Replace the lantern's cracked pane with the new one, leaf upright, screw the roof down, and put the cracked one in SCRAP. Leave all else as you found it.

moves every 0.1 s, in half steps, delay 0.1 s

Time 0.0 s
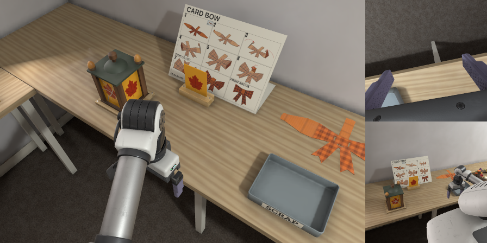C551 R480650326500600500419500559110e458614241

hold
B504498500
B513494500
B525489500
B537484500
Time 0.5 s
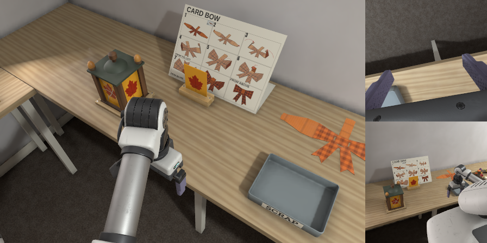C551 R485650328501600500419500559110e463614244

B547479500
B554476500
B557475500
B557475500
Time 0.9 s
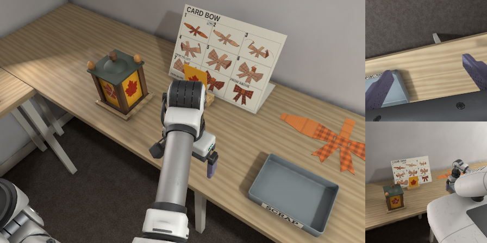C551 R509650342500600500419500559110e483614256

B553477500
B547480500
B537484500
B526488500
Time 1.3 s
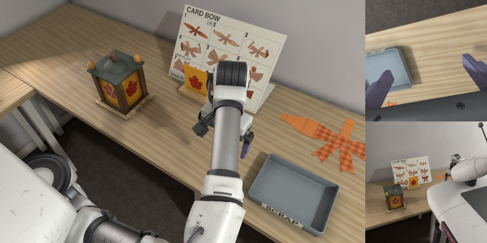C551 R525651352500600500419500559110e503614268

B513494500
hold
hold
hold
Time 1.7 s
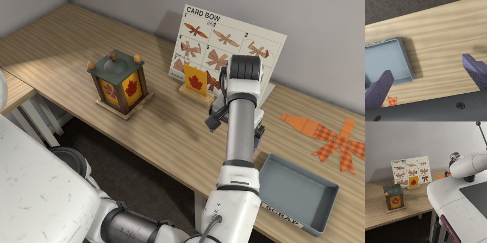C551 R528650354500600500419500559110e506614269

hold
hold
hold
E497500
E481503
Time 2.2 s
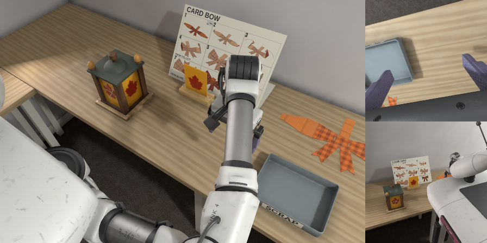C551 R528650354500600500419500559110e506614269

E458506
E441509
E445508
hold
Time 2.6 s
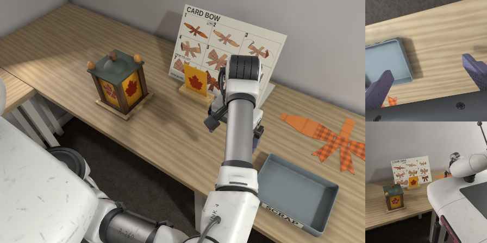C551 R528650354500600500419500559110e506614269

hold
hold
hold
hold
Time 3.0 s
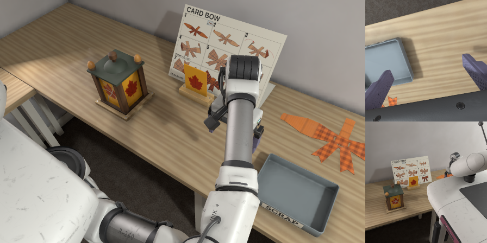C551 R528650354500600500419500559110e506614269

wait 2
R493500508502512499460
R486498520505528497460
R475498537509548495460
R468496548511566496460
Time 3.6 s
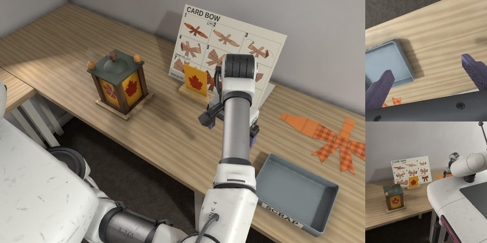C551 R525650358503600503432499574093e505611270

R461496557515578498460
R457496562518584499465e507486524
R456496564519586501500e521512529
R456496564521586504500e522512534
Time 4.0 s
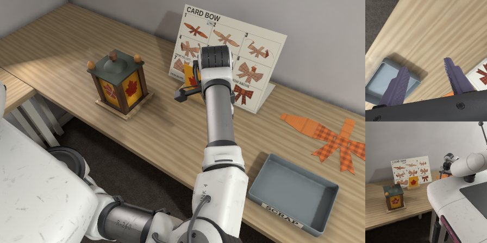C551 R515649373509599513493487599044e507608276

R458496563524588505500e521510536
R458494563525586507500e524514542
R456494564527586510500e520506544
R456496564528586512500e518502547
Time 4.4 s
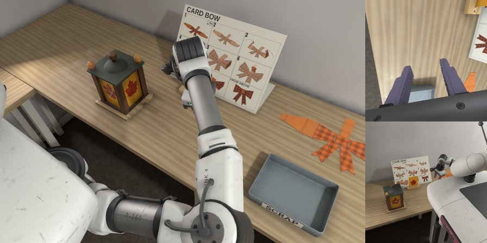C551 R507648385515596522547473584044e511610284

R457494562529584514500e514498552
R458494563530582515500e517506557
R458494563531582517500e514502561
R455496563530582520500e516506567
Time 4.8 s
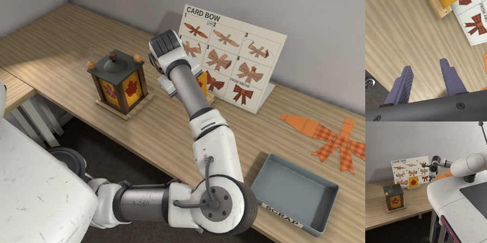C551 R498647399521592532588468535044e515610296

R454496561524582525500e512502576
R454496561518582531500e506494582
R455496558512582532500e504502595
R454496556507582533500e497496594
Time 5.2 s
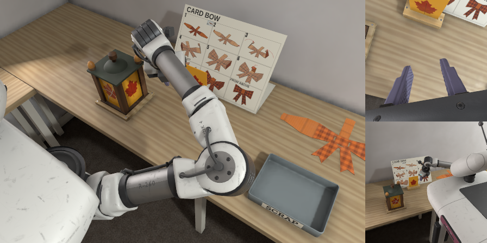C551 R488646412521592532596487474044e516610315

R452500557504582535500e485482590
R452498557503584533500e485498594
R452496557501584530500e482504593
R452498557500584528500e473492585
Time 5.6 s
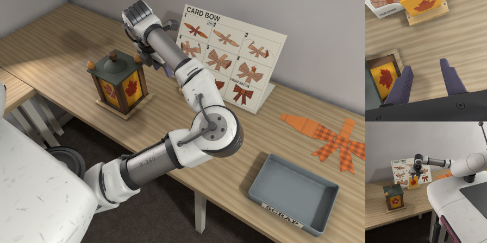C551 R478646424515596522564508423044e513609335

R452496557498586524500e464478578
R451496556497586523500
R452498557496586521500
R454498556495588519500
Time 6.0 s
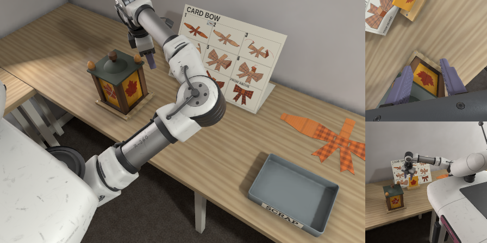C551 R467645438508599511496511401044e505604351

R454496556494588517500
R453494555494584513500
R457496550493574511500
R466498541493562508500
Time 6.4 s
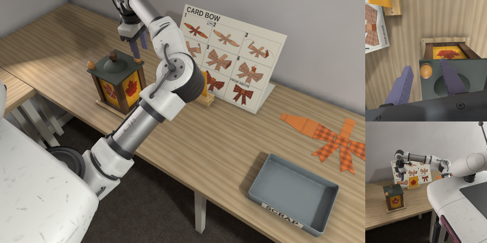C551 R457644449501600502441503420044e493601365

R478498526496544505500
R488498516497526502500
R495500507
R497502502500502500500
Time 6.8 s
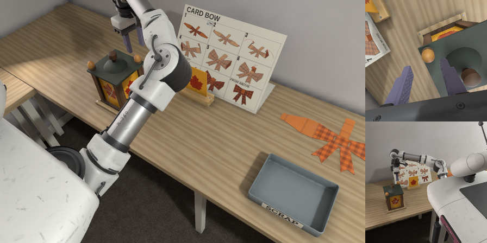C551 R455644452500600500428500431044e489601370

R500500500
hold
R502504499
R501524497500496500500e512516500
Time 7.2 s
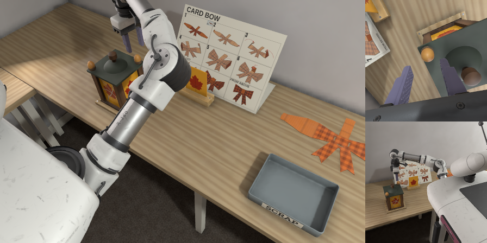C551 R455644452500600500428500431044e489601370

R500544496500492500500
R500554496
R500552496
R500540496
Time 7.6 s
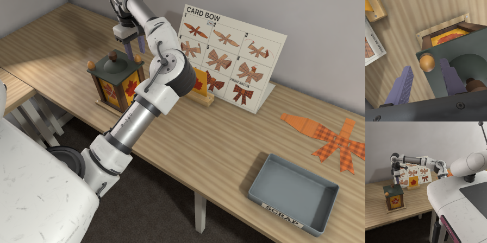C551 R455655451500600500430500428044e492606370

R501526497
R501512497
hold
R500500500
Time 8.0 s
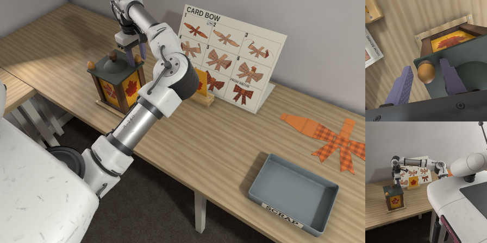C551 R455658451500600500430500428044e493607370

R500500500500500500472
hold
hold
hold
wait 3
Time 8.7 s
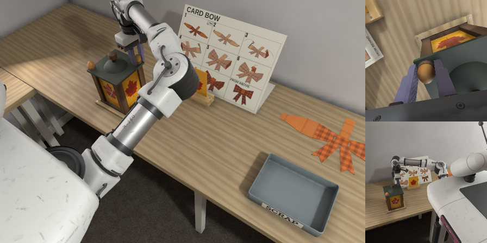C551 R455658451500600500430500428026e493607370

hold
R501500502500492500500
R501500502500460500500
R500500500500424500500
R500500500500402500500
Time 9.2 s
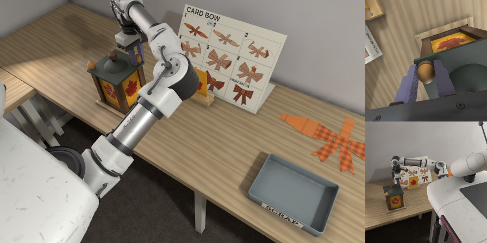C551 R455658451500600500453500412026e494609370

R500500500501392502500
R500500500501388502500
R500500500500388500500
R500500500500388500500
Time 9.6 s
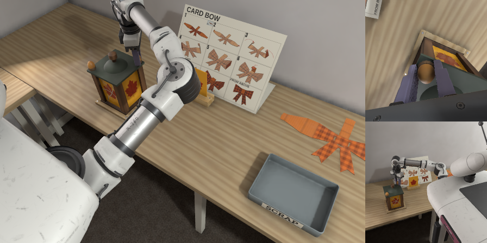C551 R455658451500600500522500402026e495613371

R499500498500388500500
R499500498500388500500e504526507
R499500498500388500500
R500500500498388501500
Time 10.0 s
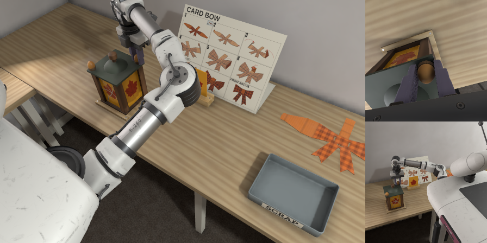C551 R455658451500600500586500450026e496618372

R500500500498388501500
R500500500500388500500
R500500500501388502500e501494497
R500500500501388502500
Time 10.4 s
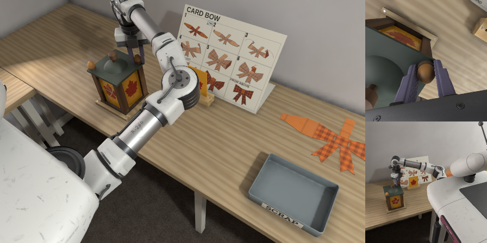C551 R455658451500600500596500529026e496619373

R500500500500388500500
R500500500500388500500
R500500500500388500500e497488499
R501500502500388500500
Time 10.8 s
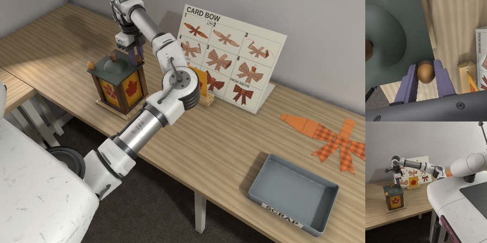C551 R455658451500600500543500590026e496619373

R503500501500388500500
R501500502500388500500
R500500500500388500500e499494498
R500500500500386500500e498484497
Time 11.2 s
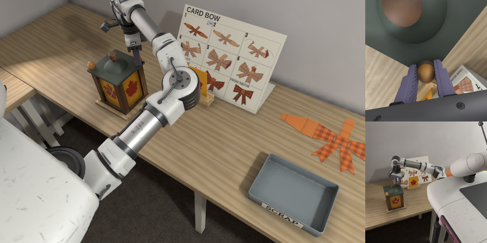C551 R455658451500600500454500589026e496620373

R500500500500388500500
R500500500500388500500
R500500500500388500500
R498500501500394500500
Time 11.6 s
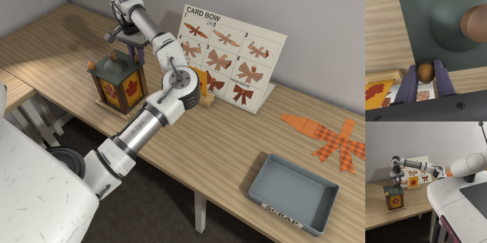C551 R455658451500600500403500526026e496621373

R498498501500408500510
R498500501500446500500
R498500501500488500500
R498500501500538500500
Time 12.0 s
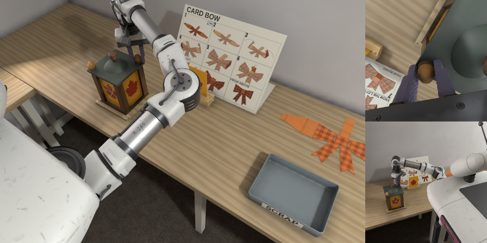C551 R455658451500600501401500484034e496622374

R500500500500578500500
R502500499500600500500
R502500499500608500500
R500500500500612500500
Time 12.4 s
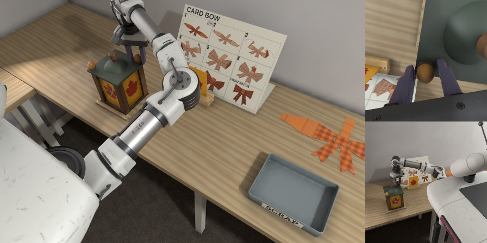C551 R455658451500600500408500540036e496620373

R500500500500614500500
R500500500500614500500
R500498500500612500500
R500500500500612500500
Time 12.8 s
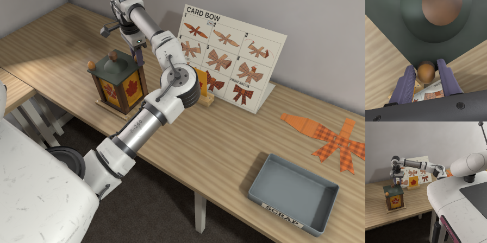C551 R455658451500600500478500598036e495616372

R500500500500612500500
R502500499500612500500
R500500500500612500500
R500500500500612500500
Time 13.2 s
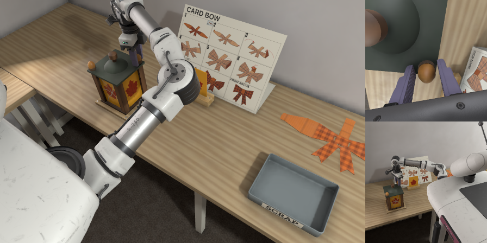C551 R455658451500600500548500588036e494612371

R500500500500612500500
R500500500500614500500
R500500500502614499500e501496497
R500500500501612497500
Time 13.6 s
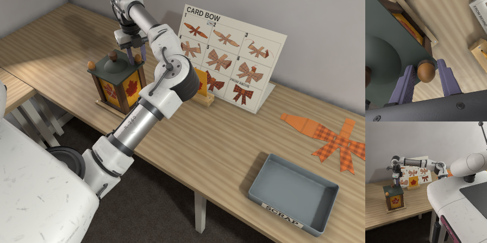C551 R455658451500600500597500523036e494608370

R500500500500612500500e501504502
R500498500500612500500e501506502
R502500499500612500480
R500500500500606500500e500500500
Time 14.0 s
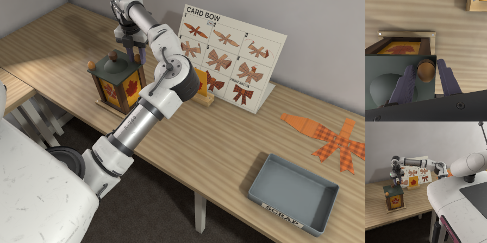C551 R455658451500600500583500444036e493608370

R500500500500592500500e502508503
R500500500500556500500
R500500500500522500500
hold
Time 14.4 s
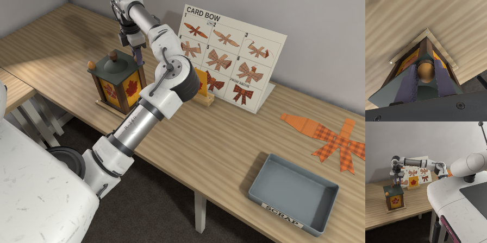C551 R455658451500600500542500409026e494609370

hold
hold
hold
R500500500500460500500
R497500499500420500500
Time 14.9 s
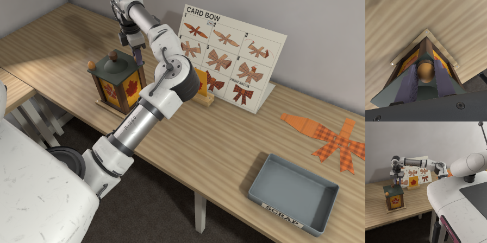C551 R455658451500600500544500410025e494609370

R497500499500398500500
R497500499500390500500
R497500499498386501500
R498500501498386501500
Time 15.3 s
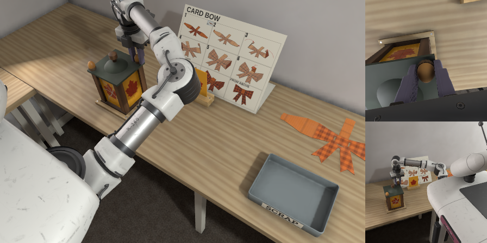C551 R455658451500600500594500465025e495614371

R498500501500386500500
R497500499501386502500
R497500499501388502500
R497500499501388502500
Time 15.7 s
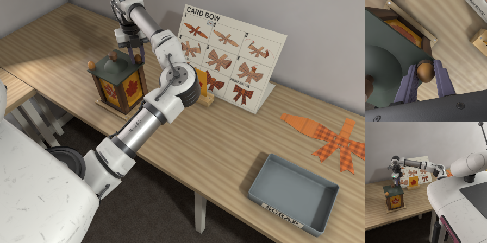C551 R455657451500600500589500546025e495617372

R497500499498386501500
R497500499498386501500e498500504
R496500500499386503500
R497500499499386503500
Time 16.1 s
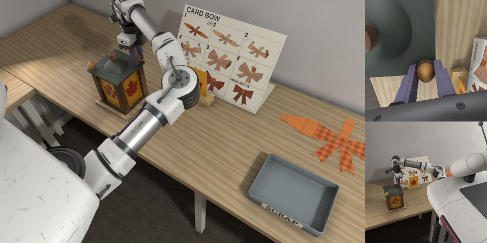C551 R455657451501600500526500597025e496619373

R497500499499386503500
R497500499500386500500e499494498
R497500499500386500500e498484497
R497500499498386501500
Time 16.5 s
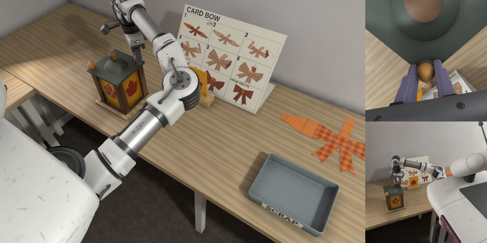C551 R455657451500600500437500577025e496619373

R497500499498388501500
R497500499500388500500
R497500499500394500500
R497500499498406501510
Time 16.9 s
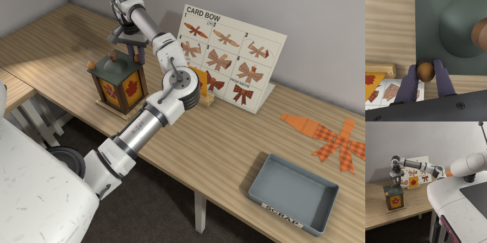C551 R455657451500600500401500517025e496621374

R497500499498444501500
R497500499500488500500
R497500499500538500500e500488496
R500500500500578500500e497462488
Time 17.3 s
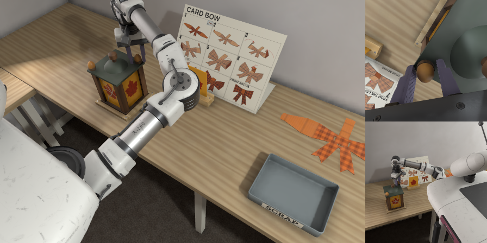C551 R455657451500600500401500488035e496621374

R503500501500600500500
R503500501500610500500
R500502500500612500500
R500500500500612500500
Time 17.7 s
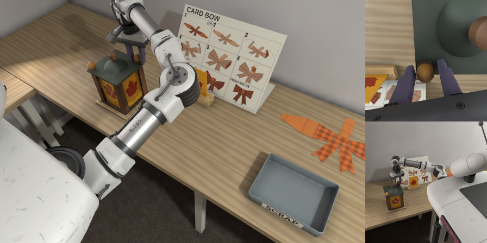C551 R455658451500600500419500558035e495615372

R500498500500612500500
R500500500500614500500e498488497
R500500500500614500500
R500500500500612500500
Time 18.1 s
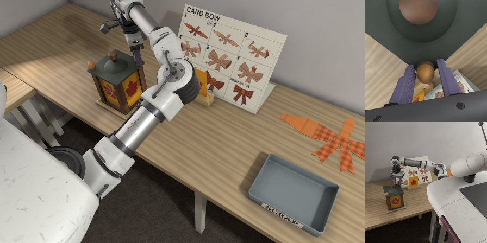C551 R455658451500600500488500599035e494612371

R500500500500612500500
R500500500499612498500
R500500500499612498500e496490498
R500500500502612499500e504510502
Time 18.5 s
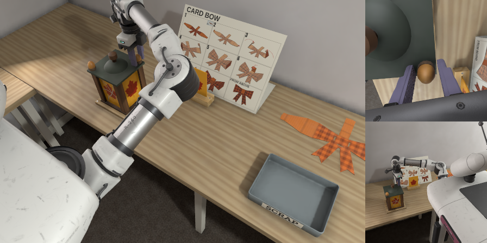C551 R455657451500600499573500569035e493608370

R500500500502612499500
R500500500500614500500e498492497
R500498500500614500500e501504502
R500500500500612500500
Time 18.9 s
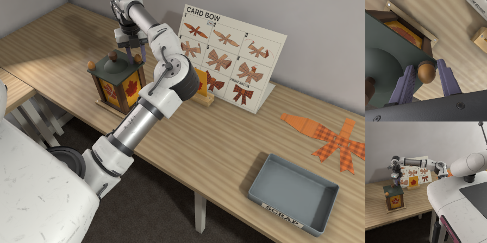C551 R455657451500600500600500503035e494608370

R500502500500612500500e498496501
R500500500499612498500e501506502
R500500500499612498500
R500500500500612500480e499496498
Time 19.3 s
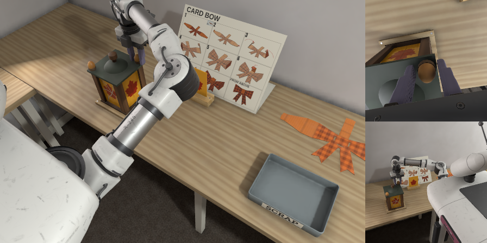C551 R455657451500600500570500428035e493608370

R500500500500606500500
R500500500500594500500e504512502
R500500500500558500500
hold
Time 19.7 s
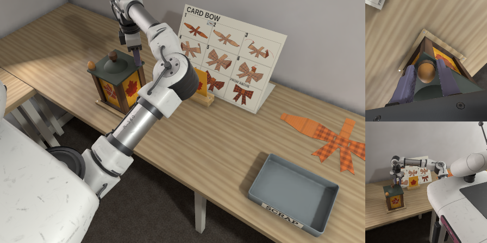C551 R455657451500600500505500400026e494609370

hold
hold
R500500500500500500500
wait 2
R500500500500460500500
R500502500500420500500e507524508
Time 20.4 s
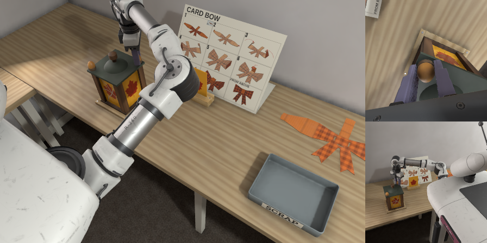C551 R455657451500600500504500400025e494610370

R500502500500398500500
R500502500500392500500
R500502500500388500500
R500500500500386500500
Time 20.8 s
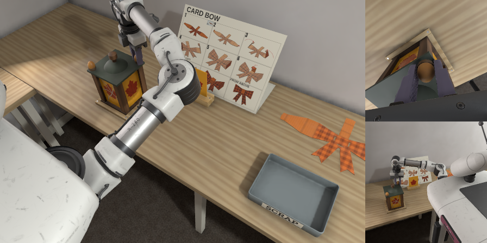C551 R455657451500600500572500430025e495615372

R498500501498386501500
R498500501498386501500
R498500501501386502500
R498500501501388502500
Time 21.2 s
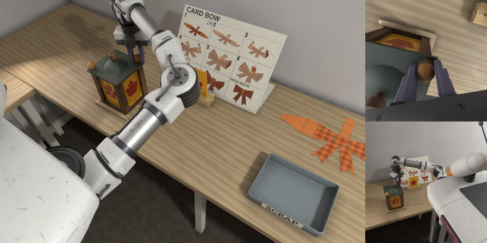C551 R455657451500600500600500507025e496618373

R498500501501388502500e502504499
R498500501499386503500e499494498
R497500499498386501500
R497500499500386500500
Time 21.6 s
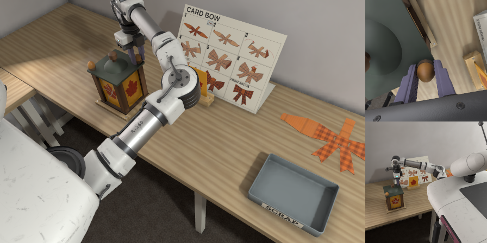C551 R455657451500600500562500578025e496618373

R497500499501386502500e502502499
R497500499499386503500e499492498
R497500499498386501500
R497500499498388501500
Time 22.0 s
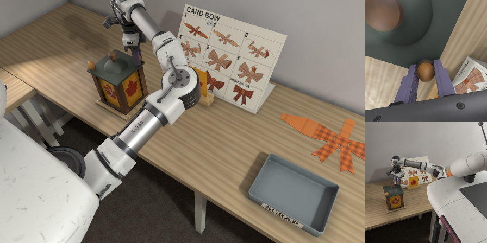C551 R455657451500600500473500596025e496619373

R497500499498388501500e499508503
R497500499498386501500e498490497
R497500499500386500500
R497500499500388500500
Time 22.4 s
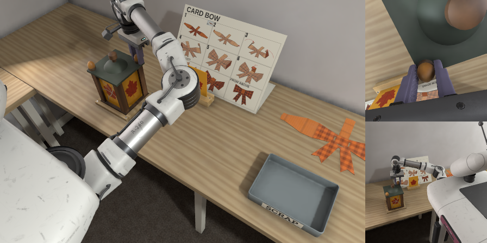C551 R455657451500600500411500545025e496619373

R499500498498394501500
R499500498498406501510
R499500498500444500500
R499500498500488500500
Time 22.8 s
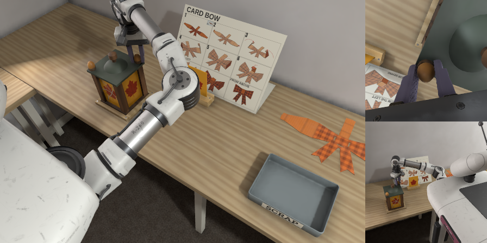C551 R455657451500600500401500484025e496621374

R499500498498540501500
R500500500500578500500
R500500500500600500500
R500500500500608500500
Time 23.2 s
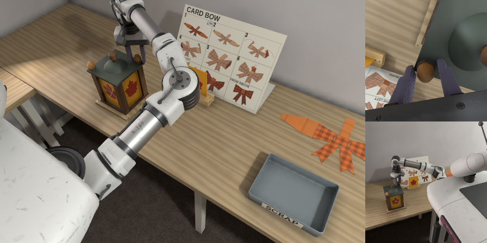C551 R455657451500600500405500530035e496619373

R500500500500612500500
R500500500500614500500
R500500500500612500500
R503500501500612500500
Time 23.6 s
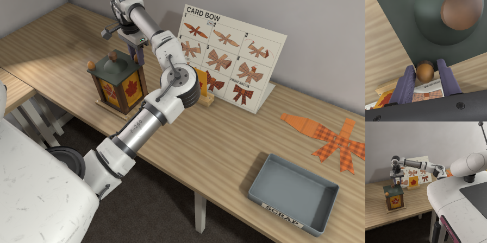C551 R455657451500600500449500586035e495616372

R500500500500612500500
R500500500499614498500
R500500500500614500500
R500500500500612500500
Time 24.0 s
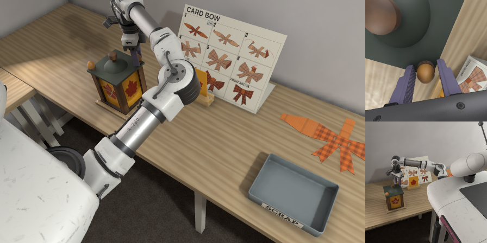C551 R455657451500600500529500596035e494611371

R500500500500612500500
R500500500500612500500e498490497
R500500500500612500500e499496498
R500500500499612498500
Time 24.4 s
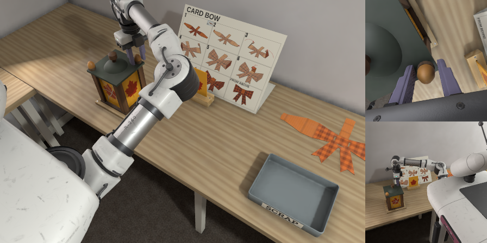C551 R455657451500600500594500534035e494609370

R500500500499612498500e500500500
R500500500500614500500e503504501
R500502500500614500500e502500499
R500500500499612498500e501504502
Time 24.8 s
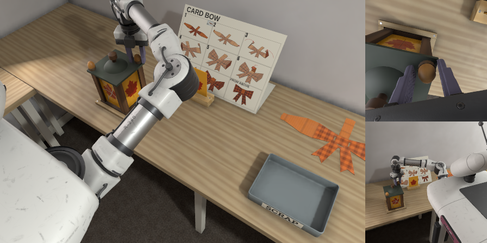C551 R455658451499600500588500453035e493608370

R500498500499612498500
R500500500500612500480e499496498
R500500500502606499500
R500500500499592498500e504512502
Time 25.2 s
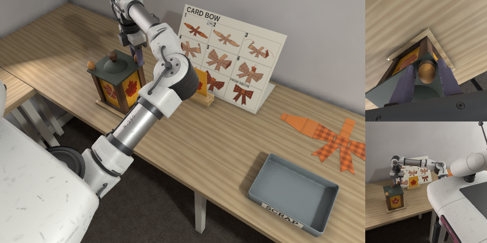C551 R455658451500600500527500404035e493607369

R500498500499556498500
R500502500500522500500
hold
hold
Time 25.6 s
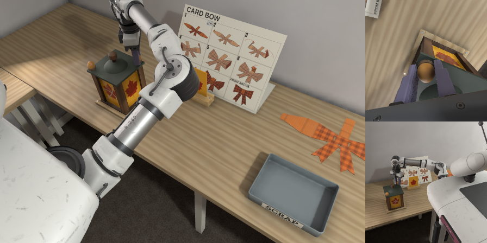C551 R455657451500600500501500400026e494609370

hold
hold
R500502500500460500500
R500500500500420500500e506524506
R500500500500398500500
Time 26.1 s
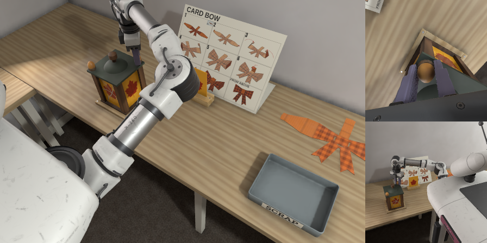C551 R455657451500600500538500407026e494611371

R500500500501390502500
R501500502501386502500
R499500503500386500500
R498500501500388500500
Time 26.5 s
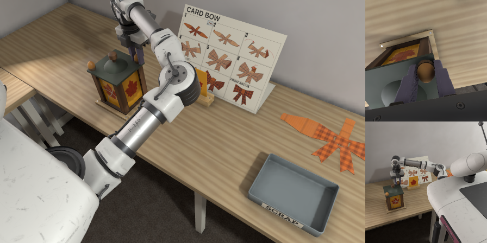C551 R455657451500600500590500456026e495616372

R498500501501388502500
R500500500501386502500
R500500500498386501500
R498500501498386501500e500504500
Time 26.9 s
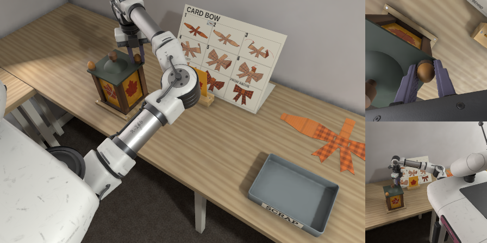C551 R455657451500600500593500537026e495619373

R498500501501386502500e498494501
R497500499501388502500
R497500499499388503500
R497500499498386501500e501510502
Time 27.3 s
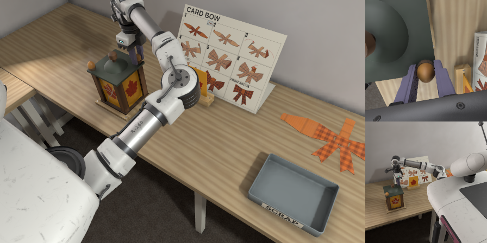C551 R455657451500600500526500597026e496619373

R497500499498386501500e498488497
R497500499498386501500
R497500499498386501500
R497500499498386501500e501508502
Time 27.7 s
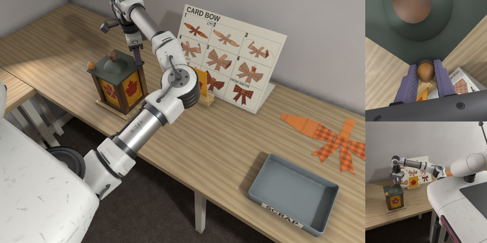C551 R455657451500600500445500584026e495619373

R497500499498388501500e500490496
R499500498498388501500
R499498498498388501500
R500496500500392500500
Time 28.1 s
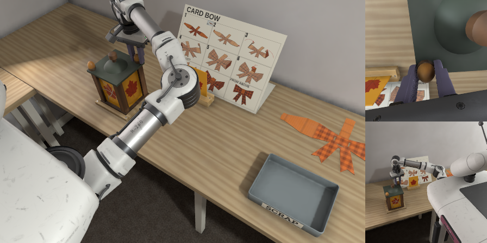C551 R455657451500600500401500517026e495619373

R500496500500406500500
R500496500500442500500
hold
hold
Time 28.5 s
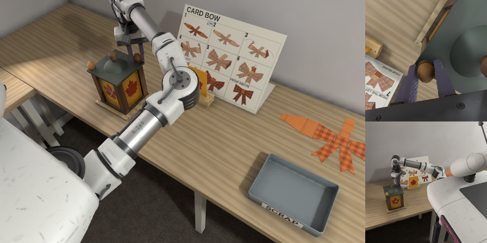C551 R455656451500600500402500482026e495621374

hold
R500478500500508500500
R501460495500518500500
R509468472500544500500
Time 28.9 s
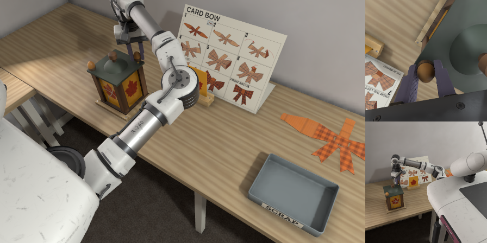C551 R455651450500600500400500492026e495618374

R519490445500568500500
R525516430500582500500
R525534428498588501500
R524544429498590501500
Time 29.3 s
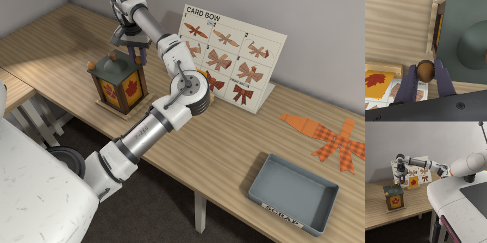C551 R459654437500600500410500543026e504617362

R525548430498588501500
R525550430500588500500e537496428
R522554434500590500500
R521558440500590500500
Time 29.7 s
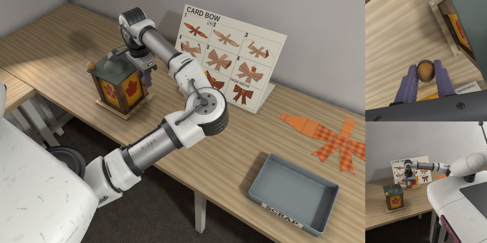C551 R464665423500600500455500589026e512617347

R518564443498588501500
R518570451498588501500
R516574459500590500500
R512578468500590500500
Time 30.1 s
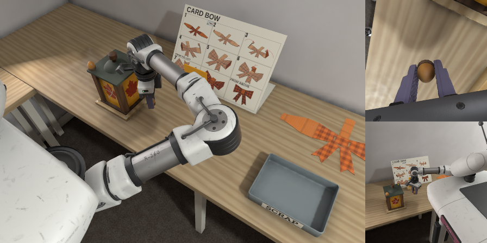C551 R468680412500600500519500598026e516618336

R508580477500588500500
R504576486500580500500
R501566495500568500500
R499548498500546500500
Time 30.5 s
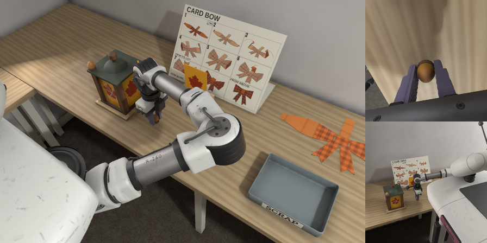C551 R469696409500600500570500571026e517621334

R500532500500524500500
R500524500
R500520500
R500512500
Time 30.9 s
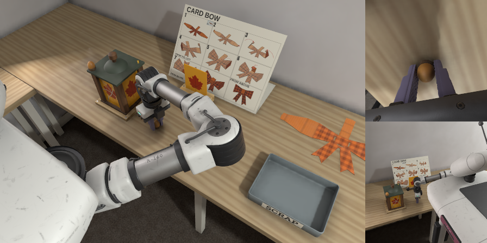C551 R469702408500600500577500564026e518624335

hold
hold
R500500500
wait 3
R500500500500500500518
hold
hold
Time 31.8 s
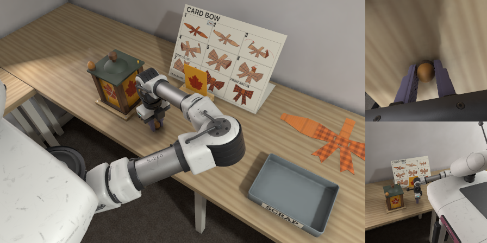C551 R469702408500600500577500564028e518624335

hold
hold
hold
R500490500
R500468500
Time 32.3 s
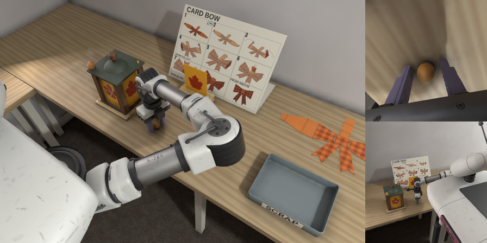C551 R469702408499600500577500564044e518623335

R498440501502508499500
R499412503509528499500
R497394506516546500500
R489388513520560502500e498472469
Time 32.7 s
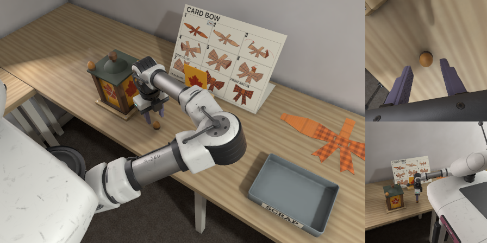C551 R469684409500600506588497548044e516614330

R478390522524568505500e500484479
R466398529524570509500e498494501
R454404536526570513500e489484520
R439414547525570516500e488492544
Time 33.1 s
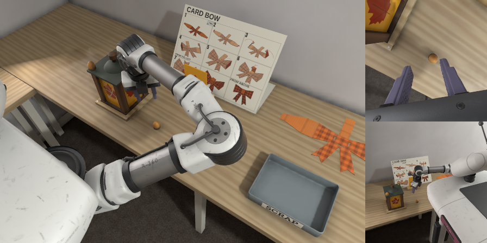C551 R462662415502597524600498499044e515611329

R429426553525570520500e483496563
R421438559526568522500e478498575
R420450557521568525500e469494582
R427464549509570527500e462496586
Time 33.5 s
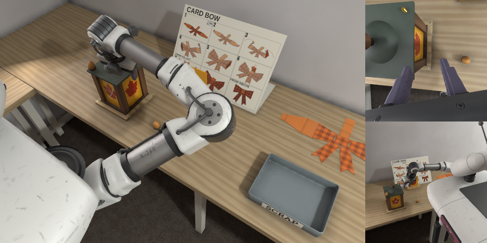C551 R444647428503592540582520447044e510609344

R437476539495574531500e458502587
R446484531483578531500e453506587
R452488525477580527500e449492576
R453488522475580524500e444476562
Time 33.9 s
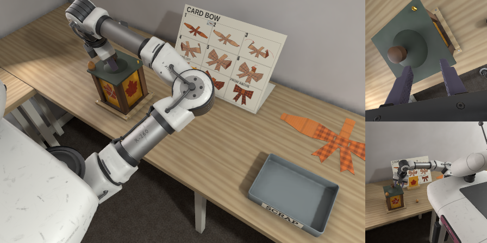C551 R432643434503597526534523409044e500609362

R454488520474582519500e440470553
R455488521473584518500
R451490523475580512500
R447492528479568507500
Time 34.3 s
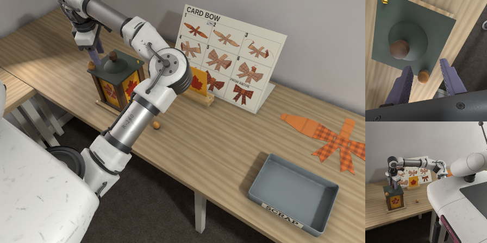C551 R424641438501600508481508402044e487603373

R445500529484550505500
R455514526491526501500
R467522519497508499500
R485514511
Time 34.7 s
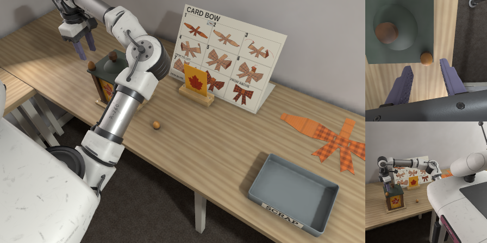C551 R413644444501600499458500409044e476602381

hold
hold
hold
R499524498501494502500
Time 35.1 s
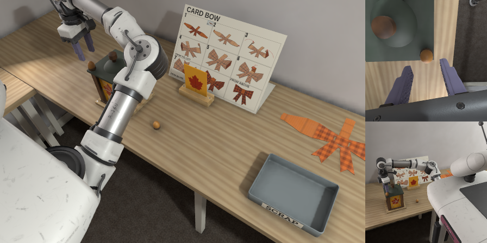C551 R413644444500600500459500409044e476602382

R501548497500490500500
R502558499500492500500
R502554499e513530506
R501540497
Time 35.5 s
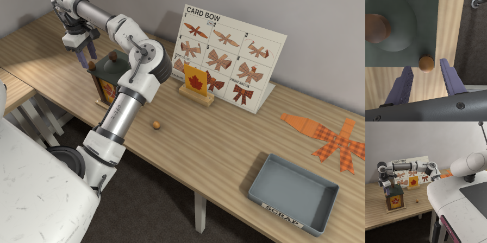C551 R414654444500600500463500407044e478608383

R502526499
R500512500
hold
hold
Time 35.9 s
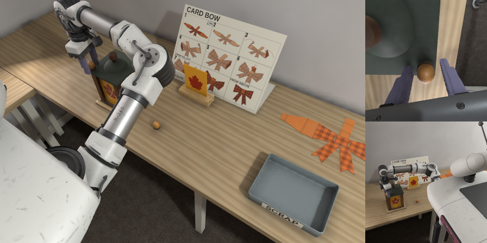C551 R414658444500600500463500407044e479610383

R500500500500500500472
hold
hold
hold
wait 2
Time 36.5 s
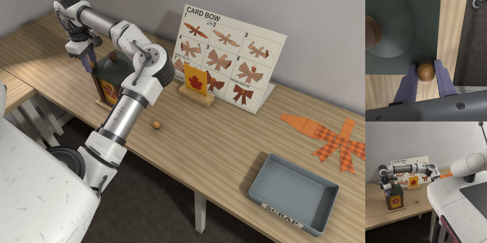C551 R414658444500600500463500407026e479610383

R500500500500494500500
R500500500500462500500
R500500500500424500500
R500500500500400500500
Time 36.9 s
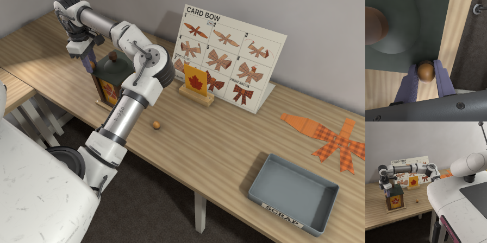C551 R414658444500600500500500400025e479611383

R500500500500392500500
R500500500498390501500
R500500500498388501500
R500500500500388500500
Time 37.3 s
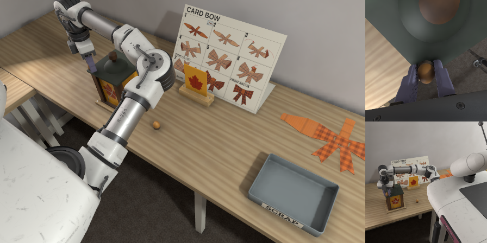C551 R414658444500600500573500431025e480616385

R500500500500388500500e501526509
R500500500500388500500e500510504
R500500500500388500500e502494496
R500500500500388500500
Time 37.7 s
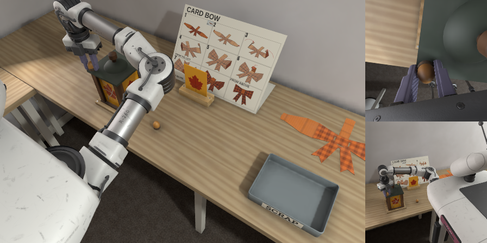C551 R414658444500600500600500496025e480618386

R500500500498388501500
R500500500498388501500e500500500
R500500500499388503500e502492496
R502500499501388502500
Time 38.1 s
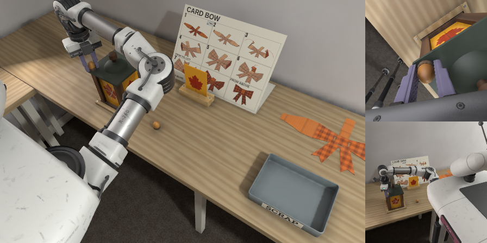C551 R414658444500600500563500578025e480618386

R502500499500388500500e502500499
R500500500500388500500e499492498
R500500500500388500500
R500500500500388500500
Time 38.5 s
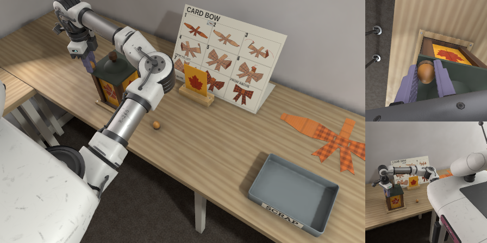C551 R414658444500600500496500600025e480618386

R500500500498388501500e499496498
R500500500498388501500
R500500500500388500500
R500500500500386500500e501506502
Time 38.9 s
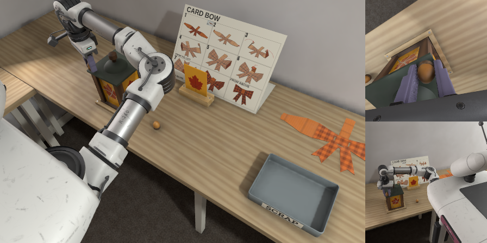C551 R414658444500600500417500556025e480619386

R500500500500388500500e500486496
R500500500500388500500
R501500502500388500500
R500500500500394500500
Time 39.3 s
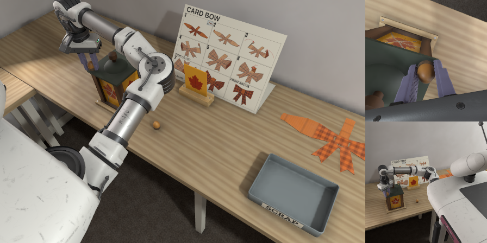C551 R414658444500600500403500478025e480620386

R500500500500408500510
R500500500498446501500
R500500500500490500500
R500500500500538500500
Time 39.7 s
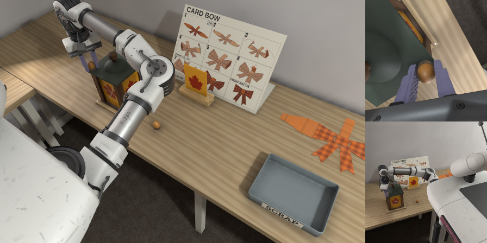C551 R414658444500600500414500449025e480622387

R500500500500576500500
R500500500500600500500
R500500500500610500500
R500500500500612500500
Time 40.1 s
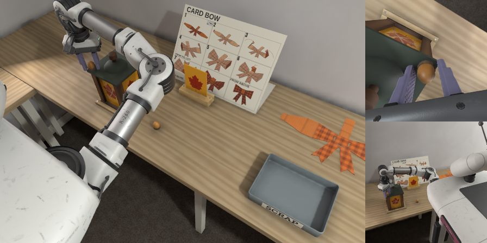C551 R414658444500600500403500523035e480618386

R500500500500612500500
R500500500500612500500
R500500500500612500500
R500500500500612500500
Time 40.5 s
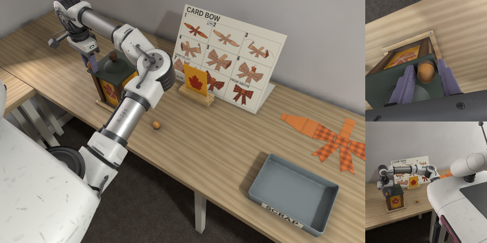C551 R414658444500600500442500582035e480613384

R500500500500614500500
R500500500499614498500
R500500500500612500500e498488497
R500500500502612499500e501494497
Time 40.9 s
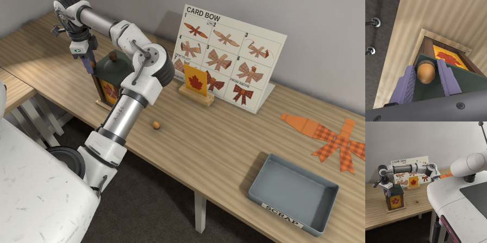C551 R414658444500600500532500595035e479609383

R500500500500612500500e501494497
R500500500500612500500e500500500
R500500500500612500500
R500500500500612500500e500502500
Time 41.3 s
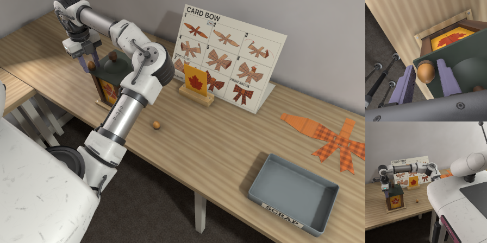C551 R414658444500600500586500550035e479608382

R500498500499614498500e501506502
R500500500499614498500e499504503
R500500500500612500480e501504502
R500500500502604499500
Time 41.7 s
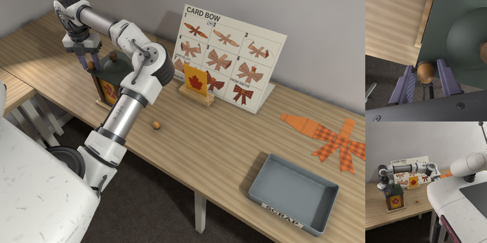C551 R414658444500600500592500461033e479609383

R500500500500592500500e498488497
R500500500500558500500
hold
hold
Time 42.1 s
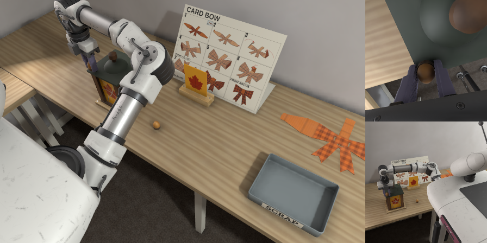C551 R414658444500600500573500432026e479607382

hold
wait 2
R500500500500462500500
R500500500500420500500
R500500500500398500500
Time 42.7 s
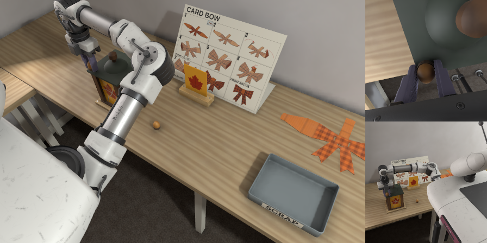C551 R414658444500600500589500455026e479609383

R500500500500392500500
R500500500500388500500
R500500500500386500500
R500500500500386500500
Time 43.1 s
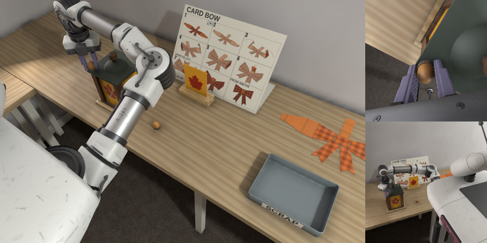C551 R414658444500600500594500534026e480614385

R500498500500386500500
R500498500500388500500
R500498500500388500500
R500498500498386501500e500502500
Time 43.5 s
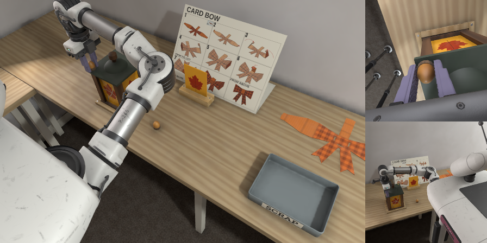C551 R414658444500600500538500592026e480619386

R500500500498386501500
R500498500500388500500
R500498500500388500500e500500500
R500498500498386501500e500486496
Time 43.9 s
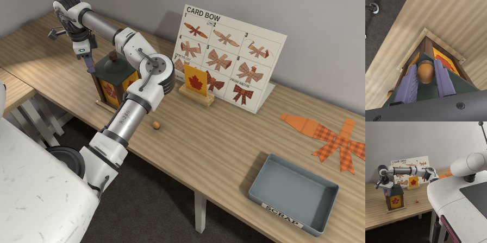C551 R414658444500600500457500590026e480619386

R500498500498386501500
R500498500500386500500e499506503
R500500500500386500500e499492498
R500500500500388500500
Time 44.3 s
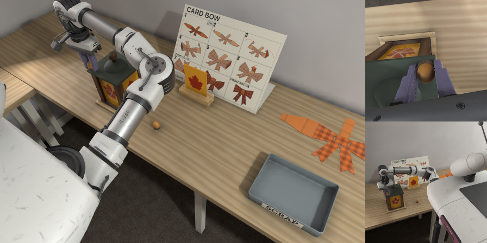C551 R414658444500600500404500528026e480618386

R500498500500388500500
R500498500498394501500
R500498500498406501510
R500498500500444500500
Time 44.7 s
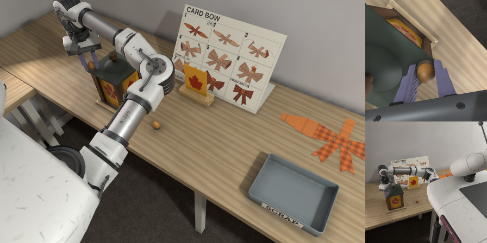C551 R414658444500600500411500454026e480621387

R500500500501490502500
R500500500500540500500
R500500500500576500500
R500500500500600500500
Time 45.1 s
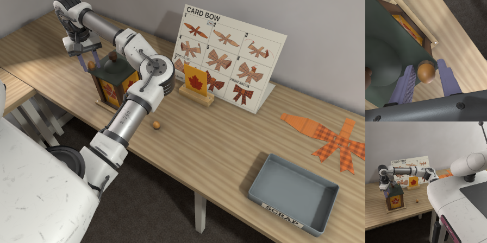C551 R414658444500600500402500482036e480620387

R502500499500610500500
R500500500500612500500
R500500500500612500500
R500500500500612500500
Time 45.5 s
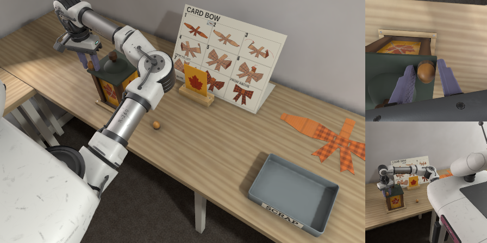C551 R414658444500600500414500552036e480616385

R500500500500612500500
R500500500500612500500
R500500500500612500500
R500500500499614498500
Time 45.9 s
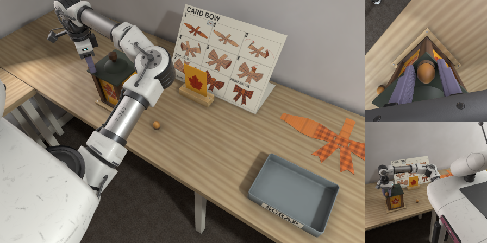C551 R414658444500600500491500600036e480610383

R500500500500614500500e497486495
R500500500500612500500e500492496
R500500500500612500500e501504502
R500498500500612500500e501506502
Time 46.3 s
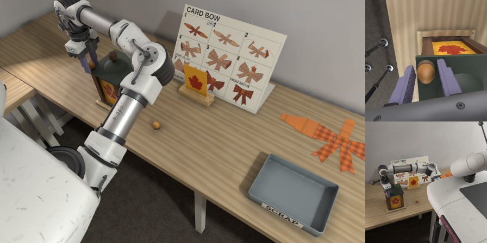C551 R414658444500600500559500580036e479609383

R500500500500612500500
R500500500499612498500e502502499
R500498500501614497500e499504503
R500502500502612499500
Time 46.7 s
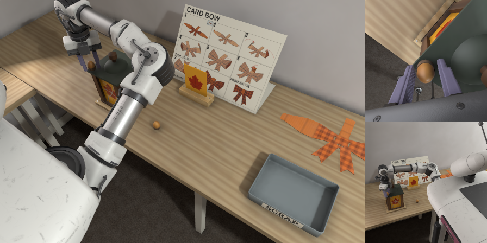C551 R414657444500600500599500510036e479609383

R500500500500612500500e501504502
R500498500500612500500
R501502502500612500480e498498501
R500500500499606498500e499496498
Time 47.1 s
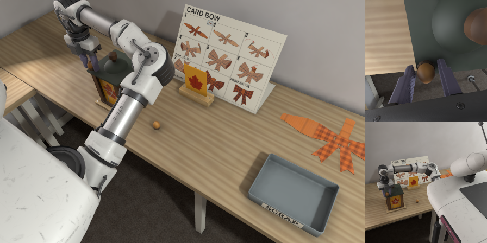C551 R414658444500600500575500434036e479608382

R500500500500594500500e502510503
R500500500500558500500
hold
hold
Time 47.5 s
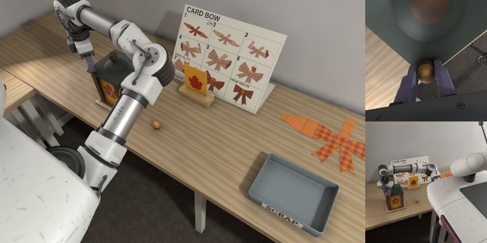C551 R414657444500600500539500408026e479609383

hold
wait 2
R500500500500460500500
R500500500500420500500e503526510
R500500500500398500500
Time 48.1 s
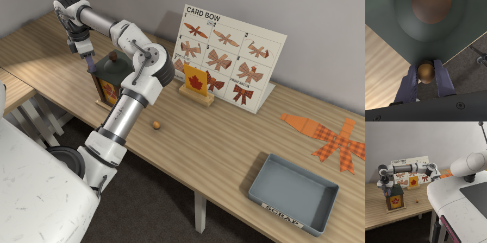C551 R414657444500600500556500417026e480611384

R500500500500392500500
R500500500500388500500
R500500500500388500500
R500500500500388500500
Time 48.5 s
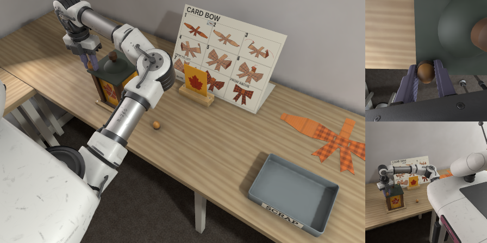C551 R414657444500600500600500493026e480616385

R500500500498386501500
R500500500498386501500e500502500
R500500500500386500500
R500500500501388502500
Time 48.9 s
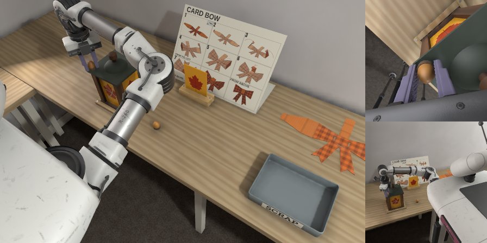C551 R414657444500600500572500569026e480618386

R500500500500388500500e502500499
R502500499500386500500e501486495
R502500499498386501500
R503500501498386501500
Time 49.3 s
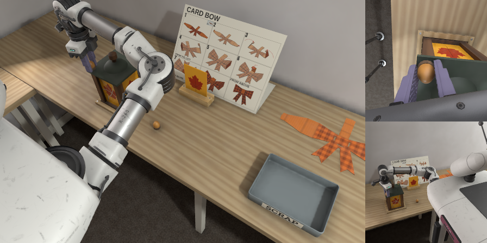C551 R414657444500600500508500600026e480618386

R501500502498388501500e499494498
R500500500500388500500
R500500500500386500500
R501500502500386500500e499508503
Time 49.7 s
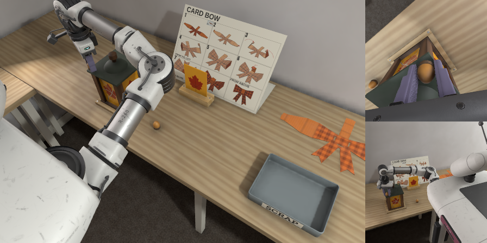C551 R414657444500600500424500565026e480619386

R501500502500388500500e500486496
R501500502500388500500
R500500500500388500500
R500500500500394500500
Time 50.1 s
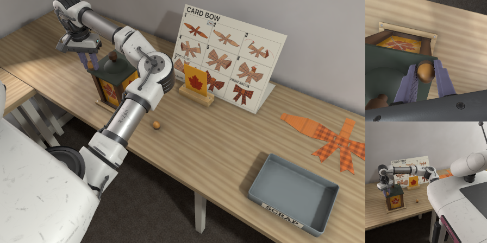C551 R414657444500600500401500488026e480619386

R500500500500406500510
R500500500500444500500
R500500500500488500500
R500500500500538500500
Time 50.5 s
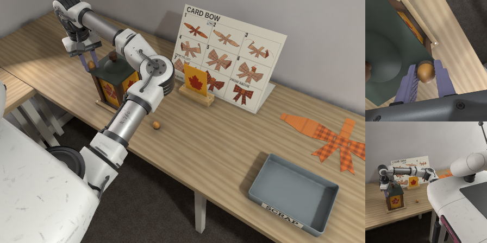C551 R414657444500600500414500448026e480621387

R500500500500578500500
R500500500500600500500
R500500500500608500500
R500500500500612500500
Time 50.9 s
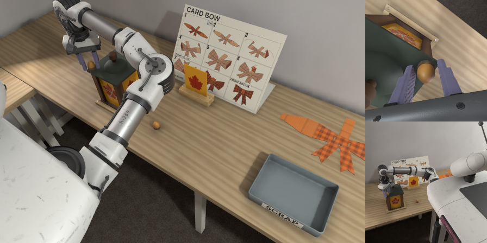C551 R414657444500600500401500512036e480618386

R500500500500614500500
R500500500500614500500
R500500500500612500500
R500500500500612500500
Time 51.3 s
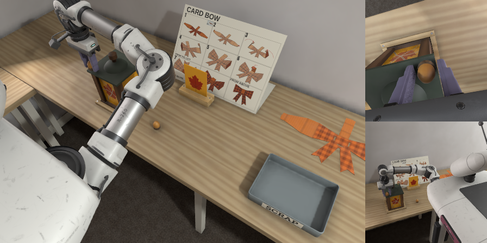C551 R414657444500600500443500582036e479613384

R500500500500612500500
R500500500500612500500
R500500500502612499500e500490496
R500500500501612497500
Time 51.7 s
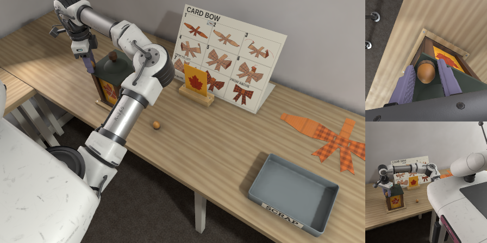C551 R414657444500600500522500598036e479609383

R500500500500614500500e499494498
R500498500500614500500e503506501
R500500500500612500500
R500502500500612500500e500500500
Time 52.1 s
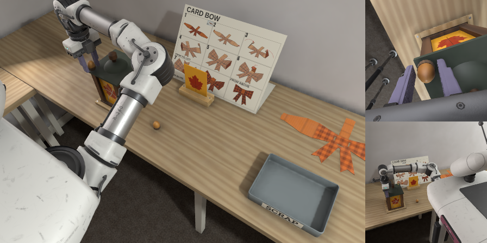C551 R414657444500600500581500558036e479608383

R500500500500612500500e501504502
R500500500500612500500
R500500500499612498500e500502500
R500498500499614498500e499504503
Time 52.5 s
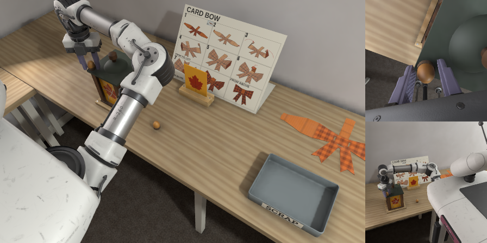C551 R414657444500600500595500470036e479608382

R500500500500612500480e500500500
R500500500502606499500
R500500500500592500500e502508503
R500500500500556500500e503520510
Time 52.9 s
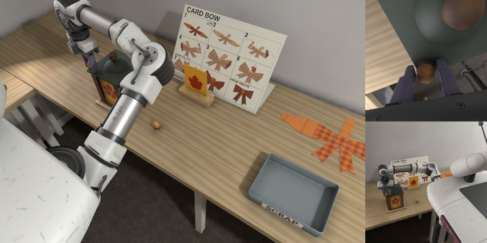C551 R414657444500600500548500412026e479608382

R500500500500522500500
hold
hold
hold
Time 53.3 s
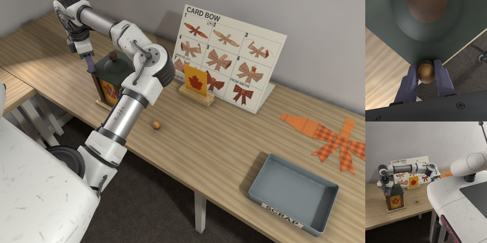C551 R414657444500600500539500408026e479610383

hold
R500500500500460500500
R500498500500420500500
R500498500500398500500
R500498500500390500500
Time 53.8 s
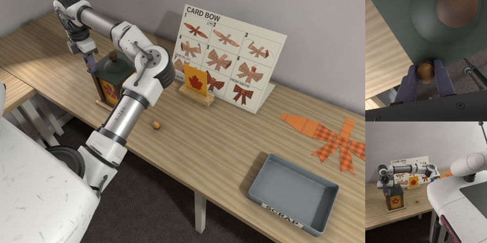C551 R414657444500600500577500436026e480613384

R500498500500388500500
R500498500500388500500
R500498500500386500500e501528509
R500498500500386500500
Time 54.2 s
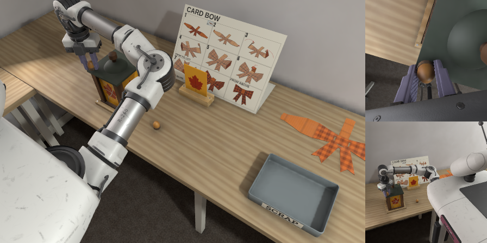C551 R414657444500600500599500514026e480618386

R500498500500386500500e499496498
R500498500498388501500
R500498500498388501500
R500498500500386500500e502500499
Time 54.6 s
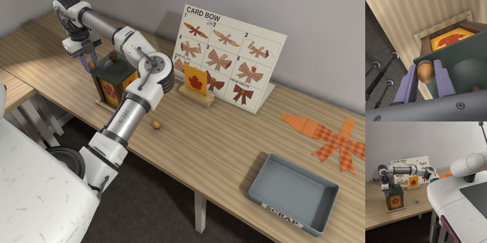C551 R414657444500600500557500582026e480619386

R500498500501386502500e501490497
R500498500499386503500
R500498500498388501500e500502500
R500498500500388500500e500486496
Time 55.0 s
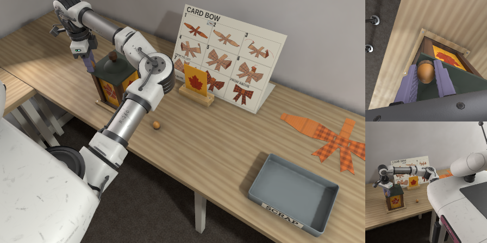C551 R414657444500600500477500597026e480619386

R500498500500386500500
R500498500500386500500
R500498500500386500500e498500501
R500498500500386500500e499492498
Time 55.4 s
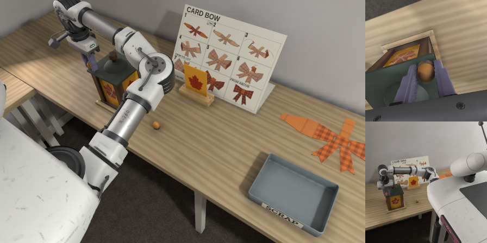C551 R414657444500600500412500548026e480618386

R500498500500388500500
R500496500500388500500
R500494500498394501500
R500492500500406500500
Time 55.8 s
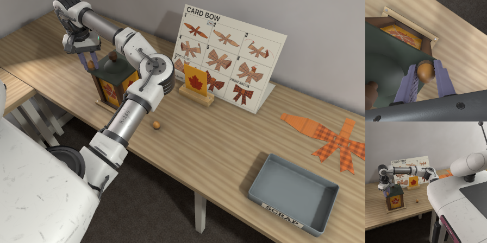C551 R414657444500600500405500469026e480621387

R500494500500442500500
hold
hold
R500500500500500500500
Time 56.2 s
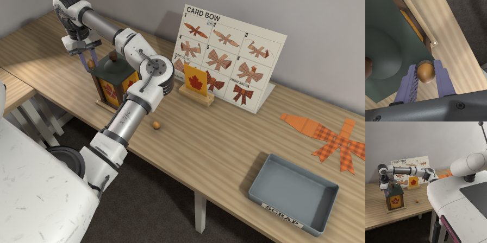C551 R414656444500600500416500446026e479621387

hold
R502496499
R502478499500504500500
R504458495500512500500
R529458474500532500500
R555472452500552500500e556472449
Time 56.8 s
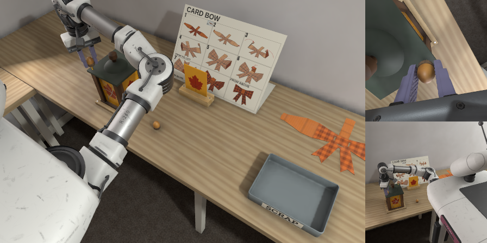C551 R416650442500600500410500456026e481618385

R573494435500562500500e573456423
R577508430500564500500e576460412
R579518429498564501500
R577524430498564501500
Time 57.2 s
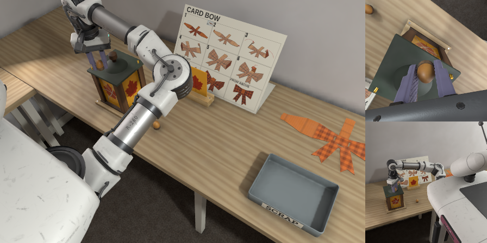C551 R432650427500600501400500501026e497611368

R577526430497564499500
R577524430499564498500
R577524430500566500500e554510405
R577528433500566500500e549520405
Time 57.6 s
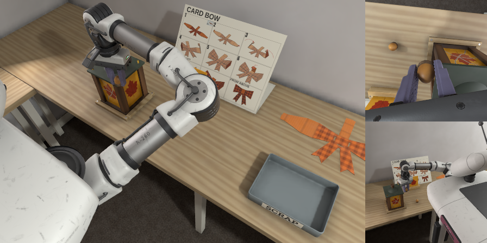C551 R447655414500600501409500542026e510612347

R575534434498564501500e541518403
R572542436498564501500
R566554439500564500500
R561566446499564498500
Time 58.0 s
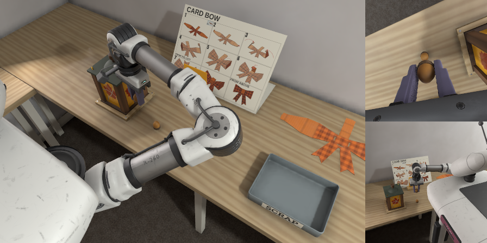C551 R462663400500600500439499579026e517616326

R551578457499564498500
R540588465500564500500
R527596475500564500500
R516598484500564500500
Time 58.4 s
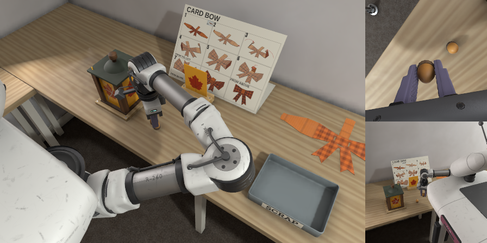C551 R473681391500600500482500598026e520621314

R507586492500554500500
R503568498500542500500
R500546500500524500500
R500528500500510500500
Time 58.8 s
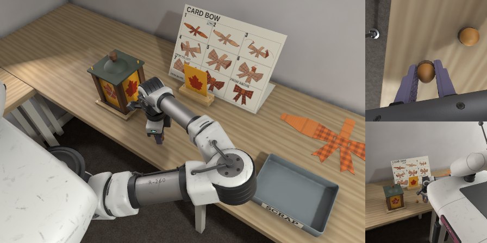C551 R474698390500600500519500598026e521626314

R498520501
R498518501
R500510500
hold
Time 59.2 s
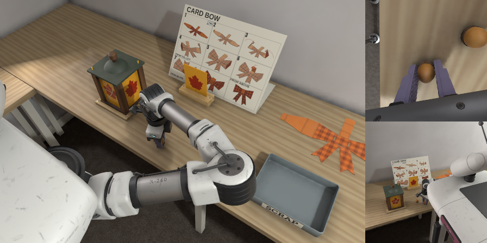C551 R474702390500600500521500598026e521627315

hold
hold
R500502500500500500518
hold
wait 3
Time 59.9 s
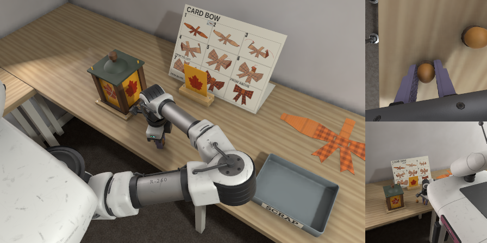C551 R474703390500600500521500598034e521627315

hold
R500486500
R500460500
R493436511503508498510
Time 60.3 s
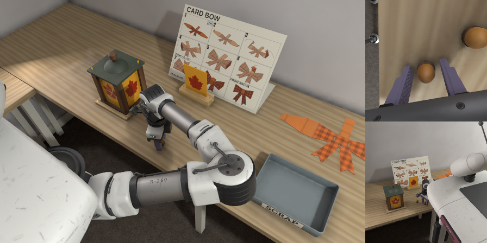C551 R474701390500600500521500598044e521626314

R477422529509522499500
R463418549513534502500
R454420561516544504500
R450422566519550505500
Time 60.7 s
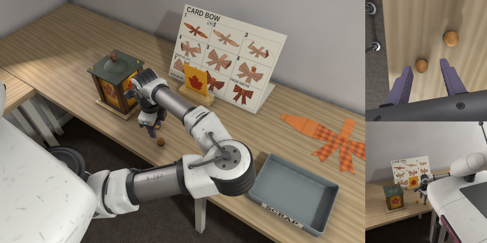C551 R468684397500600507538493592053e519617320

R449424568520552507500
R448424569521552509500e486486556
R449424568520552511500e484492560
R449424568519550512500e482490561
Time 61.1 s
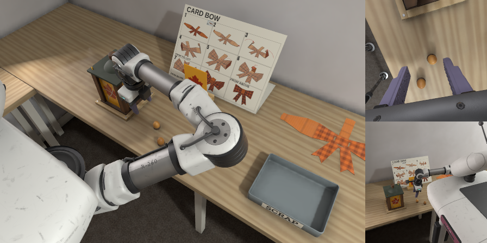C551 R457667412500598522570484569054e515611331

R449422568520550514500e479490563
R448424569521550516500e479500568
R448426569522550518500e474498568
R448428569521548520500e472500567
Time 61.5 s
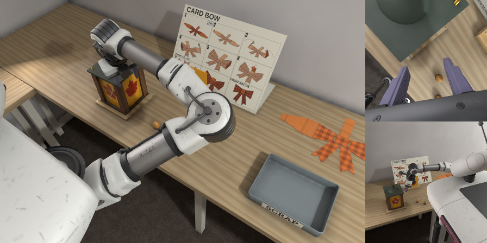C551 R445649428501593537594487532054e510610346

R446432570521546520500e465500571
R453452562518540520500e467494556
R462482547513530515500e475492537
R479500528510518510500
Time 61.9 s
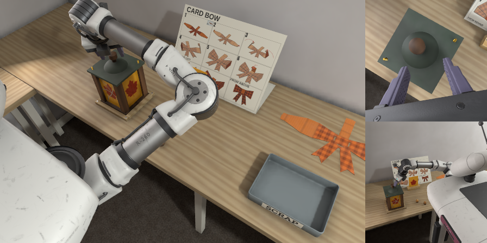C551 R436639440501588548600497504054e503609358

R491504512505508504500
hold
hold
hold
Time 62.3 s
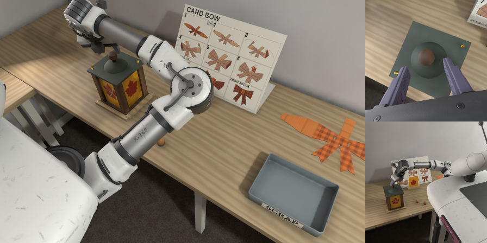C551 R434639443501586550600500498054e503609359

R501514509
R501530518
R501542525
R501544525
R501538522
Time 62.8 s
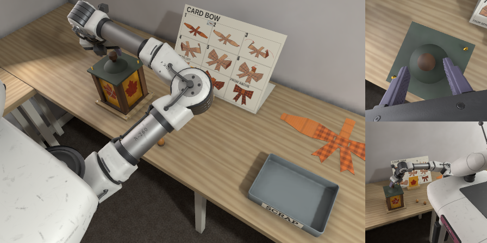C551 R434646447501586550600500499054e502612361

R501528518
R501516509
hold
R500500500
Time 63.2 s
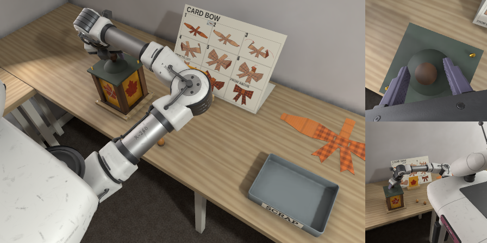C551 R434651450501586550600500499054e502614363

R500498500500500500465
hold
R500500500
hold
hold
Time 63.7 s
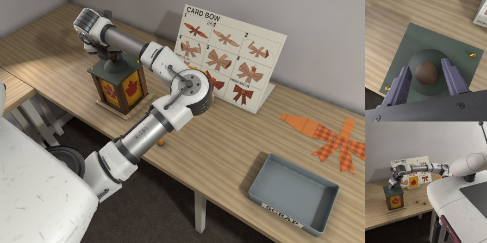C551 R434651450501586550600500499034e502614363

hold
hold
hold
R500480500
R498460501
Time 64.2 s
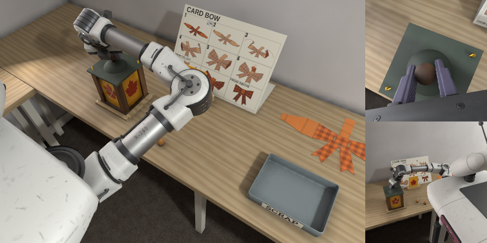C551 R434650450501586550600500499029e502613363

R482452506
R463458512
R435464523e454494552
R414470531e436508574
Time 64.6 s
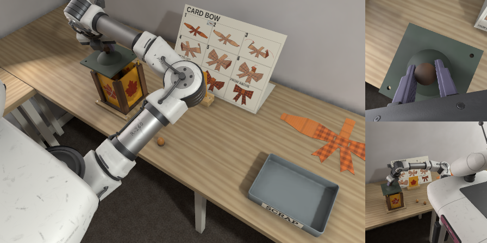C551 R427640452501587550600500499029e495609369

R400478534e425500573
R398482535
R398494535
R402514533e419524563
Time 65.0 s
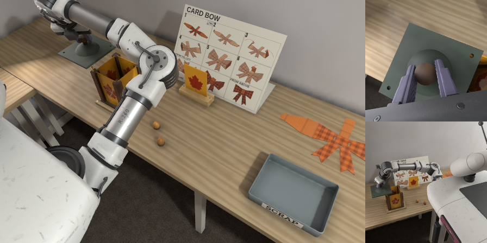C551 R403638461501587550600500499029e478608383

R411544530e432544558
R427570526e447546544
R450588517e469538527
R470600508e488544519
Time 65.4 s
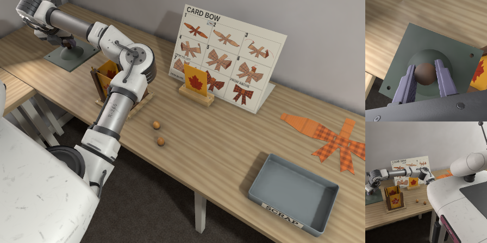C551 R389651466501587550600500498029e466617393

R486606504
R496608500
R499608498
R501606497
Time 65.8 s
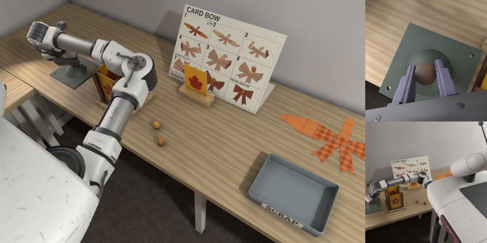C551 R387674466501586550600500499029e467628395

R502592499
R502574499
R499548498
R499530498
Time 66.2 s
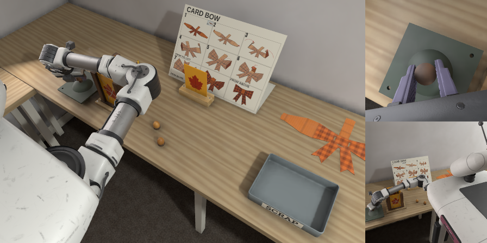C551 R387690466501586550600500499029e467636396

R500520500
R500516500
R500510500
hold
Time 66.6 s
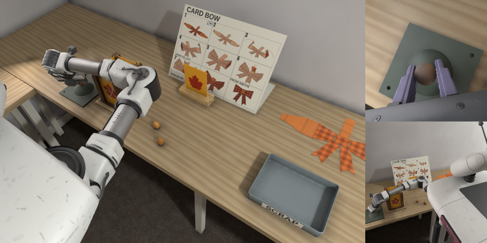C551 R387693466501586550600500499029e467637396

hold
R500500500
hold
hold
hold
R500500500500500500525
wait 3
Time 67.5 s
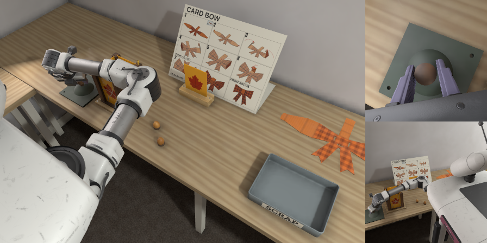C551 R387693466501586550600500499053e467637396

hold
hold
R500494496
R500474484
R501448474497496499468
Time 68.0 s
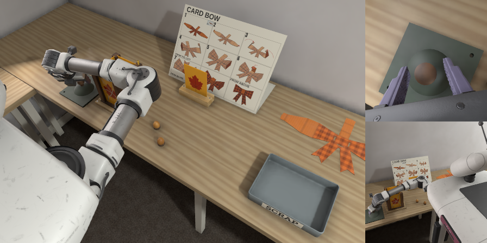C551 R387692465501586550600500499054e468636396

R500420472492486493500
R503402477485476486500
R507392484479468484500
R517392486477464483500
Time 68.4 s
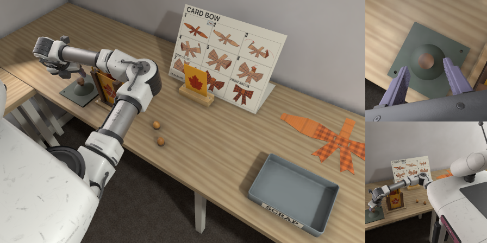C551 R388674460501590544599494512046e468625394

R532398479478462485500
R547408469476460486500
R565422460477460488500
R579440452476460491500
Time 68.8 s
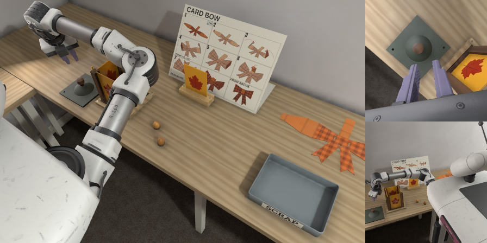C551 R396653454500596528591488541022e471615390

R590462448476460491500e555498468
R595480445477458492500
R597496444476458495500e564496454
R586510448477464497500e556492454
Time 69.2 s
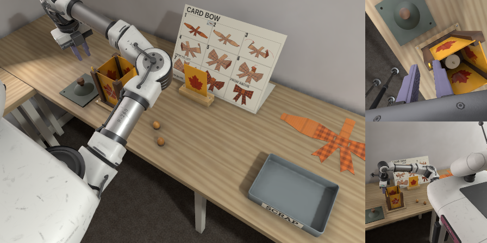C551 R415646443500599511573493568022e484614382

R560526463482472497500
R532530479487480498500
R512520493
hold
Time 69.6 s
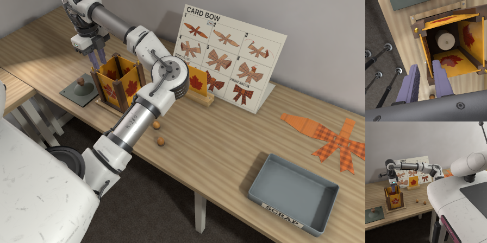C551 R426650436500600500559500581022e490616378

R500500500500500500500
hold
hold
R502522499e505494493
R502546499e509490488
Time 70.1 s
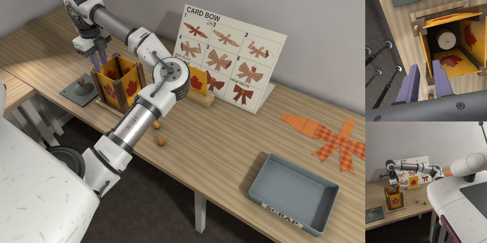C551 R426651436500600500559500581022e490616377

R502562499e511504491
R500564500500498500500
R502560499
R502546499
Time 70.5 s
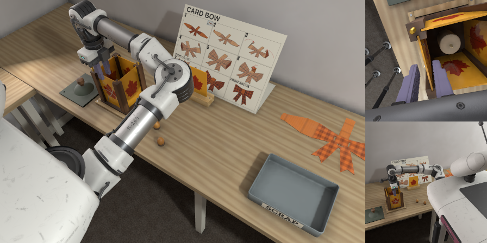C551 R426664436500600500558500581022e492619376

R499524498
R500508500
hold
R500500500500500500478
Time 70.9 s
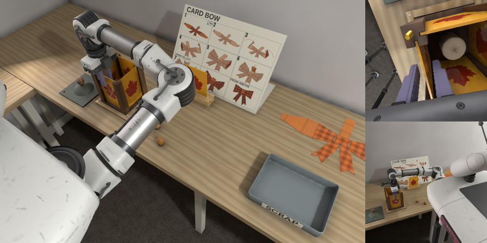C551 R426669436500600500558500581022e493620376

hold
hold
hold
hold
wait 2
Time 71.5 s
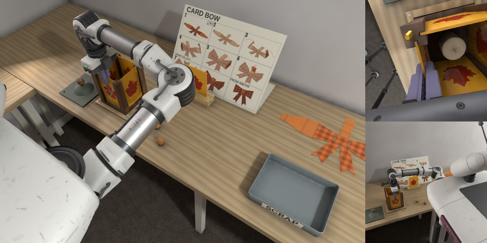C551 R426669436500600500558500581002e493620376

hold
R500476500
R500452500
R500426500
R500410500
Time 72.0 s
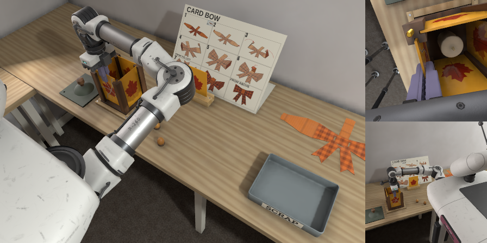C551 R426662436500600500558500581002e492616376

R501400502
R501398502
R500398500
R500400500
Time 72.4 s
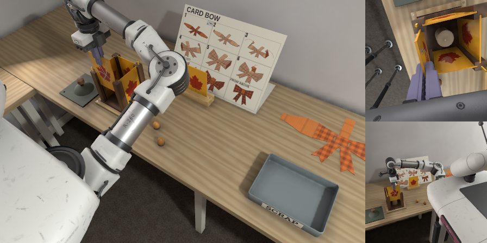C551 R426640436500600500558500581002e487606375

R505402497499504498500
R516408491498510497500
R546440471497518495500
R578478451496524493500
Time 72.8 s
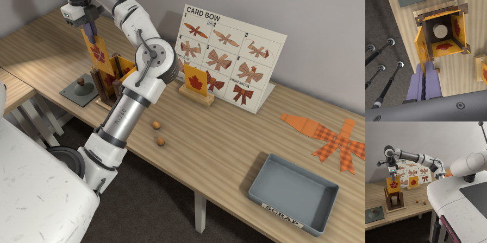C551 R430620433502600498564500577002e484597371

R597504440496526493500
R596514438496526493500
R593522437497526490500
R594524439497526490500e556514429
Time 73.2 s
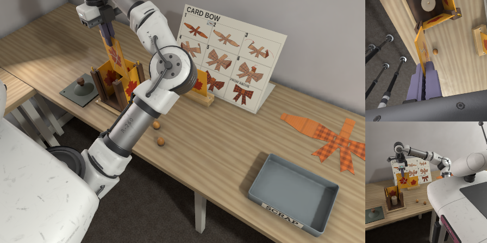C551 R448621422506600496576498565002e497597356

R594524439497526490500
R594524439497526490500
R594524439497526490500
R594524439497526490500
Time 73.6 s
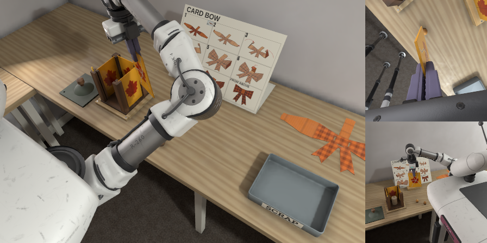C551 R471627407513599492588493547002e508600339

R592524440497526490500
R592522440498526489500e520506415
R594522439498526489500e516506415
R594524439500524488500e509504416
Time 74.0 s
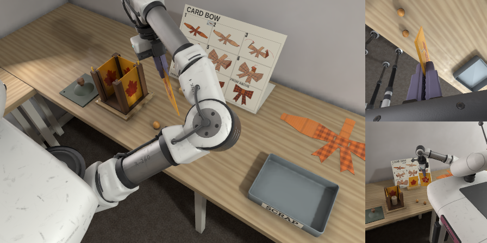C551 R491632393518598488595486529002e513602321

R593524442500524488500e495484411
R592524440500526488500e491484415
R592522440500526488500e494500425
R594524439500524488500
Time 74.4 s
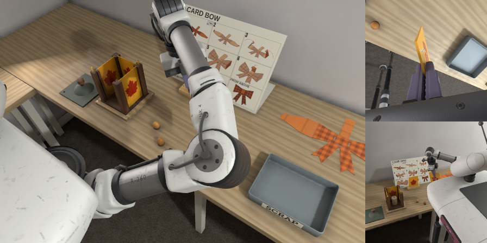C551 R509637382523596484597479513002e512601303

R594524439500524488500
R592522440502526487500
R592522440504526486500
R593524442504524486500
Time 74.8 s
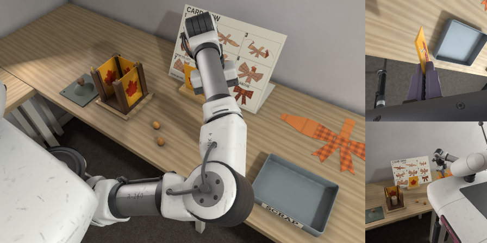C551 R531643367528594480595470493002e511604290

R594524439502524487500
R592524440502524487500
R592524440504524486500
R593524442504522484500
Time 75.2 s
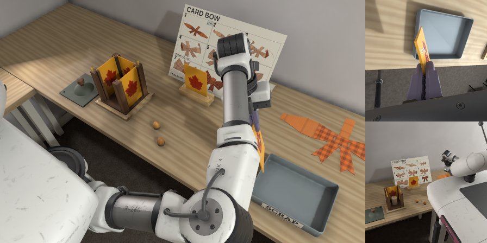C551 R551648354533592477589462475002e509608281

R593526442504522484500
R592530443504524486500
R588536445504524486500e503530482
R580540450505522485500
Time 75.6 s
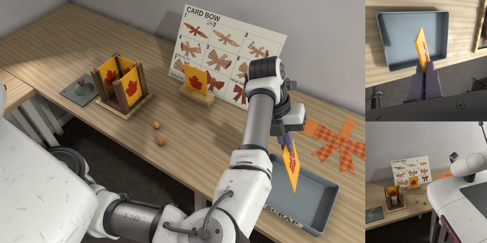C551 R569653343537589474580455461002e509612277

R557544463505516488500
R534540478504512491500
R517524493
R504508500
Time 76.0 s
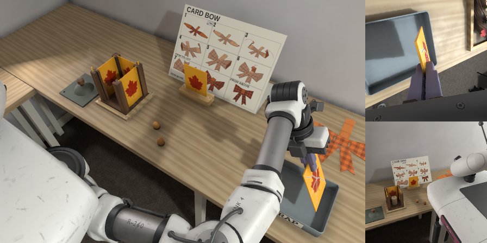C551 R580662335541587472571450451002e510617275

hold
hold
hold
hold
R508520493
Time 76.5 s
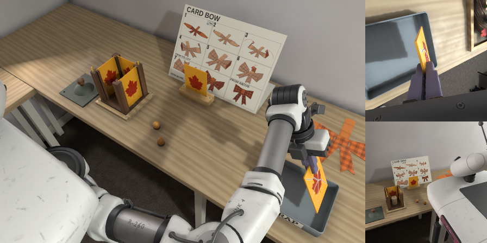C551 R580663336541587472572450451002e510617275

R515542487500502500500
R518552483
R514550485
R508540491
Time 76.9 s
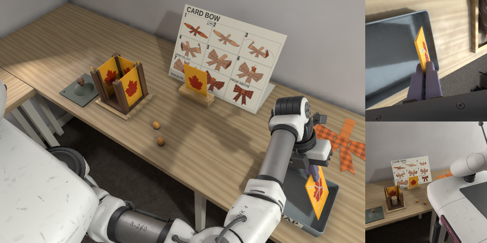C551 R583672333541587472571450450002e511622273

R504528495500500500526
R502514499
R500504500
hold
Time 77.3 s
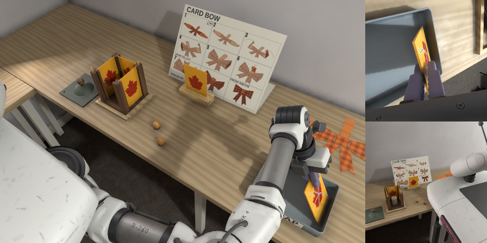C551 R583676332541587471571450450022e511624273

hold
R500500500
R500500500500500500528
R502502499
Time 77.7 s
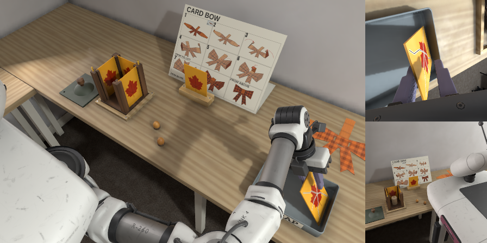C551 R583676332541587471571450450042e511624273

R502506499
R490516506
R477528516
R469542522
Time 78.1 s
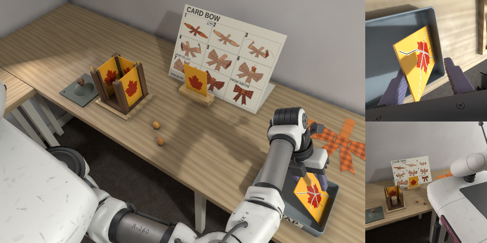C551 R581681334541587471571450450056e511625273

R466552524
R468558521
R475558517
R484550512
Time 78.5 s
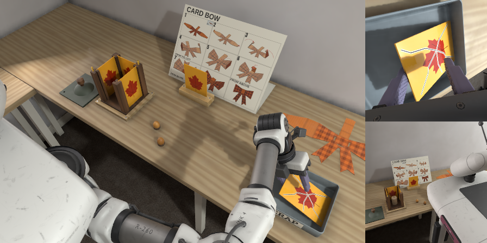C551 R575691338541587471571450450056e513630274

R489538509
R490520506e503518501
R490508506
R488500507
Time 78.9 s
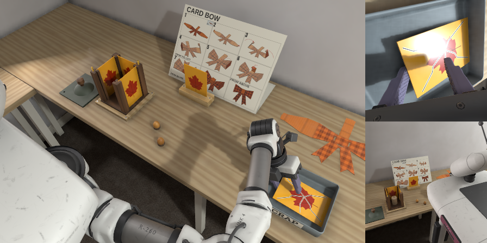C551 R573697340541587471571450450056e513634274

R489500509
R492500507
R497500502
hold
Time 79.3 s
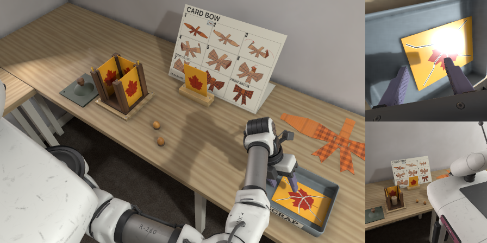C551 R571697341541587471571450450056e513634275

hold
R500474500
R499448503500498500468
R492426514501494502500
R483420531504490502500
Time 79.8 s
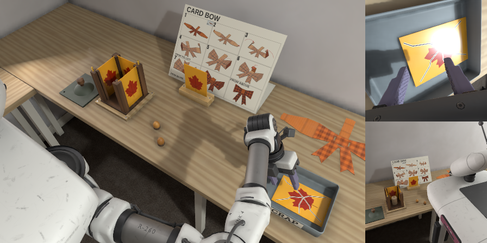C551 R571689341541587472572450451056e513629275

R468438560507478505500
R453462587512464509500
R447476600514458508500
R447478600513456506500
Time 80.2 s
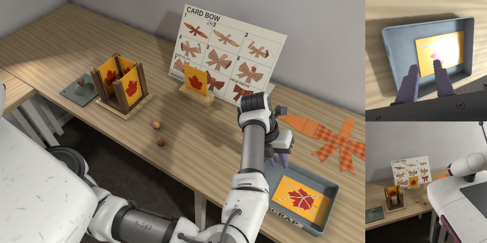C551 R561677358541590489584458466024e514625278

R444476599514456504500e512512525
R444476599515456503500
R446476598516456500500
R447476600515458498500
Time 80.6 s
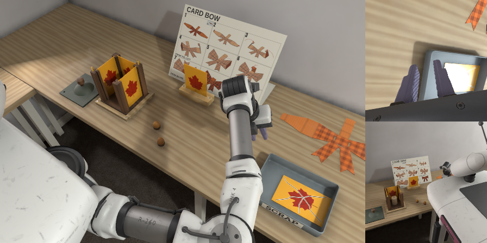C551 R551672377540591509591461488024e516627284

R445474601513458495500
R444474599509458495500
R443476593494460501500
R442478588481462506500
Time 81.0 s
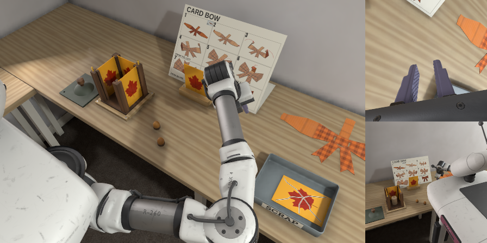C551 R538666401535590526590460518024e519626296

R442478588474464510500
R441478587475464512500
R441478587475462512500
R441478587476462514500
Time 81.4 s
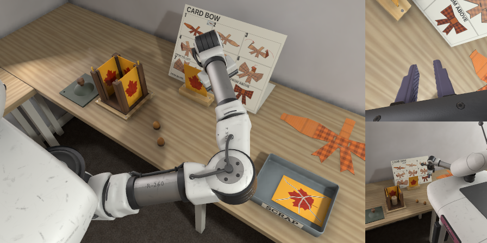C551 R527662417523596518585471545024e519620321

R440476588478462515500
R441476587481462515500
R446478582483462514500
R451480572486466515500
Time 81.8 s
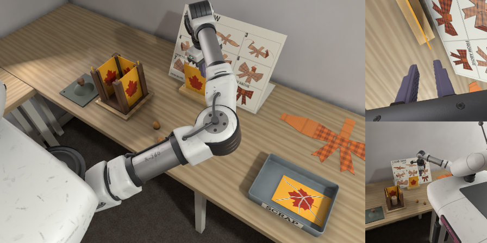C551 R514657436508599507570490570024e512618347

R464486553490476510500
R478492534494486506500
R490496515498492504500
R498498504
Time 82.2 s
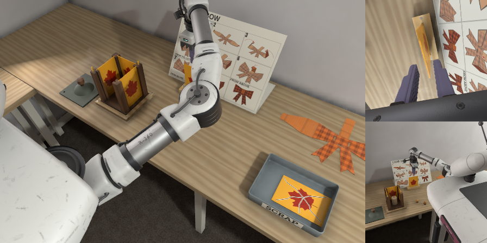C551 R507654446500600500558500581024e506618359

hold
hold
R500520500502502499500
R499540498503502498500
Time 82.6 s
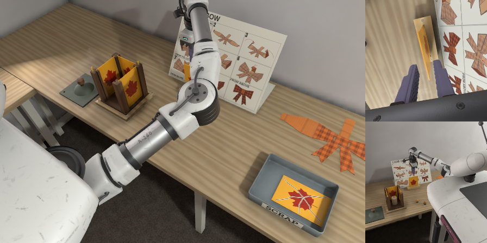C551 R507657446500600501558499581024e507618358

R500556496503500498500
R500562496503500498500
R501556497503500498500
R499542498503500498500
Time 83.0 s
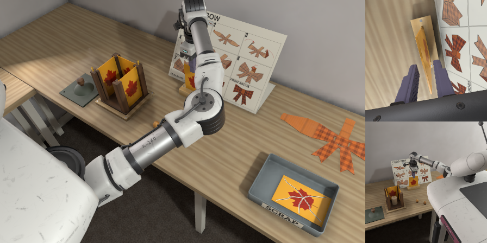C551 R507668446502600503558496581024e510624355

R499522498
hold
R500500500
R500500500500500500476
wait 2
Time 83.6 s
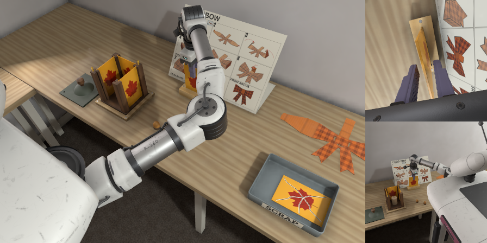C551 R507671445502600504558495581024e511625354

hold
hold
hold
hold
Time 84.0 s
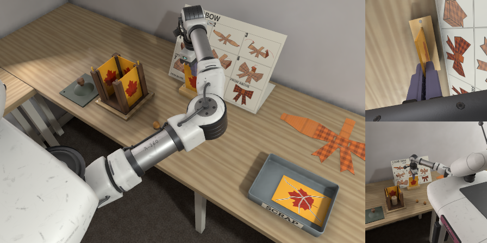C551 R507671445503600504558495581002e511625354

hold
R500476500e497496506
R499450498
R499428498
R496418498
R485406497497500499500
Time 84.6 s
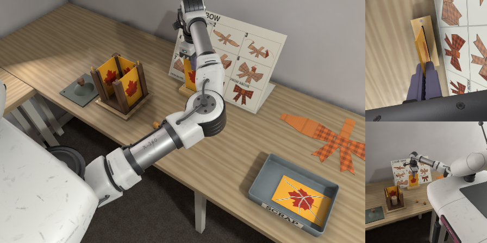C551 R507660445502600504558495581002e509620355

R470400496
R450402494
R433412492498500501500
R416424491
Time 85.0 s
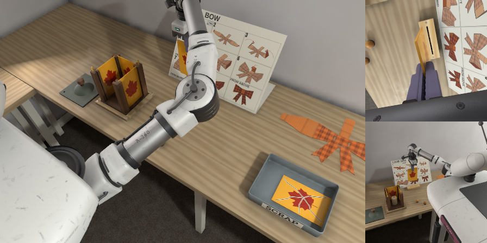C551 R499639444503600503558496581002e503609358

R406438489
R399448489
R396456488498500501500
R394460487
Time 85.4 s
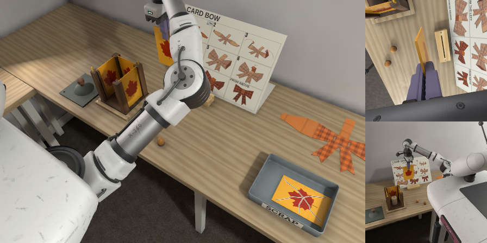C551 R478626442502600502558497581002e497602361

R394462487499500503500
R392464488499500503500
R392466488
R391470487498500501500
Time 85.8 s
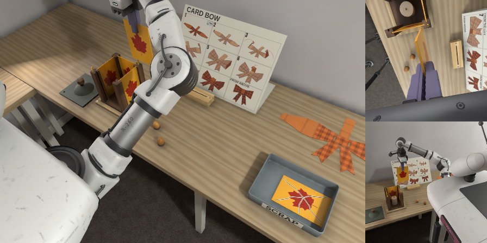C551 R455618439501600502558498581002e490596365

R391478487
R394500487498500501500
R404524490
R438540492
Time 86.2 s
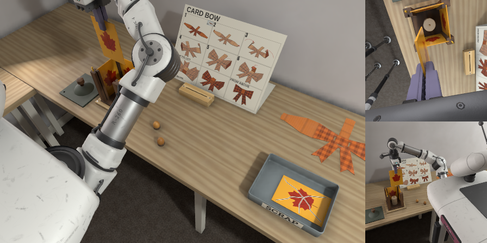C551 R432616437501600500558499581002e481593371

R472544495
R493528500499500503500
R500510500
R500500500
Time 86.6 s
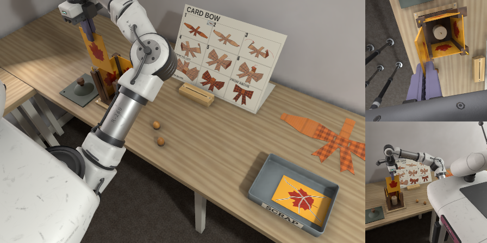C551 R426623436500600500558500581002e482596372

hold
R500500500
R500510500
R500518500500502500500
R501524502
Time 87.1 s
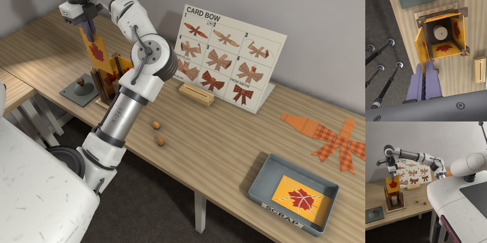C551 R426625436500600500559500581002e483596372

R500524500
R500518500
R500512500
R500506500
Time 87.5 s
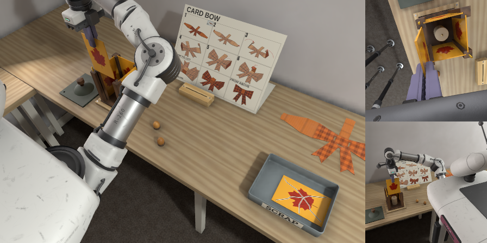C551 R426629436500600500559500581002e484598373

hold
hold
R500502500
R499506503
R501510502
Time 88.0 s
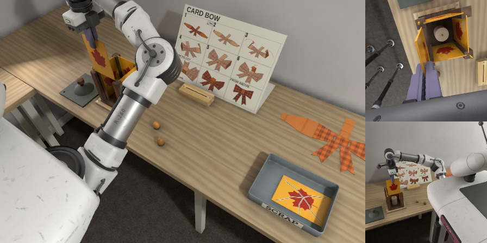C551 R426630436500600500559500581002e484598373

R500510500
hold
R500506500
hold
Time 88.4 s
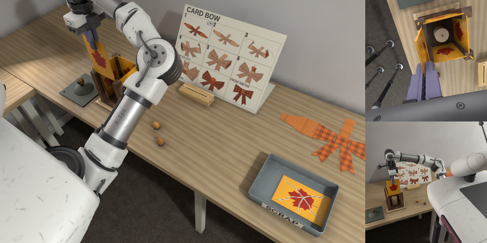C551 R426631436499600500559500581002e485599373

hold
R500500500
R500494500
R500490500
R500488500
R500492500
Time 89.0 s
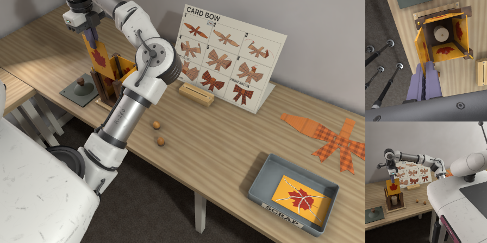C551 R426629436500600500559500581002e484598373

hold
hold
R499504498
R497510499
R500512500
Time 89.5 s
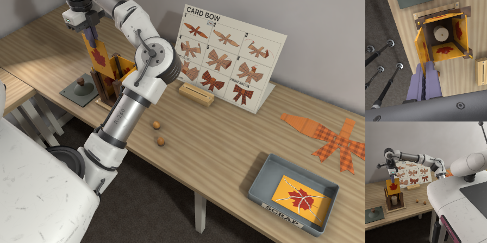C551 R426630436500600500559500581002e484598373

R500512500
hold
R500502500
hold
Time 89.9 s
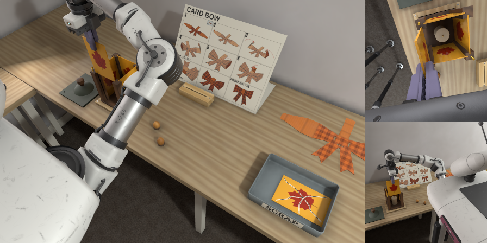C551 R426631436500600500559500581002e485599373

hold
R500520500
R500542500
R500564500
R500578500
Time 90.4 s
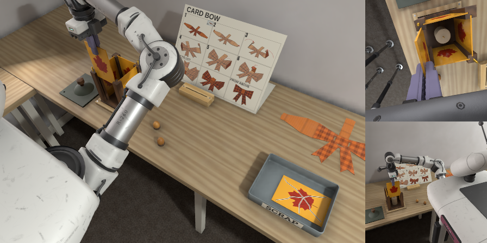C551 R426642436500600500559500581002e487602373

R500586500
R500586500
R500582500
R500576500
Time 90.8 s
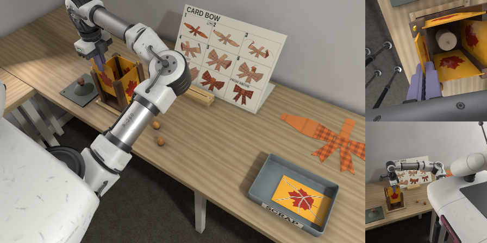C551 R426660436500600500559500581002e490610374

R502558499
R502538499
R500524500
R500518500
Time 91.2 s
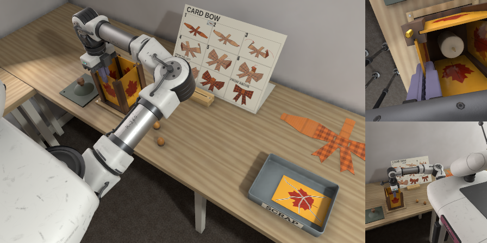C551 R426668436500600500559500581002e492614375

R500510500
hold
R500502500
hold
R500502500499498498520
hold
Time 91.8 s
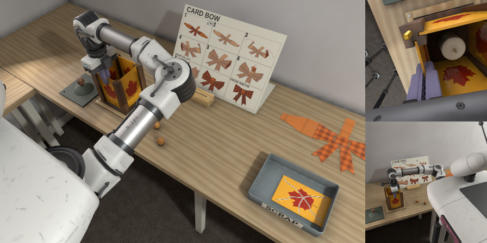C551 R426668436500600500559500581002e492615375

R500502500500500500500
hold
R500496500
R500474500
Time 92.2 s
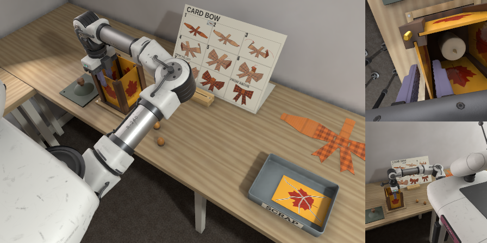C551 R426668436500600500559500581022e492615375

R497450502500502500532
R479434512504510500500
R456438523512520500500
R430464538519534501500e454490533
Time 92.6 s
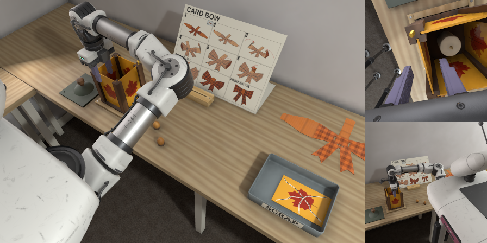C551 R422656439500600504564497576054e488609376

R410496552525546504500e448512546
R401520557530552508500e444512546
R403530556531554510500e444518546
R412546551530554513500e450536545
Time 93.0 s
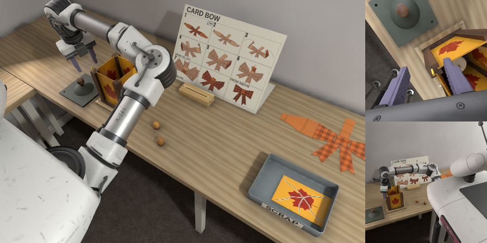C551 R402658450501597524588488547054e476611386

R421564548531552517500e457540538
R439580538532548519500e472540528
R459586526530544520500
R478576515522536518500
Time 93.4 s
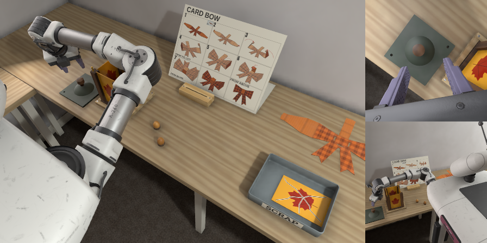C551 R388674458501590544599494510054e469620393

R492556507515524514500
R498528501509512508500
R500510500
hold
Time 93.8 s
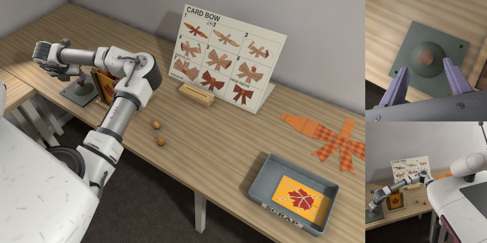C551 R387681459500586551600500498054e469624393

R500500500
R501502502
R501514509
R500528516
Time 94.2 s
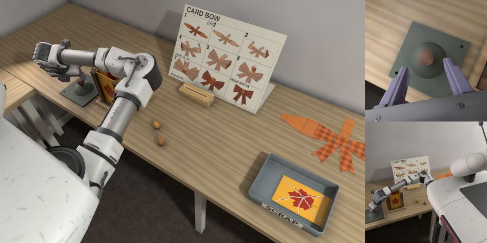C551 R387682460500586550600500498054e469624394

R500540523
R501544525
R500540523
R499530519
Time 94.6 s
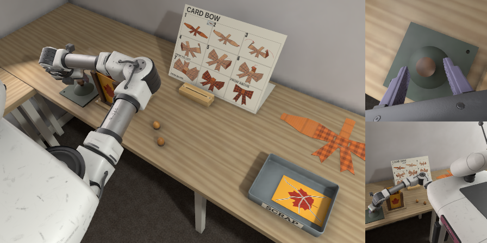C551 R387691465501586550600500498054e467629395

R499516510
hold
hold
hold
R500500500500500500465
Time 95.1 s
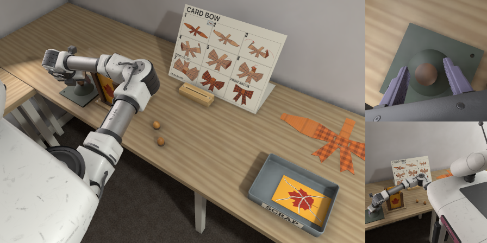C551 R387693466500586550600500499054e466631396

hold
hold
hold
hold
hold
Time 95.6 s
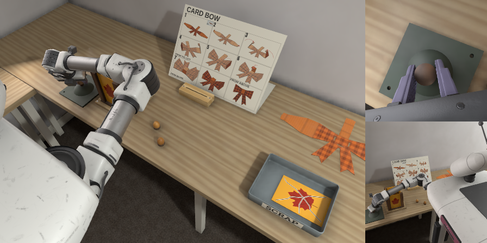C551 R387693466500586550600500499029e466631396

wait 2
R500486500
R500464500
R500434500
R500410500
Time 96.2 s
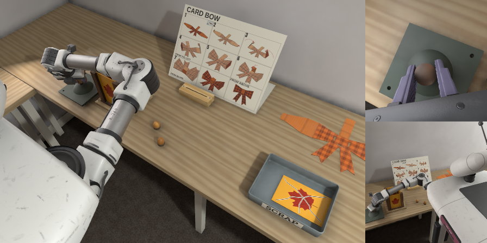C551 R387688466500586550600500499029e467627395

R502396499
R503390498
R508388498
R516388495
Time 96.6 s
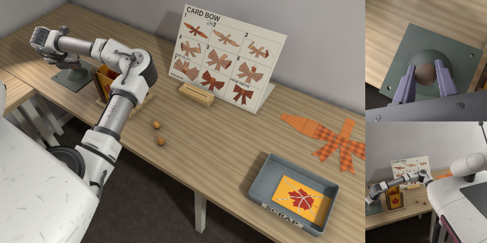C551 R388666466500586550600500499029e467616393

R529394490
R542400485e526480481
R561418479e543494475
R583442471e563494461
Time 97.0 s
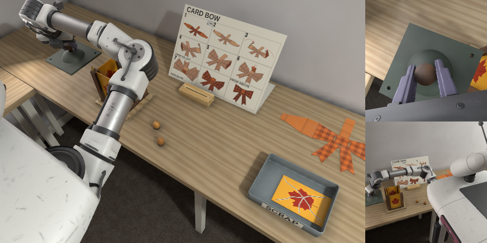C551 R395644463500586550600501499029e472611388

R596466466e575494450
R599486464e579504445
R584510470e566516455
R555528480
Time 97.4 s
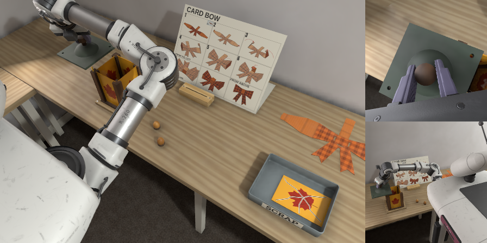C551 R415638456500586551600501499029e488611377

R525530491
R508516498
hold
hold
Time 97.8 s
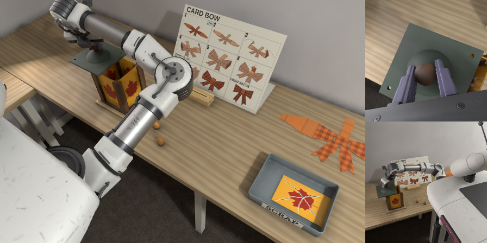C551 R420642454500586550600500499029e492614375

hold
R521502493
R545502486
R562502480
R564506479
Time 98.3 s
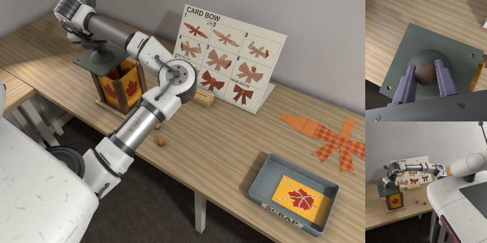C551 R428643452500586550600500499029e497615369

R545514486
R522520494
R506520499
R500516500
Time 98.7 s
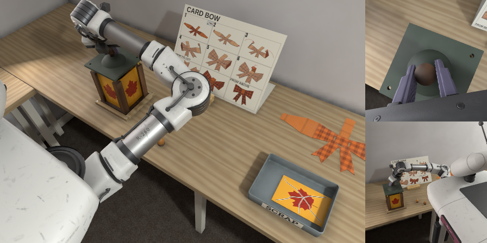C551 R434647450500586550600500499029e502618365

R499508498
hold
R500500500
hold
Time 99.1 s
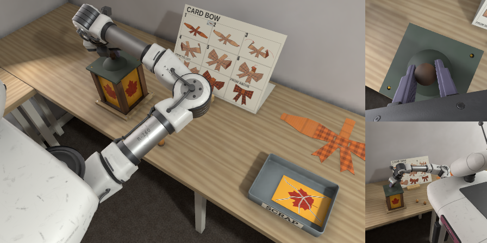C551 R434648450500586550600500499029e502619365

hold
R500506500
R500512500
R500516500
R500514500
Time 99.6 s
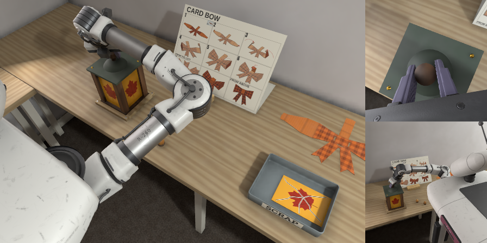C551 R434651450500586550600500499029e503620365

R500510500
hold
hold
R500500500
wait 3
R500500500500500500525
hold
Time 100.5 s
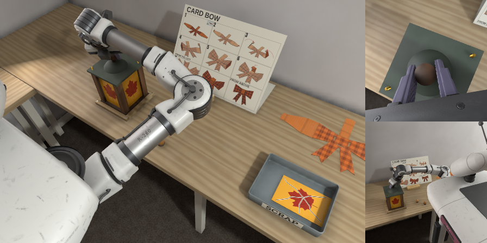C551 R434651450500586550600500499029e503620365

hold
hold
hold
hold
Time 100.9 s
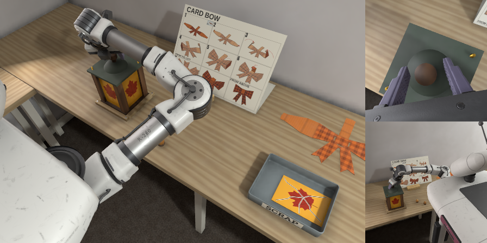C551 R434651450500586550600500499054e503620365

R500492496
R500474484
R507458468498494497490
R521454453491480489500
R539472443485466481500
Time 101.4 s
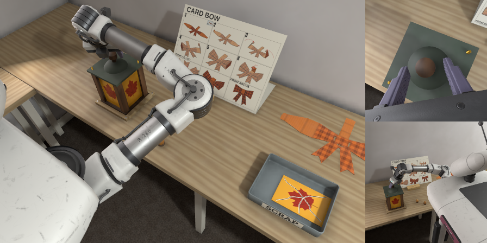C551 R436643443501588548600497505054e504616361

R554514437478454478500
R564552435475450477500
R568568433476448479500
R566570434476446482500e537552449
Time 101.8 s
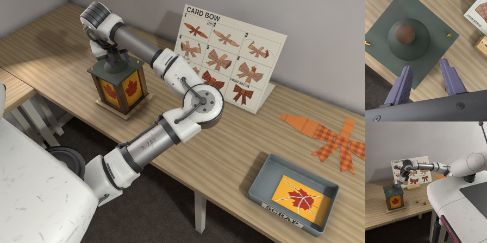C551 R447649431501593536592486536044e512621350

R563572436475444484500
R560576440476444486500
R557580442477444488500
R551586445476444491500
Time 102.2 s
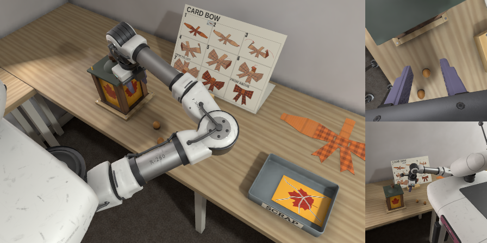C551 R460665418500598519568486572044e518632339

R543590454478444494500
R531586466479450496500
R517570481485460497500
R507548492490474499500
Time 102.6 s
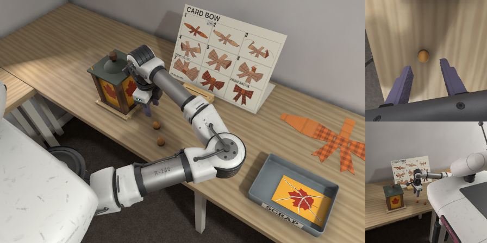C551 R469684409500600503535497594044e520641335

R502522496495488499500
hold
R500500500500500500500
hold
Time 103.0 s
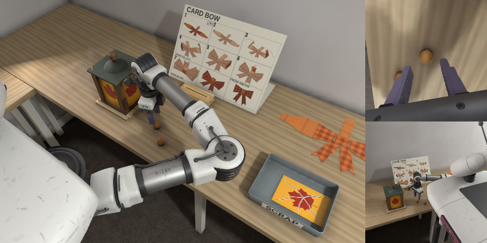C551 R469688408501600500527500596044e520642335

R500506500
R500520500
R501538502
R501550502
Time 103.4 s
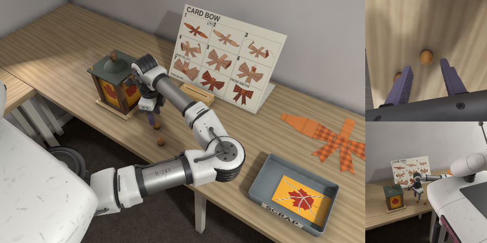C551 R469691408500600500527500596044e520644335

R500552500
R500542500e500528496
R500530500
hold
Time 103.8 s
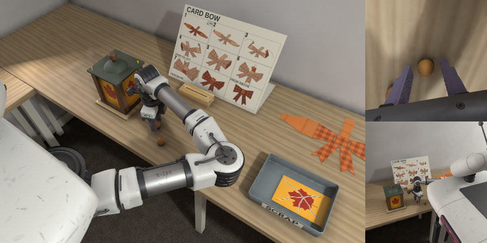C551 R469702409500600500527500596044e520650334

R500504500
hold
hold
R500500500500500500472
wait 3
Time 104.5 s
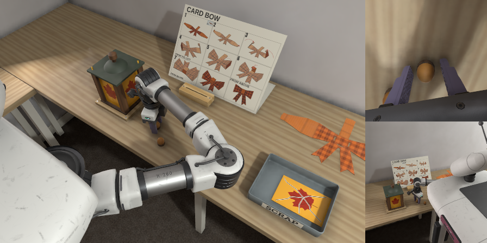C551 R469702409500600500527500596042e520650334

hold
hold
hold
hold
R500490500500496500500
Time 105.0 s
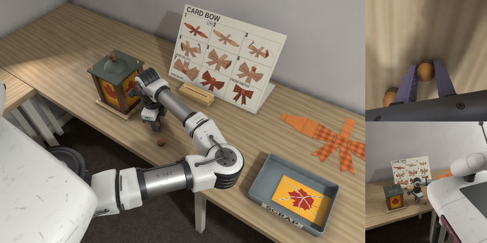C551 R469702409500600500527500596026e520650334

R500468500500488500500
R498440501500472500500
R499414505500446500500
R496400514500424500500
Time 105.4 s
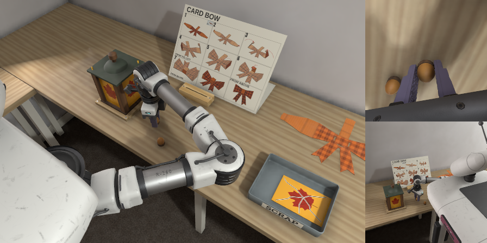C551 R469691409500600500505500600026e520643335

R492396523498414501500e491418524
R488400535498412501500e481398532
R484404548500412500500e473406541
R479414563500410500500e463422556
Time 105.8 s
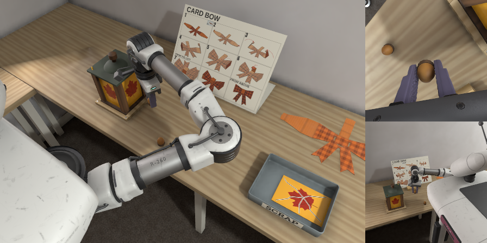C551 R466666418500600500438500578026e516625342

R475426577500410500500e458448571
R471436586500412500500
R469446591500412500500
R468458592502412499500
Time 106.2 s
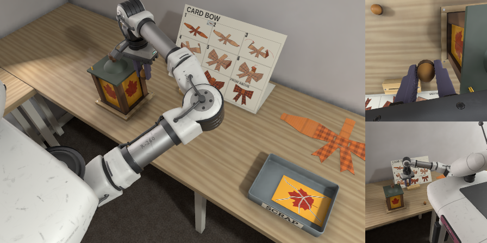C551 R460653436500600499403500524026e506618359

R468466590503418501500
R474472575503430501500
R483480554502450499500
R489488534502470499500
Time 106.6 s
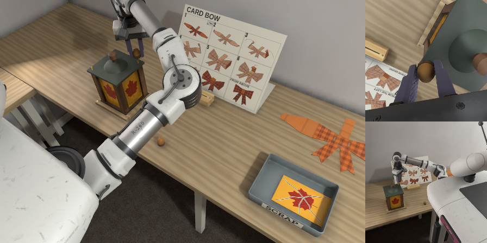C551 R455648450500600500402500481026e495617373

hold
R500500504500498500500
hold
hold
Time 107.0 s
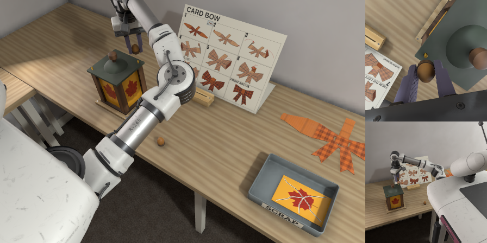C551 R455647452500600500403500476026e493617375

R501518497500498500500
R501532495
R501534495
R501528497
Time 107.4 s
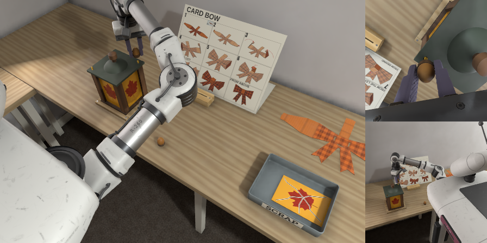C551 R455653451500600500403500475026e495619374

R502520499
R500516500
R500514500
R500514500
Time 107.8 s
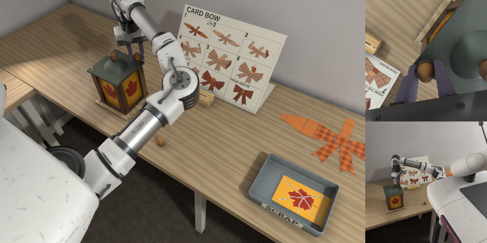C551 R455656451500600500403500475026e496621374

hold
hold
R500502500500538500500
R500504500500578500500
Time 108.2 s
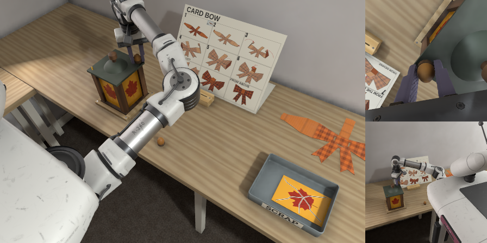C551 R455657451500600500400500494026e496621374

R500506500500600500500
R500506500500608500500
R500506500500612500500
R500506500500612500500
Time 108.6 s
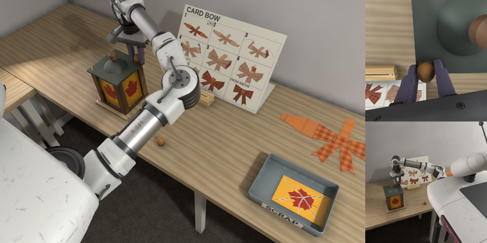C551 R455657451500600501425500567026e496618373

R500506500500612500500
R500506500500612500500
R500506500500614500500
R498506501498614501500
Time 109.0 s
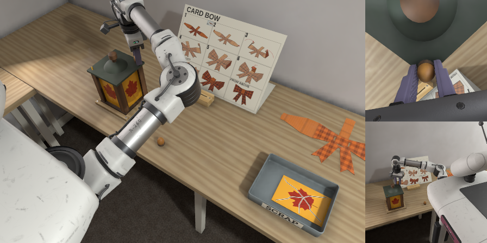C551 R455657451500600501488499599026e495614371

R498506501498612501500
R498506501500612500500
R498506501499612498500
R498506501500612500500
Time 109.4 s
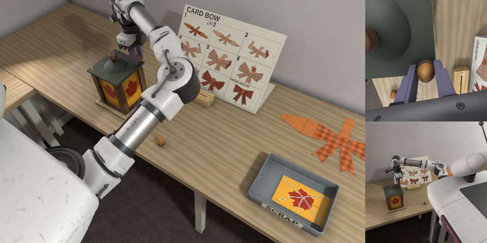C551 R455657451500600500565500576026e494610370

R498506501500612500500
R498506501500612500500e502502499
R498506501500612500500
R499506503500612500500e501506502
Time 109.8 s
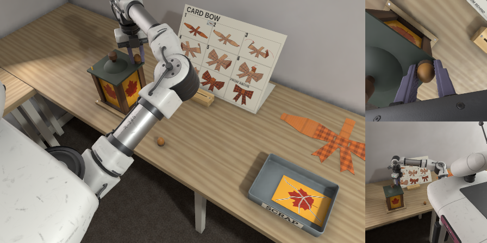C551 R455657451500600500600500504026e494608370

R499506503500612500500e502508503
R501506502500612500500
R501506502500614500500e500500500
R501506502500614500500e501506502
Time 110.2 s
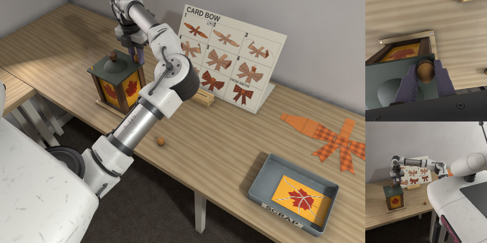C551 R455657451500600500570500429026e494608370

R501506502500612500500
R501506502499612498500e501506502
R501506502499612498500
R500506500500612500500e499494498
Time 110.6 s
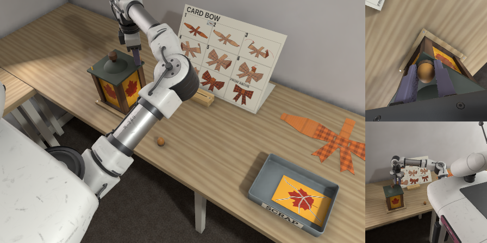C551 R455657451500600500496500400026e493608370

R500506500500606500500
R500506500500592500510
R500506500500556500500
R500504500498512501500
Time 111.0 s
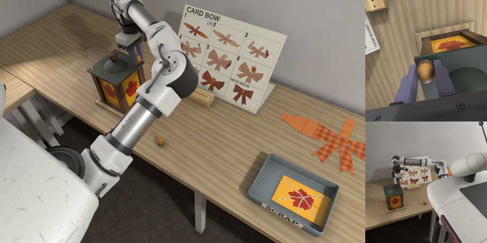C551 R455658451500600500437500422035e493605369

R500502500500462500500
R500498500500422500500
R502498499500400500500
R501500502500392500500
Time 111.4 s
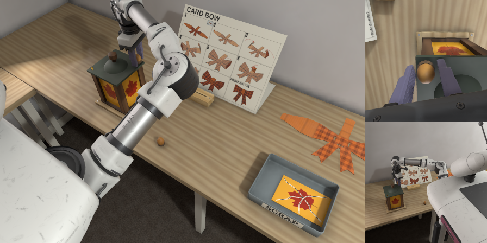C551 R455658451500600500490500400036e494608370

R501500502500388500500
R498500501500386500500
R500500500500388500500
R500502500500388500500
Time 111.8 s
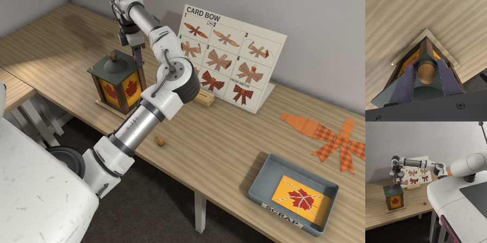C551 R455658451500600500567500425036e495612371

R500500500500388500500
R499500498500388500500
R500500500500388500500
R500500500500386500500
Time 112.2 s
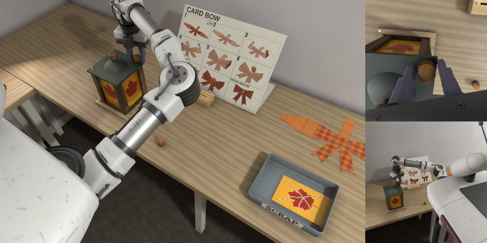C551 R455658451501600500600499499036e495616372

R500500500501386502500e504524507
R500500500498388501500
R500502500500388500500e498496501
R500502500500388500500
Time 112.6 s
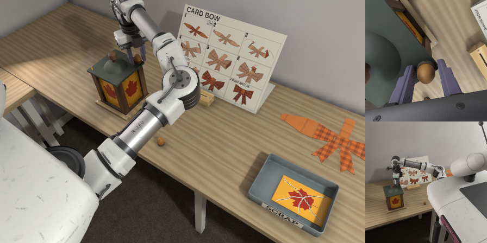C551 R455658451500600500575500566036e496619373

R500498500500388500500
R500500500500388500500
R500502500500386500500e500498500
R500500500498388501480e499484494
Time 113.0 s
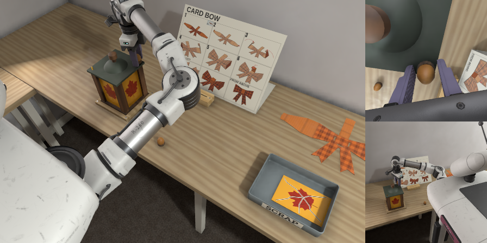C551 R455658451500600500502500600036e496620373

R500498500498394501500
R500500500500408500500
R500502500500444500500
R500502500500478500500
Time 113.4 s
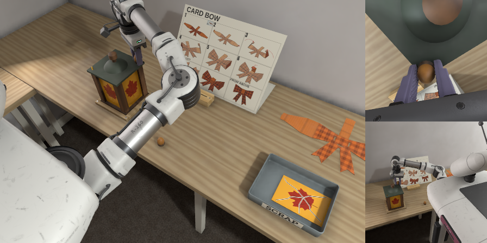C551 R455658451500600500443500582026e496619373

hold
hold
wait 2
R500502500500540500500
R500502500500582500500
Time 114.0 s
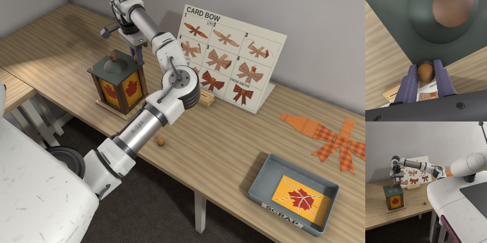C551 R455658451500600500450500587025e496619373

R500502500500602500500
R500502500500608500500
R500502500500612500500
R500502500500614500500
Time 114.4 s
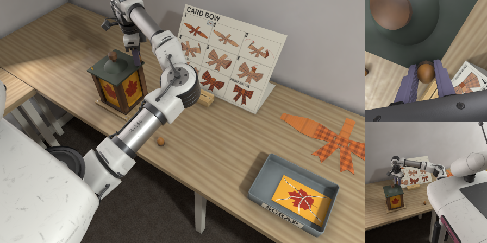C551 R455658451500600500516500599025e495616372

R500502500500614500500
R500502500500614500500
R500502500499614498500
R500502500499612498500
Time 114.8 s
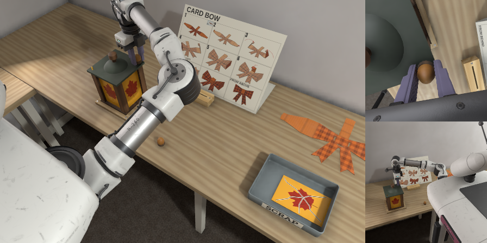C551 R455658451500600500589500545025e494611371

R500502500499612498500
R500502500499614498500e495484496
R500502500501614497500e502502499
R500502500501612497500
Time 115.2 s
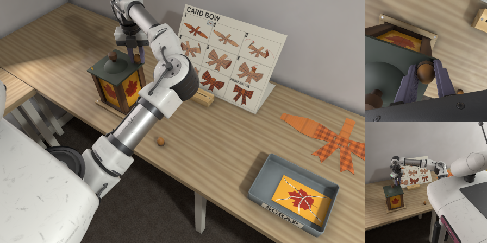C551 R455658451500600500597500474025e494608370

R500502500500612500500e502502499
R500504500500614500500e501504502
R500504500500614500500
R500504500500612500500e502508503
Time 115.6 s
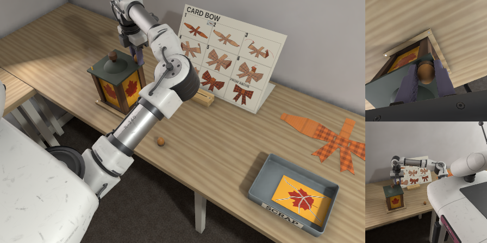C551 R455658451500600500537500407025e494608370

R500504500500612500500
R500504500500612500500e499496498
R500504500500608500500
R500504500500594500510
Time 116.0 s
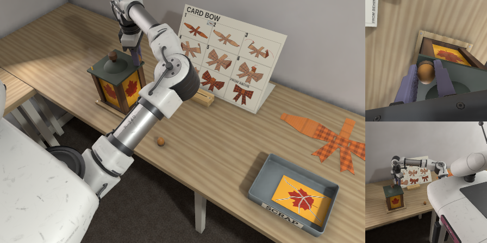C551 R455658451500600500457500409025e493607369

R500504500500554500500
R500502500500510500500
R500502500500462500500
R498498501500422500500
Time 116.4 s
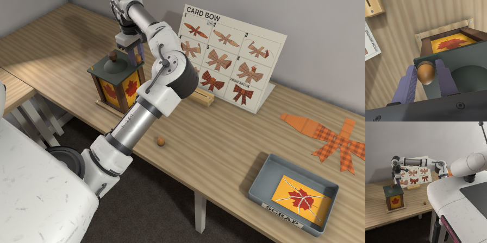C551 R455658451500600500441500419035e493606369

R498498501500400500500
R500500500500392500500
R501500502500388500500
R500500500500386500500
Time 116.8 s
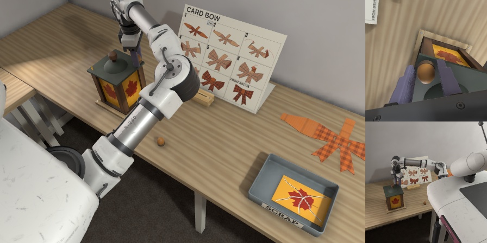C551 R455658451500600500511500401035e494611370

R500500500500388500500
R500500500500388500500
R500500500500388500500
R500500500500388500500
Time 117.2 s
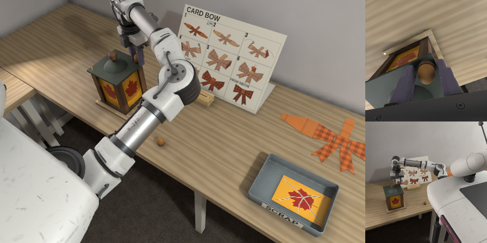C551 R455658451500600500586500449035e495615372

R500500500500388500500
R500500500500386500500
R500500500500386500500
R500500500500388500500
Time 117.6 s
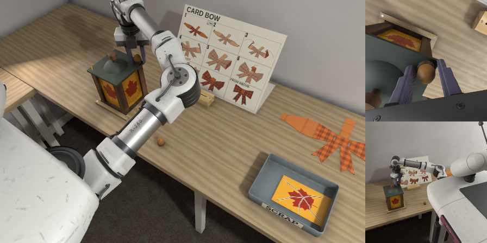C551 R455658451500600500598500520035e496618373

R500500500500388500500e500500500
R500502500500388500500
R500500500500388500500
R500500500498388501500
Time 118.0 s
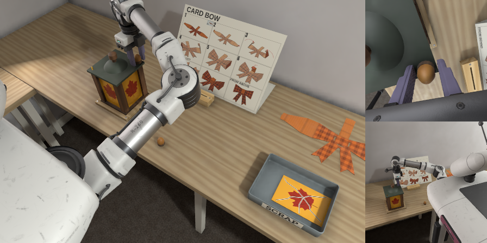C551 R455658451501600500552499586035e496620373

R500500500498386501500e499494498
R500500500500386500500e500486496
R500500500500388500500
R500500500498390501480
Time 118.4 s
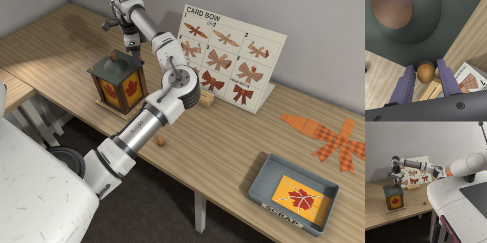C551 R455658451501600500462500592035e496619373

R500502500498394501500
R500500500501406502500e500488496
R500500500501442502500
hold
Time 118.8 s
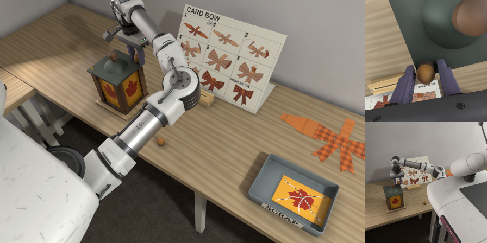C551 R455658451500600500415500553026e496619373

hold
R500498500500500500500
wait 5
R500496500
hold
hold
R500496500500540500500e498484497
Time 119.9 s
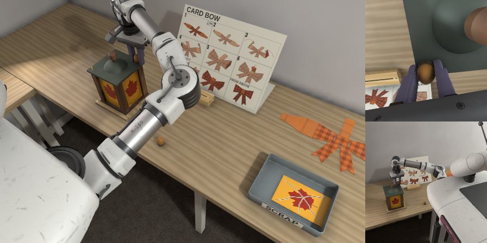C551 R455658451500600500415500553025e496619373

R500496500500580500500
R500496500500602500500
R500498500500608500500
R500498500499612498500
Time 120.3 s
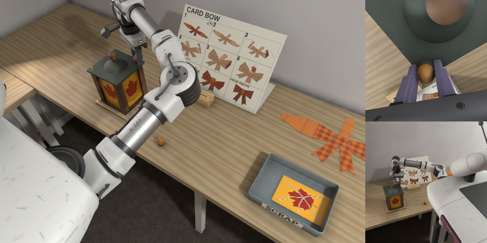C551 R455658451500600500474500597025e495614372

R499498498499614498500
R499498498500614500500
R499498498500614500500
R500498500500612500500
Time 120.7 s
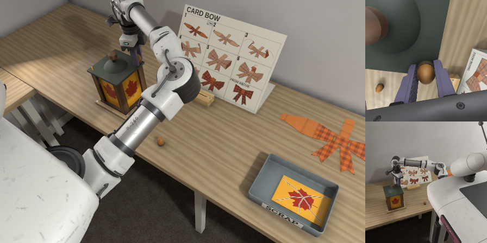C551 R455658451500600500546500589025e494610370

R500498500499612498500e497496499
R500498500499614498500
R500498500500614500500
R500498500500614500500e503506501
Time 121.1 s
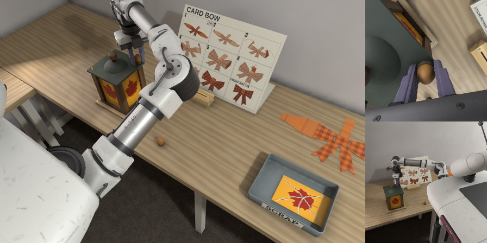C551 R455658451500600500599500516025e493607370

R500498500500612500500
R500498500500612500500e500498500
R500498500499614498500e499504503
R500498500499614498500
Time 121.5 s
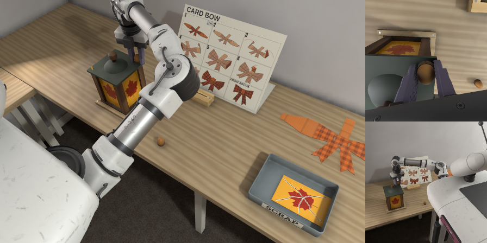C551 R455658451500600500584500446025e494609370

R500498500499614498500e496492498
R500498500499612498500e500502500
R500498500499612498500
R499498498499614498500e500502500
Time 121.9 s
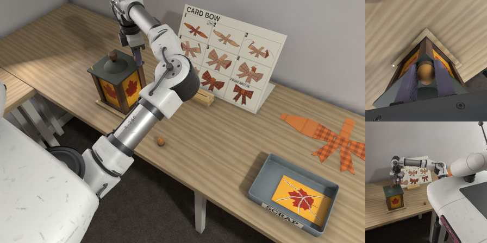C551 R455658451500600500517500401025e494608370

R499498498499612498500e501506502
R500500500500606500500
R500500500500594500510
R500498500500556500500
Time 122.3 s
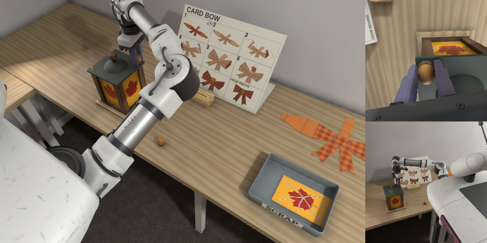C551 R455658451500600500439500421025e493607370

R500498500500510500500
R500498500500462500500
R500500500500424500500
R500500500500400500500
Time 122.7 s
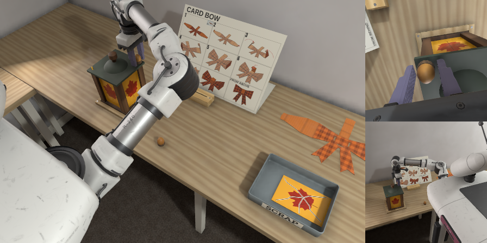C551 R455658451500600500470500405035e494608370

R500500500500390500500
R500500500500388500500
R500500500500388500500
R500500500500388500500
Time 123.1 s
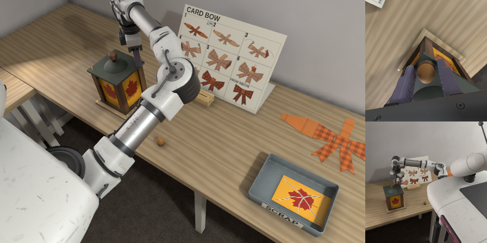C551 R455658451500600500550500413035e495613371

R500500500500388500500e505526509
R500500500500386500500
R500500500500386500500
R500500500500388500500
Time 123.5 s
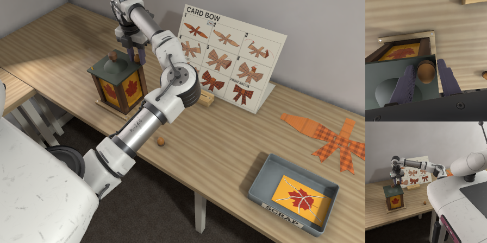C551 R455658451500600500598500479035e496617372

R500500500500388500500
R500500500500388500500
R500500500500388500500e499496498
R500500500500388500500
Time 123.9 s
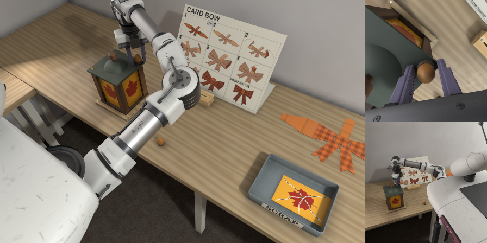C551 R455658451500600500587500549035e496619373

R500500500500386500500
R500500500498386501500
R500500500498388501500e499494498
R500500500500388500500e500486496
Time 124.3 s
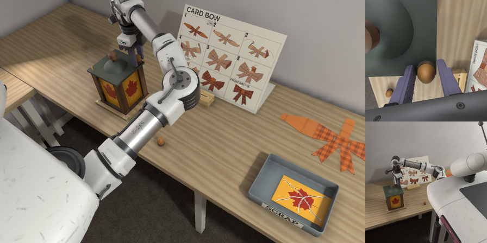C551 R455658451500600500523500597035e496620373

R500500500500388500500
R500500500500388500500
R500500500499388503480e501506502
R500500500498394501500e499484494
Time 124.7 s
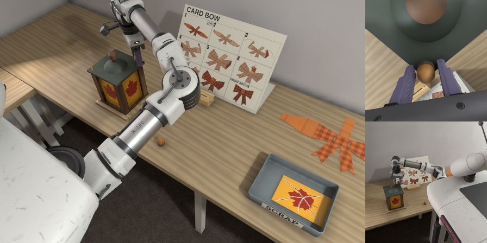C551 R455658451500600500444500583035e496620373

R500500500500408500500
R500500500500442500500
hold
hold
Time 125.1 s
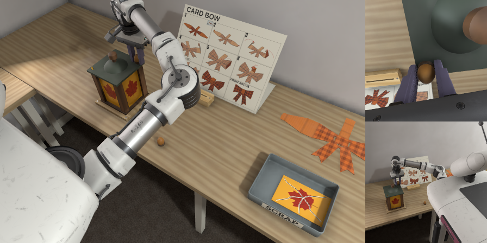C551 R455658451500600500413500550025e496619373

hold
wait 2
R500500500500540500500
R501502502500580500500
R501502502500602500500
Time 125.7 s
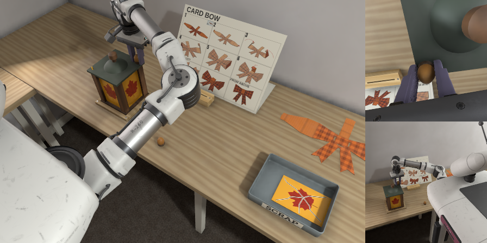C551 R455658451500600500425500566025e496618373

R500502500500608500500
R500502500499612498500
R500502500499614498500
R502502499499614498500
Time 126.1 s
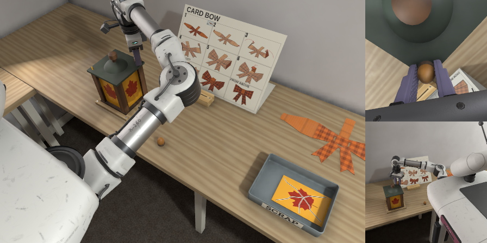C551 R455658451500600500495500600025e495614371

R502502499499612498500
R502502499499612498500
R502502499500614500500
R502502499500614500500e498488497
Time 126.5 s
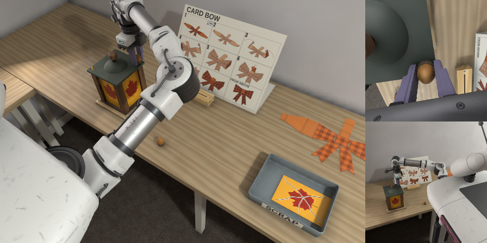C551 R455658451500600500578500563025e494609370

R499502498499614498500e498498501
R499502498499612498500
R499502498499612498500e499504503
R499502498499614498500
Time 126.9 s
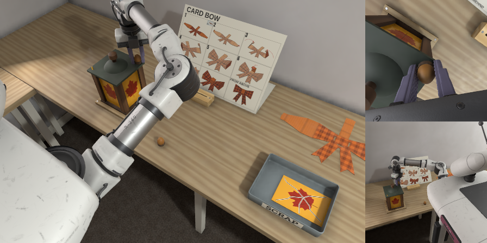C551 R455658451500600500600500495025e494609370

R500502500500614500500e497494499
R500502500500612500500e503506501
R498502501500612500500
R497502499500614500500e498498501
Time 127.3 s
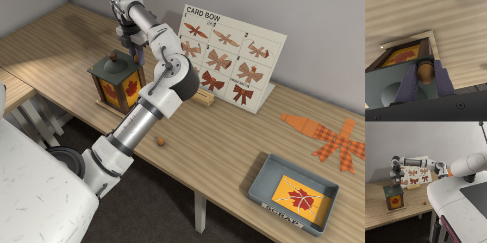C551 R455658451500600500564500423025e494608370

R498500501500614500500e502508503
R498500501500612500500
R498502501500612500500
R498502501500606500500
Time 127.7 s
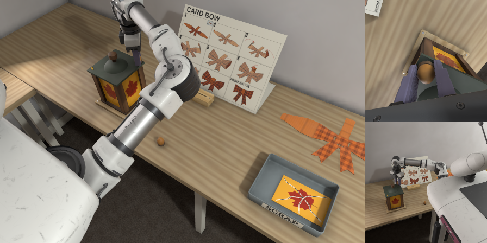C551 R455658451500600500486500401026e493607369

R498500501500594500500
R500500500500558500500e496494500
R500500500500524500500
hold
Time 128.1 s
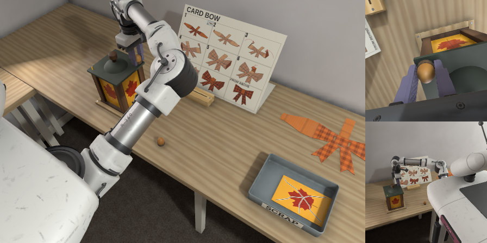C551 R455658451500600500437500423026e492605369

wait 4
R500502500
hold
hold
R502502499500500500518
hold
hold
hold
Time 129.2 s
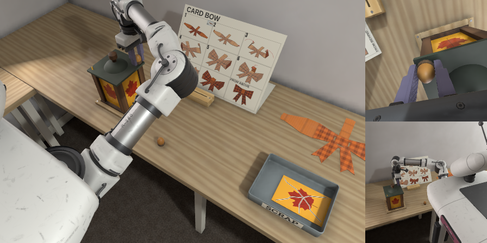C551 R455658451500600500436500423034e493605369

hold
hold
R498486501
R498460501
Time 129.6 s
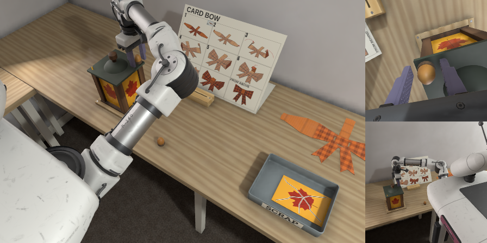C551 R455657451500600500436500423044e492604369

R500440493500486500500
R507434480500462500500e509502492
R515452462500438500500e528516481
R521484440498422501500e544518461
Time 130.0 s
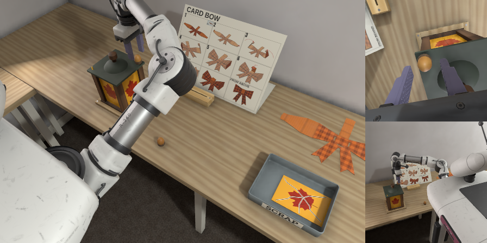C551 R456645447500600501458500409044e494604366

R524508426500414500500e552520447
R524518422500412500500e553528444
R525524423500412500500e549528442
R525526423498414501500e545524437
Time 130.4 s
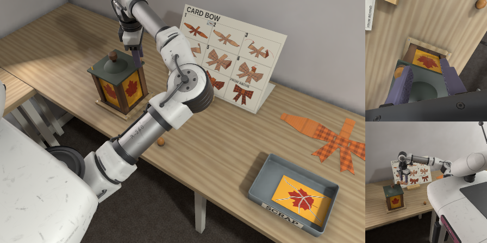C551 R461648430500600501520501402044e506609354

R523526424498414501500
R523528427500412500500
R524532429500412500500e535536441
R524534429497414499500e531520429
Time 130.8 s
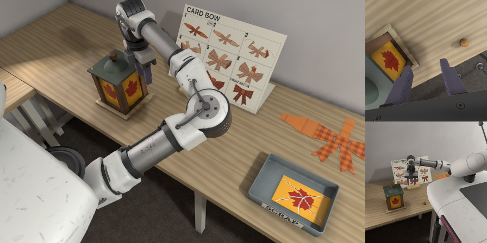C551 R466655415500600501575501434044e514616340

R522538430498414501500e524514429
R521544432498412501500e523526431
R520550438500412500500e518522432
R518556443500412500500e516534440
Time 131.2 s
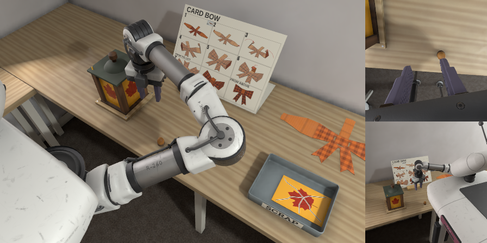C551 R470662402500600500599500485044e519620325

R515562450500412500500e517554449
R514570460500412500500
R511572471498416501500
R507572480498420501500
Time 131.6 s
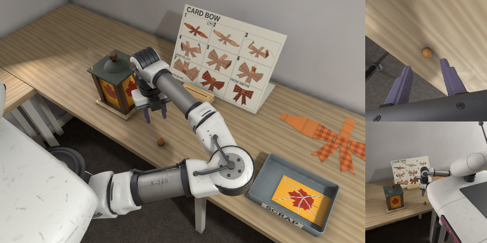C551 R474677392500600500588500547044e522633316

R502562487500432500500
R501544495500450500500
R501524497500472500500
R500510500500488500500
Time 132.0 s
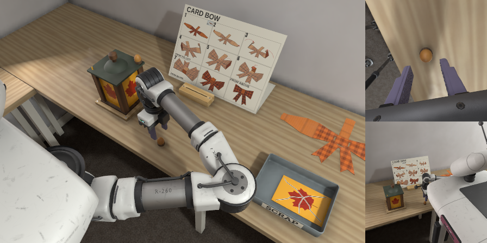C551 R474688389500600500558500581044e522641314

hold
hold
hold
R500516500
R500534500
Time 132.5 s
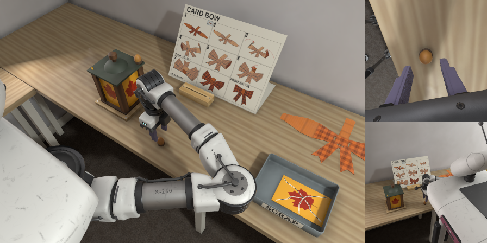C551 R474690390500600500557500582044e522641314

R498546501
R498550501
R497546499
R499534498
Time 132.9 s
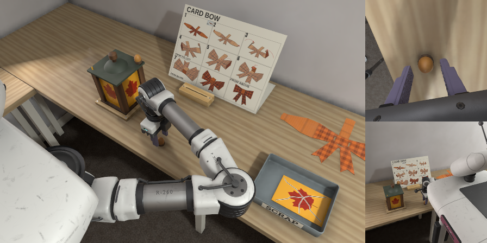C551 R474699390500600500557500582044e522646314

R500518500
hold
hold
hold
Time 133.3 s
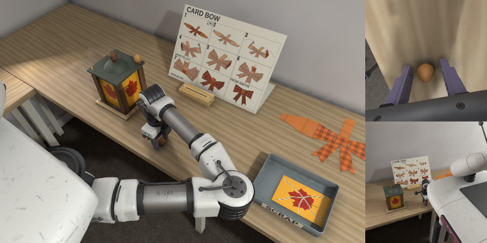C551 R474702390500600500557500582044e522647314

R500500500500500500472
hold
hold
hold
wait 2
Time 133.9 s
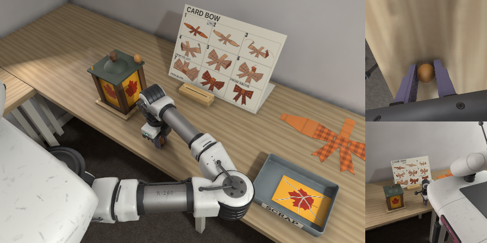C551 R474702390500600500557500582025e522647314

R500486500500496500500
R500464500500488500500
R498436501500468500500e502474503
R498414504500442500500
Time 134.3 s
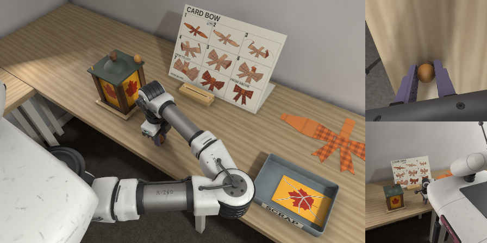C551 R474695390500600500548500588025e522644314

R490402510500424500500
R482398517500418500500e493422532
R469400527500416500500e488414544
R459408537500414500500e482418557
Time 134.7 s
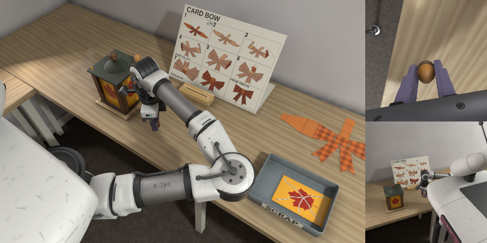C551 R470674393500600500491500600025e521629321

R447420549498414501500e480440574
R438432556498414501500e470438584
R431444560500414500500e464450590
R427454565500414500500e462474598
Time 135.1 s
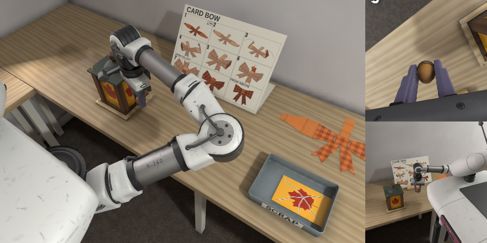C551 R455657407500600500427501569025e515616338

R424464569501414502500e457496606
R424468572501414502500
R423470570500414500500e442492596
R423470570502414499500e434472582
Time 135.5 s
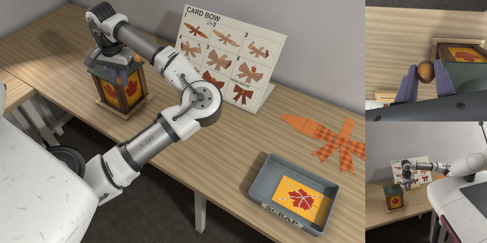C551 R441651420500600499402500520025e504615360

R423472570503414501500e429476578
R421472571501416502500
R422480573500422500500
R423488570502434499500
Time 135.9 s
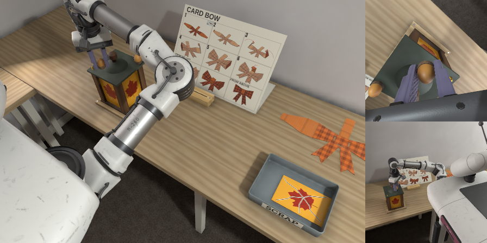C551 R422645437500600499411500454025e488612378

R434500558503456501500
R454516540501480502500
R476522523
R492514509
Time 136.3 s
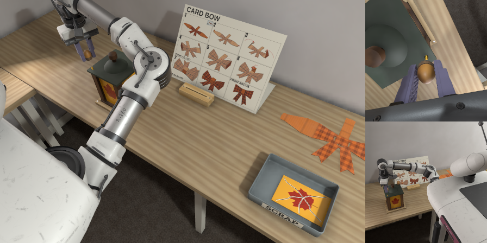C551 R413647445500600499419500442025e477614386

R499504503502500499500
hold
hold
R502516496
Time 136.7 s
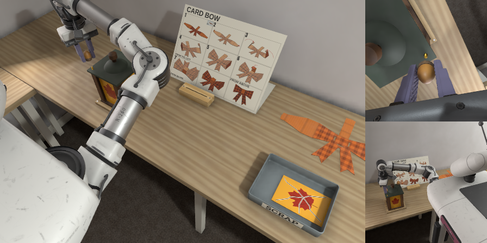C551 R413648445500600500419500442025e477614386

R504532495
R504534495
R502526496
R502518499
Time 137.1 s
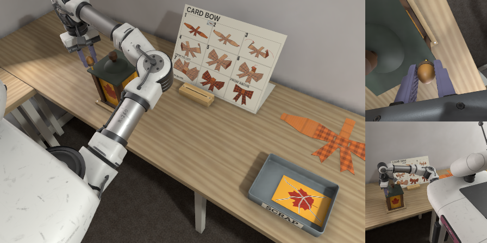C551 R414654444500600500419500442025e479617386

R500516500
R500516500
R500514500
hold
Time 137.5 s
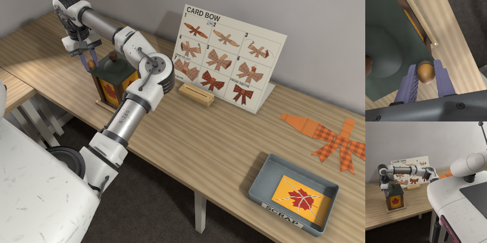C551 R414657444500600500419500442025e480619386

hold
hold
R502502499500540500500
R502502499500580500500
R502504499500602500500
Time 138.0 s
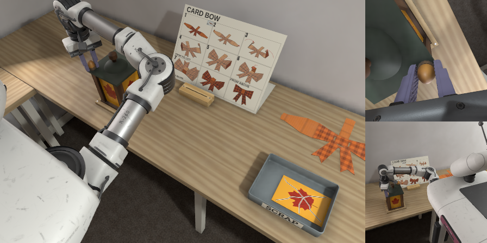C551 R414657444500600500409500458025e480618386

R502506499500610500500
R502506499500612500500
R503506501500612500500
R503506501499614498500
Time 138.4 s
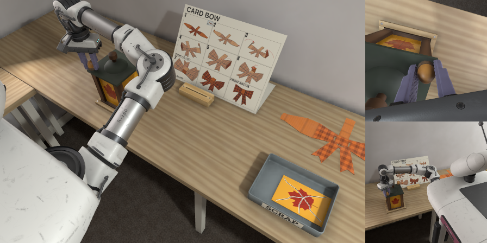C551 R414657444500600500411500545025e480613384

R503506501499614498500
R503506501500614500500
R504506500500614500500e501492497
R504506500499612498500
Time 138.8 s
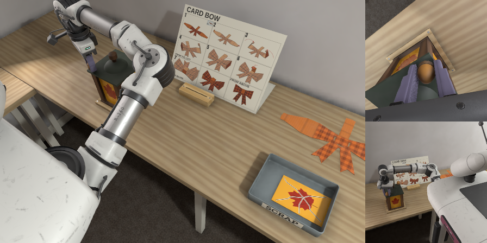C551 R413657444500600500463499593025e479609383

R503506498499612498500e499494498
R503506498499614498500e503506501
R503506498499614498500
R503506498499614498500e500500500
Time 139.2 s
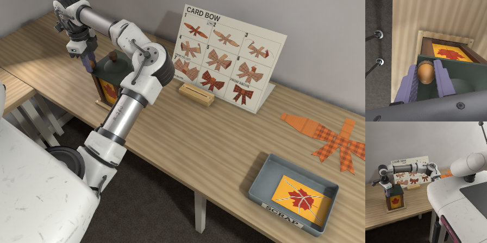C551 R414657444500600501552500585025e479608382

R503506498499614498500e503508501
R503506498497612499500
R503504498497612499500e501504502
R502504499499614498500e503504501
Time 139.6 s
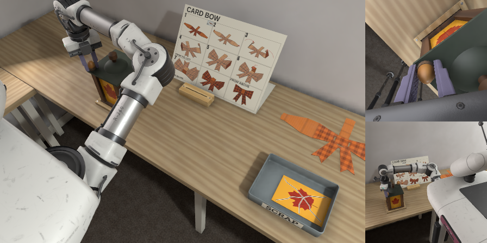C551 R414657444500600500598500519025e479609383

R502506499499614498500e502500499
R502504499499612498500e501506502
R502504499499612498500
R502504499499614498500e500500500
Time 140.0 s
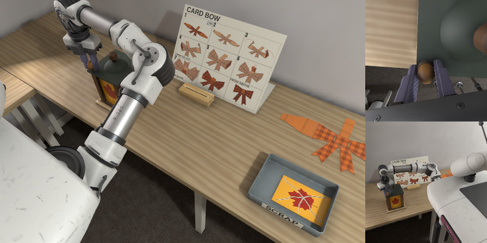C551 R414657444500600500581500441025e479608382

R502504499499614498500e501504502
R502504499499612498500
R502504499500612500500e500502500
R502504499500606500500e501506502
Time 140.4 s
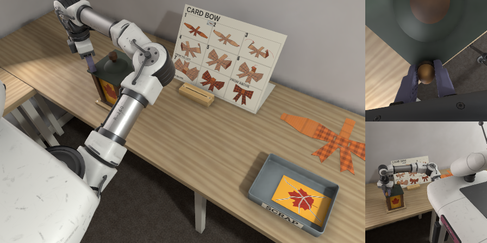C551 R414657444500600500522500402025e479608382

R500504500497592499510
R500504500500556500500
R500504500500512500500
R500502500500462500500
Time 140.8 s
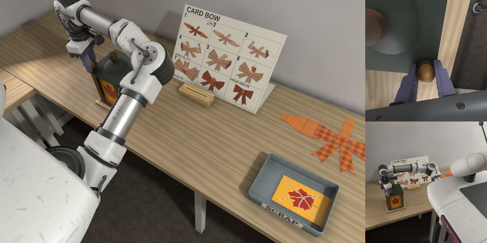C551 R414658444500600500469500405031e479607382

R500500500500422500500
R500498500500400500500
R500500500500392500500
R501500502500388500500
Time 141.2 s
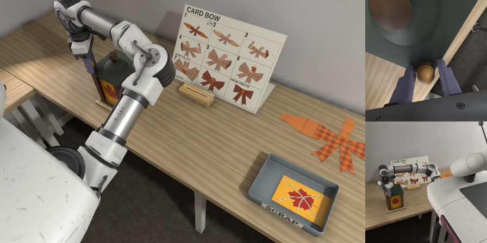C551 R414658444500600500526500403035e480612383

R500500500500386500500e503534512
R500500500500388500500
R500502500500388500500
R498500501500388500500
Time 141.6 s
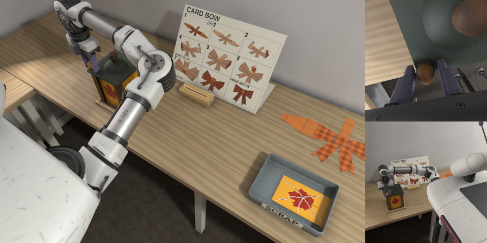C551 R414658444500600500589500454035e480618386

R500500500500388500500
R500500500500388500500e501494497
R500500500500386500500
R499498498500386500500
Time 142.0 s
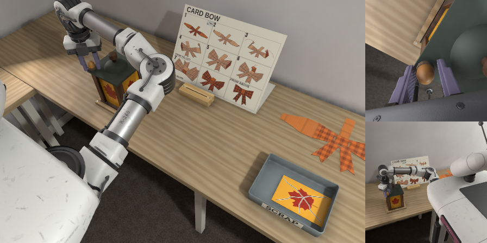C551 R414658444500600500594500534035e480618386

R500500500498388501500e501494497
R500502500498388501500
R500500500500388500500
R500500500501388502500e501508502
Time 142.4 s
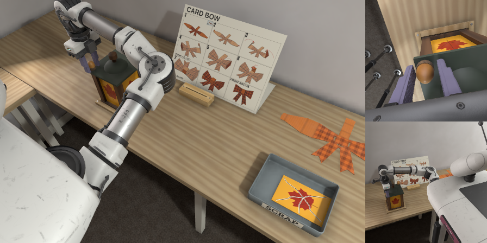C551 R414658444500600500538500593035e480619386

R500500500501388502500e501486495
R500500500500388500500
R500500500500388500480
R500502500498394501500e498500501
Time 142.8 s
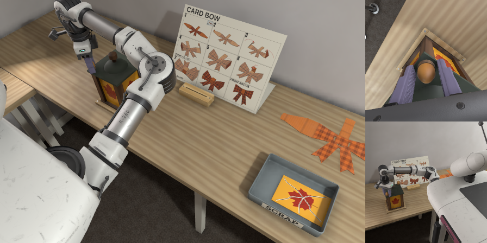C551 R414658444500600500449500586035e480619386

R500500500500406500500e498484497
R500498500500442500500
hold
hold
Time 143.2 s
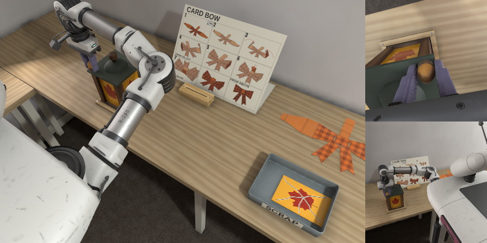C551 R414658444500600500416500555026e480617386

hold
hold
hold
R502502499500540500500
R502502499500580500500
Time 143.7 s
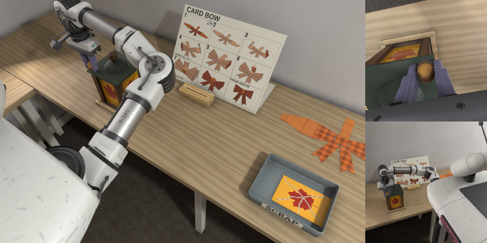C551 R414658444500600500429500570025e480617385

R502502499499602498500
R502502499499610498500
R502502499499614498500
R502502499499614498500
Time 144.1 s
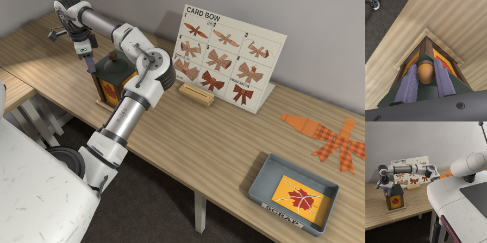C551 R414658444500600500500500600025e480612384

R502502499499614498500
R502502499500614500500e498488497
R503502501500614500500e500500500
R503502501499614498500
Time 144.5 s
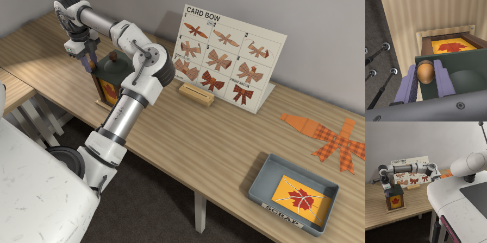C551 R414658444500600500567500574025e479609383

R501502502499614498500e498500501
R501502502499614498500e501504502
R503502501500614500500e502498499
R503502501502614499500e502500499
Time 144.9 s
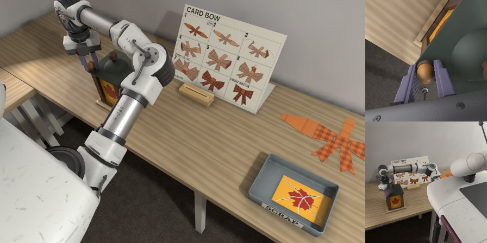C551 R414658444500600500600500500025e479608382

R503502501501614497500
R503502501499612498500e500502500
R503502501499612498500e502510503
R503504501499614498500
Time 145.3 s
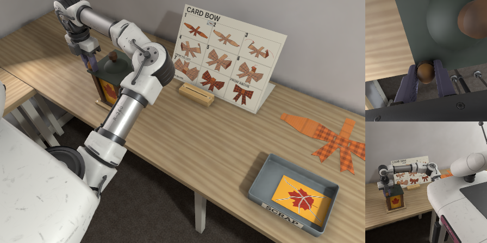C551 R414658444500600500560500420025e479609383

R503504501499614498500e500500500
R503504501499612498500e500502500
R503504501499606498500
R503504501499594498510
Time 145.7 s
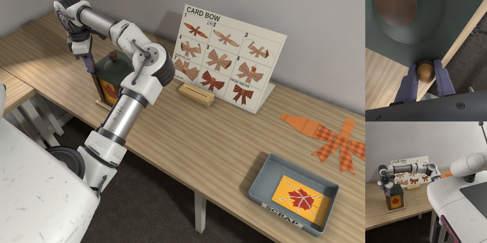C551 R414658444500600500484500401025e479607382

R503502501499556498500
R503502501500512500500
R503502501500462500500
R500500500500422500500
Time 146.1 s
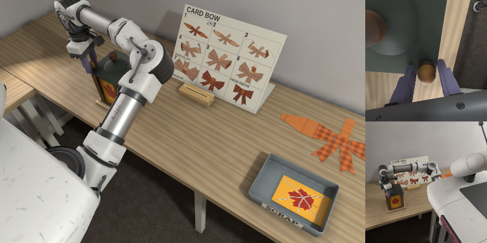C551 R414658444500600500480500402035e479606381

R499498498500400500500
R500500500500390500500
R500500500500388500500e504530511
R500500500500388500500
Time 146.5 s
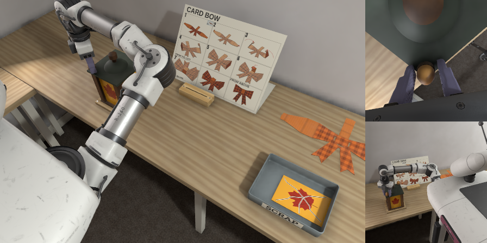C551 R414658444500600500563500422035e480612383

R500500500500388500500
R500500500500388500500
R498500501500388500500
R500500500500386500500
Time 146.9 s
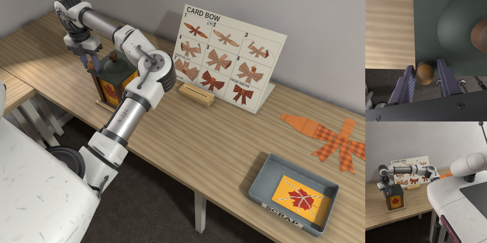C551 R414658444500600500599500483035e480617385

R500500500500386500500
R500500500500388500500e500500500
R499500498500388500500
R500500500500388500500
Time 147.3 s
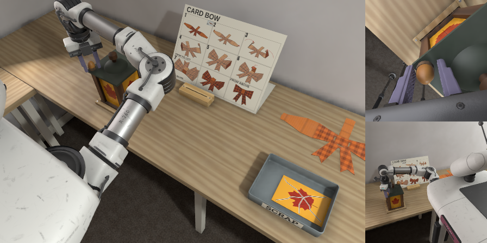C551 R414658444500600500579500562035e480618386

R500502500498388501500e500500500
R500500500498388501500e501488495
R500498500501386502500
R500500500501386502500e501508502
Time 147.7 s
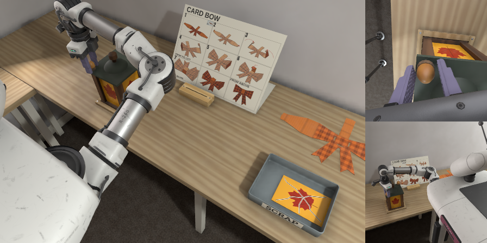C551 R414658444500600500508500600035e480618386

R500502500500388500500e499494498
R500500500500388500500
R500498500500388500500
R500500500500388500480e499506503
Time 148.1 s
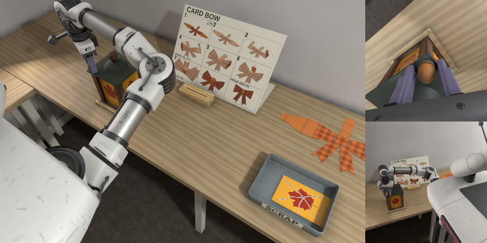C551 R414658444500600500432500573035e480620386

R500500500500394500500
R500500500500406500500
R500502500500442500500
hold
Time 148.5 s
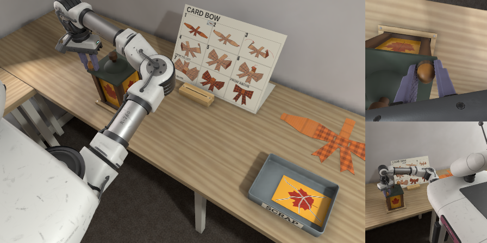C551 R414658444500600500401500516026e480621387

hold
hold
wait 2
R502502499500540500500
R502502499500580500500
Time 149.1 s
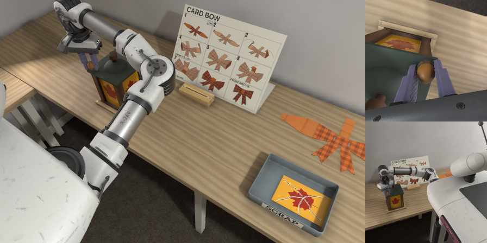C551 R414658444500600500402500519026e480620386

R502502499500604500500
R502502499500612500500
R502502499500614500500
R502502499500616500500
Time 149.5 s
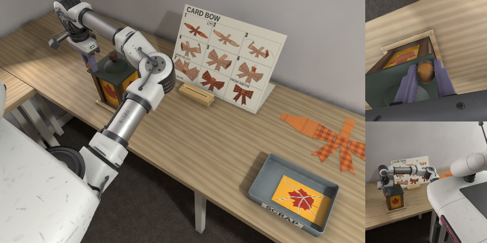C551 R414658444500600500450500586026e480616385

R502502499500616500500
R502502499500616500500
R502502499500616500500e496466489
R502502499499614498500
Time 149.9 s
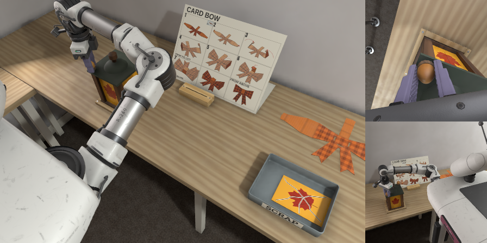C551 R414658444500600500531500595026e480610383

R500502500499614498500e497494499
R501502502500614500500
R501502502500614500500e499496498
R503502501500614500500e501506502
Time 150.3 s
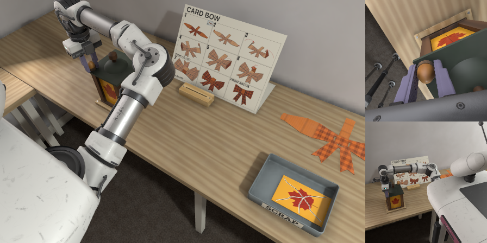C551 R414658444500600500591500541026e479608382

R503502501500614500500
R503502501500614500500e500498500
R503502501499612498500e501504502
R503502501499612498500
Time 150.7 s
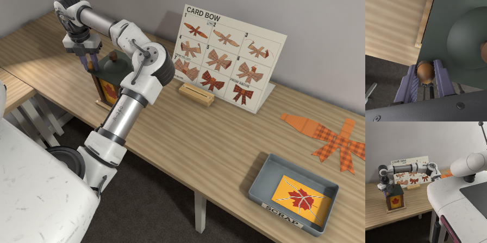C551 R414658444500600500592500460026e479609382

R503502501499614498500e501504502
R503502501499614498500
R503504501499614498500e499496498
R503504501499612498500e499506503
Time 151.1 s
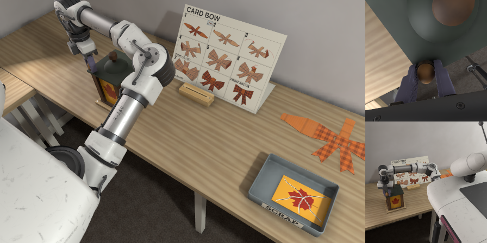C551 R414658444499600500541500409026e479608382

R503504501499606498500
R503504501499594498510e498490497
R503502501499556498500
R503502501499512498500
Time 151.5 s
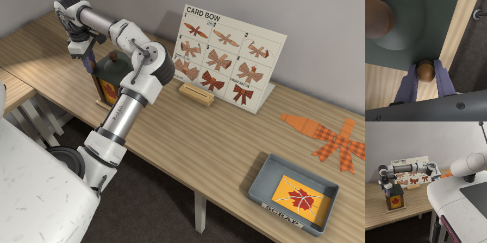C551 R414658444500600500469500405026e479607382

R503502501499462498500
R502500499500422500500
R500498500500400500500
R500500500500390500500
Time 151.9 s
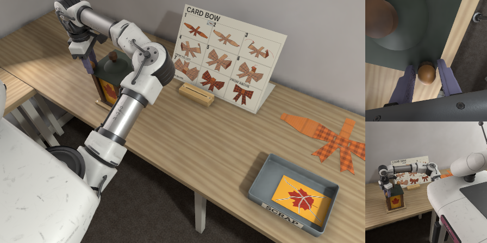C551 R414658444500600500506500400036e480610383

R500500500500388500500
R499500498498388501500
R500500500500388500500
R498500501500386500500e500532512
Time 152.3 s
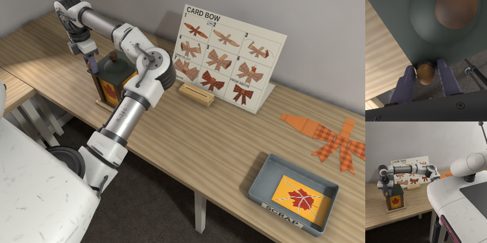C551 R414658444500600500583500445036e480615385

R500500500500386500500
R500502500500388500500
R500500500500388500500e501494497
R498500501498388501500
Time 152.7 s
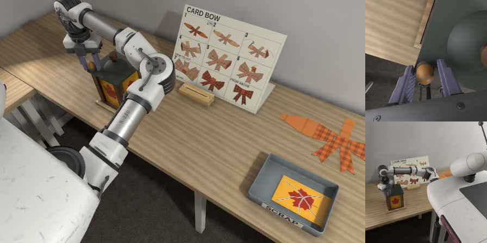C551 R414658444500600500597500525036e480619386

R500498500498388501500
R500502500501386502500e503508501
R500500500501386502500e503488494
R500500500500388500500
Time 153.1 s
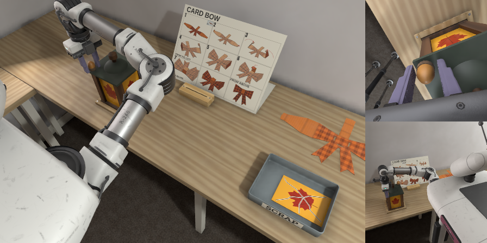C551 R414658444500600500556500583036e480619386

R500500500500388500500
R500502500500388500500e500500500
R500500500500388500500e501486495
R500498500500388500500
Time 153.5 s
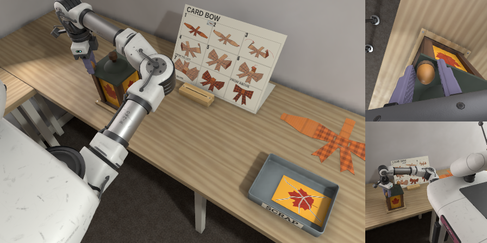C551 R414658444500600500477500597036e480618386

R500500500498386501500
R500502500498388501480e499494498
R500500500500394500500
R500498500500408500500
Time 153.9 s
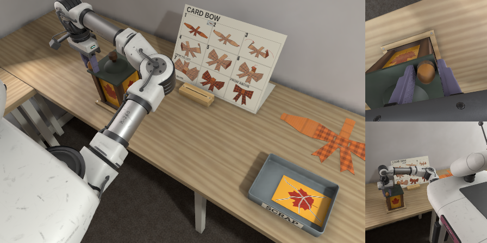C551 R414658444500600500409500541036e480618386

R500500500500444500500
R502500499500478500500
R502500499500496500500
hold
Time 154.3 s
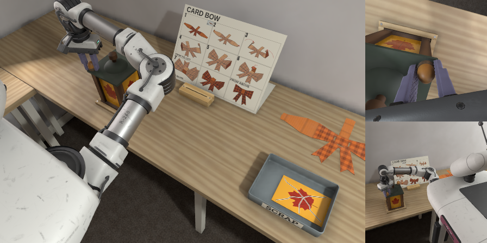C551 R414658444500600500401500516026e480620386

hold
hold
R502500499500540500500
R502500499500582500500
R502500499500604500500
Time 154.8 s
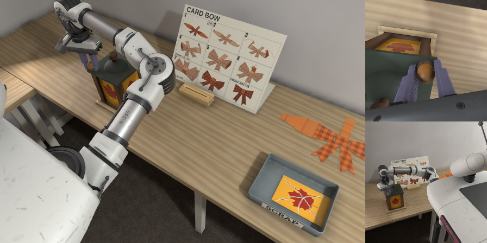C551 R414658444500600500409500542026e480618386

R502500499500612500500
R502502499500614500500
R502502499499616498500
R502502499499616498500
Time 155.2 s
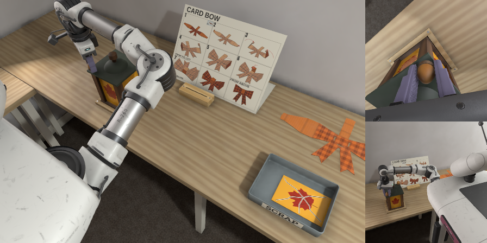C551 R414658444500600500469500595026e480613384

R502502499499616498500
R502502499499614498500
R502502499500614500500e499492498
R502502499500614500500
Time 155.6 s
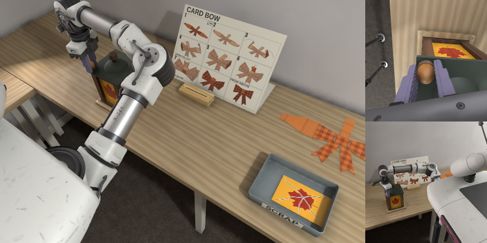C551 R414658444500600500550500586026e479609383

R503500501499612498500e499494498
R503500501499612498500e499506503
R503500501499614498500
R503500501500614500500e501506502
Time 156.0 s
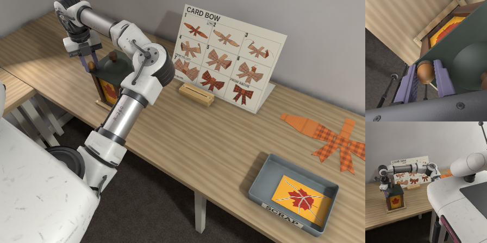C551 R414658444500600500598500521026e479608382

R503500501502614499500e501504502
R503502501501614497500e499494498
R503500501499614498500e501502502
R503500501499614498500
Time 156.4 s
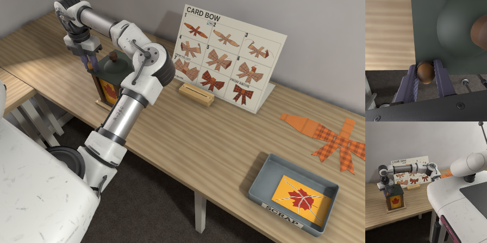C551 R414658444499600500575500433026e480609383

R503500501499612498500e498500501
R503500501499612498500e500504500
R502502499499612498500
R502500499499608498500
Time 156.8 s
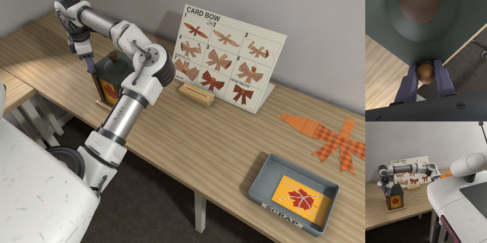C551 R414658444500600500503500400026e479608382

R502500499499596498500
R500500500500560500500
hold
R500500500
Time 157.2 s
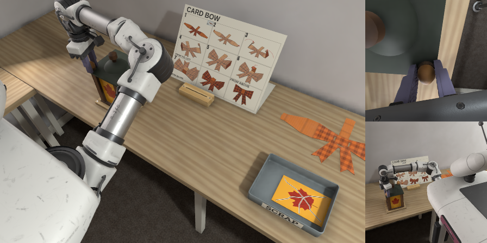C551 R414658444500600500468500405025e478604381

hold
R500500500500502500519
Re502506503
hold
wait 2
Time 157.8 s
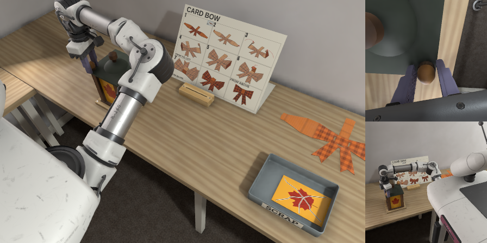C551 R414658444500600500467500405044e479605381

hold
R500496500
R500478500
R501456497502498499540
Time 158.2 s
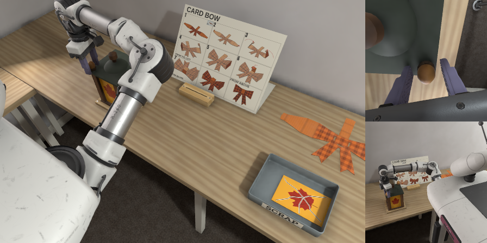C551 R414657444500600500467500406044e478604381

R501436486510486501540e515496487
R503424473522472501540e537498472
R508426458535458501540e557508458
R509428447545448497540e569512447
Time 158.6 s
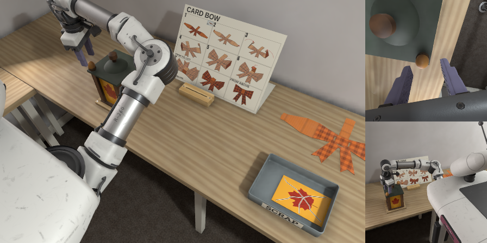C551 R415642438498599515485515402060e485603375

R509434444547448494530e563506441
R506442450542452489500
R504456463532464491500
R504470475521478493500
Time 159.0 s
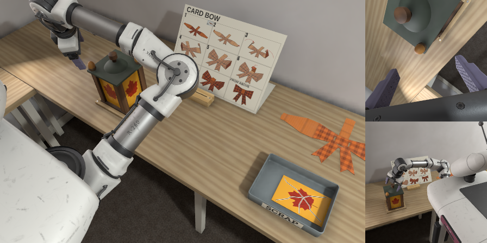C551 R416629428494590544520544412090e496604364

R503486489510490497500
R501496497502496499500
hold
hold
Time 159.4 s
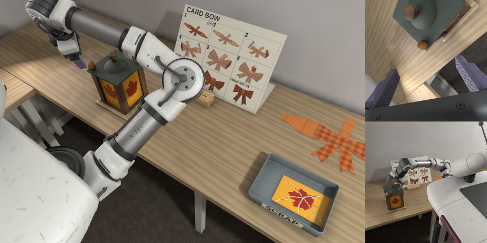C551 R416627426493588547525547416090e498604362

hold
hold
hold
hold
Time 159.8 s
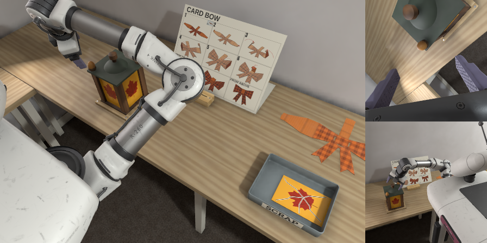C551 R416627426493588547525547415090e498604362

hold
hold
hold
hold
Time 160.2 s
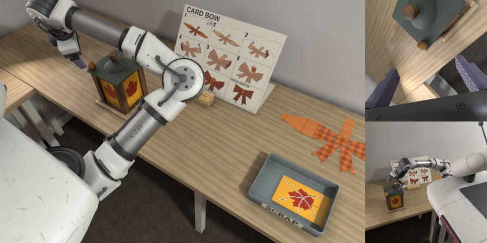C551 R416627426493588547525547415090e498604362

done
